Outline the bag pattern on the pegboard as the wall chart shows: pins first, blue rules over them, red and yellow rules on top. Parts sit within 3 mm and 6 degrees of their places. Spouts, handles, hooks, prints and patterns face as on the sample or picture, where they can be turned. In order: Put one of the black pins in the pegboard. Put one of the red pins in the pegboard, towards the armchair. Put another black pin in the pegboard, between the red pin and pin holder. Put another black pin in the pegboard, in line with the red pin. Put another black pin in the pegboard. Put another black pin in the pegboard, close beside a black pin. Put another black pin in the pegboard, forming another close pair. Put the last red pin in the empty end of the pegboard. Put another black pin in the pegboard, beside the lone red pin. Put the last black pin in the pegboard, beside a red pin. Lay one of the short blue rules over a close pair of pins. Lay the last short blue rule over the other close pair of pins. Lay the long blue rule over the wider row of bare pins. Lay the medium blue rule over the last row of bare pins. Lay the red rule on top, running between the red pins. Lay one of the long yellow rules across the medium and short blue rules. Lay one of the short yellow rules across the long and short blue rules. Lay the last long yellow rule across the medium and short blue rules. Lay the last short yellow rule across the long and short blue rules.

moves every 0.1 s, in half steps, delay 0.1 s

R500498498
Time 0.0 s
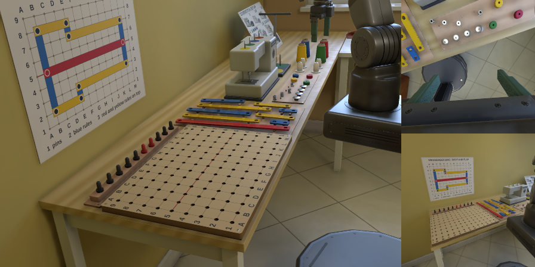C524 R613591665500600500561500579110e615474593

B499504500
B495513500
B490526500
B486538500
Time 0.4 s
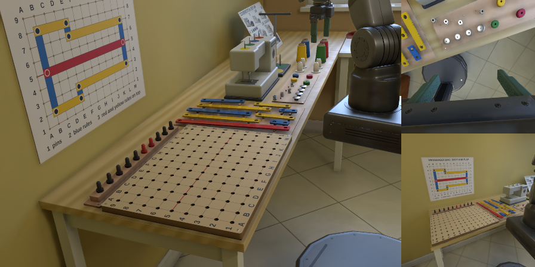C524 R612592662500600499561501579110e614474591

B483548500
B480554500
B479557500
B479557500
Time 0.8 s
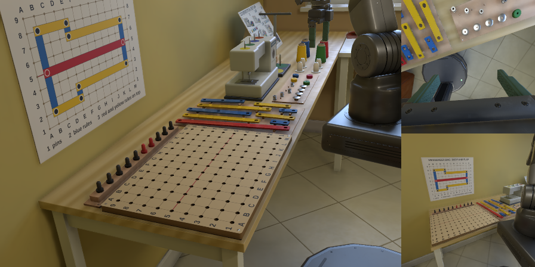C524 R605591640500600500561500579110e608474571

B480554499
B482548499
B486539500
B490528500
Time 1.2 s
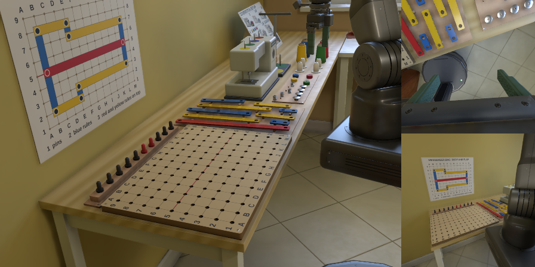C524 R598591617500600500561500579110e601474547

B494516500
hold
hold
hold
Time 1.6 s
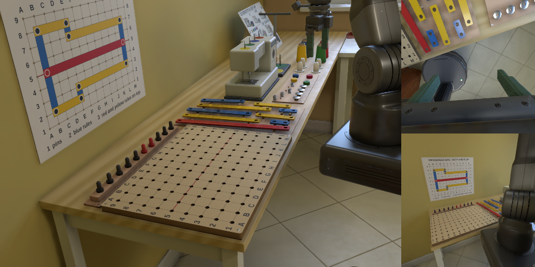C524 R596591610500600500561500579110e598474539

R500500498
hold
hold
hold
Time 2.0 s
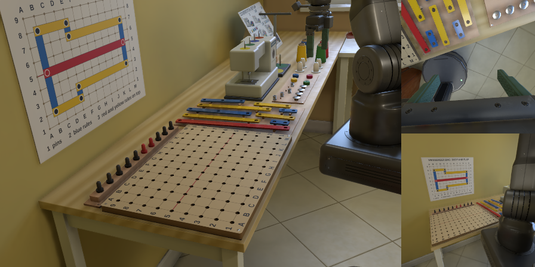C524 R596591611500600500561500579110e598474539

R481504493500498500460
R458512486500498500460
R428520478500496500460
R409526471500496500460
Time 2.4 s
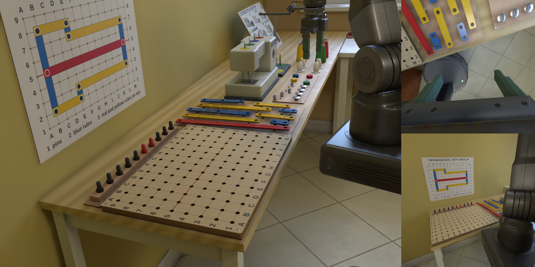C524 R590593609500600500560500580088e596475539

R398528468500496500460
R396530468500494500460
R397530470500494502460
R396530468500496502460
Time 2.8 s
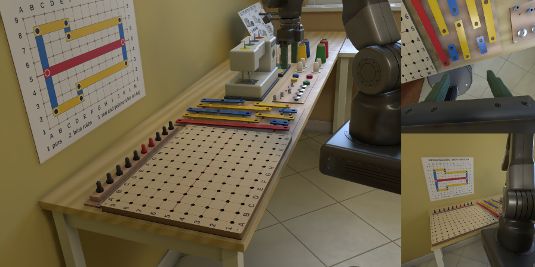C524 R568600603501600500557500582065e587476539

R396528468500496502472
R396528468500494500500
R397530470500494500500
R397530470500496502500
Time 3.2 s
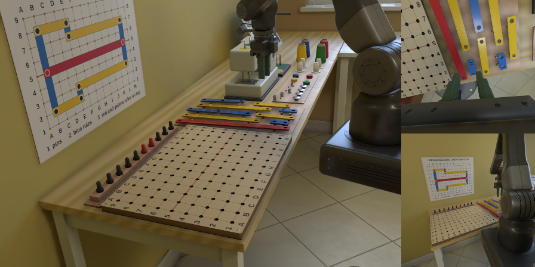C524 R545606597501600500554500584026e575480539

R399528470500496502500
R398528468500494502500
R398530468500494502500
R399530470500496502500
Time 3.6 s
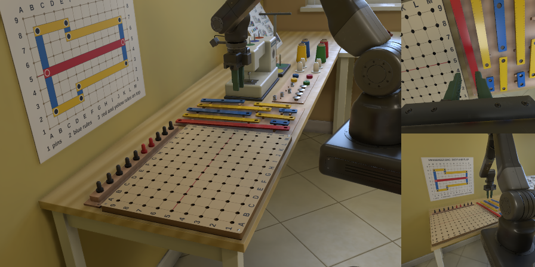C524 R522613590501600500551500586026e561486539

R399528470500496500500
R399528470500494500500
R399530470500494502500
R399530470500494502500
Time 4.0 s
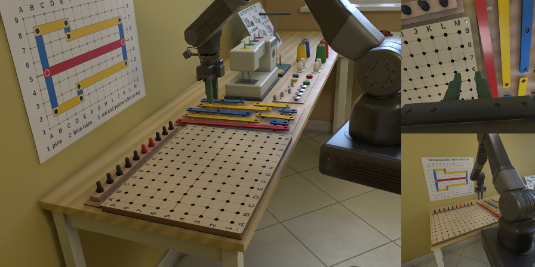C524 R499620584501600500547499588026e547494537

R398530468
R397528470500496502500
R399528470498494502500
R401528470498494502500
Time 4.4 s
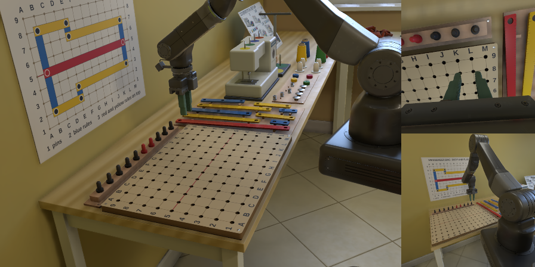C524 R477627578501600500544499590026e533505535

R405528473500494502500
R416524476
R439516481500496500500
R462510489
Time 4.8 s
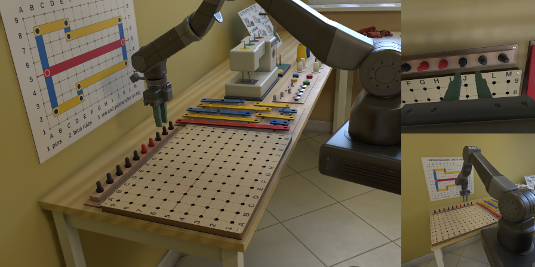C524 R457633572501600500541500591026e521518532

R483504494
hold
hold
R502498502
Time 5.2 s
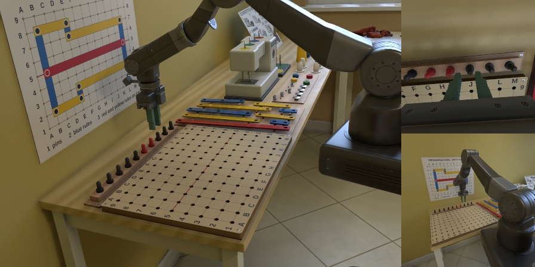C524 R453634571501600500540500592026e518523530

R502498502
R507498503
R511500505500500502500
R510514503
R506530501
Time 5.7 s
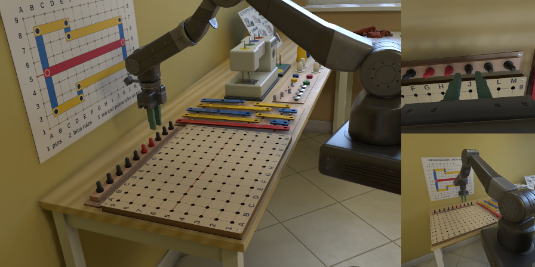C524 R454634571500600500540500592026e519522531

R502538500
R500536500500500500492
R502526500
R502514500
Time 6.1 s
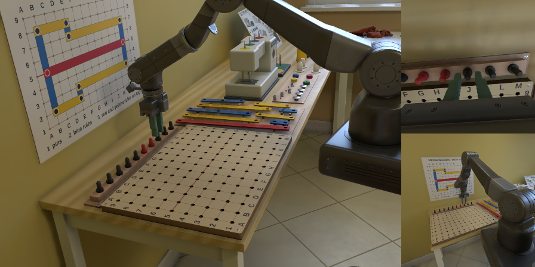C524 R454641571500600500540500592026e517526532

R502504500
hold
hold
R502498500500500500482
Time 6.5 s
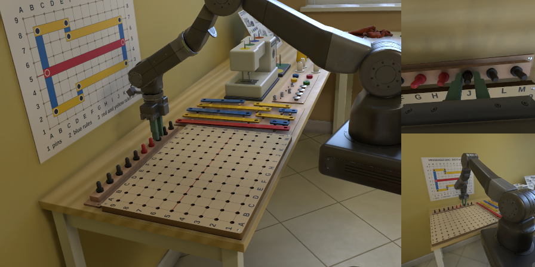C524 R454644571500600500540500592021e516528532

hold
hold
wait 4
R504496499
hold
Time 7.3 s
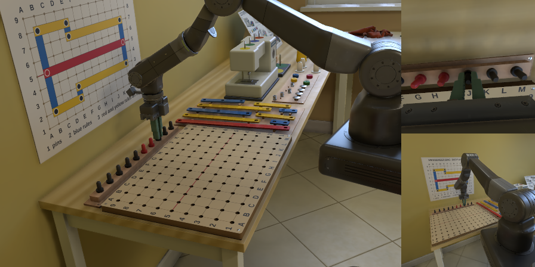C524 R454644571500600500540500592011e516528532

R504498501
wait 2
R504484499
R504468499
R509450493
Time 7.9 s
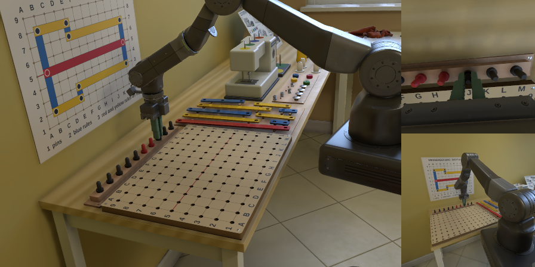C524 R454643571500600500540500592011e517527532

R517440479
R532448453
R549464430
R559482417
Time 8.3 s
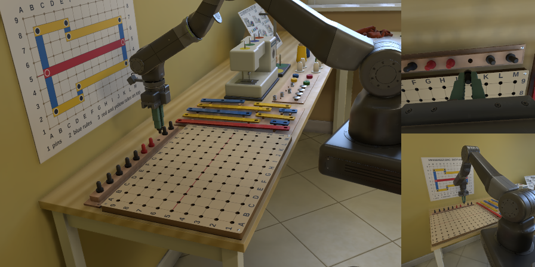C524 R458632566500600500540500592011e522516528

R562494412
R562498410
R562498410
R562498410
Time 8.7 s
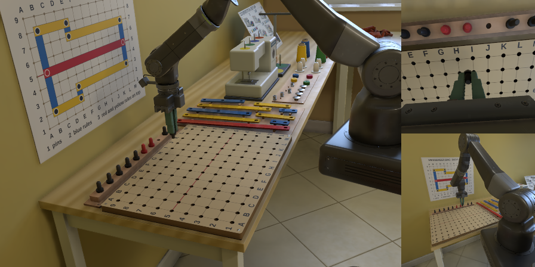C524 R471630547500600500540500592011e528504517

R562500410
R562498412
R562498412
R562498412
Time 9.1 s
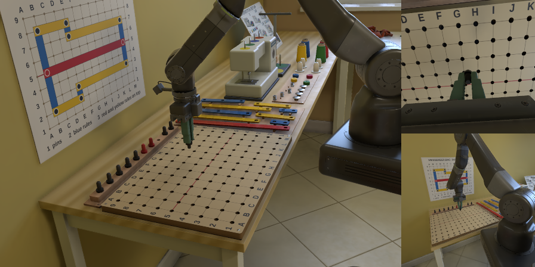C524 R484630528500600501540500592011e534496506

R562500410
R562502412
R560506414
R554522426
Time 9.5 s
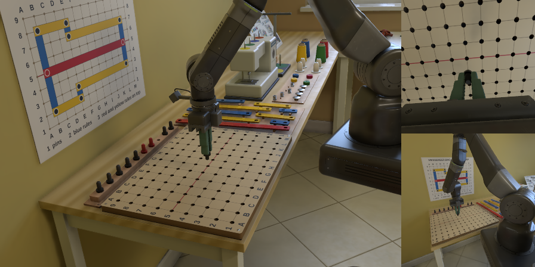C524 R497630508500600501540500592011e540490495

R542536443
R524540468
R510532488
R504518499
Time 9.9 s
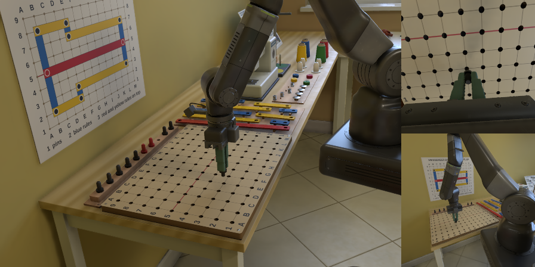C524 R506637495500600501540500592011e539492486

hold
hold
R500498500
R500498500
hold
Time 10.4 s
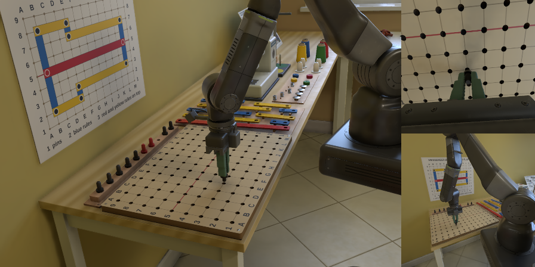C524 R506639495500600500540500592011e537494485

R500500500
R498504498
R498508498
R500510500
R502514502
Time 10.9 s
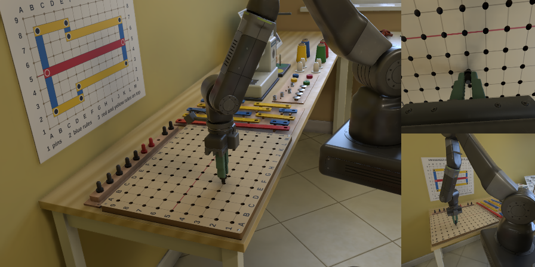C524 R505640495500600500540500592011e537495485

R502518502
R502526502
R502532500
R500520500
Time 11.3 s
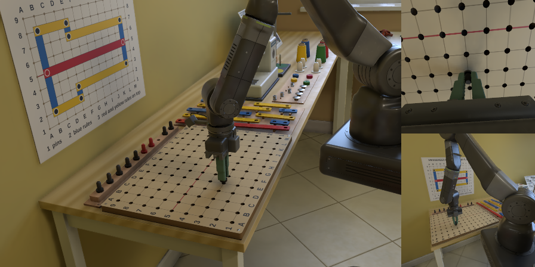C524 R505643495500600500540500592011e534497484

hold
hold
R500506500498500502515
R500502500
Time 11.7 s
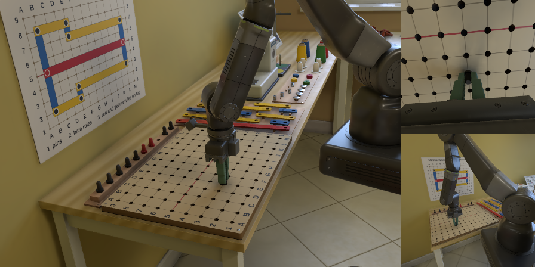C524 R505645495500600500540500592011e533498484

hold
hold
hold
hold
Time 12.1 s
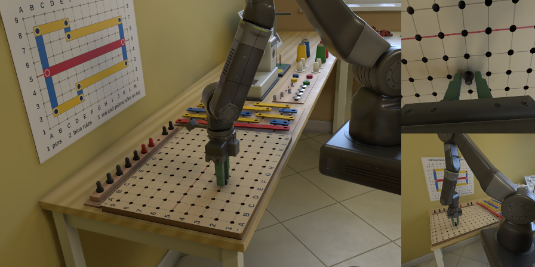C524 R505645495500600500540501592026e533499484

hold
R502498502
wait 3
R502478502
R499458504
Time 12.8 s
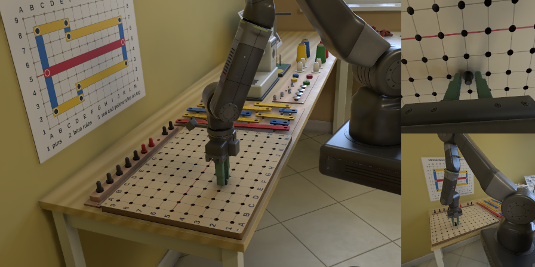C524 R505645495499600499540501592026e533498484

R481450521
R457454541
R438468558
R425486569
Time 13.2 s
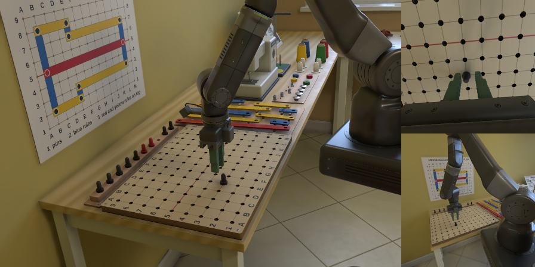C524 R500635499499600499540501592026e538493489

R420496574
R420500574
R422500574502500500500
R422498574
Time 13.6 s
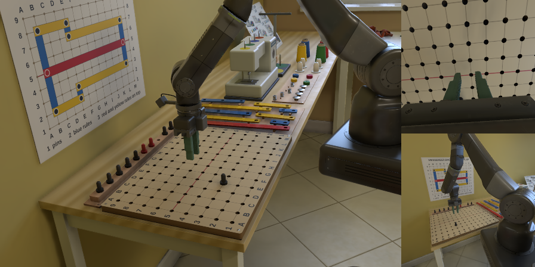C524 R483634515500600499540501592026e532498499

R420498574
R422498574
R422498574
R421498572
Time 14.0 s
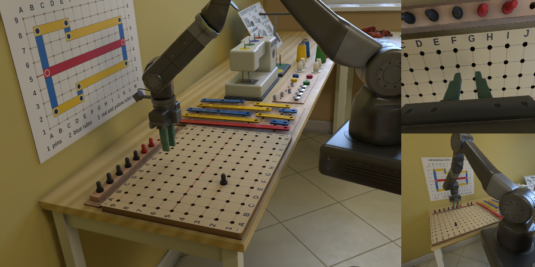C524 R465634531500600500540500592026e524507509

R427500567
R436502562
R456506545
R473508526
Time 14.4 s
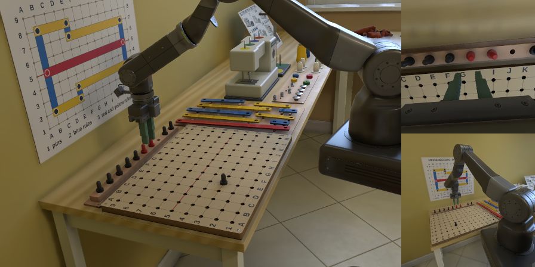C524 R449634546500600500540500592026e517519517

R489504510
hold
R502498502
hold
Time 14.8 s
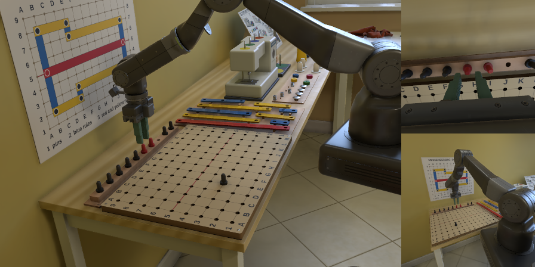C524 R445636549500600500540500592026e515523519

R502500500
R502512498
R500524498
R500530500
R502530500500500500492
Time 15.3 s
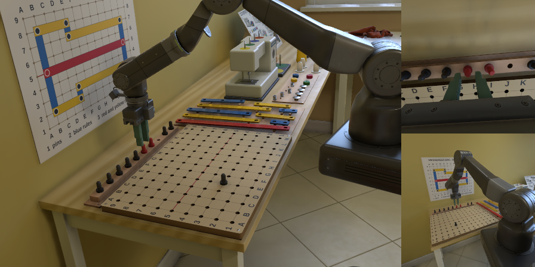C524 R445638549500600500540500592026e514525519

R504520499
R502510500
R502504500
hold
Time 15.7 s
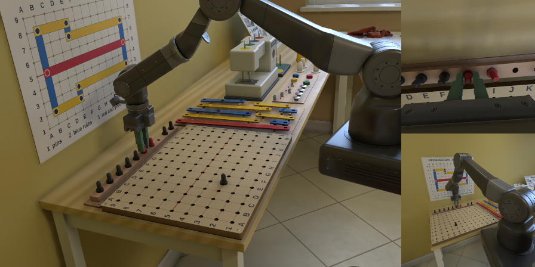C524 R445643549500600500540500592018e512528519

hold
R504498501500500500482
hold
hold
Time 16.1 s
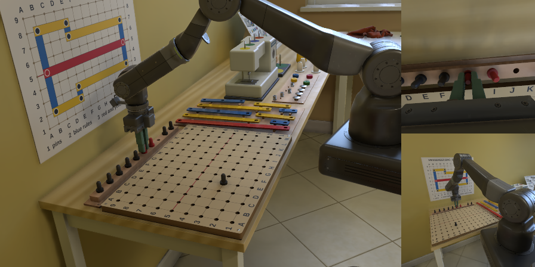C524 R445644549500600500540500592011e512529519

R502498500
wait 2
R502484500
R502468500
R507450491
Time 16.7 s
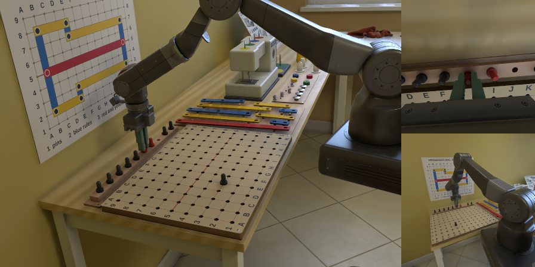C524 R445642549500600500540500592011e512528519

R511440478
R523446450
R535462422
R541480407
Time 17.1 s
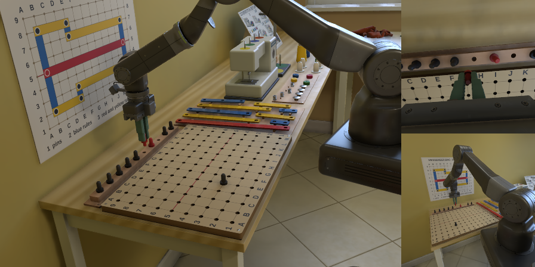C524 R448631541500600500540500592011e517519515

R543492403
R542498401
R542498401
R544498401
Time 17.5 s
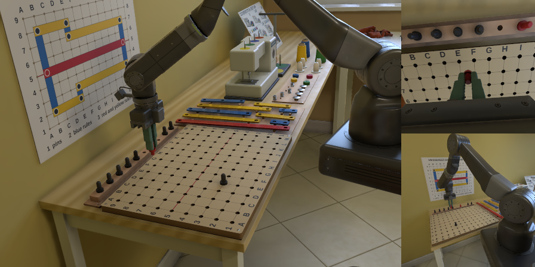C524 R457630520500600500540500592011e522509503

R544498401
R544498401
R545500403498498500500
R545502403
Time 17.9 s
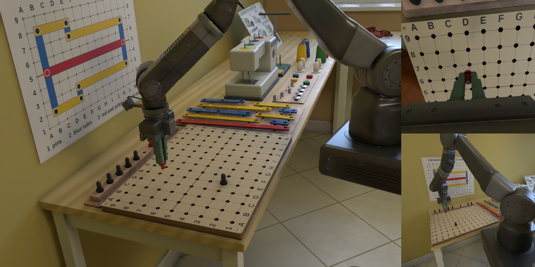C524 R466630498500600500540500592011e528503491

R543506405
R536522416
R529538435
R517540465
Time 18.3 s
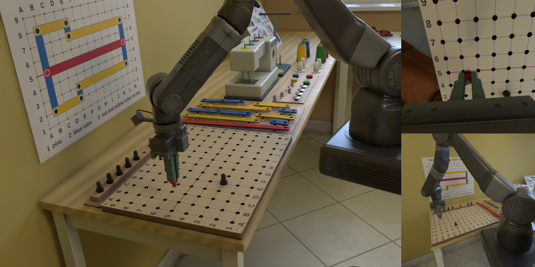C524 R473632480500600500539500592011e532501479

R506532489
R502518500
hold
hold
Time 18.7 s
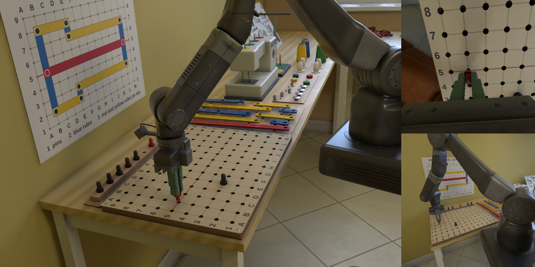C524 R475639476500600500539500592011e529505475

R502504502
R502510502
R502512502
R502512502
R502514500
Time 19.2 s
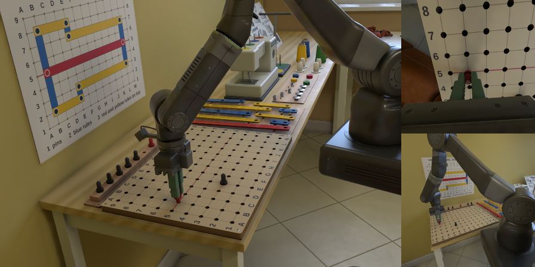C524 R475641476500600500539500592011e528506475

R502522500
R502522500
R502522502
R502516502
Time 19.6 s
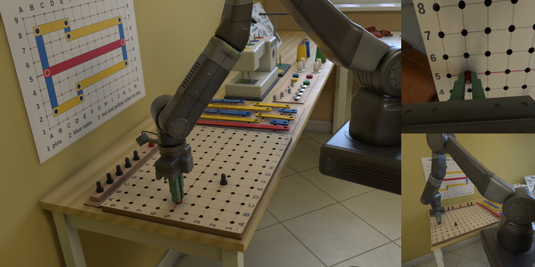C524 R475645476500600500539500592011e526508474

hold
hold
R502508502500500500515
R502502502
hold
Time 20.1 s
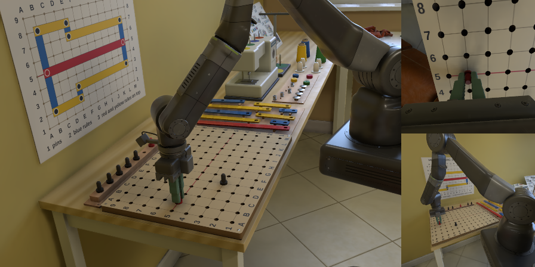C524 R475645476500600500539500592011e526509474

hold
hold
R502496500
hold
hold
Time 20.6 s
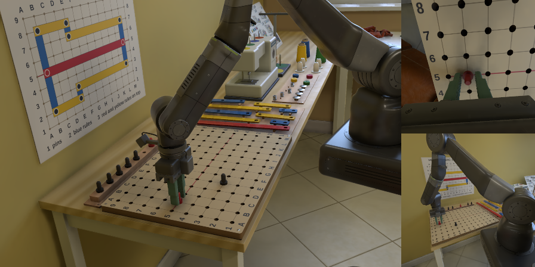C524 R475645476500600500539500592026e526509474

hold
R500478502
R497456505
R476448518
R450454531
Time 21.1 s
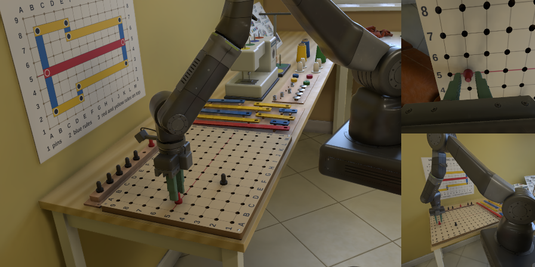C524 R475641476500600500539500592026e528506475

R426470545
R413486553
R407496558
R407500558
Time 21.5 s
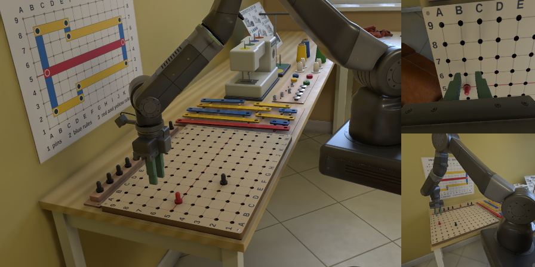C524 R463634483500600500539500592026e524508482

R407500558
R409498556
R415500553500502502500
R424504547
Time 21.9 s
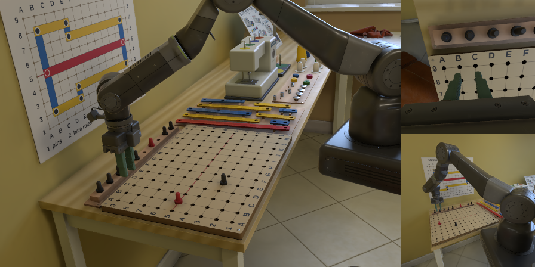C524 R439634497500600499539500592026e514522489

R446508534
R469508521
R487504508
hold
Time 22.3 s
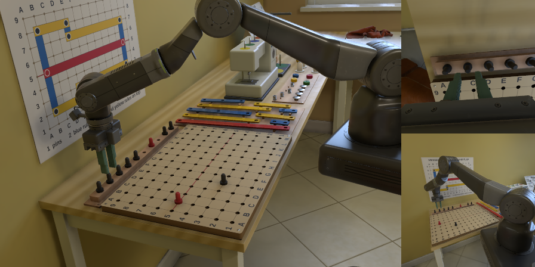C524 R427636505500600499540500592026e508534494

hold
R502512500
R502524500
R502530500
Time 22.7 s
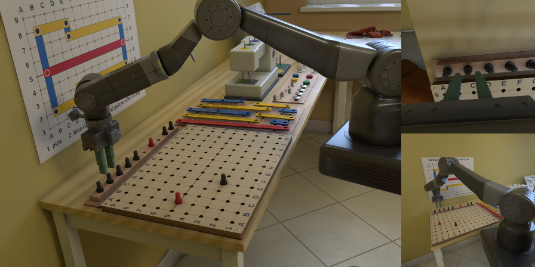C524 R426637505500600500540500592026e507535494

R502528500502500500492
R504520499
R502510500
R502502500
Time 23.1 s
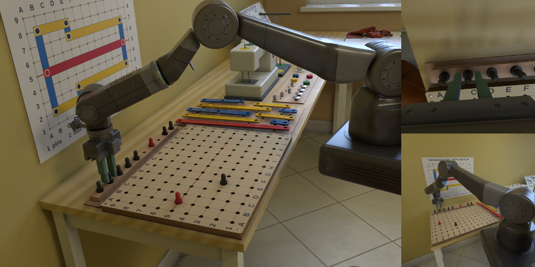C524 R426643505500600501540499592026e506539493

hold
R502498500498500500482
hold
R502498502500500500500
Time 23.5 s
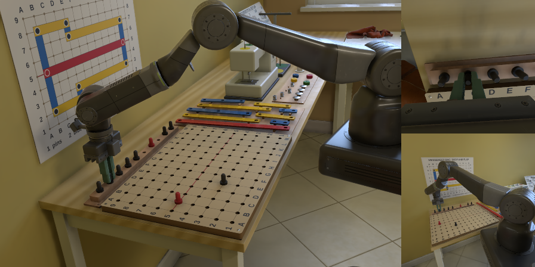C524 R426644505500600500540500592011e506540494

hold
hold
hold
R504484499
R504468499
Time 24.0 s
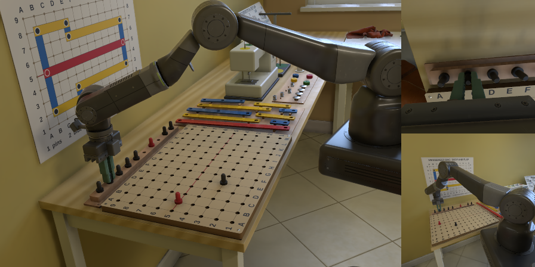C524 R426644505500600500540500592011e506540494

R507450495
R516444488
R538448470
R562460455
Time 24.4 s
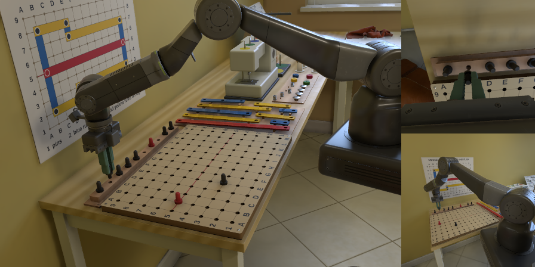C524 R426637505500600500540500592011e509533493

R577480442
R578500440
R568524450
R549538465
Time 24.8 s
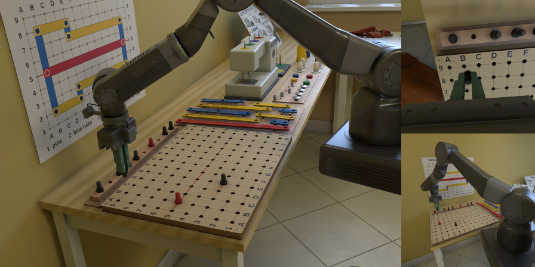C524 R440630494500600500540500592011e517518487

R527540480
R511532492
R504516499
hold
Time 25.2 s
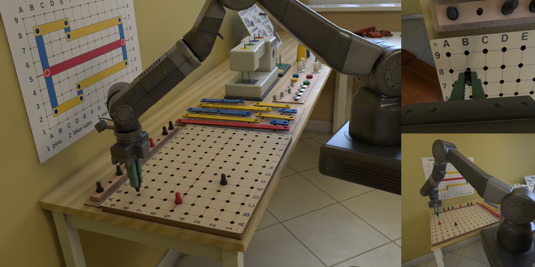C524 R448639487500600500540500592011e517518483

hold
hold
R502502502
R504506501
R504510501
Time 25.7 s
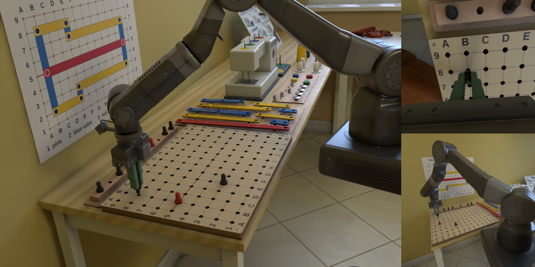C524 R448640487500600500540500592011e517519483

R502512500
R502514500
R502518500
R502520502
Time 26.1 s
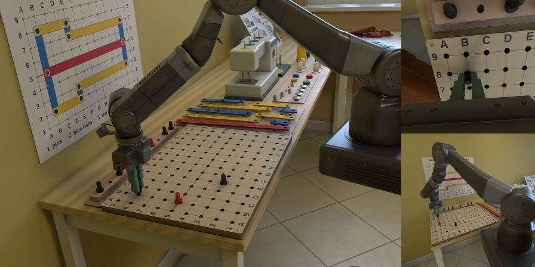C524 R448642487500600500540500592011e516520483

R504520501
R504514499
hold
hold
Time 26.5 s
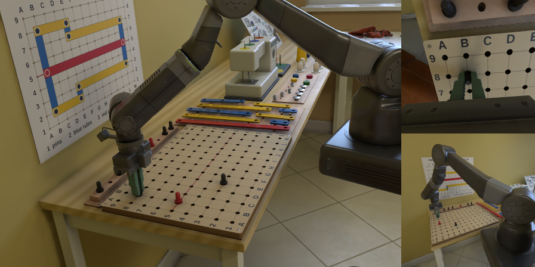C524 R448645487500600500540500592011e515522483

R504508499500500500515
R504502501
hold
hold
R502496500
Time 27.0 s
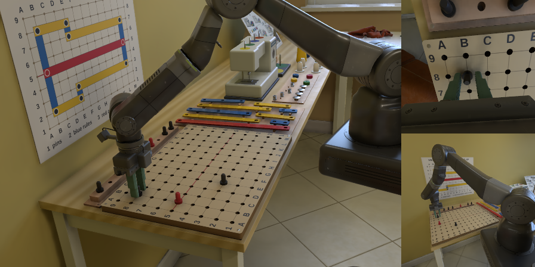C524 R449645488500600500540500592026e515522483

hold
hold
hold
R502480500
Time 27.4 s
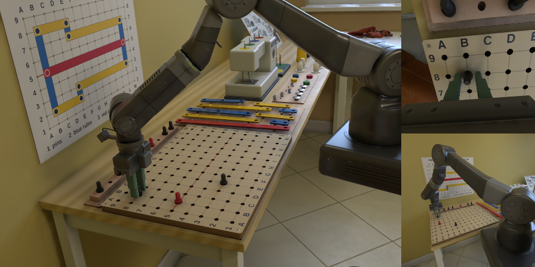C524 R449645487500600500540500592026e515522483

R498462500
R481450507
R457450512
R432464518
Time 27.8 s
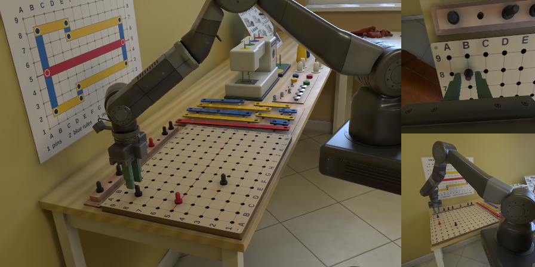C524 R445637488500600500540500592026e517519484

R414484522
R414496522
R424502519
R447506514
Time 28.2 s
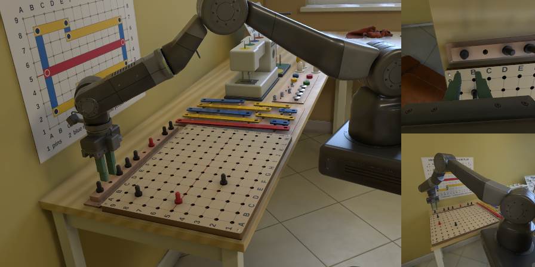C524 R427634493501600500540500592026e510530486

R471510508
R488506504
hold
hold
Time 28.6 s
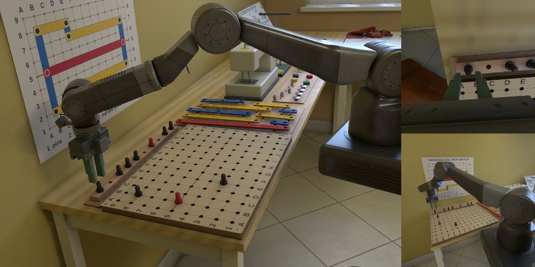C524 R421636494500600500540500592026e506541488

hold
R502510502
R502522502
R504530501
R504526499500500502492
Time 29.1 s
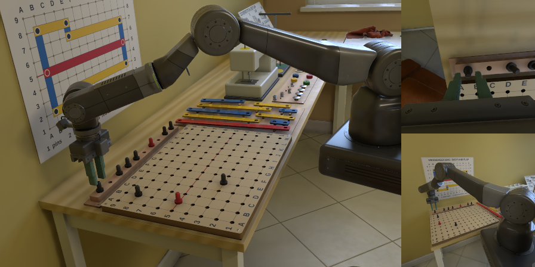C524 R421639494500600500540500592026e506542488

R502518500
R502510500
hold
hold
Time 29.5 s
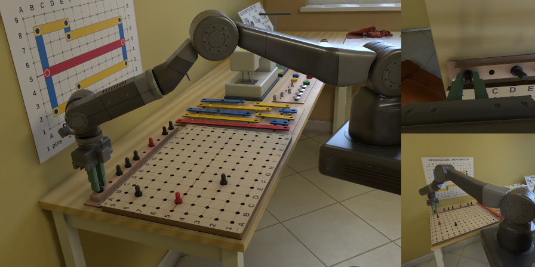C524 R421644494500600500540500592018e505544488

R502498500500500500482
hold
hold
hold
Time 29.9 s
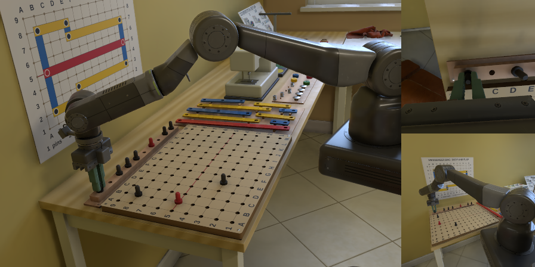C524 R421644494500600500540500592011e505545487

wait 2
R504486501
R504470501
R510450499
R521442493
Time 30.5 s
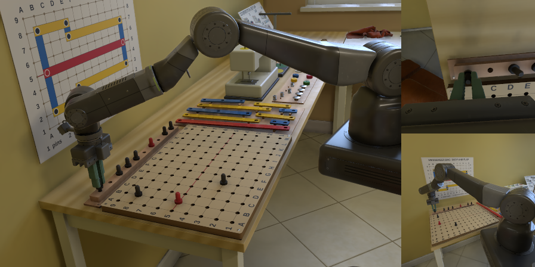C524 R421641494500600500540500592011e505543488

R548446481
R575462471
R592478466
R598490466
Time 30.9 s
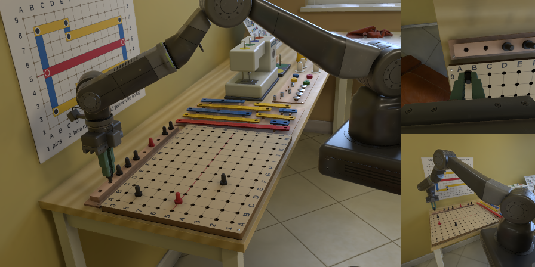C524 R433630490499600500540500592011e512527486

R600496463
R600498463
R600498463
R600498465
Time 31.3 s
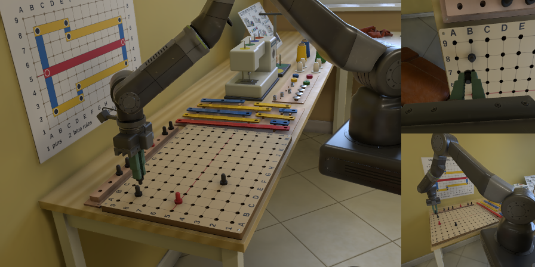C524 R454630482499600500540500592011e523511481

R600498465
R600498463
R600498463
R600498463
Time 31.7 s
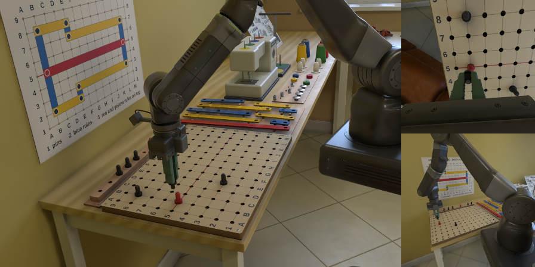C524 R476630474499600500540500592011e533500476

R598502466
R594508466
R581524472
R562538479
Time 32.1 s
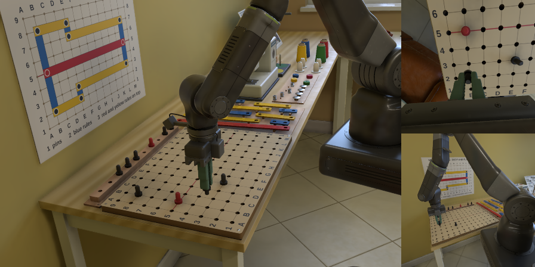C524 R497631466499600500540500592011e543493471

R535542489
R512532496
R502516500
hold
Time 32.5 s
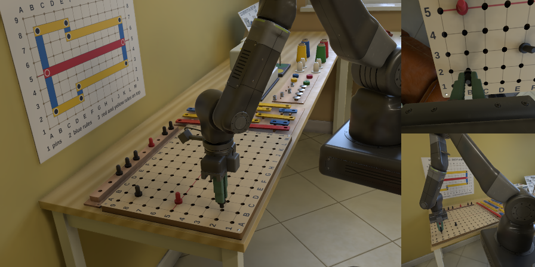C524 R503639464500600500540500592011e542496465

hold
hold
hold
R500500502
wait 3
R502502502
R502506502498500500500
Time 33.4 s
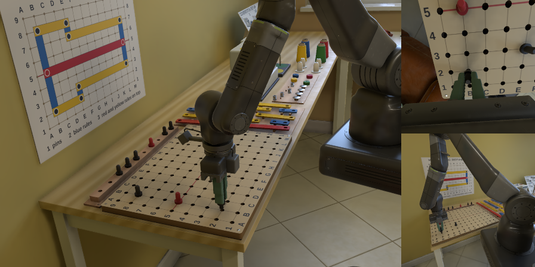C524 R502640464500600500540500592011e541497465

R502510502
R502512502
R502514502
R502520502
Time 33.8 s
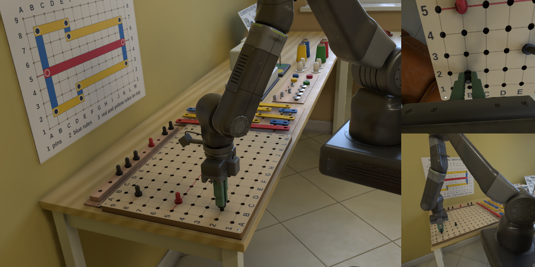C524 R503641464500600499540501592011e540498465

R502522502
R500522502
R500514502
hold
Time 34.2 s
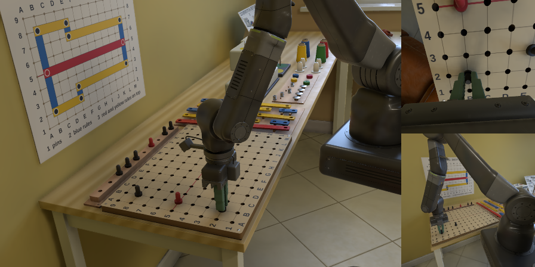C524 R503645464500600500540501592011e538500464

hold
R502508502500500500515
R502502502
hold
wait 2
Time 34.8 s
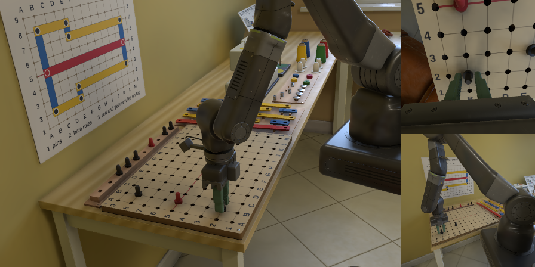C524 R503645464500600500540500592026e538500464

hold
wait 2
R500478502
R497460505
R478452517
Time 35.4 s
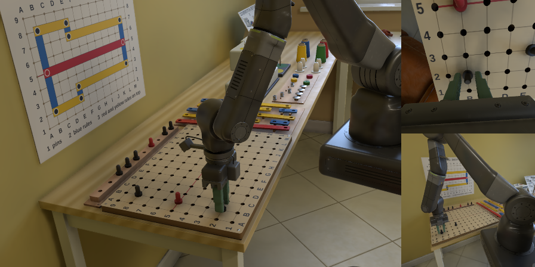C524 R503643464500600500540500592026e539499464

R456454533
R434468550
R422486560
R414496563
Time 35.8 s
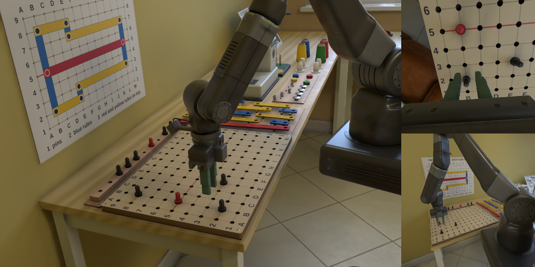C524 R494634471500600499540501592026e540495472

R414498563
R416500563
R416500563
R416498563
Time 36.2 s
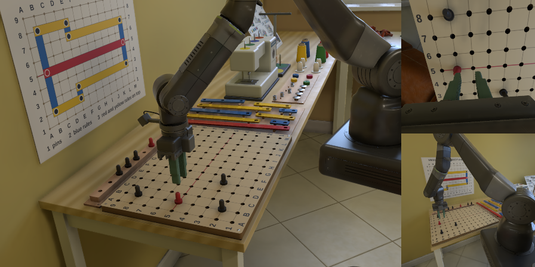C524 R477634482500600499540501592026e531501481

R416498563
R418498562
R418498562
R416498561
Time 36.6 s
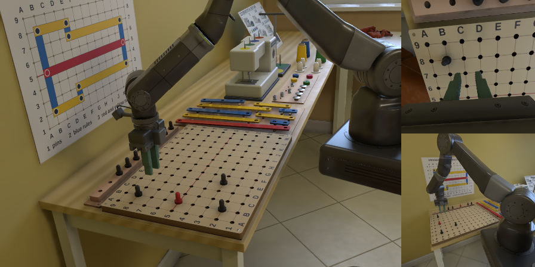C524 R456634498500600499540500592026e522510490

R418498560
R425500557
R434504550
R453508535
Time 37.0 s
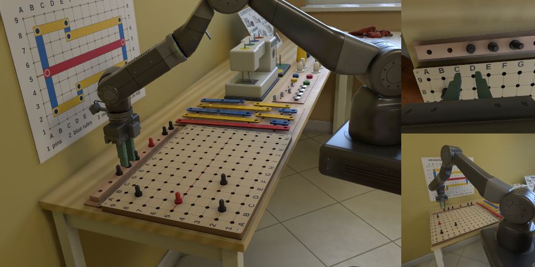C524 R438634511500600499540500592026e513523497

R473510522
R489504510
hold
R504498499502500500500
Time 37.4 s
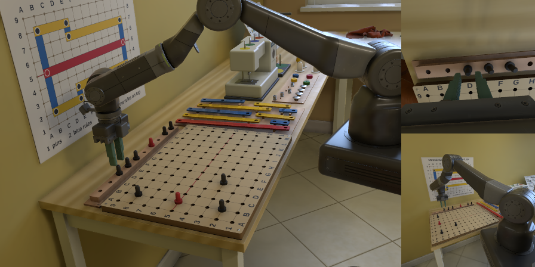C524 R430636517500600500540500592026e509531500

hold
hold
R502498500
hold
R502504500
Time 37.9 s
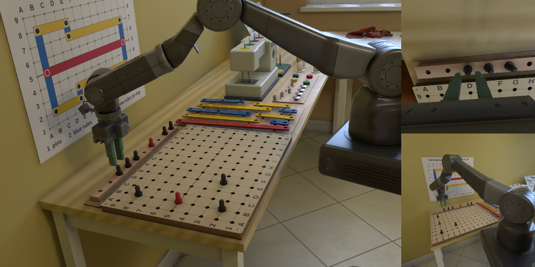C524 R430636517500600500540500592026e509531500

R504516499498500500500
R504526497
R502530500
R502524500500500502492
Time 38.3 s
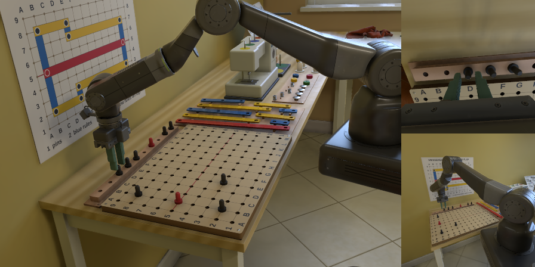C524 R430641516500600500540500592026e508533500

R504516501
R504506499500500500500
R502500500
hold
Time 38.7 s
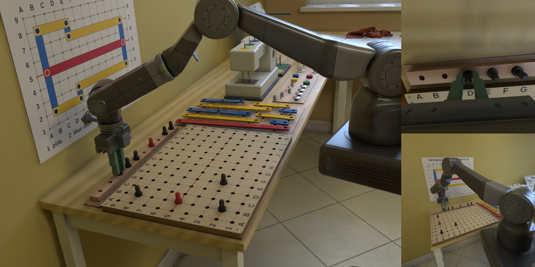C524 R431644516500600500540500592018e507535500

hold
R502498500500500500482
hold
hold
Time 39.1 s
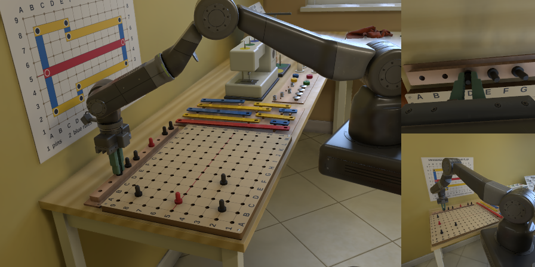C524 R430644516500600500540500592011e507535500

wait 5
R504498499
hold
hold
hold
R502484502
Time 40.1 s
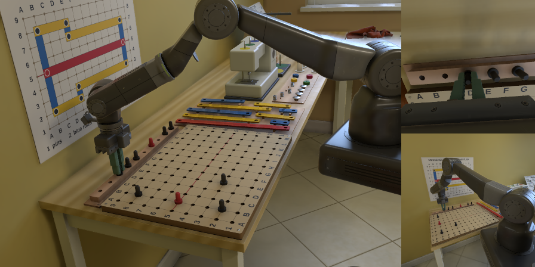C524 R431644516500600500540500592011e507535500

R504470501
R510454499
R520446497
R546446493
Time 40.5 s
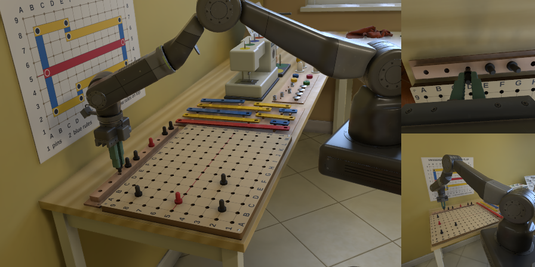C524 R432637516500600500540500592011e509531500

R575460489
R591476487
R599490488
R601500487
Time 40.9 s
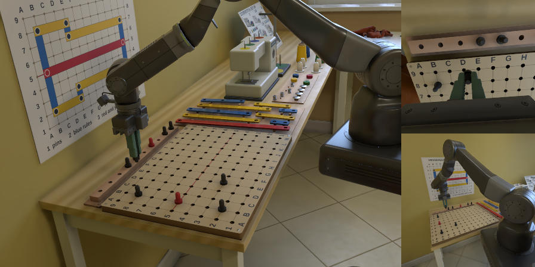C524 R445630514500600500540500592011e518515498

R599508488
R581524490500500500500
R559538491
R534540495
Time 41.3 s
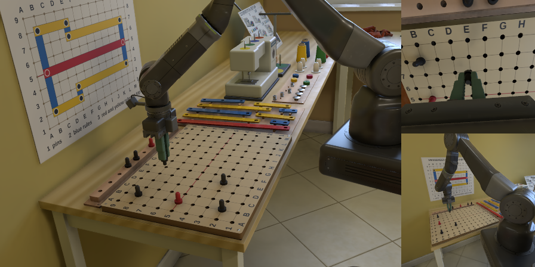C524 R467634511500600500540500592011e526505497

R514530498
R506514501
R502502500
hold
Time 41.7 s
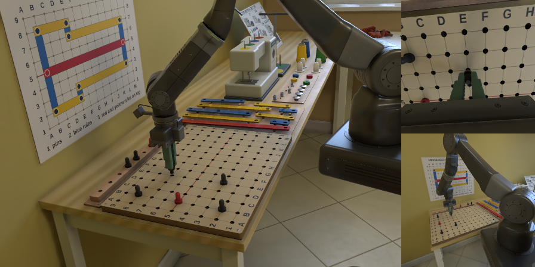C524 R469639511500600500540500592011e524507496

hold
R500504502
R500508502
R502510500
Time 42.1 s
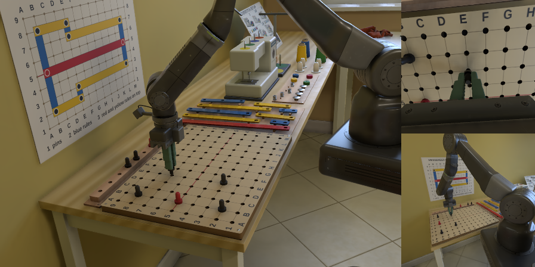C524 R469640511500600500540500592011e524507496

R502510500
R502514500
R502522502
R502530502
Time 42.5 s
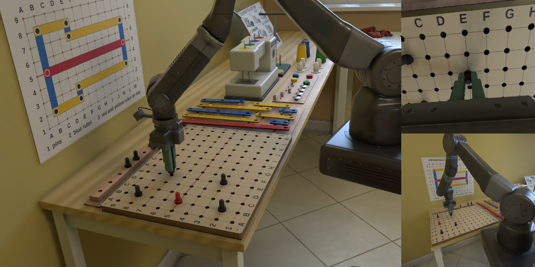C524 R469641511500600500540500592011e523508496

R502538500
hold
R502510500
hold
hold
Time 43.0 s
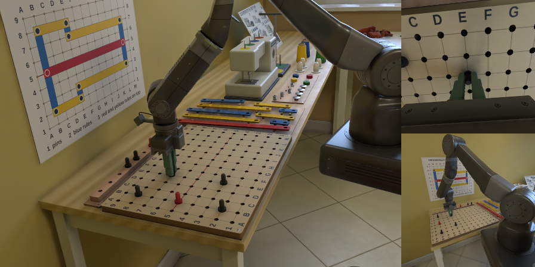C524 R469645511500600500540500592011e521511496

R502506500500500500515
R502502500
hold
hold
hold
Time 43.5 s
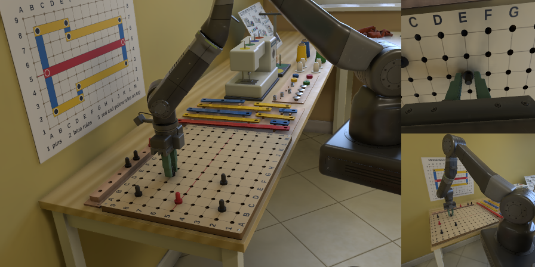C524 R469645511500600500540500592027e521511496

hold
hold
hold
R502480502
R500462502
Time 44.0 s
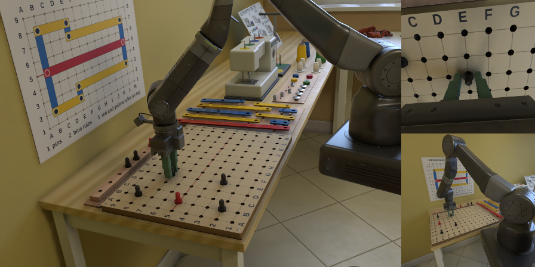C524 R469646511500600500540500592026e521511496

R485452508
R466450517
R442464531
R423480539
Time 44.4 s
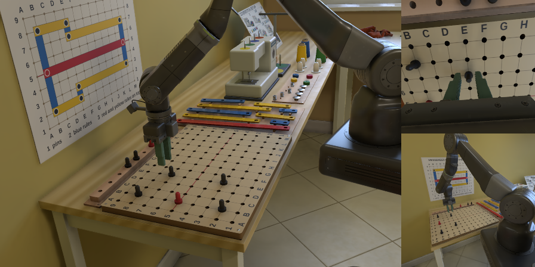C524 R463635513500600500540500592026e524507498

R414494545
R415496543
R425500539
R434504534
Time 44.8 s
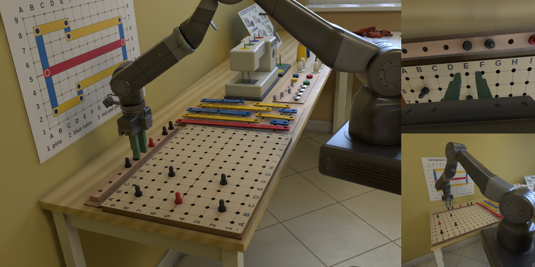C524 R445634522501600500540500592026e517517503

R455508525
R474508514
R491504505
hold
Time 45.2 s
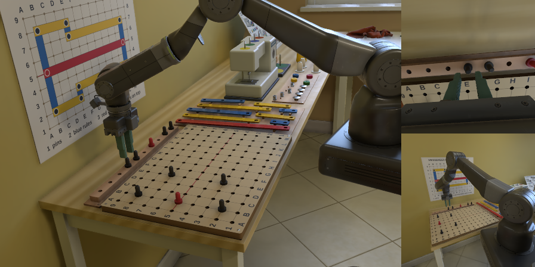C524 R436636527501600500540500592026e511527506

hold
R500510500
R498524502
R500532502
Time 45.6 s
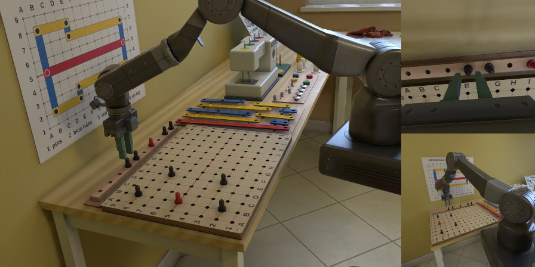C524 R435638527500600500540500592026e511528506

R502528502500500502492
R504520499
R504512499
hold
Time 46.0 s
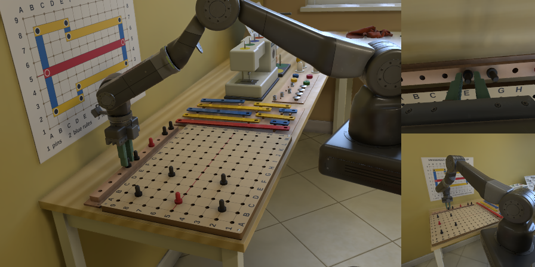C524 R435644527500600500540500592018e509532506

hold
R502496500500500500482
hold
hold
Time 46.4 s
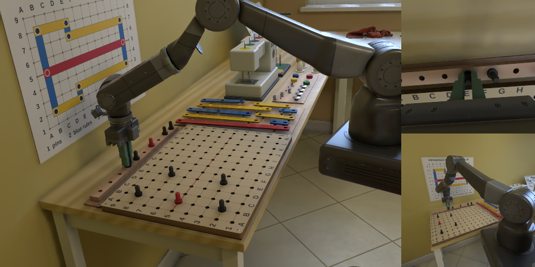C524 R435644527500600500540500592011e509532506

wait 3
R502486500
R502470500
R508452497
R519444493
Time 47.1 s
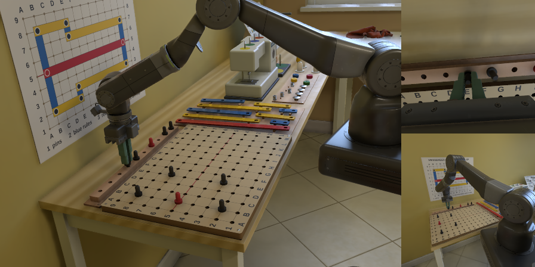C524 R435641527500600500540500592011e510530506

R542446480
R566460466
R583480458
R587502459
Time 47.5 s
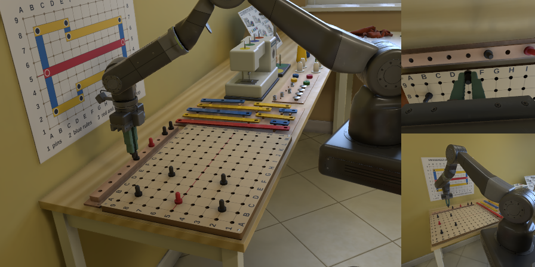C524 R441632524499600500540500592011e516517503

R574524465
R555538474
R530538486
R513530494
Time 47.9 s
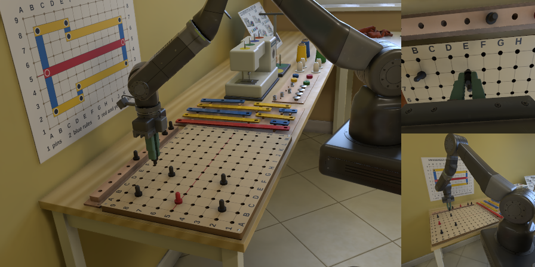C524 R458634516499600500540500592011e522510499

R504516499
hold
hold
hold
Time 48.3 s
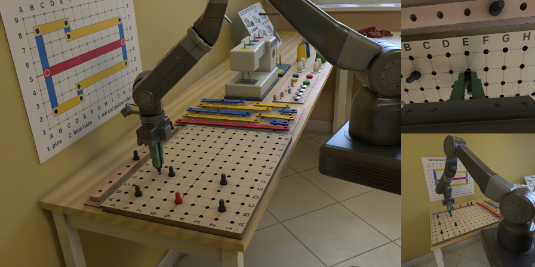C524 R460639514500600500540500592011e520512499

R504502501
R504506501
R504510501
R502510502
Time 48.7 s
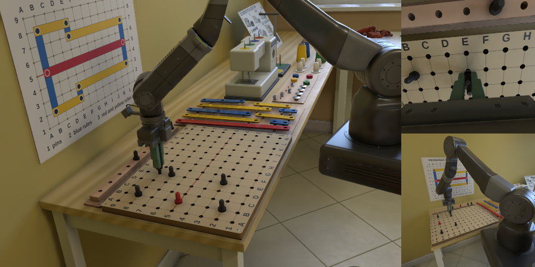C524 R460641515500600500540500592011e520512499

R502514500
R502518500
R502522500
R504522499
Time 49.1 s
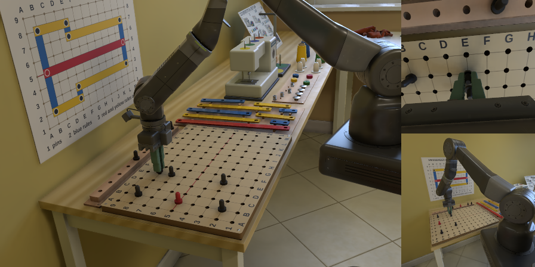C524 R460644515500600500540500592011e519514499

R504516501
hold
hold
R504506499500500500515
R504502499
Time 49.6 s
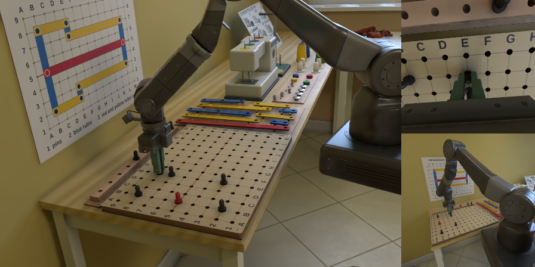C524 R460645515500600500540500592011e518515499

R504500499
hold
hold
hold
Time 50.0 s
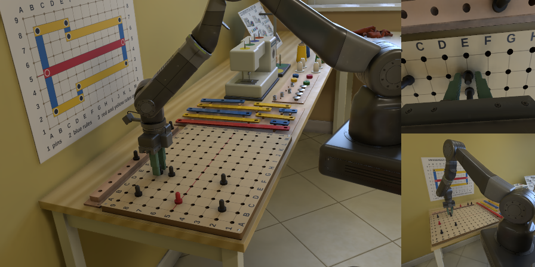C524 R460645515500600500540500592026e518515499

hold
R502498502
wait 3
R502478500
R499458504
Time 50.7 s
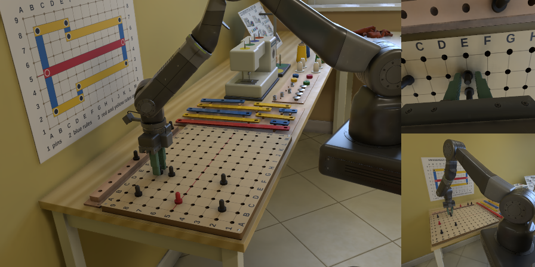C524 R460645515500600500540500592026e518515499

R485450520
R466454541
R448468562
R440484575
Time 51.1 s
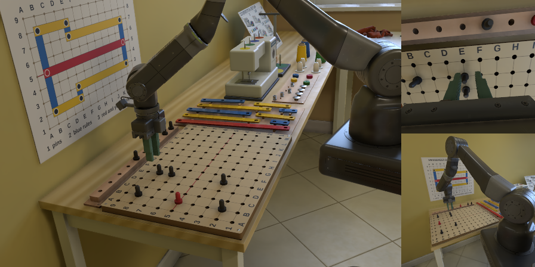C524 R455635521500600500539500592026e520512501

R440496573
R447502564
R462508546
R478510529
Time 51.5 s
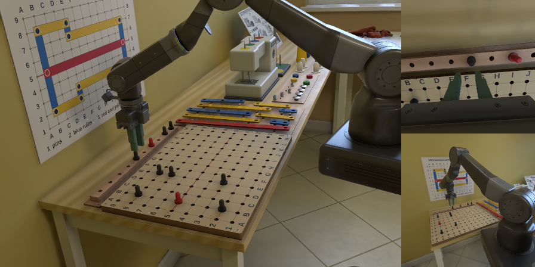C524 R442635536500600500540500592026e515521510

R492506513
hold
hold
R502510500
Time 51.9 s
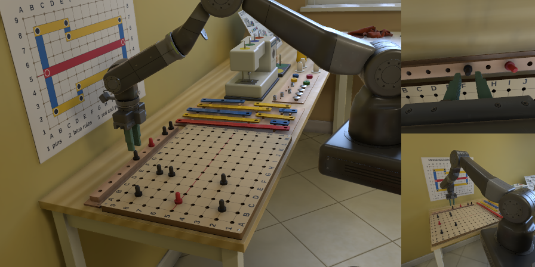C524 R440636538500600500539500592026e513525512

R502524500
R502530500
R502528500500500500492
R504520499
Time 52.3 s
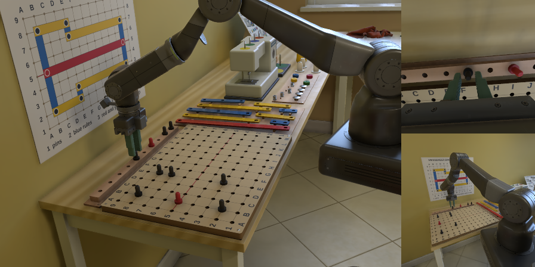C524 R440641538500600500540500592026e511528512

R504512499
hold
hold
R502496502500500500482
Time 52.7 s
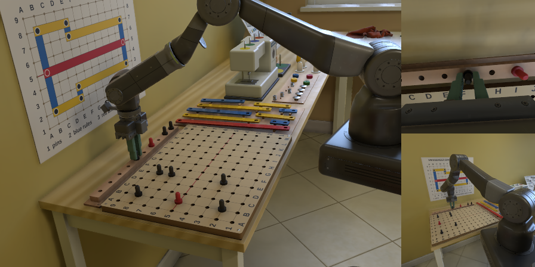C524 R440644538500600500539500592018e510530512

hold
R502498500
hold
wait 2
R502484502
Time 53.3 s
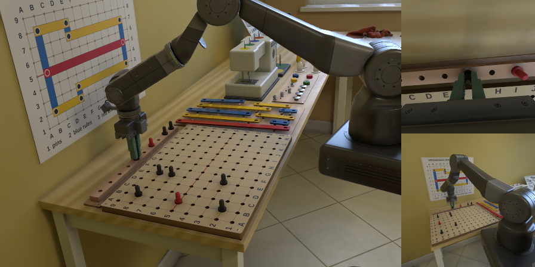C524 R440644538500600500539500592011e510530512

R502468500
R510452497
R521444489
R545446473
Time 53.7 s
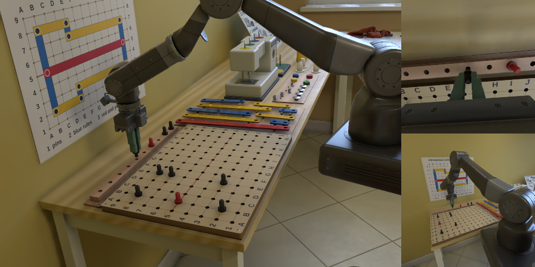C524 R441637538500600500540500592011e512526512

R569460458
R583478448
R589492445
R591498444
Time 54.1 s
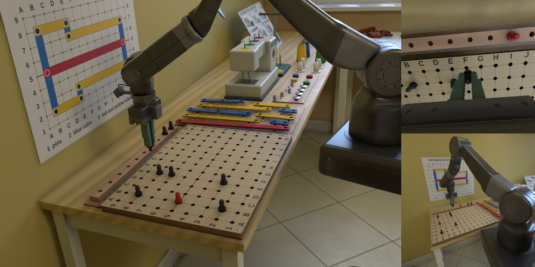C524 R456630528500600500539500592011e521511507

R591500446
R591500444
R591498444
R591498444
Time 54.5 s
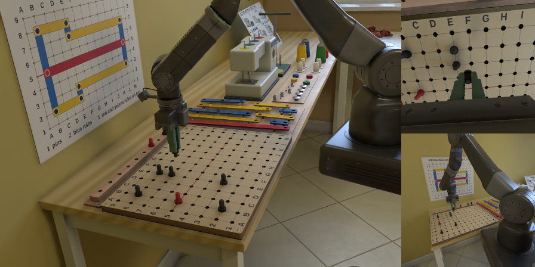C524 R475630516500600500540500592011e530500500

R589498445
R589498445
R591498444
R591502444
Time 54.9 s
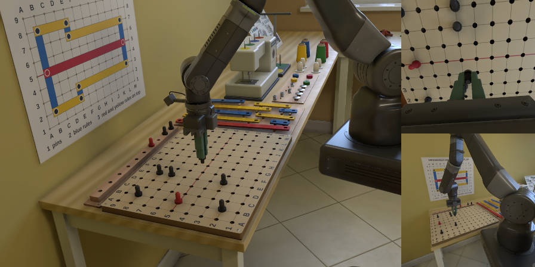C524 R495630504500600500540500592011e539492493

R587508447
R574524455498500500500
R558538465
R532540481
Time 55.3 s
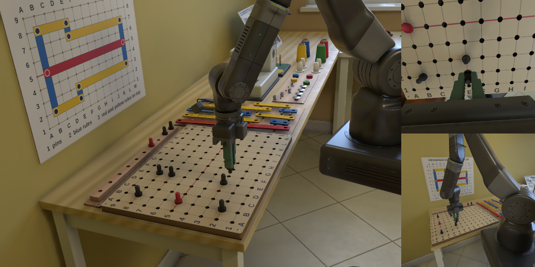C524 R512634493499600500540500592011e545488485

R513532494
R504516499
hold
R500498502
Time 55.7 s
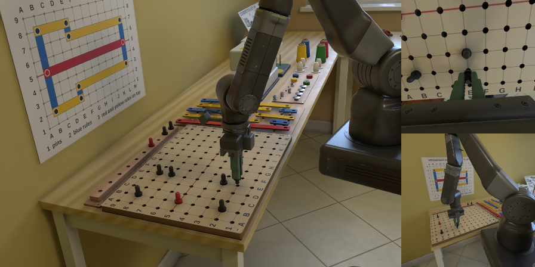C524 R515639491500600500540500592011e540492481

hold
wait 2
R502504500
R504508499
R504512499
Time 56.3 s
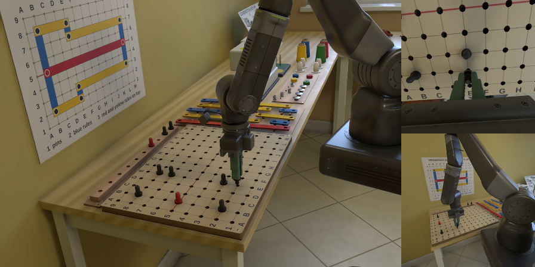C524 R514640491500600500540500592011e540493481

R502512502
R500516502
R502518502500500500500
R502520500
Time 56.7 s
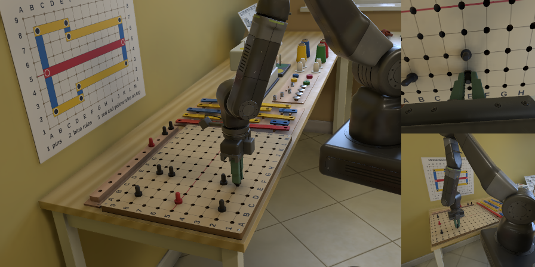C524 R515643491500600500540500592011e538495481

R502520500
R502514502
hold
hold
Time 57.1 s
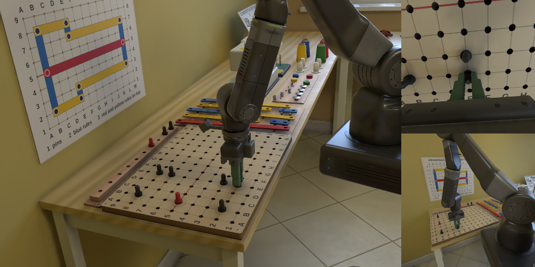C524 R515645491500600500540500592011e535497480

R502508502500500500515
R502504502
hold
hold
R500498500
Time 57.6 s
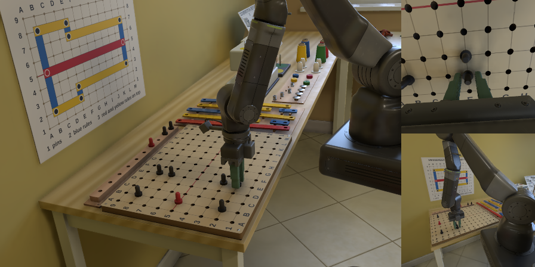C524 R515646491500600500540500592026e535497480

hold
hold
hold
R502478502
R499456506
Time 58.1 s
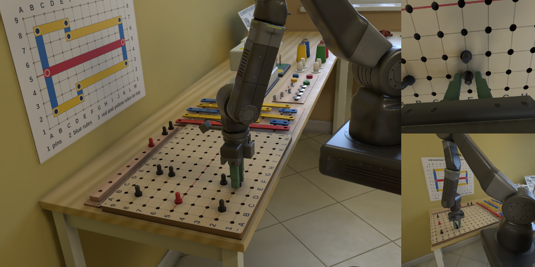C524 R515645491500600500540500592026e535497480

R481448523
R460454544
R441470565
R430486577
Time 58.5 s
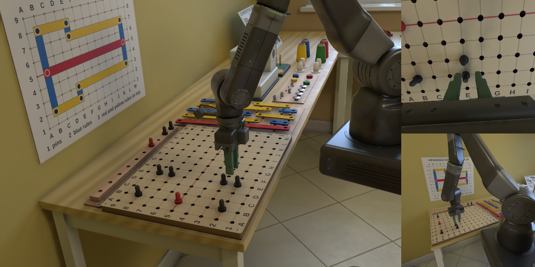C524 R510636496500600500540500592026e542490486

R425496582
R425498584
R425498584
R427500581
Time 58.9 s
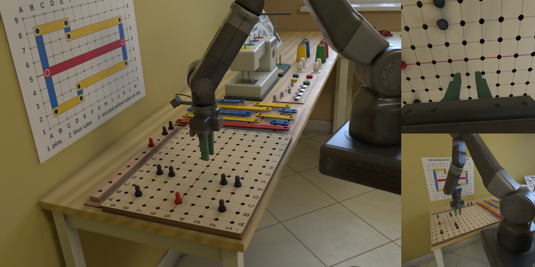C524 R494634513500600499539500592026e536494498

R427500581
R427498581
R425498582
R425498582
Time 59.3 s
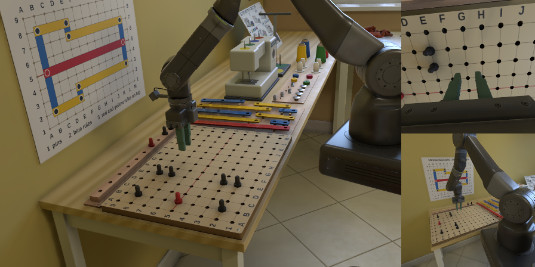C524 R479634529500600499539500592026e529502509

R427498581
R429498579
R432500574
R439504567
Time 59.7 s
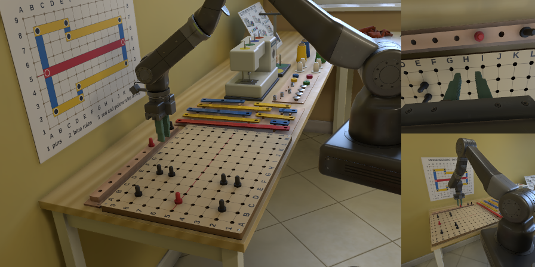C524 R462634547500600499540500592026e522512519

R457508549
R474508528
R490504512
hold
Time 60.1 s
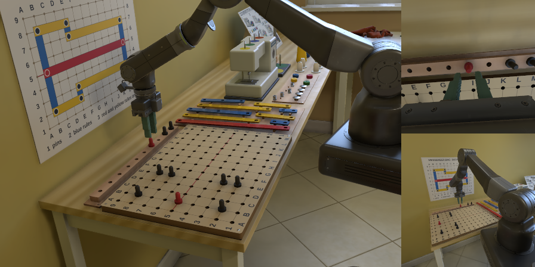C524 R450635559500600499539500592026e517523525

hold
hold
R502510500
R502524500
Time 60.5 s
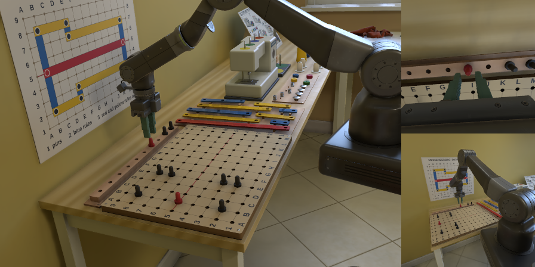C524 R449636560500600500540500592026e516523525

R502532502
R502530502500500500492
R502520500
R502508500
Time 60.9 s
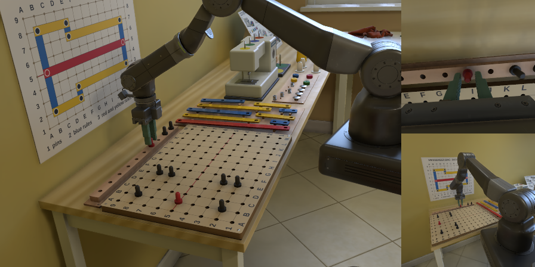C524 R449643560500600500540500592026e514527525

R502502500
hold
R502500500500500502482
hold
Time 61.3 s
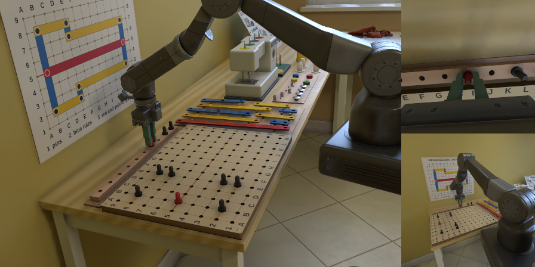C524 R449644560500600500539500592018e514528525

R504498499
hold
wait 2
R502486500
R504470501
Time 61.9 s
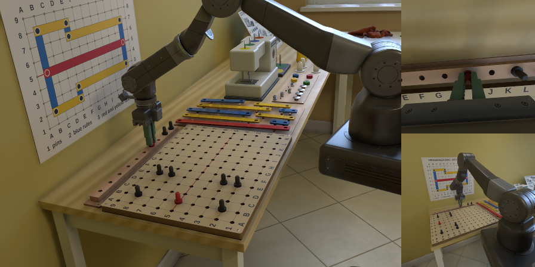C524 R449644560499600500539500592011e514528525

R510450501
R523440503
R553448504
R582464508500500498500
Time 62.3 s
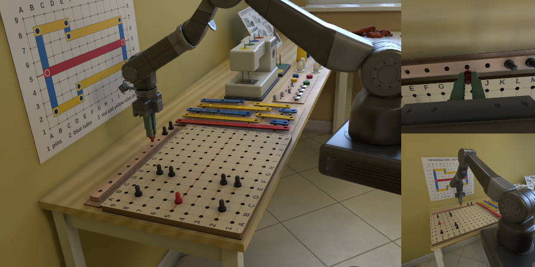C524 R451636560499600500539500592011e518521525

R600480510
R604492509
R606498509
R606498509
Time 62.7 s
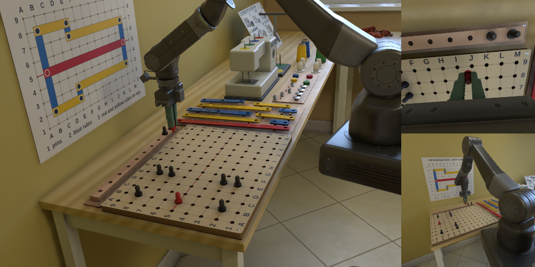C524 R471630562500600500539500592011e528507526

R609498511
R607498511
R606502509
R602508507
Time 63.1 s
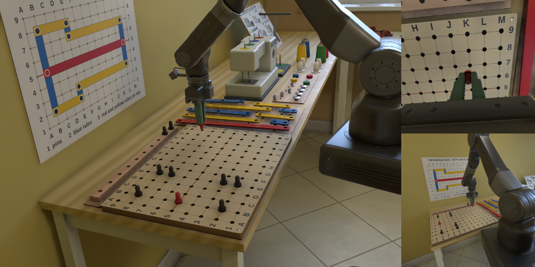C524 R494630565500600500539500592011e538497529

R588524507
R568538506
R537540505
R514532500
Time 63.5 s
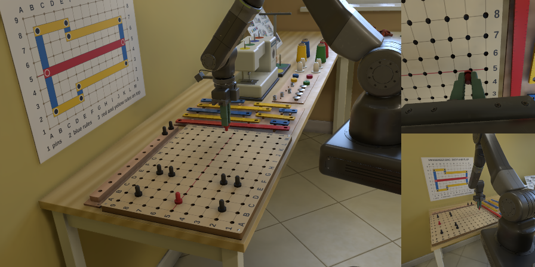C524 R513635566500600500539500592011e543495533

R504516497
hold
R502498500
hold
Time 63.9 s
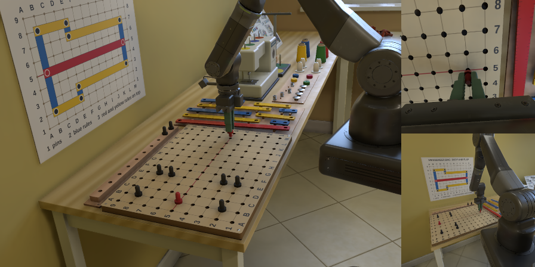C524 R515639566500600500539500592011e541497534

hold
R500504500
R500508500500500502500
R500510498
R502512498
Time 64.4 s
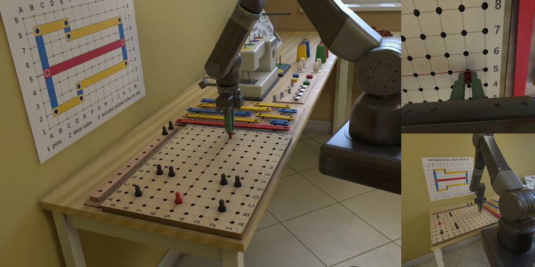C524 R515640566500600500539500592011e540498535

R502516500
R502518500
R502520500
R502520500
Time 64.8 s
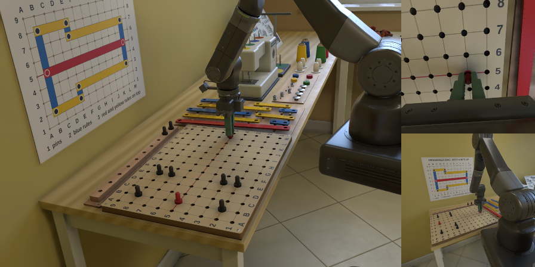C524 R515643566499600500540500592011e538500536

R502514500
hold
hold
R502508500500500500515
R502504500
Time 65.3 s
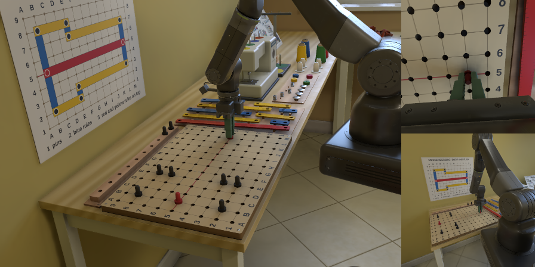C524 R515645566499600500539500592011e537501536

hold
R502500500
hold
hold
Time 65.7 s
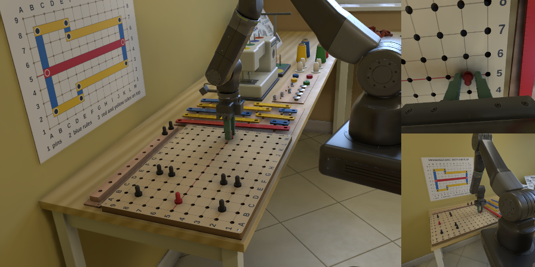C524 R515645566499600500539500592026e537502536

hold
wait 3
R500498498
hold
hold
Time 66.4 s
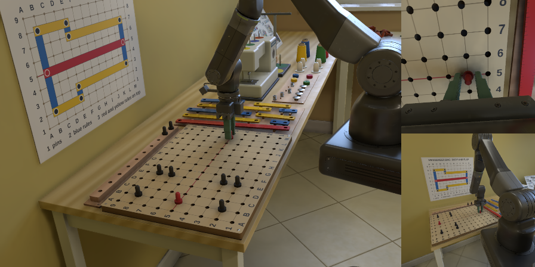C524 R514645566499600500539500592026e537502536

hold
R500478500
R496458501
R473450508
R444454516
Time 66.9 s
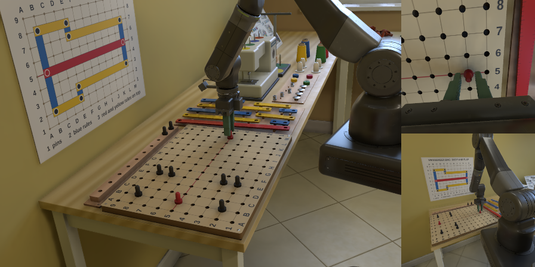C524 R514641566499600500539500592026e540498535

R417470524
R401486528
R397496529
R397498529
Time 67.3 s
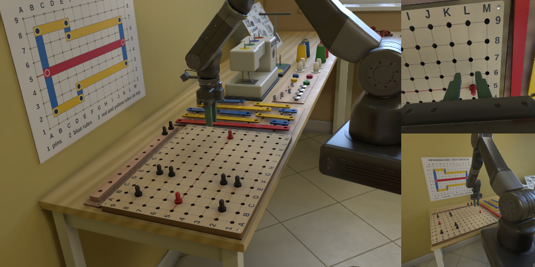C524 R497634571500600500539500592026e537500534

R397498529
R397500529
R403502528
R415504524
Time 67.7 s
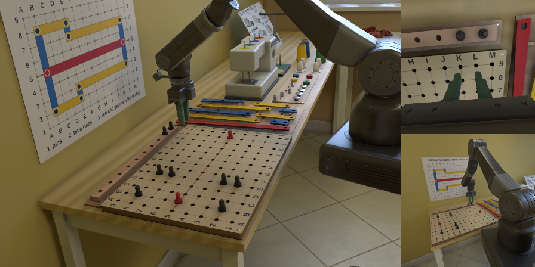C524 R474634578500600500539500592026e528512536

R438506519
R463508511
R484506504
R498502500500500500500
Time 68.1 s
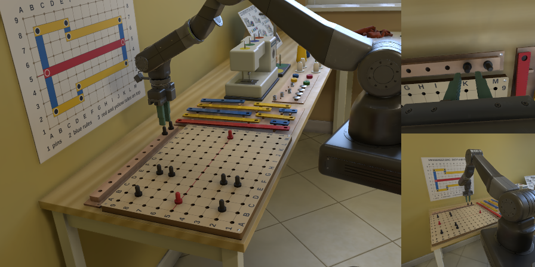C524 R460635582500600500539500592026e521523537

hold
hold
R502510500
R502524498
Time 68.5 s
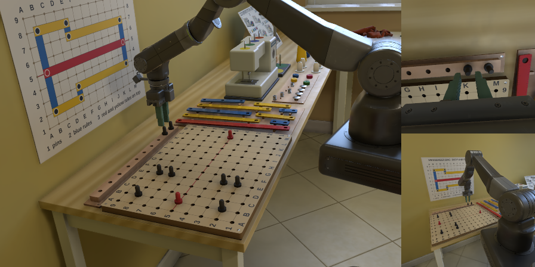C524 R459636582500600500539500592026e521524538

R502530498
R502528500500500500492
R502520500
R502512500
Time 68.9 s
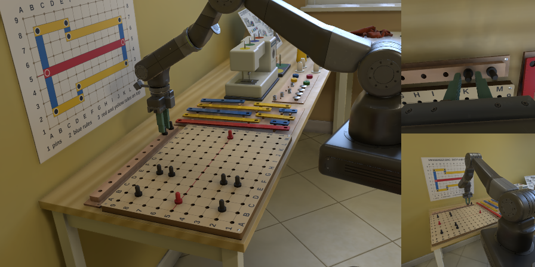C524 R459642582500600500539500592026e519527538

hold
hold
R504498499500500500482
hold
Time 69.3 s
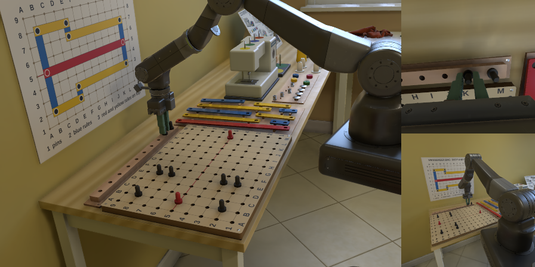C524 R459644582500600500539500592012e518528538

R502498500
hold
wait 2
R502486500
R502472500
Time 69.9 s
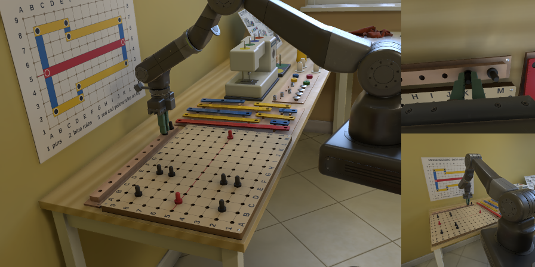C524 R459643582500600500540500592011e518528538

R508454499
R520444495
R545448491
R573460485
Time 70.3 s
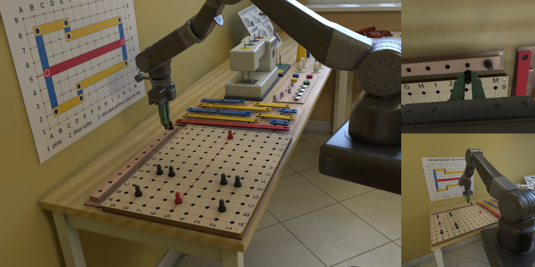C524 R462634581500600500539500592011e522522537

R588476481
R596490478
R598502480
R596510480
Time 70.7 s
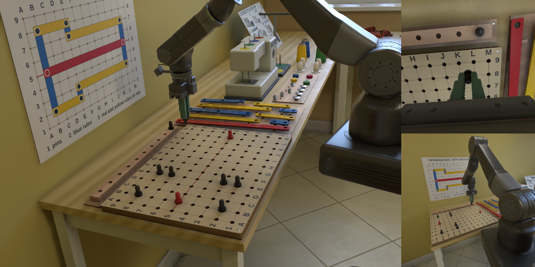C524 R481630577500600500540500592011e531507535

R578526483
R557538488
R531540493
R512530496
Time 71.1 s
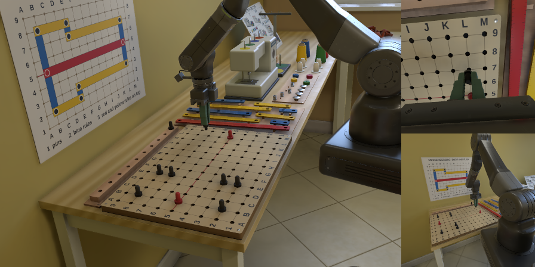C524 R496636574500600500540500592011e536503536

R504516497
hold
R502498500
hold
hold
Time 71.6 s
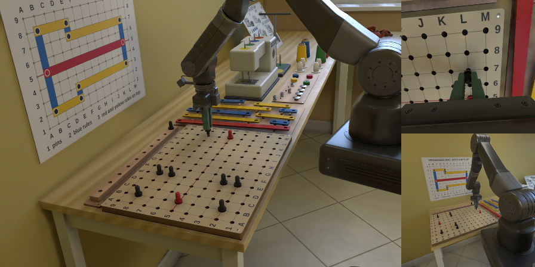C524 R497639574500600500539500592011e534505537

R500502500
R500506502
R502510502
R502512500
R502516498
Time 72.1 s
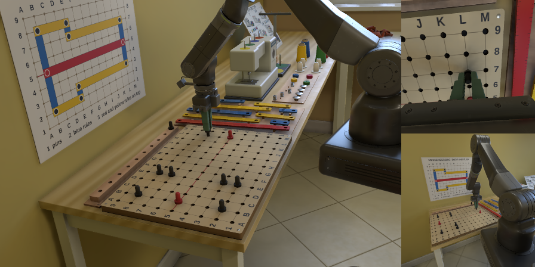C524 R496641574500600500539500592011e534506537

R502522500
R502532500
R502538500
R502532500
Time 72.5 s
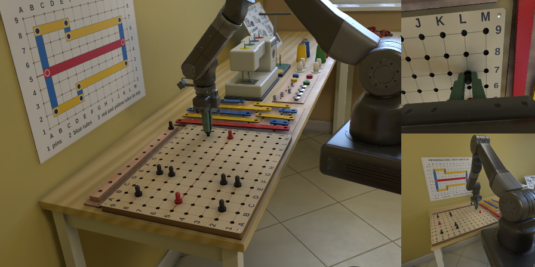C524 R496641574500600500539500592012e533507538

hold
hold
R502506500500502500514
R502502500
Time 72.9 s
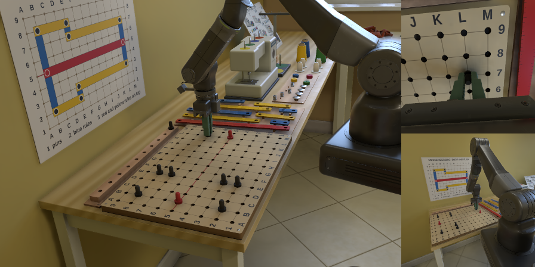C524 R496645574500600500539500592012e532509538

R502502500500500500500
hold
hold
hold
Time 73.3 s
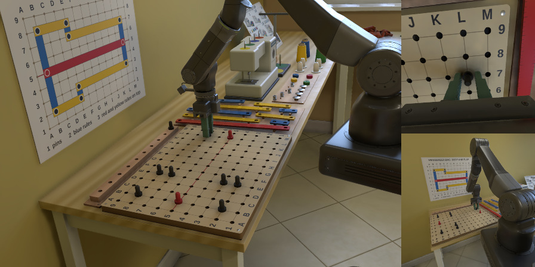C524 R496646574500600500540500592026e531509538

hold
hold
R502480500
R498462500
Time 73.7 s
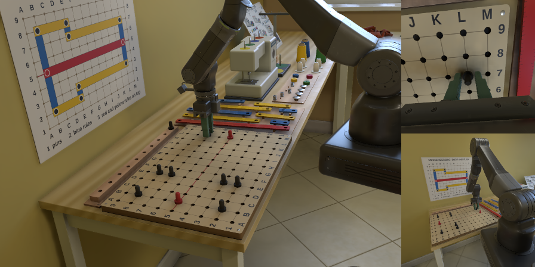C524 R497645574500600500540500592026e532509538

R485452508
R465452521
R442464535
R425480543
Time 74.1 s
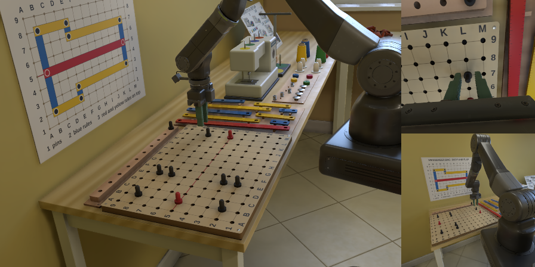C524 R491635577500600500540500592026e534505537

R416494548
R416498548
R425500543
R437504537
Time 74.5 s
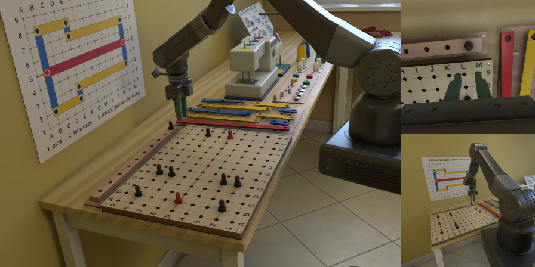C524 R473634588501600500540500592026e528515541

R457508526
R474508516
R489504508
hold
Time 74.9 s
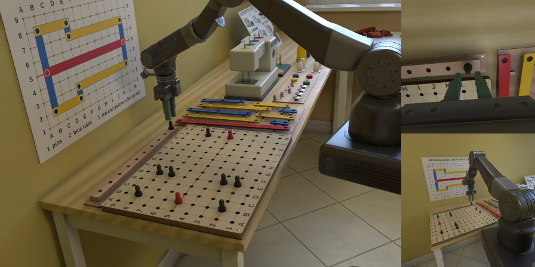C524 R464636593500600500540500592026e523524544

hold
hold
R502512498
R502526498
R502532498
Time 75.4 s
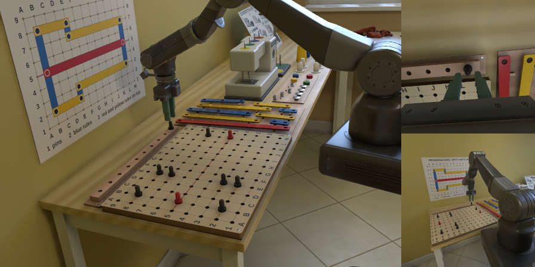C524 R464637593500600500540500592026e523525544

R500528500500500502493
R502520500
R502512500
R502504500
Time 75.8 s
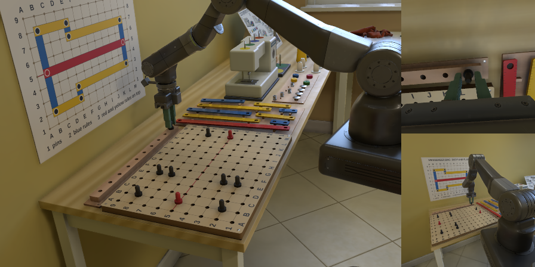C524 R464643593500600500540500592018e521529545

hold
R502498500500500500482
hold
hold
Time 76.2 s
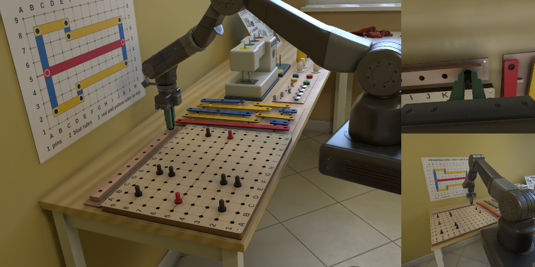C524 R464644593500600500540500592011e521530545

hold
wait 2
R502484500
R504468497
R509450495
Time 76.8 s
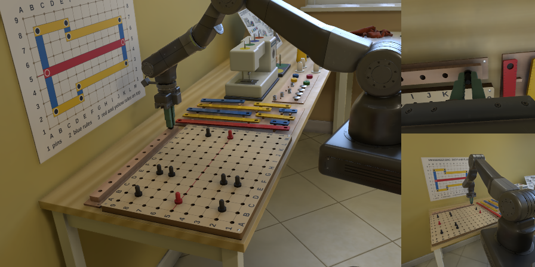C524 R464642593500600500540500592011e521529545

R521442489
R545448477
R572462465
R589480457
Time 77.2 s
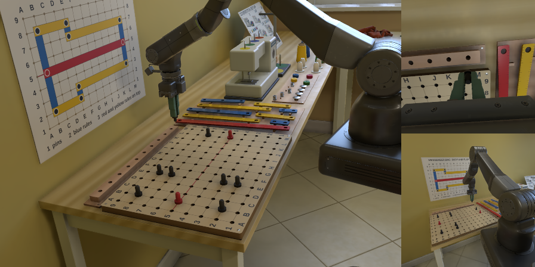C524 R471631589499600500540500592011e526518542

R596492452
R596498452
R596498452
R596500452500500498500
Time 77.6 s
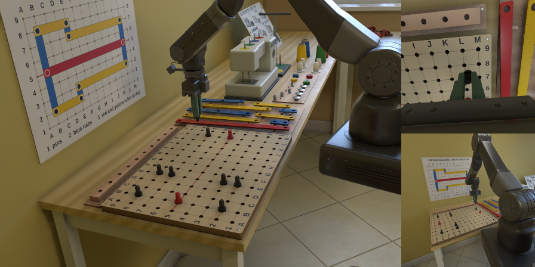C524 R491630579499600500540500592011e536503537

R596500452
R596498452
R596498452
R596502454
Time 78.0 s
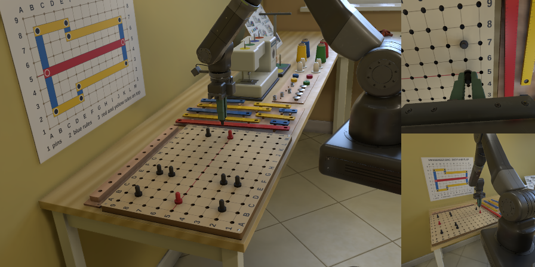C524 R512630569500600500540500592011e545494533

R592508454
R579524460
R560538469
R534540483
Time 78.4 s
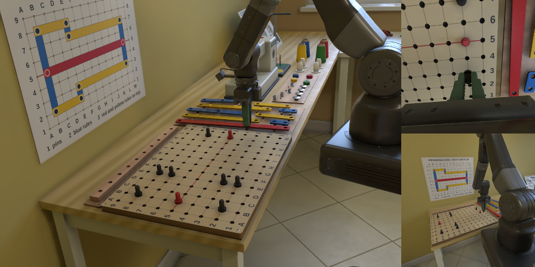C524 R530634560500600500540500592011e550489530

R513532494
R504518499
hold
hold
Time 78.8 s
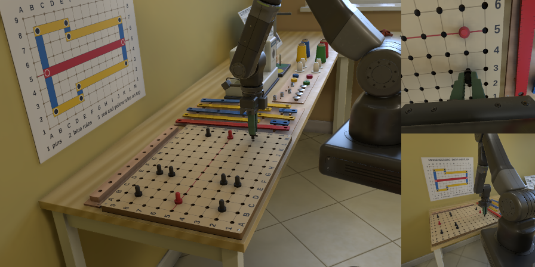C524 R533639558500600500540500592011e546493533

R502504498
R502510498
R502512500
R502512500
R500514500
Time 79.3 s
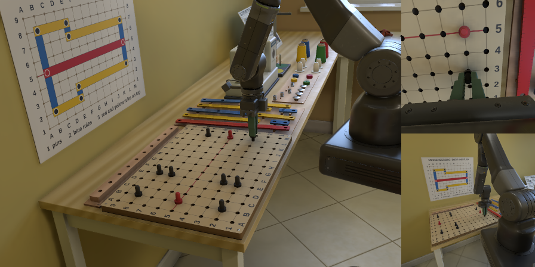C524 R533641558500600500540500592011e544494534

R500518500
R502522500
R502522500
hold
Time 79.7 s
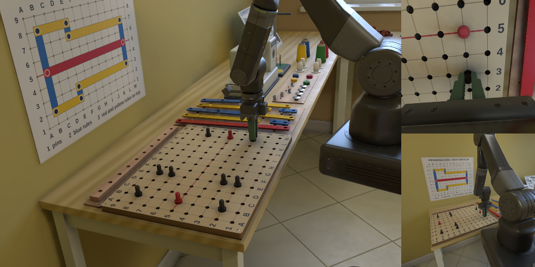C524 R533645558500600500540500592012e542497535

hold
R502508498500500500515
R502502498
hold
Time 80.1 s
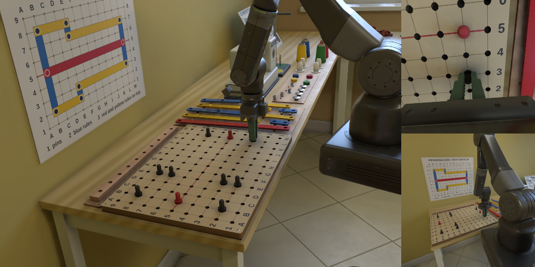C524 R533645558500600500540500592011e542497535

hold
hold
R500498500
hold
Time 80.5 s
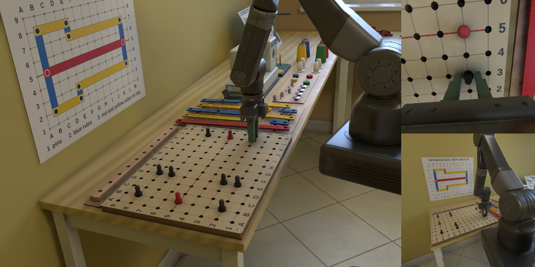C524 R533645558500600500540500592026e541497535

hold
hold
R502478500500500502508
R507456505
R524448525
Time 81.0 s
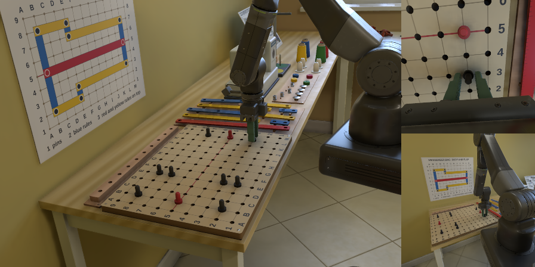C524 R533645558500600500540500592026e543496534

R541454547500502500500
R556470569
R566488581500502498500
R569498587500502498500
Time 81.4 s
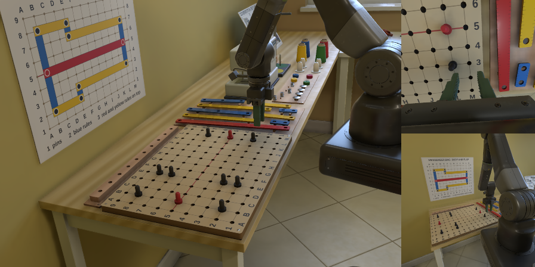C524 R539635566499600500541500591034e555489538

R569500587
R566508581502502500500
R559516570502504500500
R537524545
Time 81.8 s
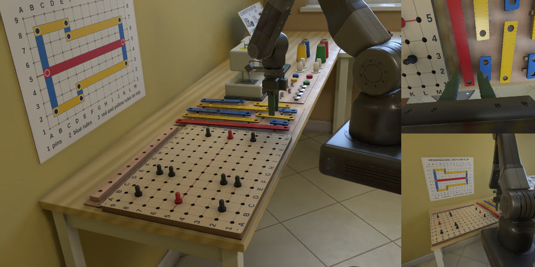C524 R555635587499600499542501591034e564491551

R517526520
R505516505
R502504500
hold
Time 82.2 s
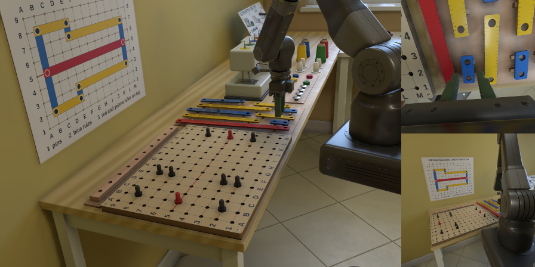C524 R560639593500600500543500590034e565495559

hold
hold
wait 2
R499498496
hold
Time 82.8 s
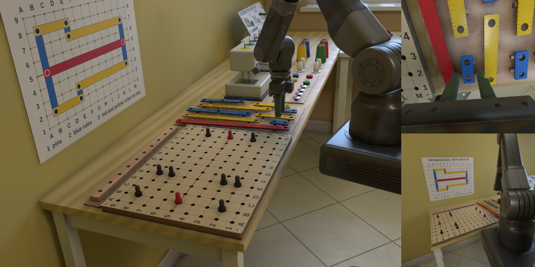C524 R560639593500600500543500590034e565495559

hold
hold
R502512500500502500500
R502526500500502498500
R502534498
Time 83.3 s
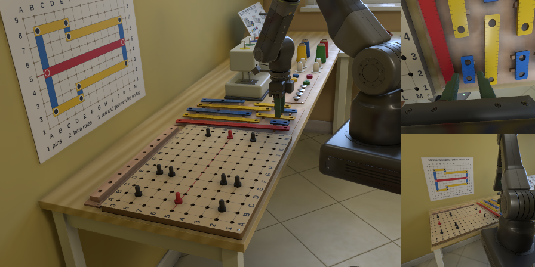C524 R560640593500600500544500590034e565496559

R500530498
R502522498
R502512498
hold
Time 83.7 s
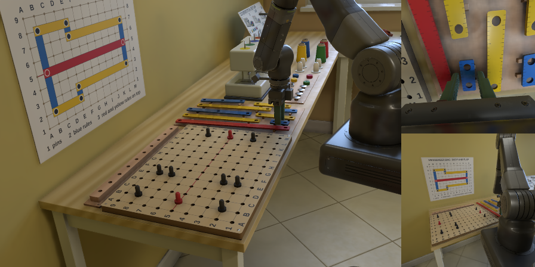C524 R560647593501600500544500590034e562501563

hold
R500498498500500500466
hold
hold
hold
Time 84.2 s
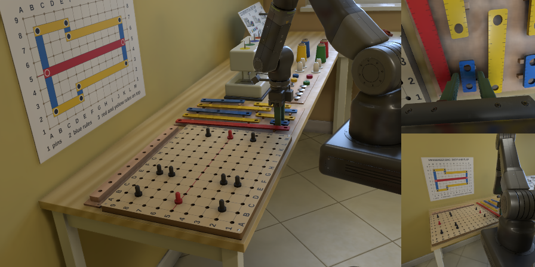C524 R560648593501600500544500590028e561501564

hold
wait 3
R502482498
R499462496
R493442481
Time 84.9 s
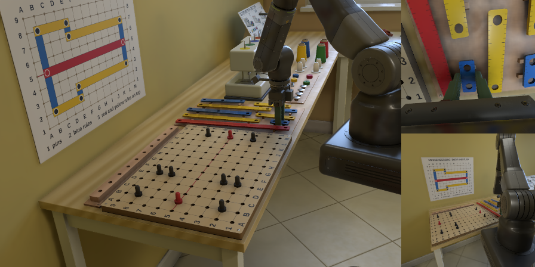C524 R560647593501600499544500590026e562500563

R482436460
R468452434500498500500
R457474413
R452490404
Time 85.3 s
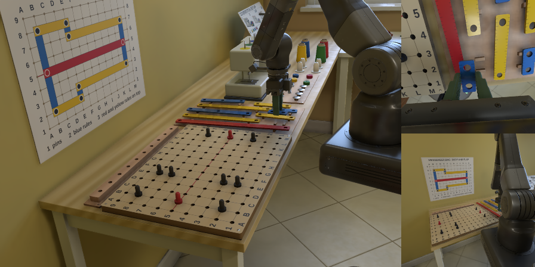C524 R558635587501600500544500590026e564490551

R451496400
R451500400
R451500400498498502500
R451500402
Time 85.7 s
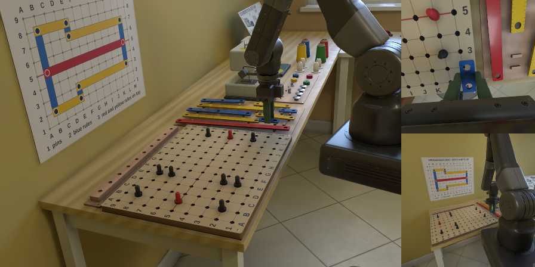C524 R547633566501600500543499590026e556487536

R451500402498498500500
R451500402
R451500400
R451500400
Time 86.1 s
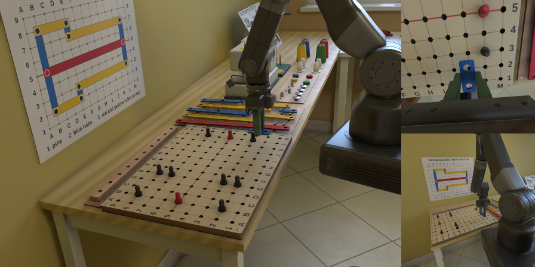C524 R535634543501600500542500591026e549486520

R451500402500498500500
R450500402
R450500402
R451500402
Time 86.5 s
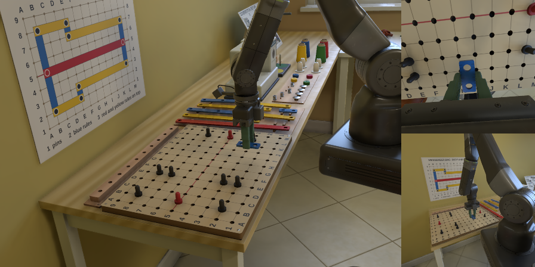C524 R526634524501600501541499591026e545487503

R452500404498498502500
R455506412
R461512423
R472518447
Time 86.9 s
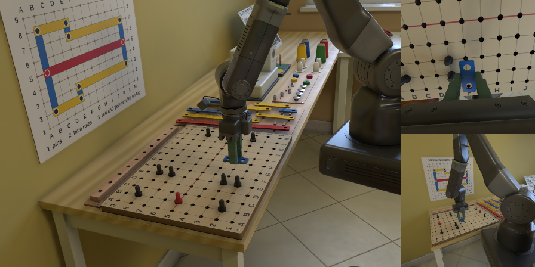C524 R514634500501600501540499592026e543489489

R486520474
R497512492498498500500
hold
hold
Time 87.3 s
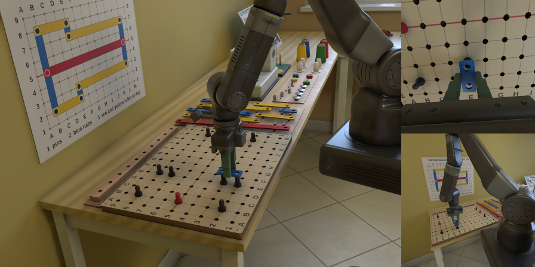C524 R510638493501600500540500592026e540492483

hold
R502500500
R502502500500502500500
R504506501
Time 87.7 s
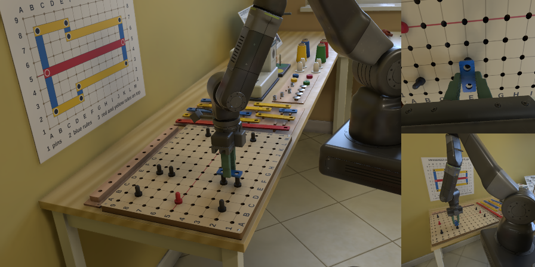C524 R510638493501600500539500592026e540492484

R505510503
R502512502
R502516502
R502524500
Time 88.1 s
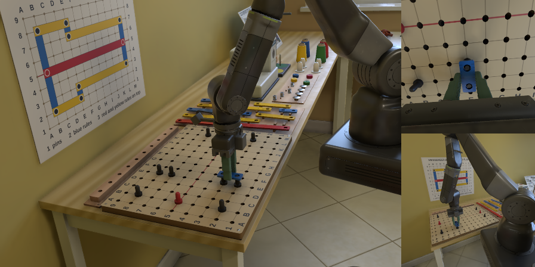C524 R510640493501600500540500592026e538494483

R502524500
R502518502
R500508502
hold
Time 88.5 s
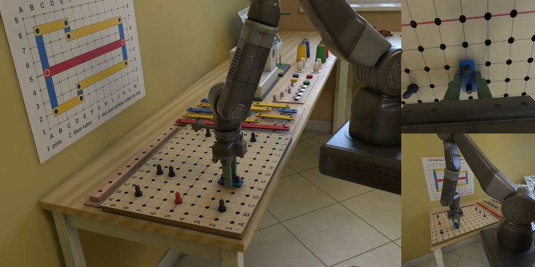C524 R510645493501600500540500592026e534498482

R502502500
hold
hold
R502502502500500500510
R502502502500500500508
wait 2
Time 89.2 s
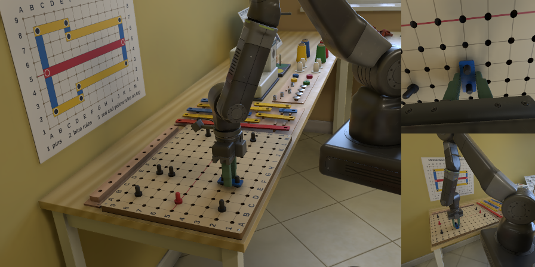C524 R510645493501600500540500592036e534498482

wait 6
R502498502
hold
hold
R502500502
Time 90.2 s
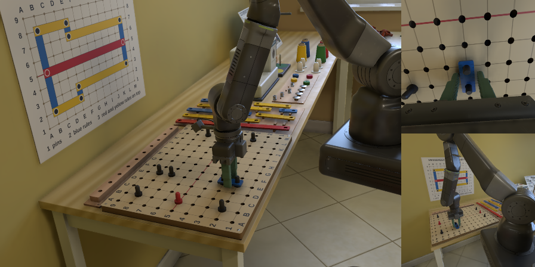C524 R510645493501600500540500592034e534498482

hold
R502496502
R502478502
R505458505
R516450528
R530454554
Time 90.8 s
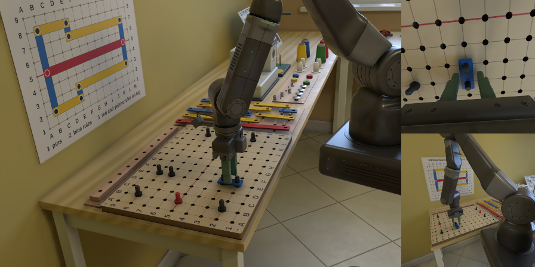C524 R510642494501600500540500592034e537494484

R542470579
R548486594
R551496600500498500500
R551498600
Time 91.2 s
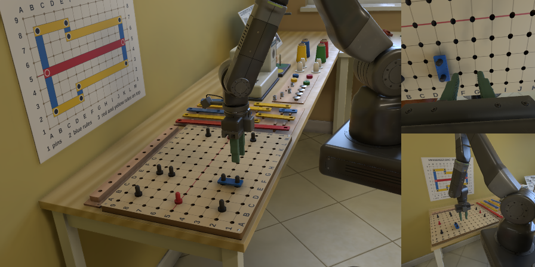C524 R518634509501600499540500592034e544488495

R553500599
R553500599502498500500
R551500600
R551500600
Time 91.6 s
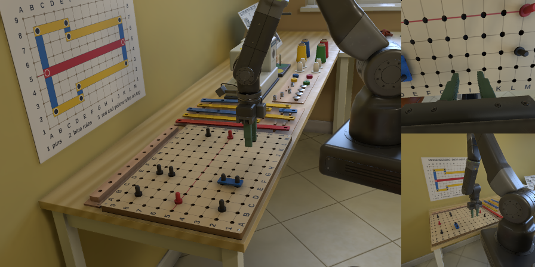C524 R528634528501600499539501592034e546487512

R551500600
R551498600502498500500
R551498602
R551500600
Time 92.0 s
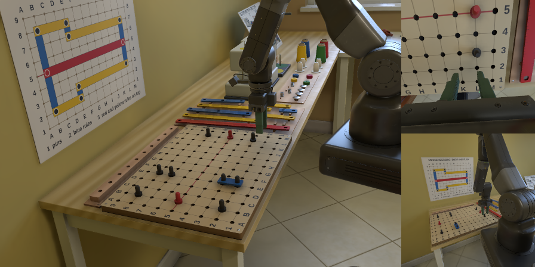C524 R540634553501600499538501593034e552487528

R551500600502498500500
R551500600
R551500600
R549498600500498500500
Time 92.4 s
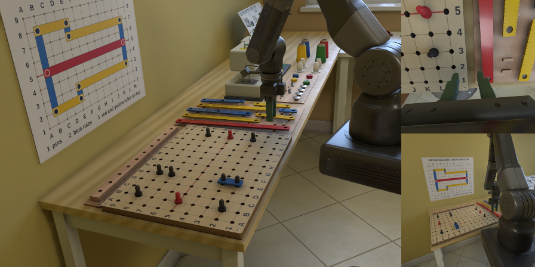C524 R550634572500600500537500593034e560488544

R551498600
R551500600
R550500598
R549500598502498500500
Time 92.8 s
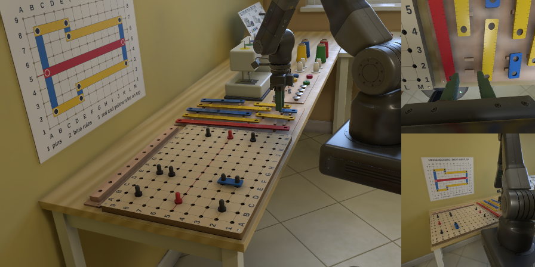C524 R562634596500600499536501593034e569492557

R545506590
R541512577
R527520549
R513522522502498500500
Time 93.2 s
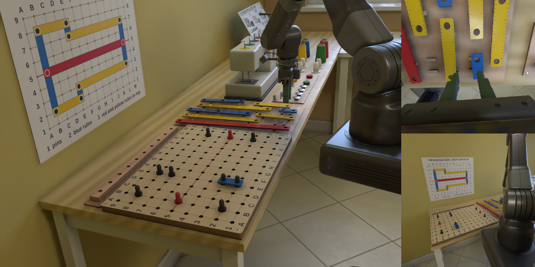C524 R572636616500600499535501594034e576498568

R503514508
R500504500
hold
hold
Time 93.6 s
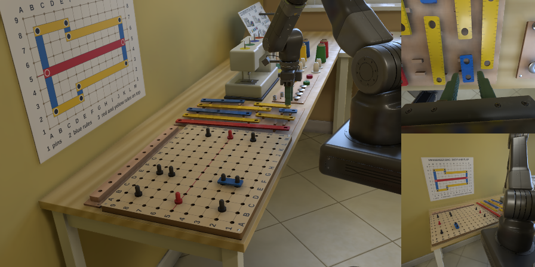C524 R574639620500600500534500594034e577501572

hold
hold
R499498496
R497498494
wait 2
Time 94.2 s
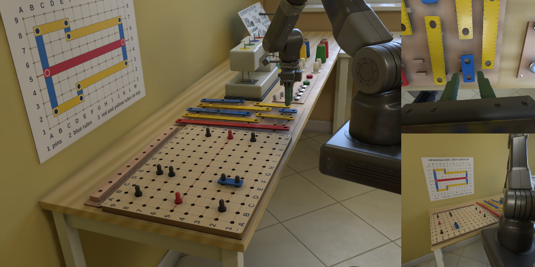C524 R573639620500600500534500594034e576501572

R502498498
hold
R502506498
R500518500
R500528502
R500532500
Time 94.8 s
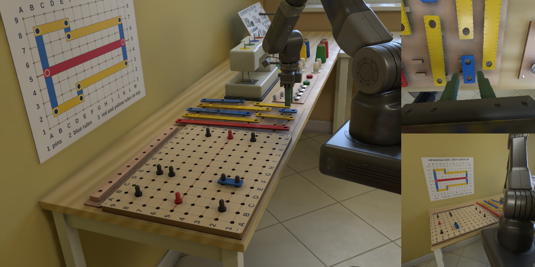C524 R573641619500600500534500594034e576502573

R501528496
R501518496
R502508498
hold
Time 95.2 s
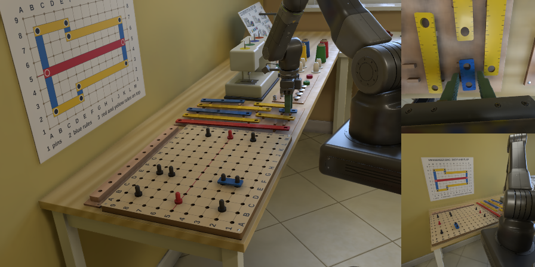C524 R573647620500600500534500594034e575506576

R500498498
R500498498500500500466
hold
hold
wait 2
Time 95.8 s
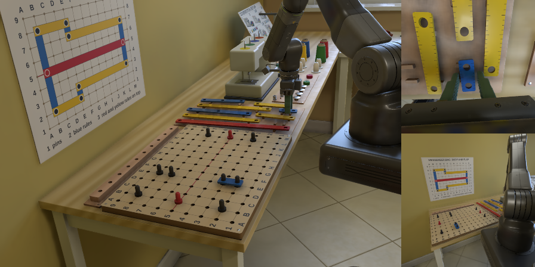C524 R573647620500600500534500594034e574507577

hold
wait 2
R499480496
R497458494
R485442482
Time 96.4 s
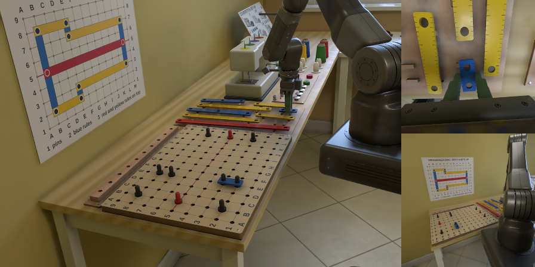C524 R573646620500600500534500594026e575506576

R469438466
R446452445500502498500
R429474427
R422490420
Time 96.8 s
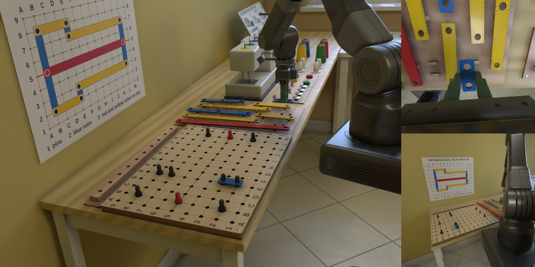C524 R569635615500600500534500594026e573496565

R422496418500502502500
R420498419
R422500420
R422500420
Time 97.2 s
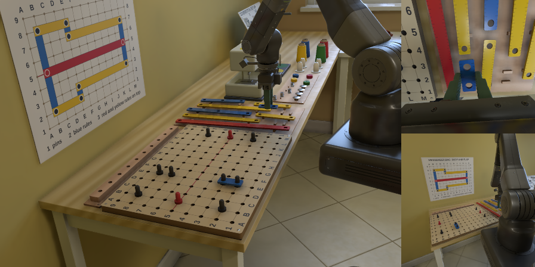C524 R549633596501600500536499593026e562493554

R422498420
R422498420
R420500421498502502500
R420500421
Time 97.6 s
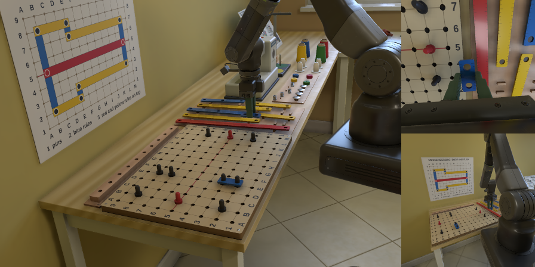C524 R532633578501600500536499593026e552492542

R422498420500502500500
R422498420
R422500420
R422500422498502502500
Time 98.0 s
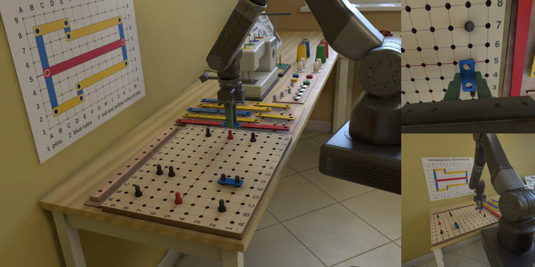C524 R514633561501600500537499593026e544493529

R422498422
R422498422
R422498420
R424500420500502500500
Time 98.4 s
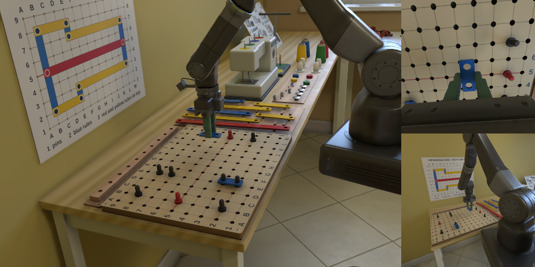C524 R496633544500600500538500592026e537496517

R422498422
R422498422
R424500424
R429504429498502502500
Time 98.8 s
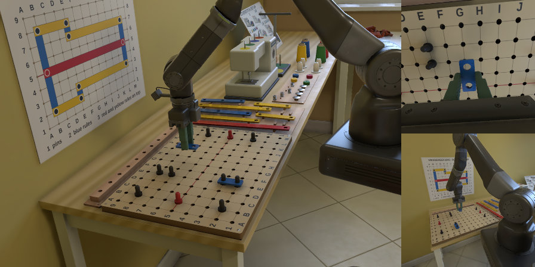C524 R479633527501600500539499592026e530500506

R438508436
R459516455
R478520477
R493512493
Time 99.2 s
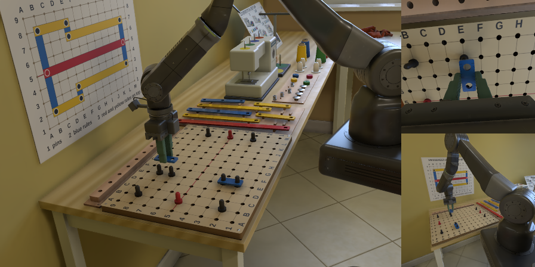C524 R466636513500600500540500592026e524507498

hold
hold
R502498502
hold
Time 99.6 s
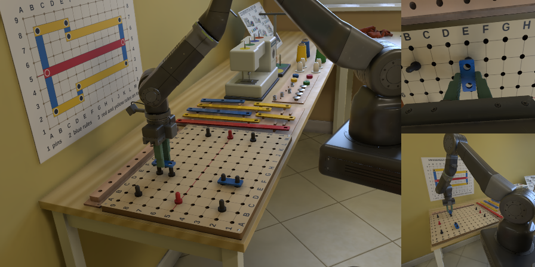C524 R464638512500600500540500592026e523508497

R505498503
R505498503
hold
hold
R504504501
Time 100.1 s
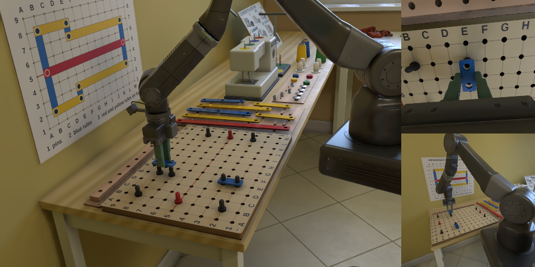C524 R465638513500600500540500592026e523508498

R504508501
R504512501
R504514501
R502520500
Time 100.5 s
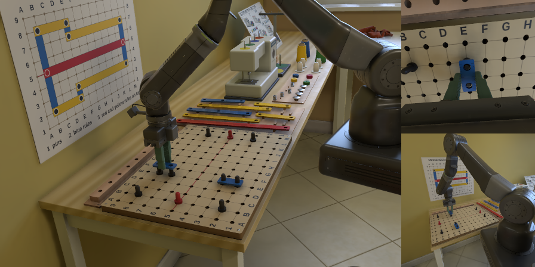C524 R465640513500600500540500592026e522509498

R502524500
R502520500
R502512502
R502504502
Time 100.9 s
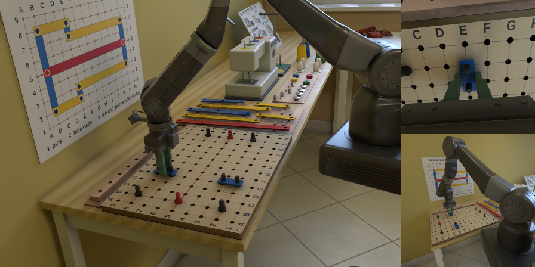C524 R465645513500600500540500592026e520512498

hold
hold
R504502499500500500510
R504502499500500500508
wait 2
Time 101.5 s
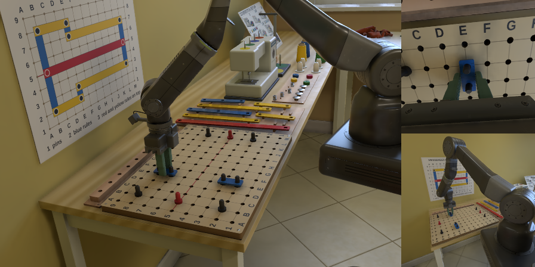C524 R465645513500600500540500592036e519513498

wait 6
R502498500
hold
hold
R502478500500500500506
R505458505
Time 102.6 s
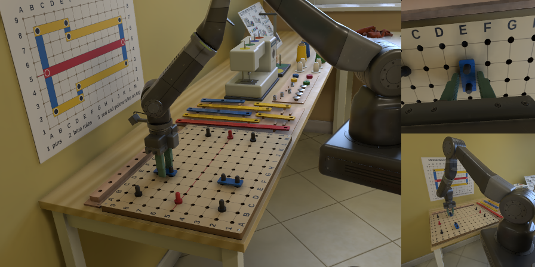C524 R465645513500600500540500592034e519513498

R514448528
R522452555
R530468579
R536486594
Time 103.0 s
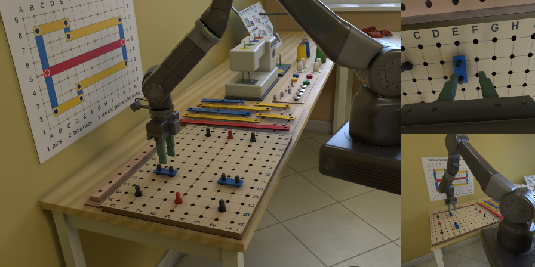C524 R467636519500600500540500592040e525506501

R539494601
R539496603
R541498601
R539498601
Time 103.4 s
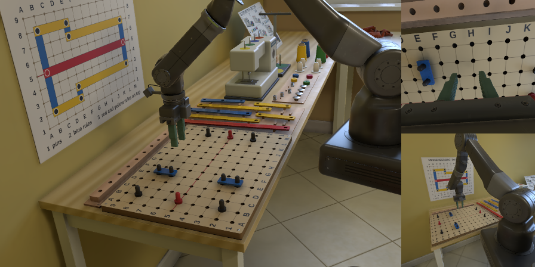C524 R475634540500600499540501592040e528504514

R539498601
R539498603
R539498603
R539498601
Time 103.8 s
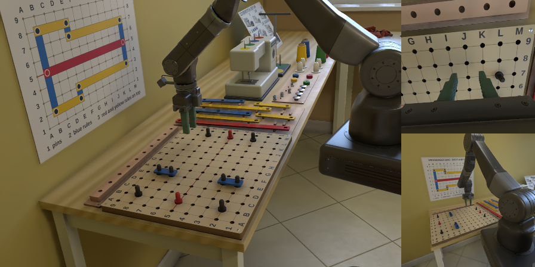C524 R483634562500600499540501592040e531504528

R539498601
R539500601
R539500601502498500500
R539498600
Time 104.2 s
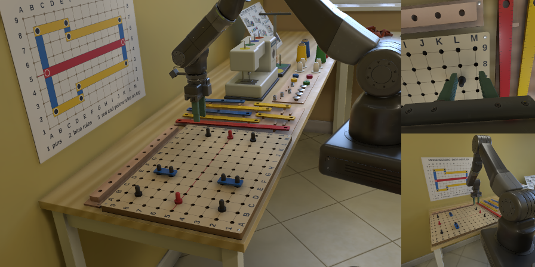C524 R490634582500600499540501592040e535506541

R539498600
R537498602
R537498602
R538500598
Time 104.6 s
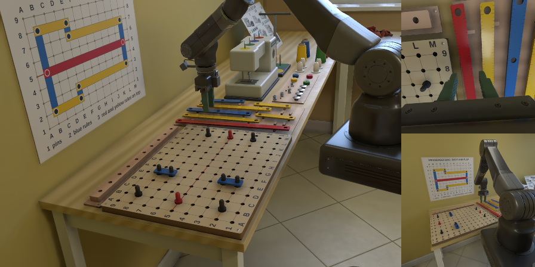C524 R499634607500600500539500592040e540511554

R535508592
R530516579
R519522550
R509522523
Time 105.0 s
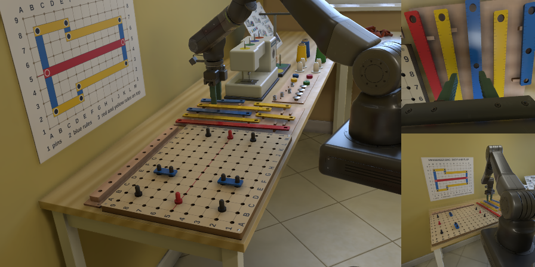C524 R507636627500600500539500592040e544518566

R503514506
hold
hold
hold
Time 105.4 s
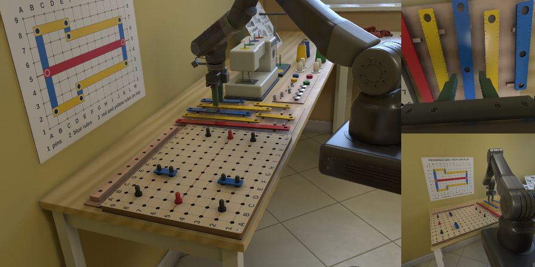C524 R508639631500600500539500592040e544522568

hold
hold
R499498496
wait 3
R500512498
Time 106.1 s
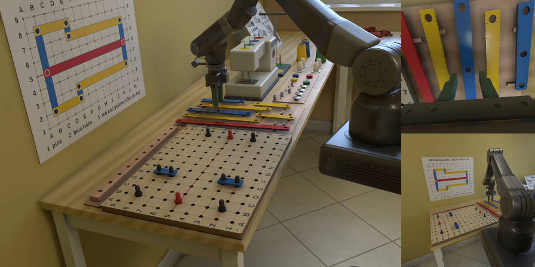C524 R508639630500600500539500592040e544521568

R500528498500498500500
R500536498
R500534498500500500494
R500524498
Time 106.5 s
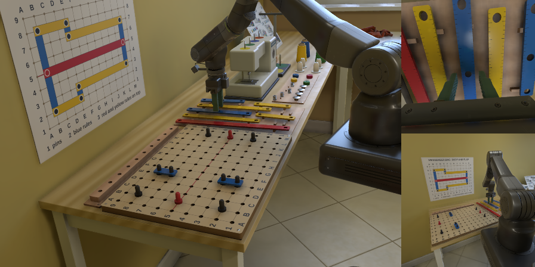C524 R507644630500600500538500592040e542525569

R502512498
R502504498
hold
hold
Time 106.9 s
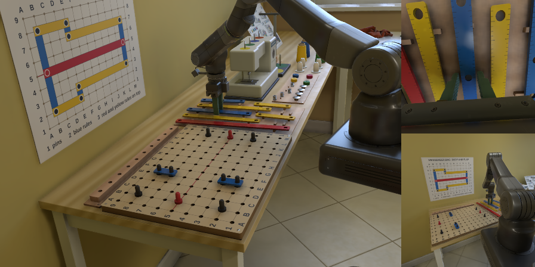C524 R507648630500600500538500592034e541527570

R500498498500500500466
hold
hold
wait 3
R502480500
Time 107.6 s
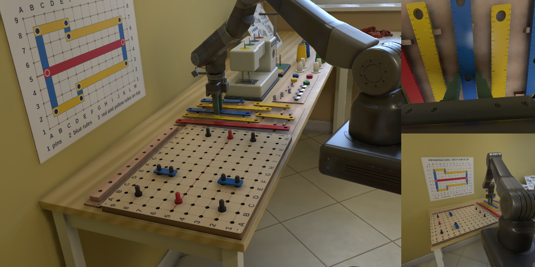C524 R507648630500600500538500592027e541527570

R501460496
R497440482
R492432461
R486446433
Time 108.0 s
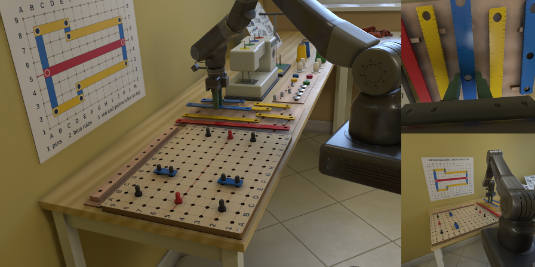C524 R507641629500600500538500592027e543522568

R483468408
R479486394
R478494392
R480500392
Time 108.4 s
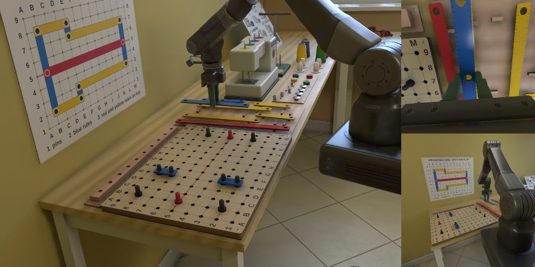C524 R503633611500600500538500592027e542510556

R481498394
R479498394
R478498392
R478498392
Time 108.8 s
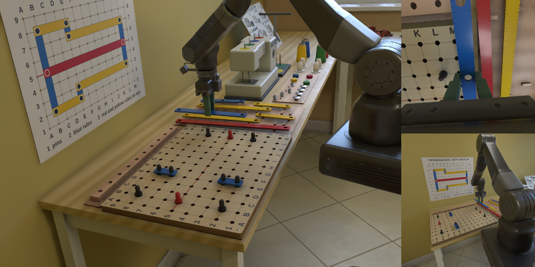C524 R499633588501600500538500592027e539504543

R481498394498502500500
R481500394
R479498394
R479498394
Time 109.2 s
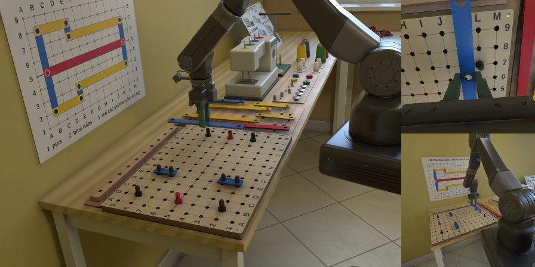C524 R494633564501600500539500592027e536500529

R481498394
R481498394
R481498394
R479500394
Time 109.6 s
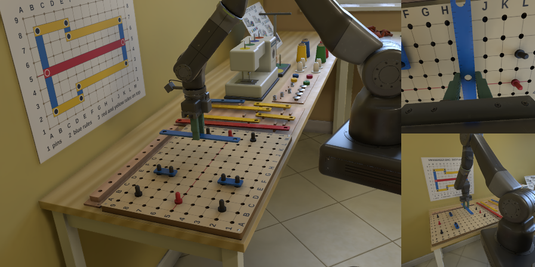C524 R489633544501600500539500592027e534498515

R481500394
R481498394
R481498396
R481498396
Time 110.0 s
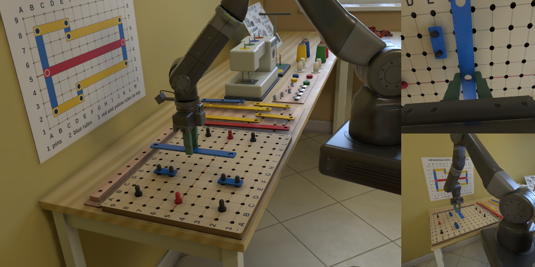C524 R484633517501600500539500592027e532498500

R481498394
R481498394
R481500396500502500500
R480504404
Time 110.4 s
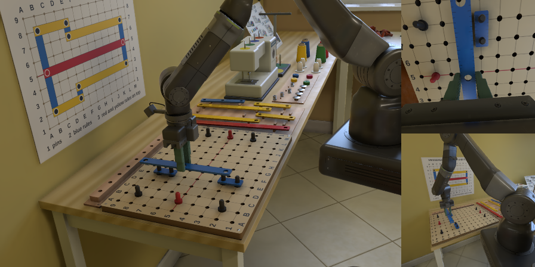C524 R480633497501600500539500592027e532499487

R484512417
R490520447498500502500
R496522474
R501514492
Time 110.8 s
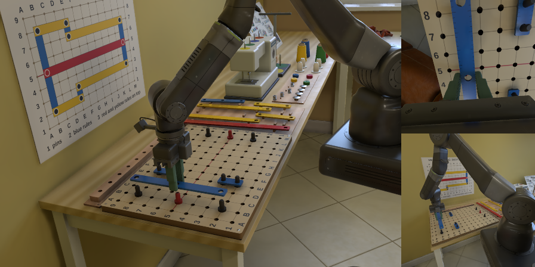C524 R476636477501600500540499592027e530503476

hold
hold
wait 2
R503498504
hold
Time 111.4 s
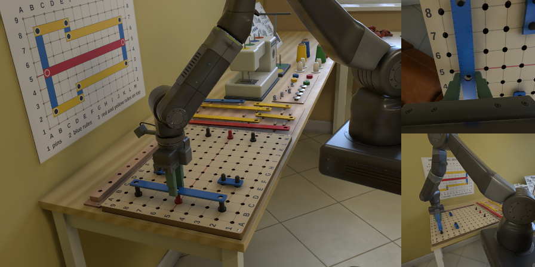C524 R475638475500600500540500592027e529504475

hold
hold
R504502501
R506506501500498500500
R504510501
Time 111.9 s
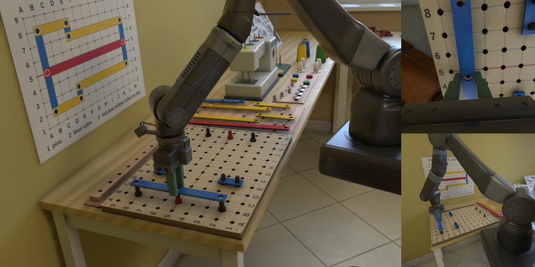C524 R475639476500600500540500592027e529504475

R502514502
R502520502
R504524501
R502520502
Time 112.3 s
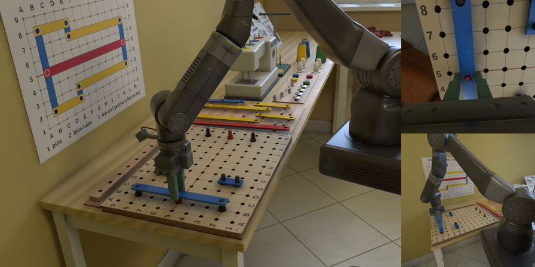C524 R476642476500600500539500592027e528507475

R502512502
R502504502
hold
hold
R502500502500500500513
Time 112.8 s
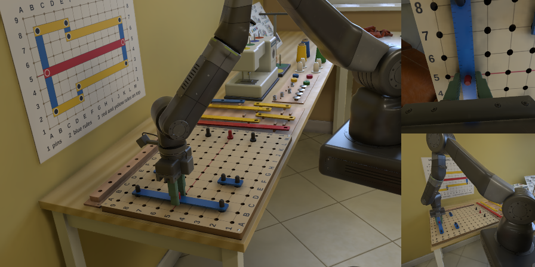C524 R476645476500600500540500592027e526509475

hold
hold
hold
hold
R502498500
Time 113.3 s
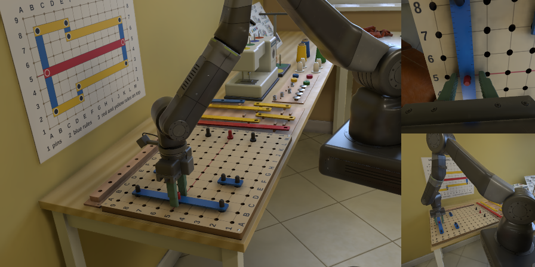C524 R476646476500600500540500592040e526509475

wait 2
R502478500
R503456504
R508446527
R514450555
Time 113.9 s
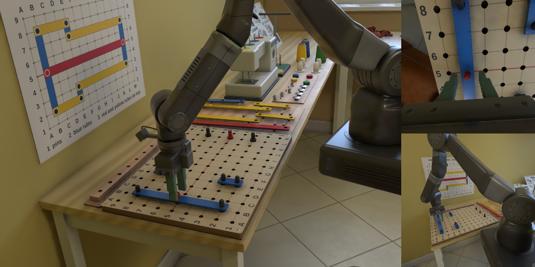C524 R476641476500600500540500592040e528506475

R518466582500498500500
R523484600
R524494608
R524498610
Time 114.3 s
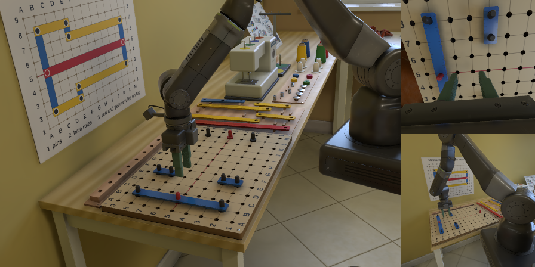C524 R479634493500600499539501592040e532499486

R524498610502498500500
R524498608
R526498607500498500500
R526500609500498500500
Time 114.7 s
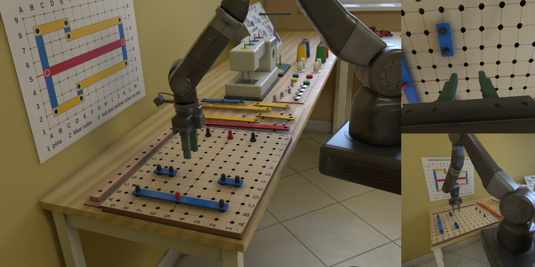C524 R485634519500600500538500593040e532498500

R524500610
R524498608502498500500
R524498608
R524498608
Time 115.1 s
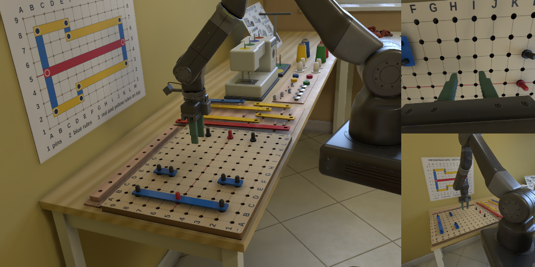C524 R489634540500600499536500593040e533498515

R524498608500498500500
R526498607
R524498608
R524498608502498500500
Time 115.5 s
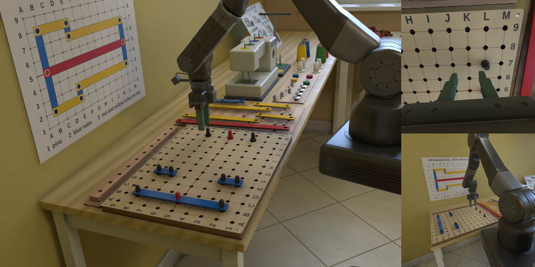C524 R494634567501600499535501594040e536500530

R524498608
R524498608
R524500608500498500500
R524498608
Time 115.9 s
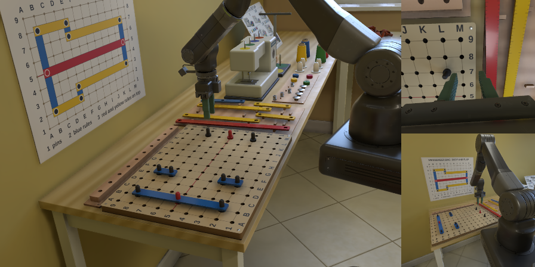C524 R499634591501600499534500594040e539504543

R524498608
R523498606502498502500
R523500606
R523498606
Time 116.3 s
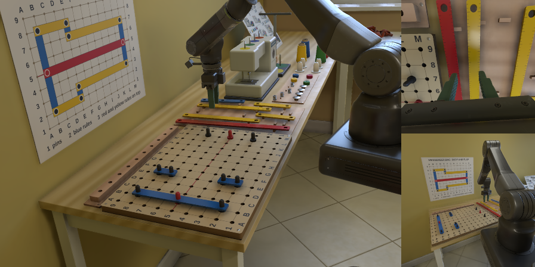C524 R503634612500600499533501594040e542511557

R524498608500498500500
R524498608
R524500608502498500500
R523500604
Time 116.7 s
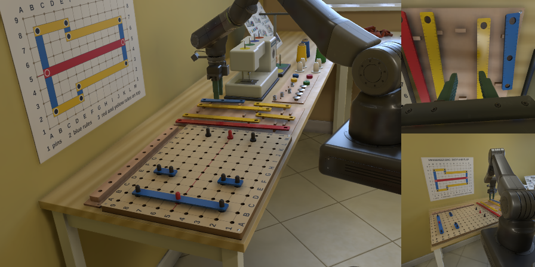C524 R509634639500600499531501595040e546521570

R522506596
R518514584500498500500
R512522553
R505524523
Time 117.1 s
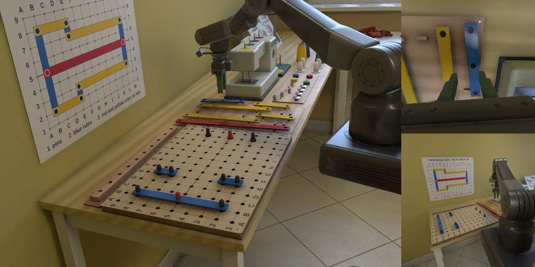C524 R513636659500600499530501595040e548537581

R501514506
hold
hold
hold
hold
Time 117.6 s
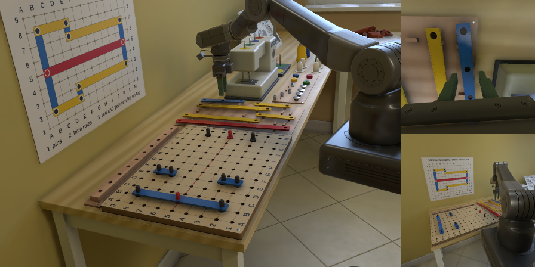C524 R514639661500600499530501595040e548542584

R499498496
R499498494
R499496494
R499496494
hold
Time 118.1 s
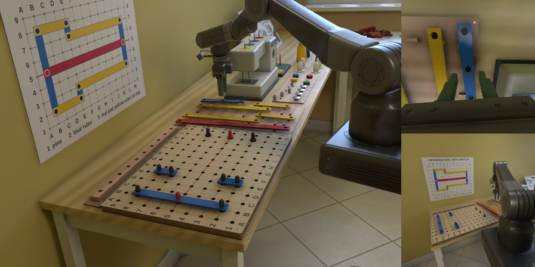C524 R514639660500600499530501595040e548542583

R500498498
hold
R500510498502500500500
R498524500
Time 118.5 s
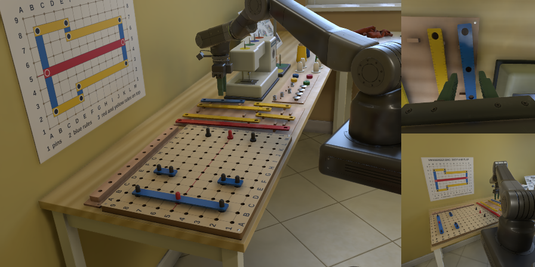C524 R513639660500600499530501595040e548542583

R498534500
R500536498502500502494
R501528496
R500514498
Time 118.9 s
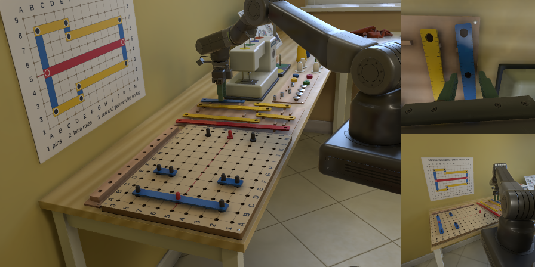C524 R513646660500600500530500595040e547546584

R500504498
hold
hold
R500498498500500500466
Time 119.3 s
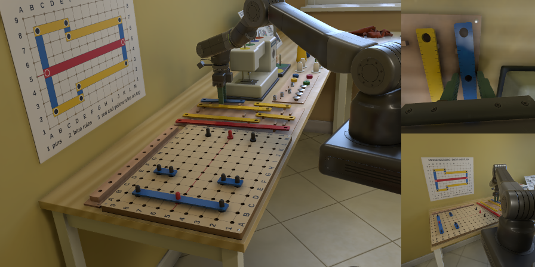C524 R513648660500600501530499595034e547547584

hold
R502498498
hold
hold
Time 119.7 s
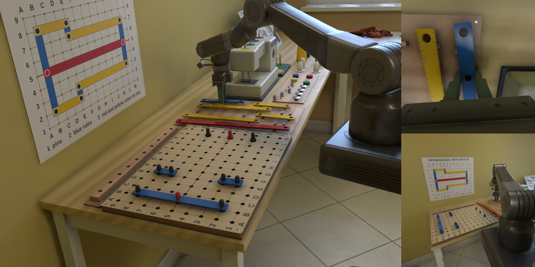C524 R513648660500600501530500595027e547547584

hold
R500482498
R499462496
R502440484
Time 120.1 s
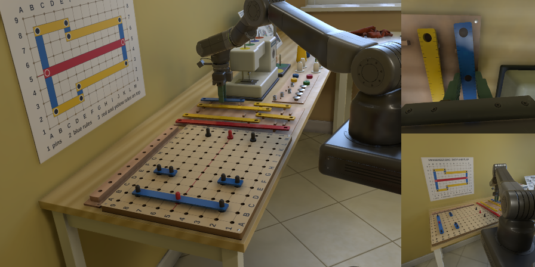C524 R513646660500600500530500595027e547546584

R501432465
R501444435500502500500
R501466409
R503484396500504500500
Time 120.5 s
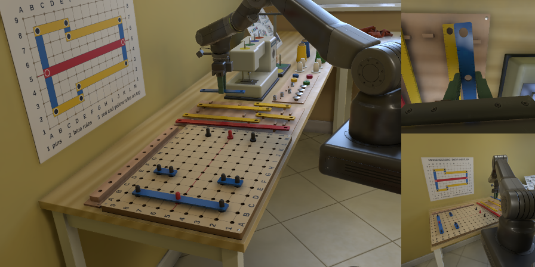C524 R513635653500600501531499595027e548532579

R503494393498504500500
R503498393498504498500
R501498393
R503498393500502500500
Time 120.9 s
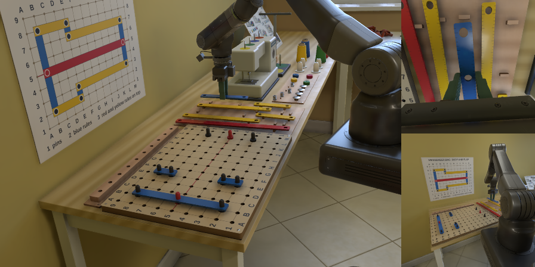C524 R514633630500600500533500594027e548515567

R503498394500504500500
R503498394498504500500
R503498393498504500500
R503498393
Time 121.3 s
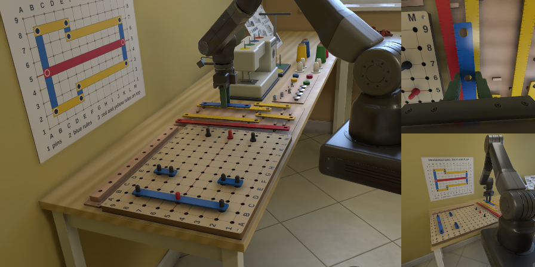C524 R514633604500600500536500593027e547505555

R503498394500502500500
R503498394500504500500
R503500394498504500500
R502506405498502500500
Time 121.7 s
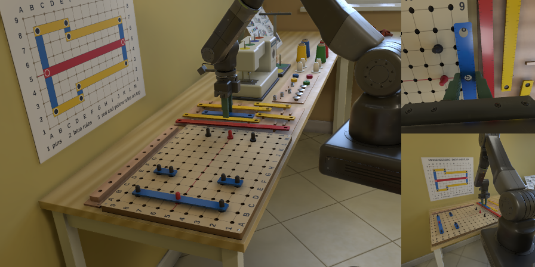C524 R514633584500600501538499593027e546497542

R502514419498502500500
R502520447
R502522473500502500500
R503514492
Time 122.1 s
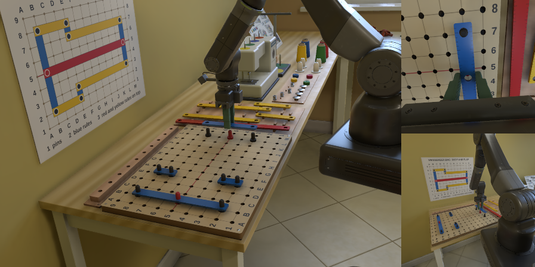C524 R514636567500600500539500592027e543496534

R502504498
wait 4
R502498502
hold
hold
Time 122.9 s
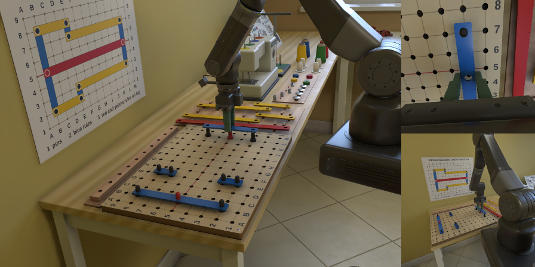C524 R515638566500600500540500592027e542497534

hold
R502504500
R502510502
R502514502
R502516500
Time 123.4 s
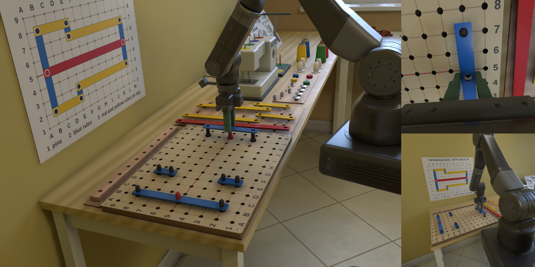C524 R515639566500600500540500592027e541497534

R502520498
R500524500500500502500
R500520500
R502514500
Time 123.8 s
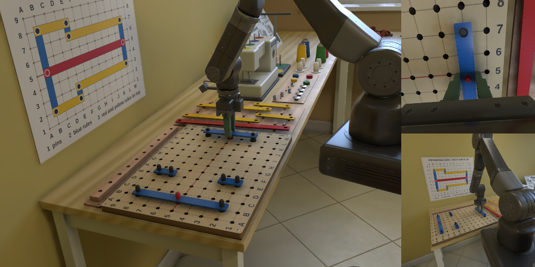C524 R515643566500600500540500592027e538501536

hold
hold
R502502500500500500514
hold
hold
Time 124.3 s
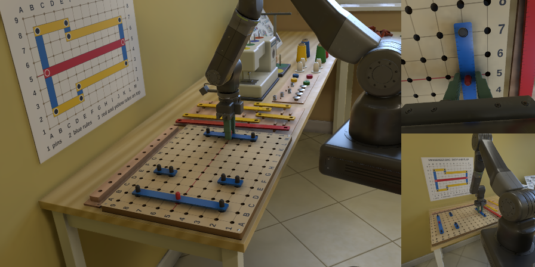C524 R515645566499600500540500592027e537502536

hold
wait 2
R502498498
hold
R502498498
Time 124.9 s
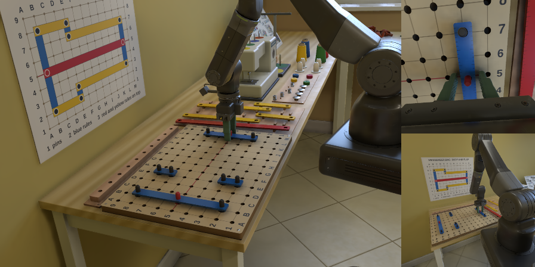C524 R515646566499600500540500592041e537502537

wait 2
R502478498
R503456504
R504446526
R506450554500498500500
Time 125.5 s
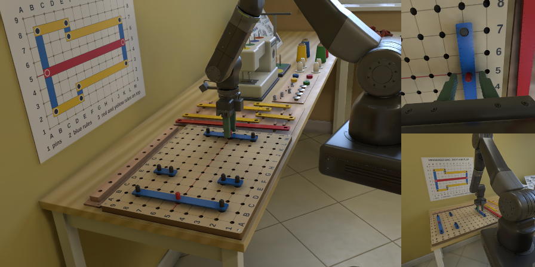C524 R515641566499600500540500592041e540499535

R508466584500496500500
R508486600500496500500
R508504600500496498500
R509514588500494498500
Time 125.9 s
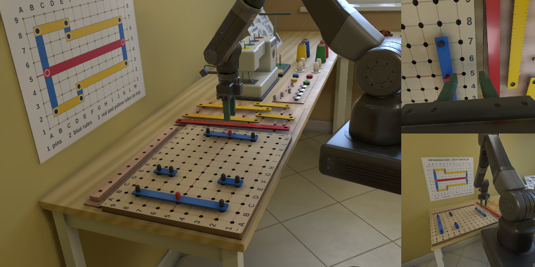C524 R516634583499600500538500593041e546497543

R506522558
R504524526502496500500
R501516506
hold
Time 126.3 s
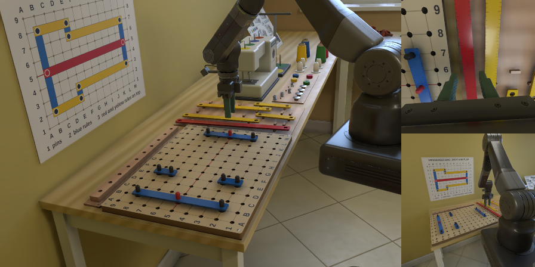C524 R517638596500600499535501594041e545504552

hold
R502498498
R502500498
R502512500
R500526500
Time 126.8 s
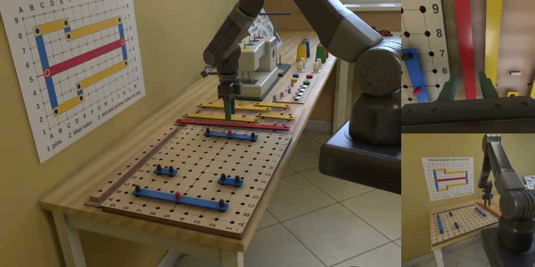C524 R517639596500600500534500594041e545504552

R500534500500500502500
R500534498500500502493
R502524498
R502512500
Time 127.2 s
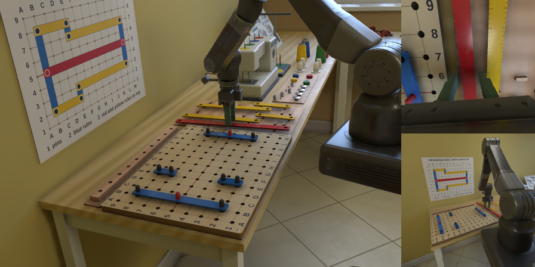C524 R517646597500600500534500594041e542509554

R502504500
hold
hold
R500498498500500500466
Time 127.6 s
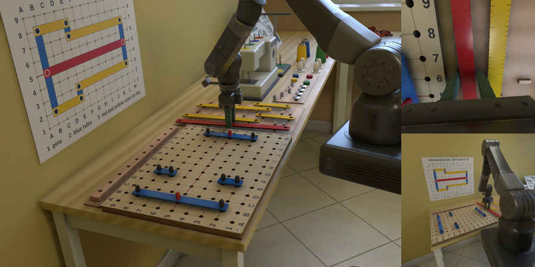C524 R517648597500600500534500594034e542510555

hold
hold
hold
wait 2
R502482500
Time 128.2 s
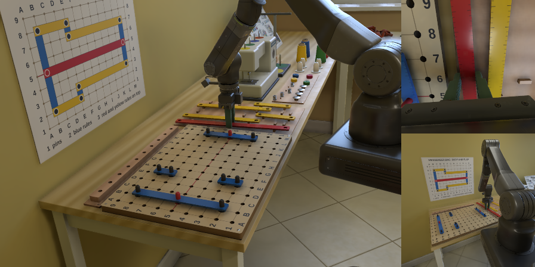C524 R517648597500600500534500594026e541510555

R502462498
R498446488500494500500
R495442477500484500500
R490450461500474500500
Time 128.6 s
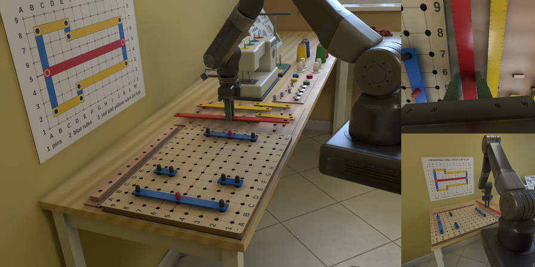C524 R516640595500600500531500595026e544505552

R486464447500468500500
R483480436500464500500
R482492434500464500500
R482496434498464500500
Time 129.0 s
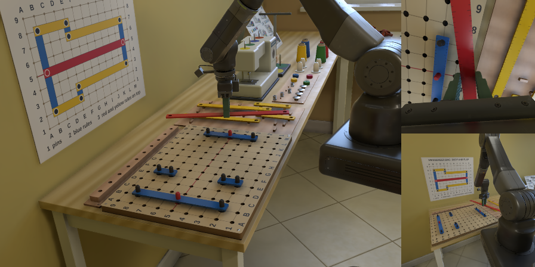C524 R513633583500600500507500600026e545498543

R482498432498464500500
R482498432500464500500
R482498432500464500500
R482498434500464502500
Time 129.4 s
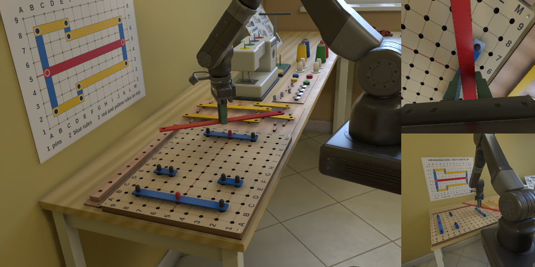C524 R509633571500600500482500598026e543496534

R484500434500466500500
R482498434498466500500
R482498434498464500500
R482498434500464500500
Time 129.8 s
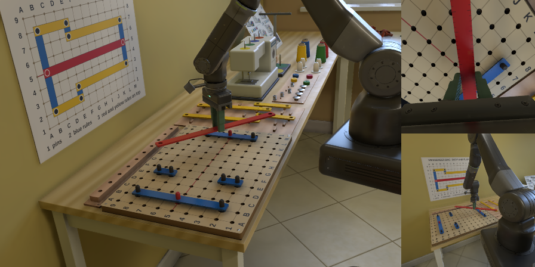C524 R505633556500600500457500590026e540494525

R482498432500464500500
R484498432498464502500
R484498434498464502500
R483500436500464500500
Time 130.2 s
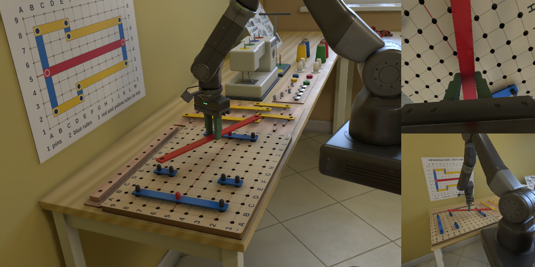C524 R501633539500600499431500573026e538494516

R482502434500464500500
R483506436500466500500
R485510441500466500500
R490516459498472500500
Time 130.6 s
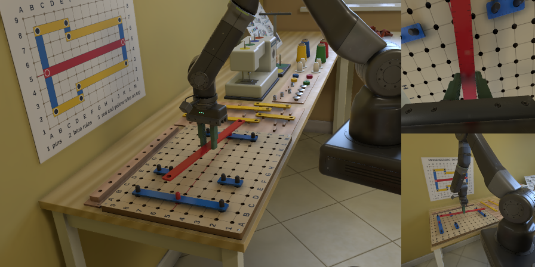C524 R496635525500600500414500551026e536494507

R497520476498480502500
R501514492
R502502500500498500500
hold
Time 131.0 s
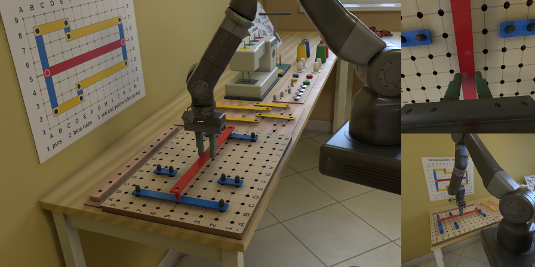C524 R495638521500600499409500540026e533497503

hold
R502498500
hold
hold
R504498501
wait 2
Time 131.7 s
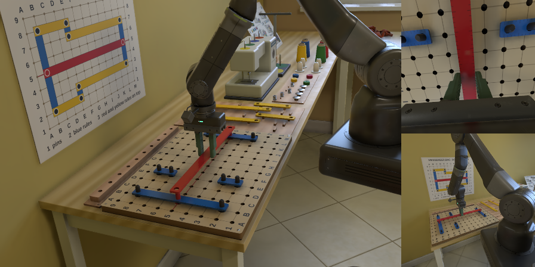C524 R495638521500600499409501540026e533497503

hold
R503504504500498500500
R503508504
R503512504500498502500
R502514502
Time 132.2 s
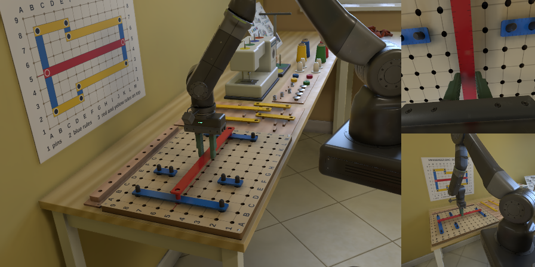C524 R495639521500600499408501540026e532497503

R504516499
R502514500
R502512500
R502510500
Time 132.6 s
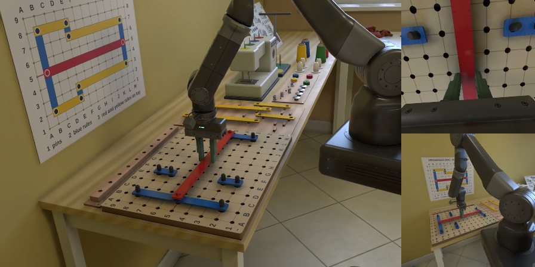C524 R495643521500600499408500539026e530500504

hold
R502500500
hold
hold
R502500500500500500514
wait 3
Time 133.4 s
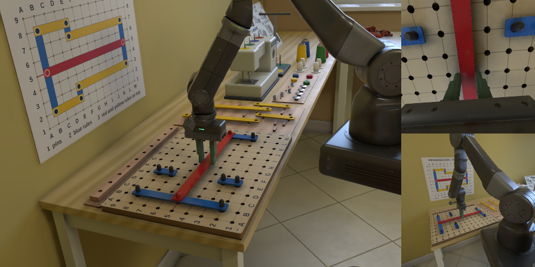C524 R495644521500600500408500539026e529501503

hold
hold
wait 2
R504480501
R505460507500502500500
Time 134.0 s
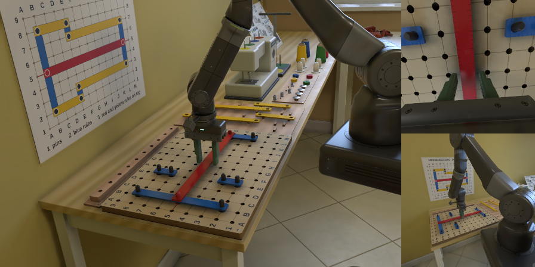C524 R495644521500600500408500539040e529501503

R510452529500508500500
R514456557500516500500
R520470582500526500500
R524486596500532500500
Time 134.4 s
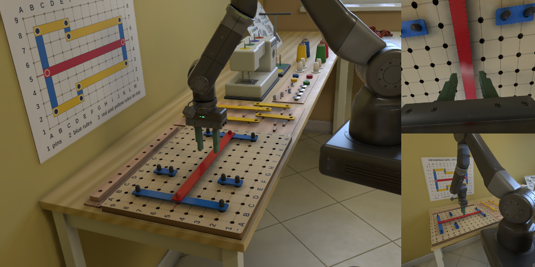C524 R497635528500600500411500545040e535495507

R525496601500536500500
R527498601500538500500
R527498601502538500500
R525498603502536500500
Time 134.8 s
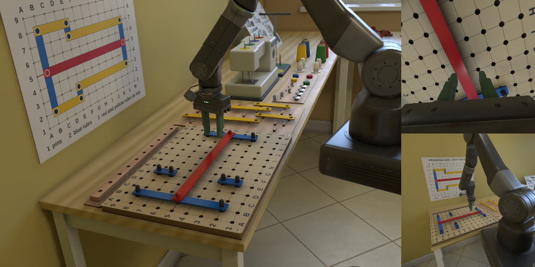C524 R502634549500600499426501567040e538495521

R527500601502536500500
R527500601500536500500
R525498602500536500500
R525498602502536500500
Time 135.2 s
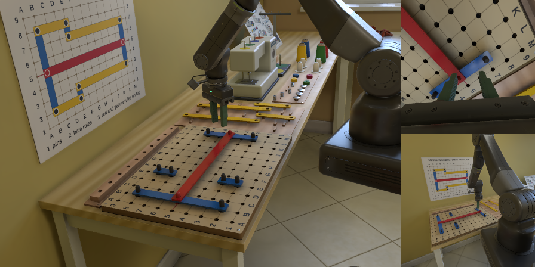C524 R507634572500600499447500585040e542497535

R525500602502536500500
R527498601500538500500
R527498601500538500500
R525498602502536500500
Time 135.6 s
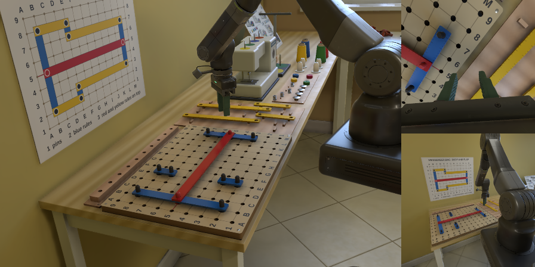C524 R512634591500600499469501595040e545502548

R524500600502536500500
R524500600502536500500
R524500600500536500500
R524500598500536500500
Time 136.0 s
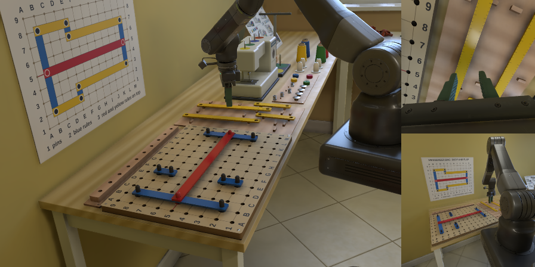C524 R518634617500600500500500600040e549508561

R523506590502536500500
R519516576502536500500
R511522547500530500500
R505524521500520500500
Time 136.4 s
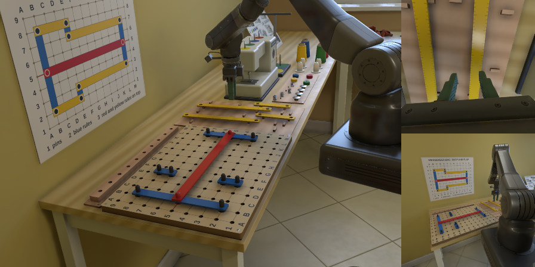C524 R522636636500600500527500596040e552517572

R501514504502510500500
hold
hold
R502498498
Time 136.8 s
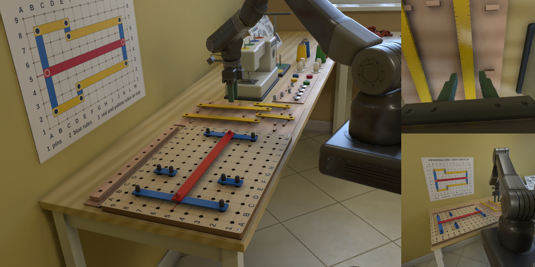C524 R523639639500600500537500593040e552521574

R502500498
R500512498
R498526498
R498534498
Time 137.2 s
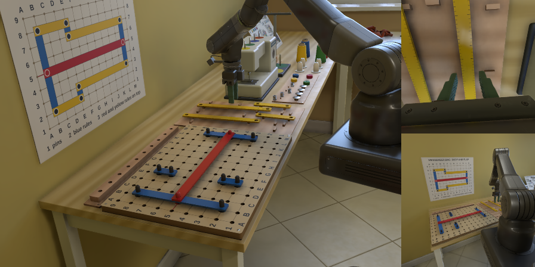C524 R523641639500600500536500593040e551522575

R500532498500500500494
R502522498
R502512498
hold
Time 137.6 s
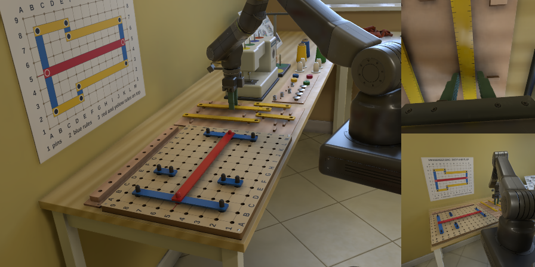C524 R523648639500600499536500593034e550526577

R500500498
R500498498502500500466
hold
hold
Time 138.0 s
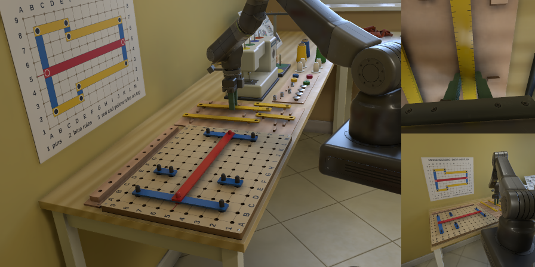C524 R523648639501600500536500593026e550526577

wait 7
R500480498
R499462494
R499442482500492502500
R501436464500484500500
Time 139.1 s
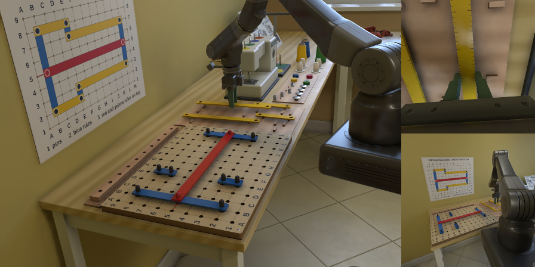C524 R523645640500600500536500593026e550524575

R499446437500474500500
R498468413500466500500
R498484401500464500500
R497494397500464498500
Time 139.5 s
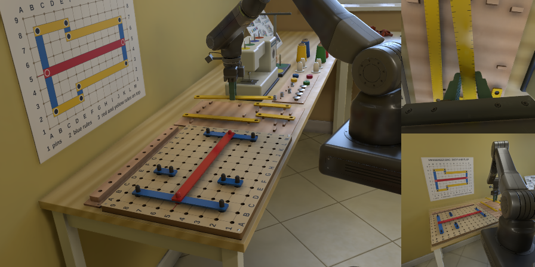C524 R522634630500600501522500598026e552511566

R497498397498464498500
R498498399498462500500
R498498399500462500500
R498498399500464500500
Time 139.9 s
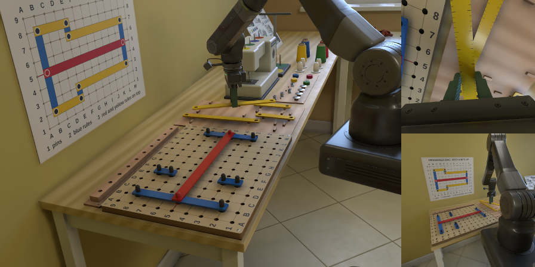C524 R521633605500600500491500600026e550502555

R498498399500464500500
R500498399500464500500
R500498399498464500500
R498498399498464500500
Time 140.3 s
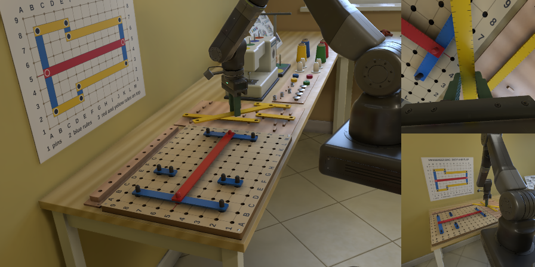C524 R521633583500600501464499593026e548495542

R498498399500464500500
R498498399500464500500
R498498401498464500500
R498500401498464500500
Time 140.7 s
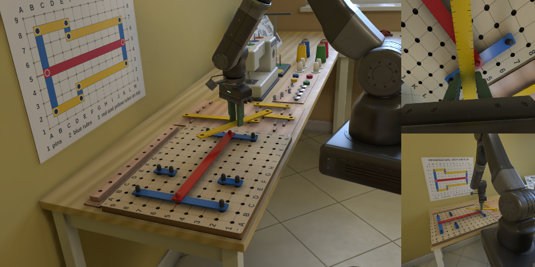C524 R520633561500600501439499579026e546491529

R500500399500464500500
R500500401500464500500
R499506409498464500500
R499514421498464500500
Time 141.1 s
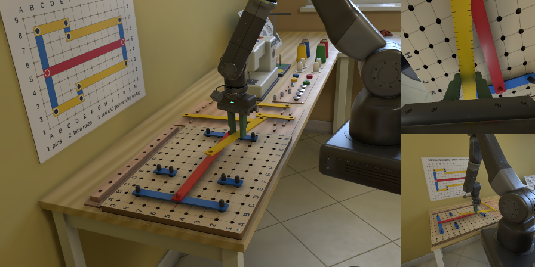C524 R520633539500600501420500560026e545489515

R500520447498470500500
R500520474500480500500
R501512492500490500500
hold
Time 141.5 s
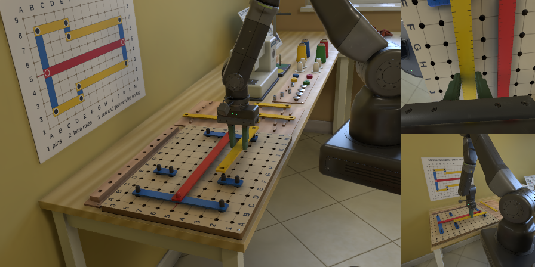C524 R519637527500600501409500541026e541491508

hold
hold
hold
R502500502
hold
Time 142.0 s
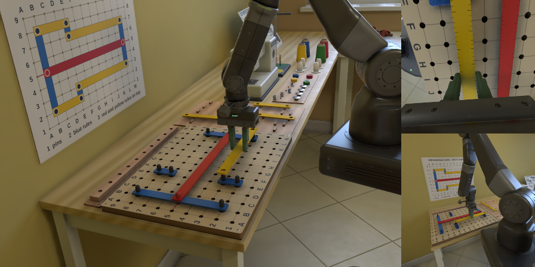C524 R519638527500600501408500539026e540491508

R502500502
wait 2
R502504500
R504508499500500502500
R502512500
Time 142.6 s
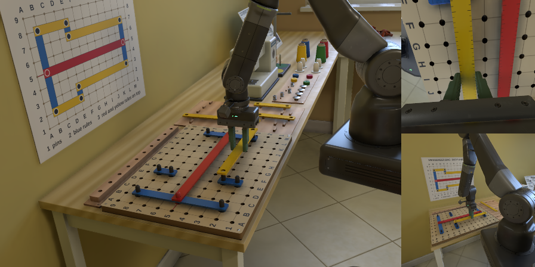C524 R519639527500600501408500539026e539492508

R502514500
R502516500
R502516502
R502512502
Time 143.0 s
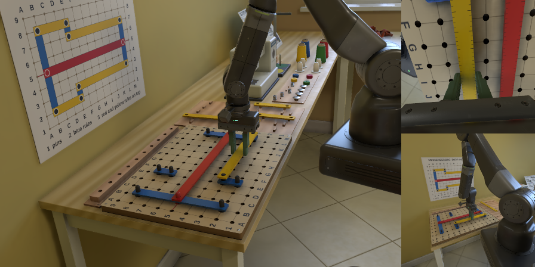C524 R519642527500600501408499539026e536494508

R502510500
hold
hold
hold
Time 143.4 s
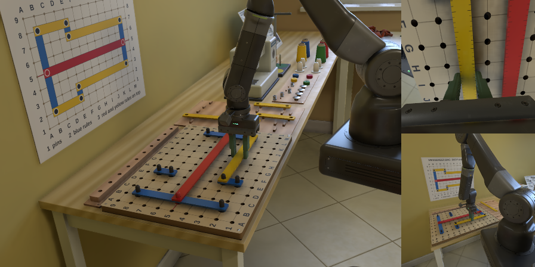C524 R519644527500600501408500539026e534496508

R502502500500500500514
hold
hold
hold
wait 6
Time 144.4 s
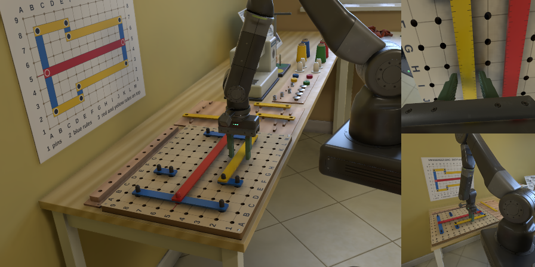C524 R519645527500600501408500539040e534496508

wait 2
R502478502
R505460505500502500500
R514452526500508500500
R522456551500516500500
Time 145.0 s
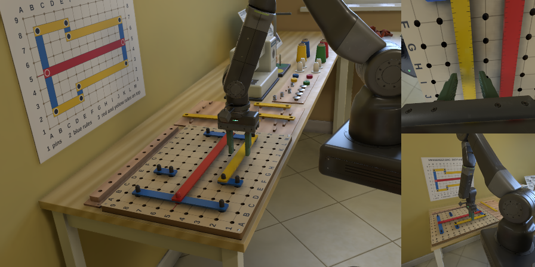C524 R519640528500600501408500540040e538493508

R529470577498526500500
R535486590500534500500
R538496596500538500500
R538498594500538500500
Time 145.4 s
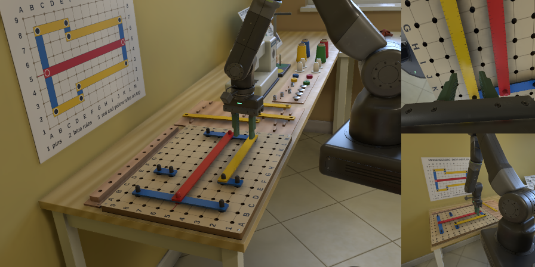C524 R525634543500600500417500556040e546488519

R538500594502538500500
R538500594502538500500
R538500596500538500500
R538498596500538500500
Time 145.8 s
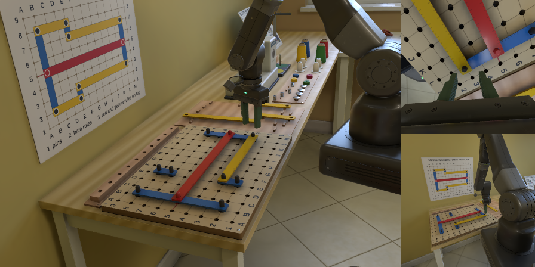C524 R533634563500600500437500577040e551489533

R538498594502536498500
R538498594502536498500
R538500594502538500500
R538500594502538500500
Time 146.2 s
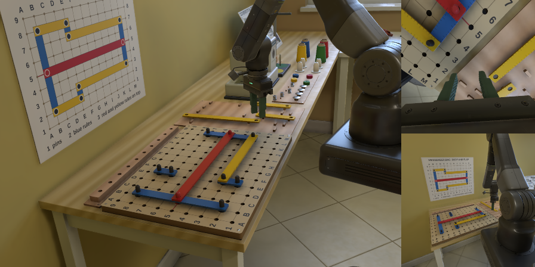C524 R541634584500600500461501592040e557492547

R537498592500538500500
R535498592500538500500
R536498594502536500500
R538500594502536500500
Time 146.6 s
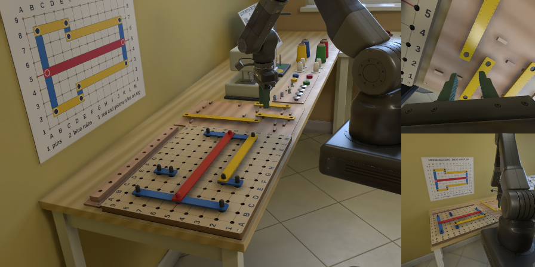C524 R549634605500600499489501599040e564496559

R538500594502538500500
R535502592500538500500
R532508582500538500500
R528514571502536500500
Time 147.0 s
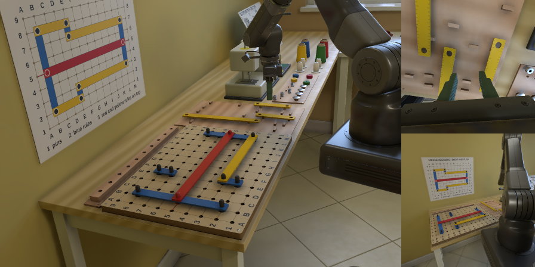C524 R557634626500600499517501598040e569502570

R519520546502528498500
R509522519500520500500
R503514504500512500500
hold
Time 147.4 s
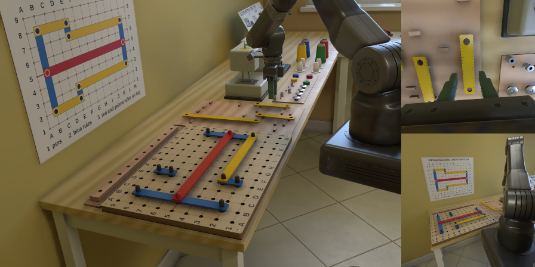C524 R561638637500600499537501593040e571509577

hold
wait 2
R499498496
R499498494
hold
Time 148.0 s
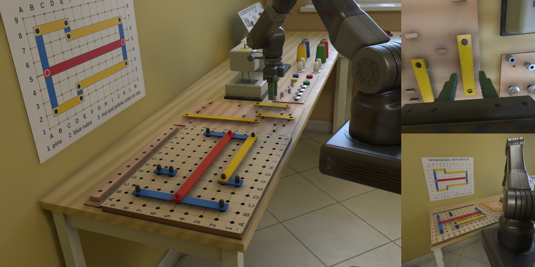C524 R561639637500600499540501592040e571510578

hold
hold
R498512498502498500500
R496526499
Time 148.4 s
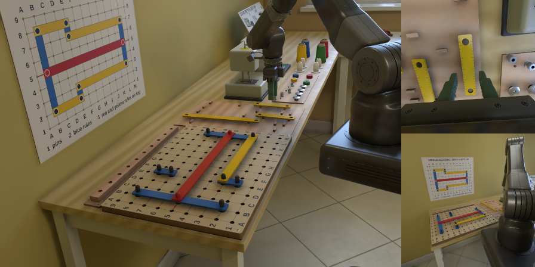C524 R561639637500600500540500592040e571510578

R496534499
R500534500500500502494
R500524498
R501512496
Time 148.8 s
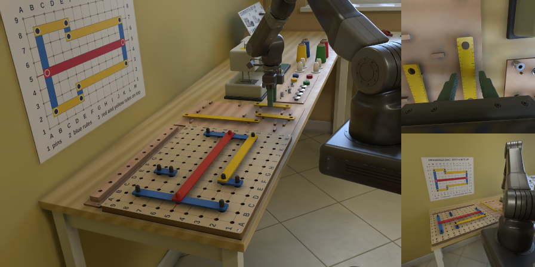C524 R561647637500600500539500592040e569514580

R500504498
hold
R500498498
R501498496502500500466
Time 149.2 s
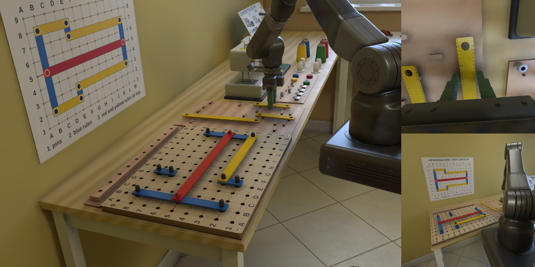C524 R561648637500600500539500592034e569516581

hold
R500498498
hold
hold
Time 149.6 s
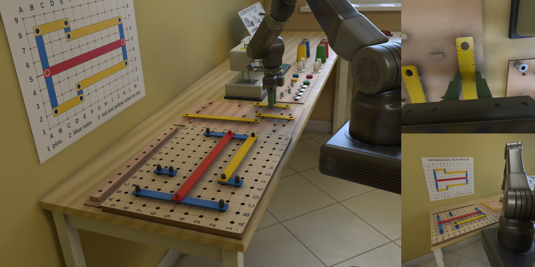C524 R561648637500600501539499592026e569515581

R500498498500500500500
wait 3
R502480498
R499460494
R490440483500494500500
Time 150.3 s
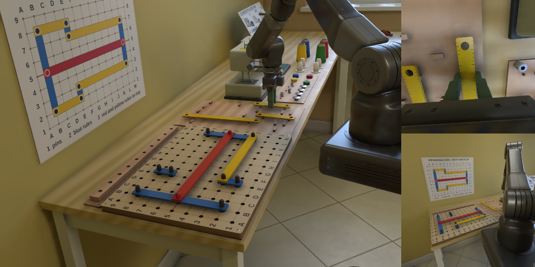C524 R561647637500600500539500592026e569514580

R477434467500488500500
R457448443500480500500
R440470422500476500500
R433488413500474498500
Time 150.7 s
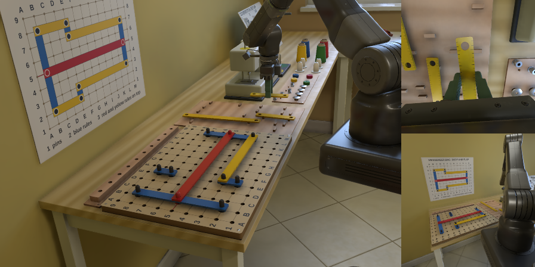C524 R557636632500600501534499594026e568505572

R433494413498472500500
R433498413498472500500
R435498410500472500500
R433498411500472500500
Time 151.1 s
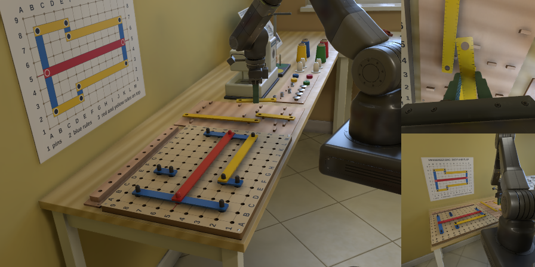C524 R541633612500600500511500599026e560499560

R433498413500472502500
R433500413498474502500
R435498412498474500500
R433498413500472500500
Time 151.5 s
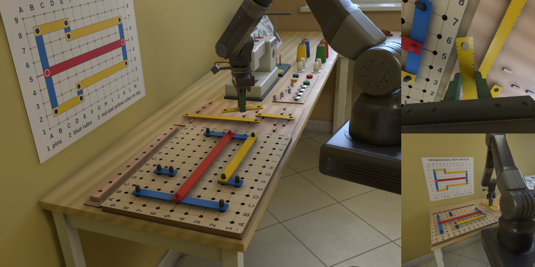C524 R526633592500600500490500600026e551497548

R433498413500472500500
R433498413498472502500
R433498413498474502500
R435500412500474500500
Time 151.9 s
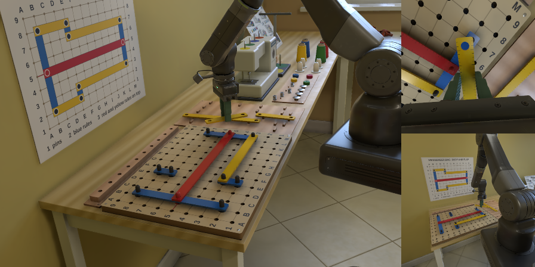C524 R513633576500600500472500596026e543496536

R435500412500472500500
R433498415498472502500
R435498414498474500500
R435498414500474500500
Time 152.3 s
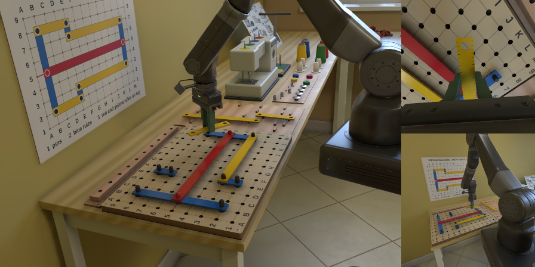C524 R496633554500600500450500587026e537497523

R435500412500472502500
R435498412498472502500
R433498415498472500500
R433498415500472500500
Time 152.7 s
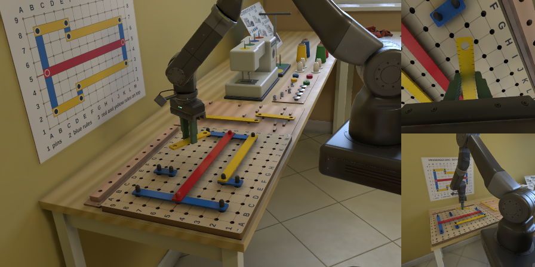C524 R483633538500600500435500576026e531500511

R435498414500474500500
R435498414498474502500
R435500416498472502500
R440504422498472500500
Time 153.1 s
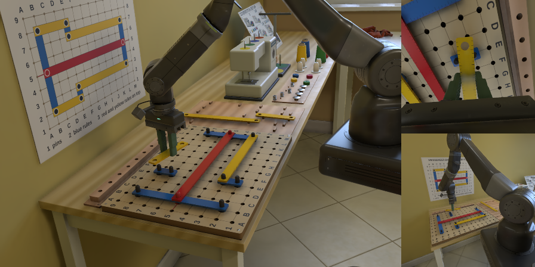C524 R466633516500600500420500560026e525505500

R448512431500474500500
R467520454500480502500
R485520478498486502500
R497512494498492500500
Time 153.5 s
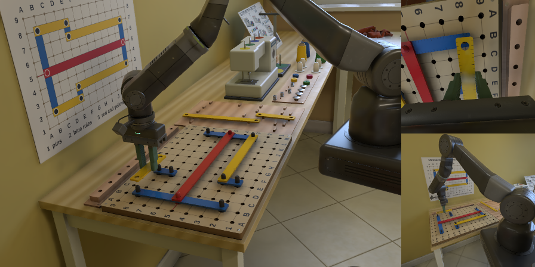C524 R455636502500600500410500543026e520512491

hold
R502498500
hold
hold
R504504501500500502500
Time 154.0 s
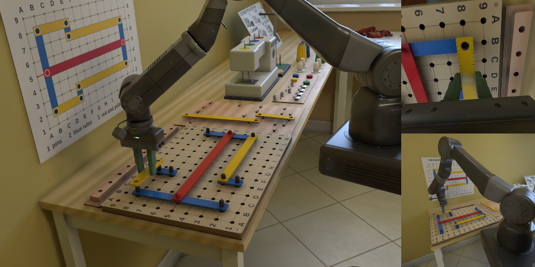C524 R454638501500600499408500540026e519514491

R506510501
R506514499
R502514500
R502514500500498500500
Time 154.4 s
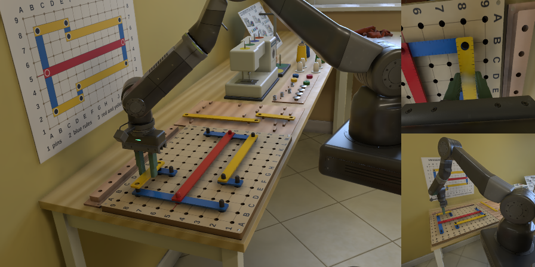C524 R454640501499600500408500540026e518515491

R502514502
R502512500
R502510500
hold
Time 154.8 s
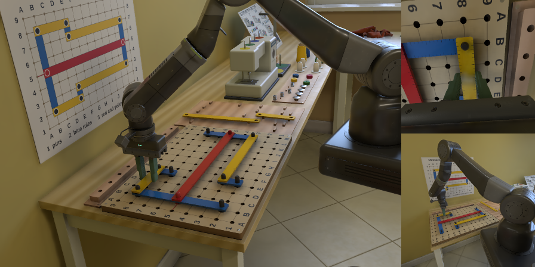C524 R454643501500600500408500539026e517517491

hold
R502500502500500500514
hold
hold
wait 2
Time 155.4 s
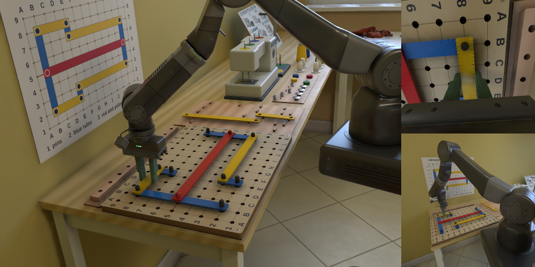C524 R454644501500600500408500539027e517517491

hold
hold
R502498500
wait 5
R505498503
hold
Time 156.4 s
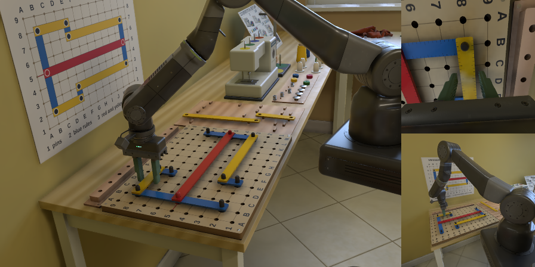C524 R454644501500600500408500539040e517518491

hold
hold
R504478499
R507458505500502502500
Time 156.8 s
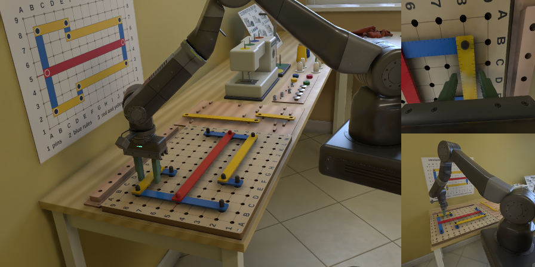C524 R454644501500600500408500539040e517517491

R516450528500508502500
R528454557500516500500
R540470579500526498500
R547486590500534498500
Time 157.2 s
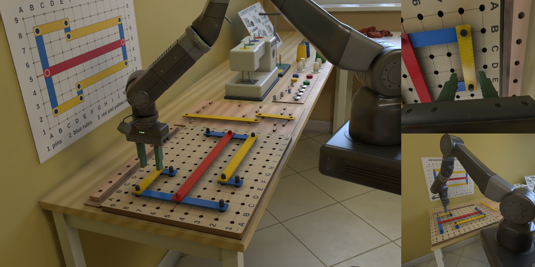C524 R457635507499600500411499545040e522510495

R548496596500536500500
R549498598500538500500
R549498598502538500500
R550498598502536500500
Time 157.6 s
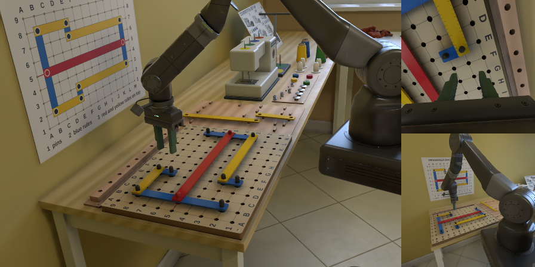C524 R467634528499600499426500567040e525505507

R548498596500536500500
R548498596500538500500
R548498596500538500500
R549498598500536500500
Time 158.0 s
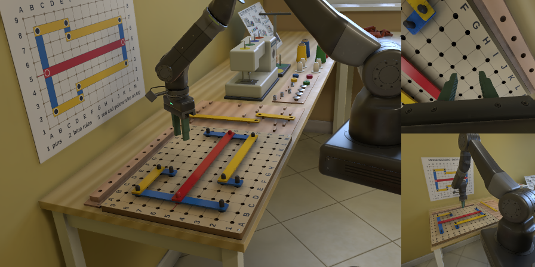C524 R478634549499600500448500585040e529503519

R549498598500536500500
R548498596502536500500
R548498596502536500500
R550498596500538500500
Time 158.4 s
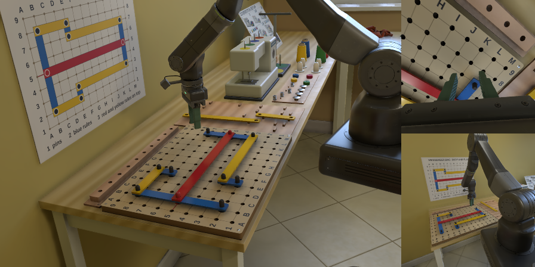C524 R488634570499600500473500596040e534503532

R550500596500538498500
R548500596500536498500
R546500596500536500500
R548500594502536500500
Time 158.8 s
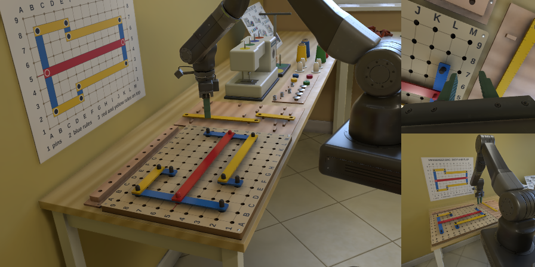C524 R498634592500600499501501600040e539506546

R545506586502536500500
R537514573500536500500
R523522547500530500500
R511524523502520500500
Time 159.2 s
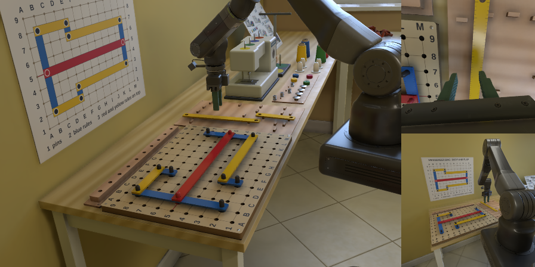C524 R508635611500600499529501596040e543510557

R505516505502510500500
hold
hold
R500498498500500500500
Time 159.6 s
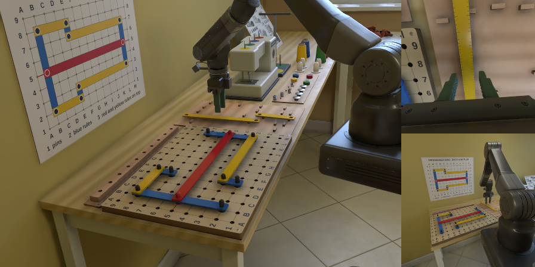C524 R509639614500600500538500593040e543513560

hold
R500506498
R500520498
R499532496
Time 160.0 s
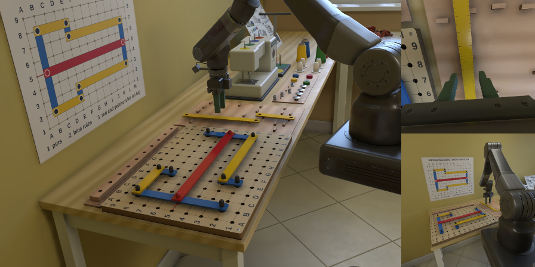C524 R509640614500600500538500593040e543513560

R500536498
R500528498502500500494
R502518498
R502508498
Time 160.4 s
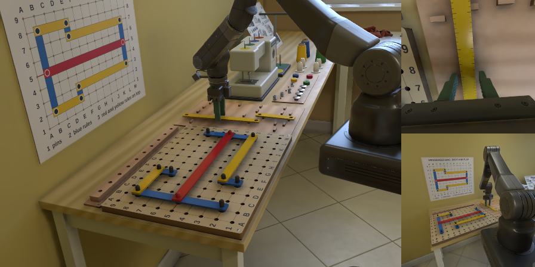C524 R508647614500600500538500593040e540518562

hold
hold
R502498500500500500466
hold
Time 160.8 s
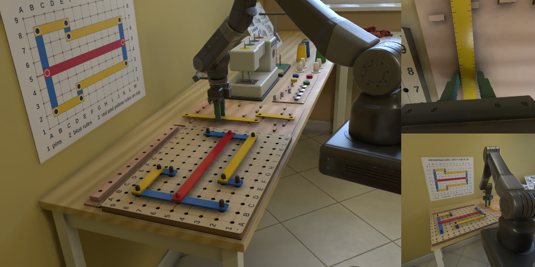C524 R509648614500600500538500593034e540519562

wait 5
R500498498
hold
R500498498
hold
hold
R502482498
R499462496500498500500
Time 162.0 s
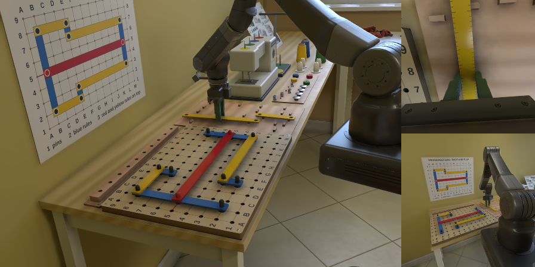C524 R508648614500600500538500593026e540519562

R497446490500492500500
R495442480500484500500
R489450463500474500500
R484464448500466500500
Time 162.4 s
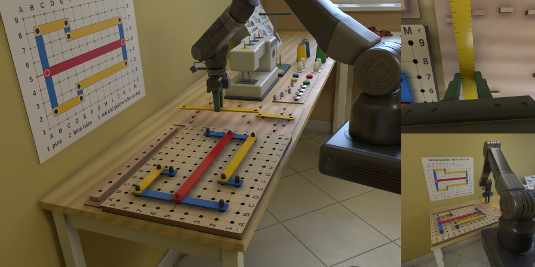C524 R507637611500600500529500596026e542512558

R479480440500464500500
R479490438500464500500
R479496436500464500500
R479496436500464500500
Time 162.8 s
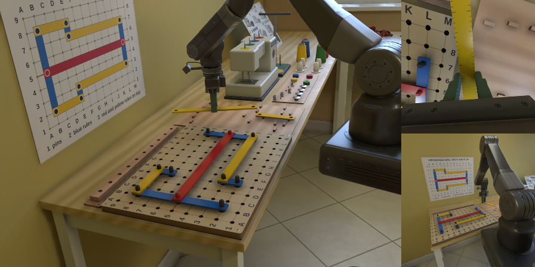C524 R503633600500600500506500600026e541506550

R479498436498462500500
R479498436498462500500
R479498438500464500500
R481498436500464500500
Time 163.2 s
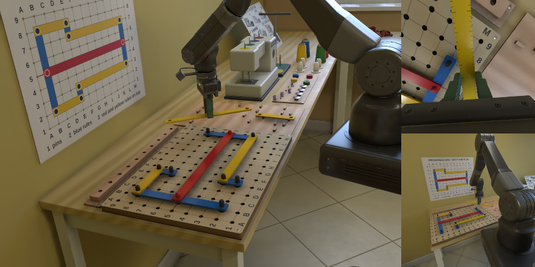C524 R498633586500600500478500597026e539503542

R479498436500464500500
R479498436500464502500
R479498438500464502500
R481498438498462500500
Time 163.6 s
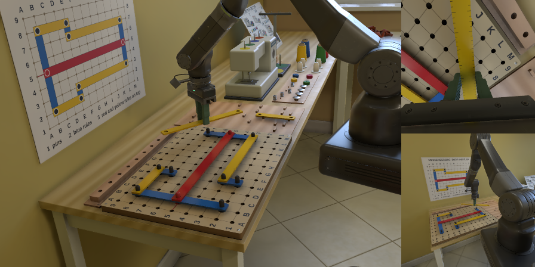C524 R493633570500600501449499586026e536501533

R479498438498462500500
R479498438500464500500
R479500436500464500500
R479502436500464500500
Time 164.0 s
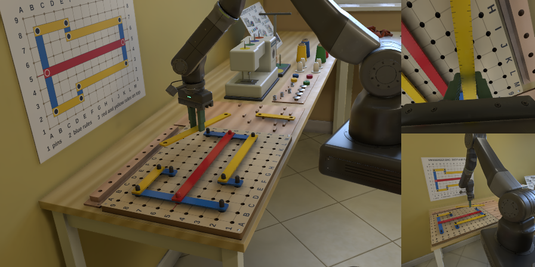C524 R488633557500600500427500568026e534500525

R481506438500464500500
R484512444500464500500
R488518461498472500500
R493520479498480502500
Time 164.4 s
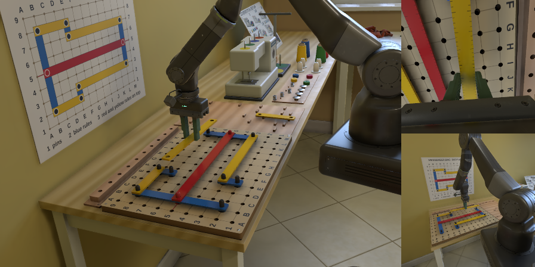C524 R484636544500600500411500546026e531501517

R499512492500488502500
hold
hold
hold
hold
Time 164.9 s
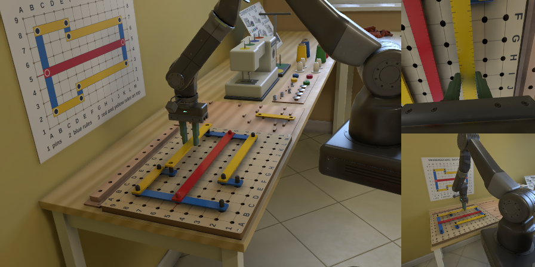C524 R483638542500600500408500539026e529503516

hold
R502498502
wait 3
R502504500
R502510500500502498500
R502512500
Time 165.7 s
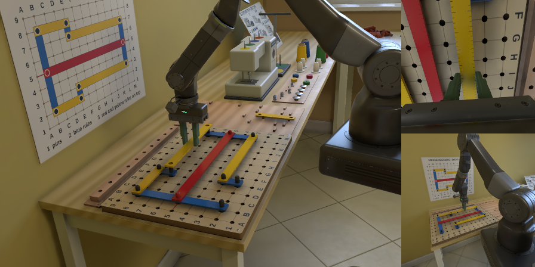C524 R483639543500600500408500540026e529503516

R502512500
R504514499
R504516501
R502514502
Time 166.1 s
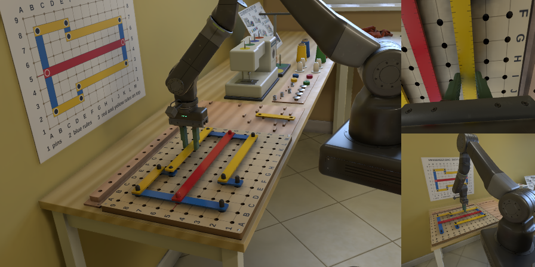C524 R483642543501600500408501540026e527506517

R502510500
R502504500
hold
hold
R502502500500500500514
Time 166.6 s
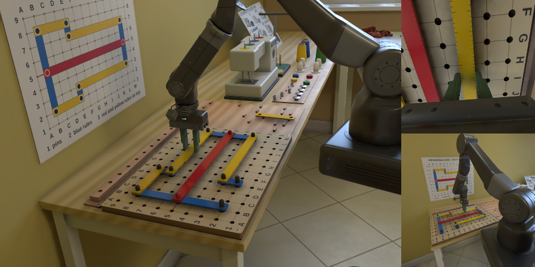C524 R483644543500600500408500540026e525507517

hold
hold
hold
hold
hold
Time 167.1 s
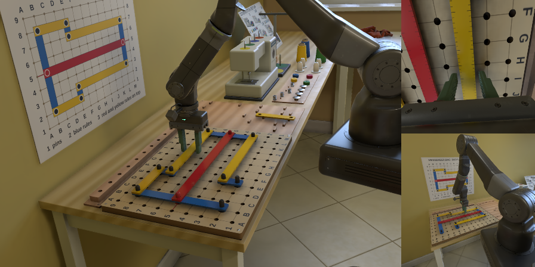C524 R483645543500600500408500540040e525507517

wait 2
R504478501
R507460503
R520452515500508500500
R537456531500516500500
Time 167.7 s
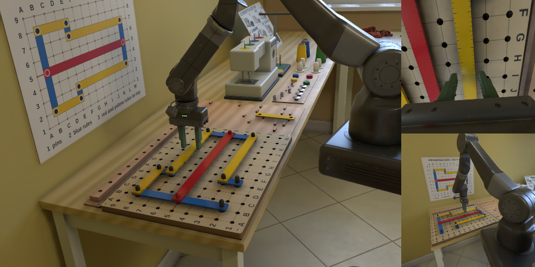C524 R483642543500600500408500540040e528504517

R551468543500524500500
R559484548500532500500
R562494550500536500500
R560498550500536500500
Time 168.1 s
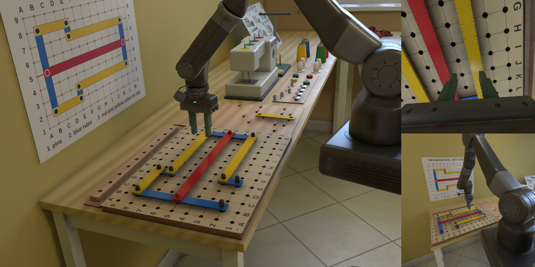C524 R493634551500600500417500556040e535498521

R560500550500534500500
R560498550500534500500
R560498550500536500500
R562500550502536500500
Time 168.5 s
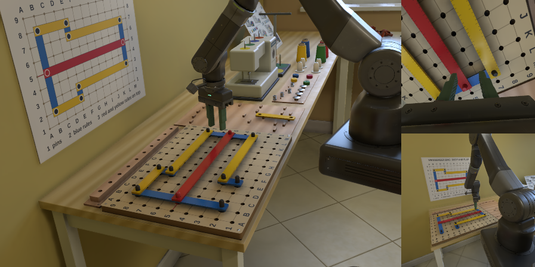C524 R504634561500600500432500573040e541496529

R562500550502534500500
R560498550500534500500
R560498550500536500500
R562498550500536500500
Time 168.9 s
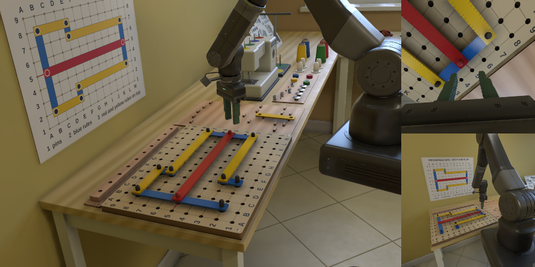C524 R519634573500600500457500590040e547494537

R560498550500534500500
R560498550502534500500
R560500550502536498500
R559500548500536498500
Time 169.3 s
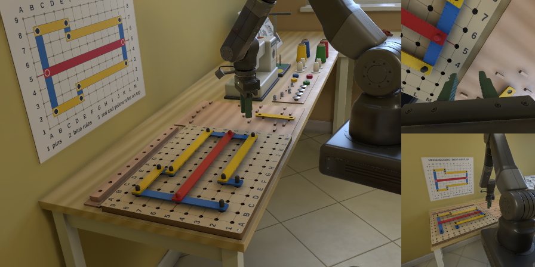C524 R532634585500600500483500599040e553494546

R559500548500534500500
R560498550500534500500
R560500550502536500500
R559502548502536500500
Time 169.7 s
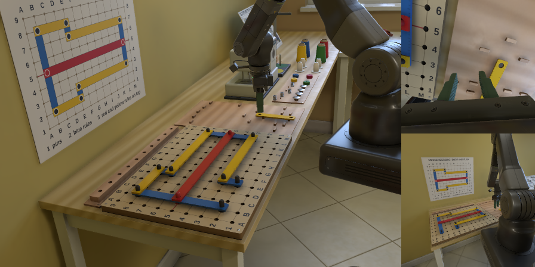C524 R545634596500600499510501600040e560494554

R557508546500534500500
R550514541500534500500
R534522527500528498500
R518524512502520498500
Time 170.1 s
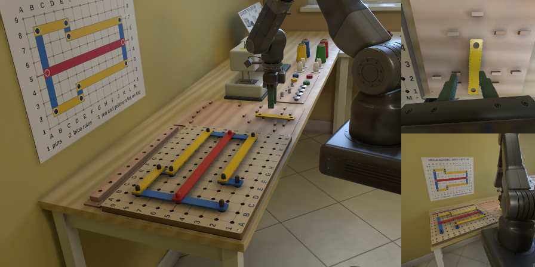C524 R557636606500600500536501593040e567496562

R506514501502510500500
hold
R500498498
hold
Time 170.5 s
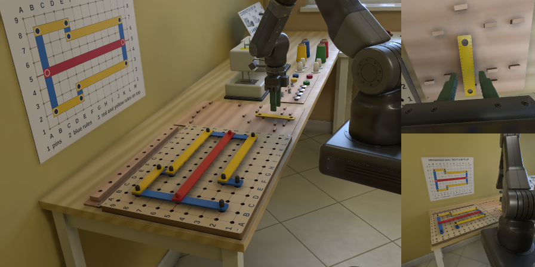C524 R559639608500600500544500590040e567499565

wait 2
R499498496
hold
R499498496
hold
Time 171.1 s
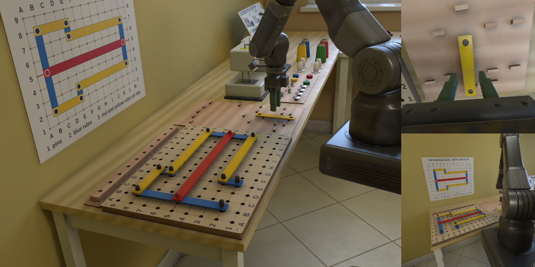C524 R559639608500600500544500590040e567499565

hold
hold
R500514500
R500528500500498500500
R500536500
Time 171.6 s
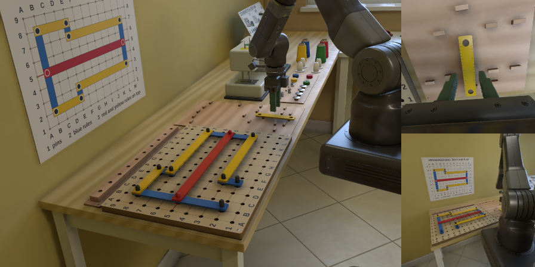C524 R559640608500600500544500590040e566500565

R500534498500500500494
R500524498
R500512498
hold
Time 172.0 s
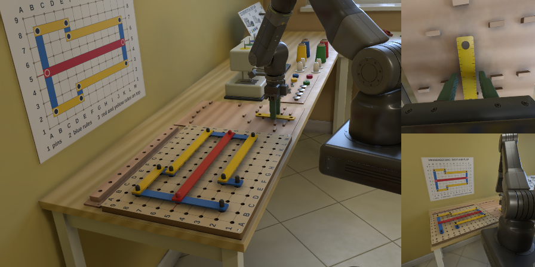C524 R559648608500600500544500590040e564505569

R502500498
R502500498500500500466
hold
hold
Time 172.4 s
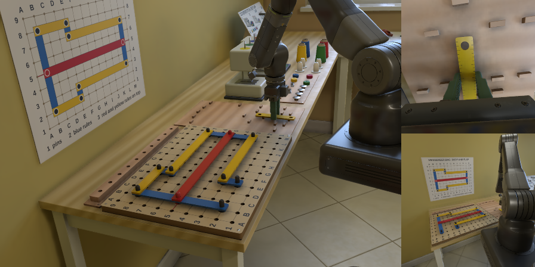C524 R559648608500600500544500590027e564505570

hold
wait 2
R500480498
R499458496
R493438481500492500500
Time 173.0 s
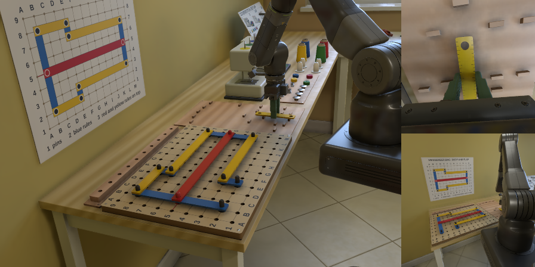C524 R559647608500600500544500590026e564504569

R486432460500484500500
R474448431500476500500
R464472406500468500500
R461490395500464500500
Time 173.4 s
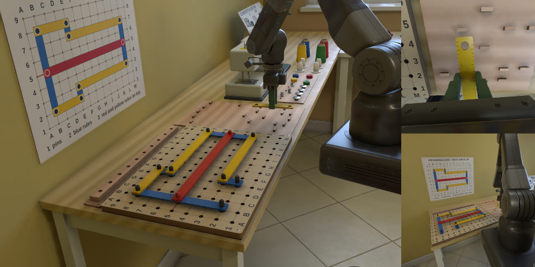C524 R556634600500600500534500594026e566494557

R460496393500464500500
R461498395500464500500
R461498395498466502500
R461500395498466502500
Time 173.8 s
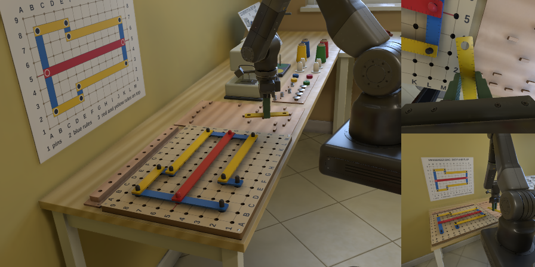C524 R547633577501600501507499600026e559489543

R461500395498464500500
R461498395500464500500
R461498395500466500500
R460500393498466500500
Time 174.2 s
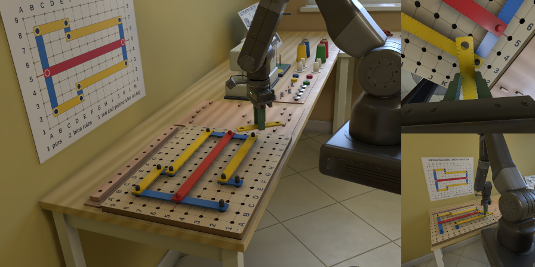C524 R538633554501600501480500598026e552487528

R460500393498464502500
R461500395498464502500
R461498395498464500500
R461498395498466500500
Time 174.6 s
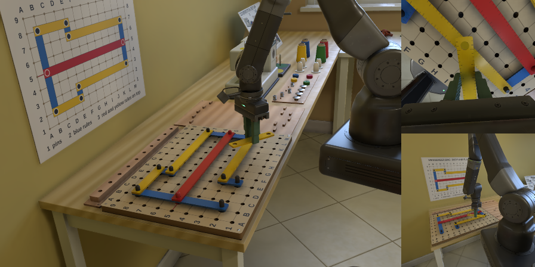C524 R529633531500600501455499589026e547486510

R459500395498466500500
R459500395500464500500
R459500395500464500500
R459500397498466500500
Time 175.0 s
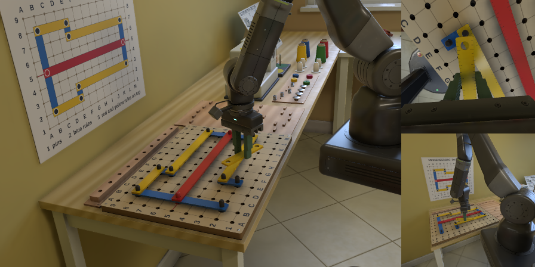C524 R520633508500600501433500574026e546487493

R459500397498466500500
R462506402498464500500
R468512416498466502500
R478520445498472502500
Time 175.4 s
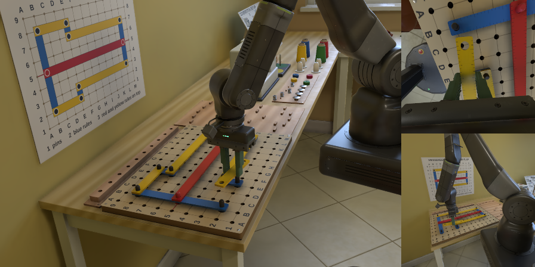C524 R511634483500600501414500551026e545489479

R488522473498480500500
R497516492498490500500
hold
R502500500500500500500
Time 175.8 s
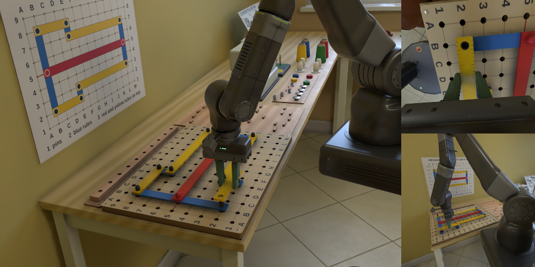C524 R508638477500600500408500540026e542493473

hold
hold
R505504503
R505508503
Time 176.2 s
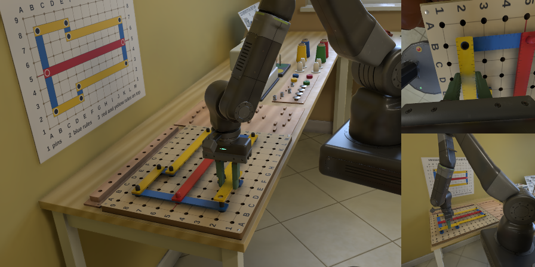C524 R508638477500600500408500540026e542493473

R505512503
R502514502
R502514500
R502514500
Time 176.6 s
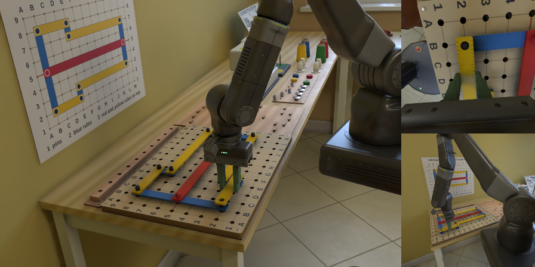C524 R509641478500600500408500540026e540495472

R502514502
R500512502500500500500
hold
hold
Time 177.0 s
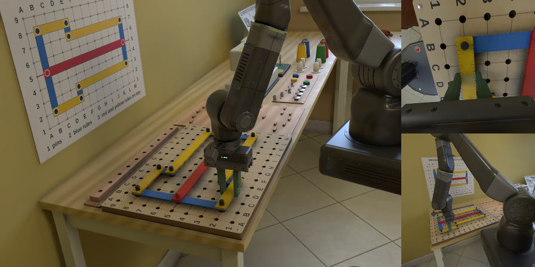C524 R509644478500600500408500540026e537498471

hold
hold
R502502500500500500514
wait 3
R502498502
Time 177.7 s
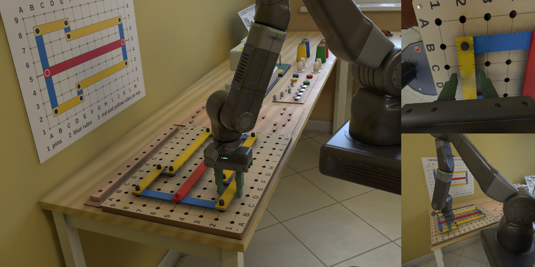C524 R509645477500600500408500540040e537498471

hold
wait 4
R502500502
R503500504
hold
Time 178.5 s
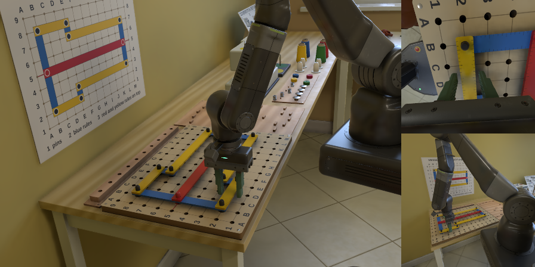C524 R509644478500600500408500540040e537498471

hold
hold
R502478500
R502452500500500500540
R504422499
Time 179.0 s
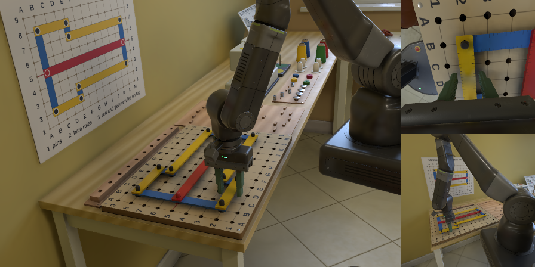C524 R509643478500600500408500540040e538497472

R506402499
R513400494
R523412491
R529440488
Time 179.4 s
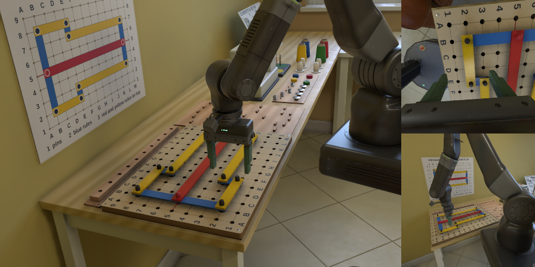C524 R509626477500600500408500540079e554484477

R527470488
R515490494
hold
R502500502
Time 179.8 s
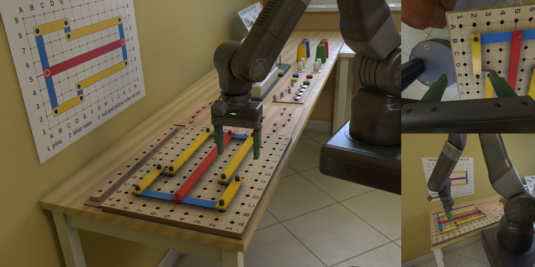C524 R515615475500600500408500540080e564478479

hold
hold
hold
hold
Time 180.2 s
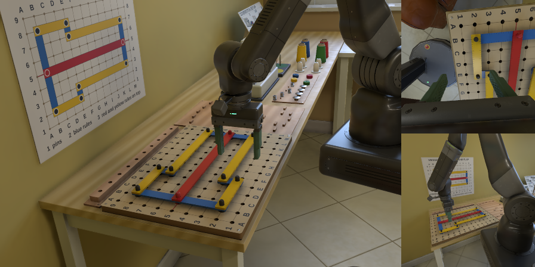C524 R515615475500600500408500540080e564478479

hold
hold
hold
hold
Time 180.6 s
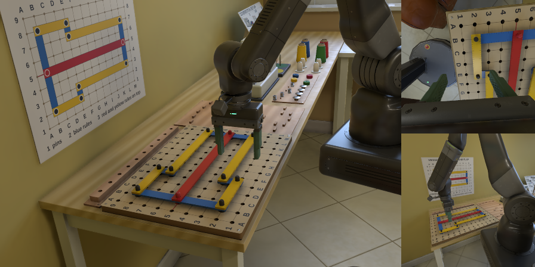C524 R515615475500600500408500540080e564478479

done
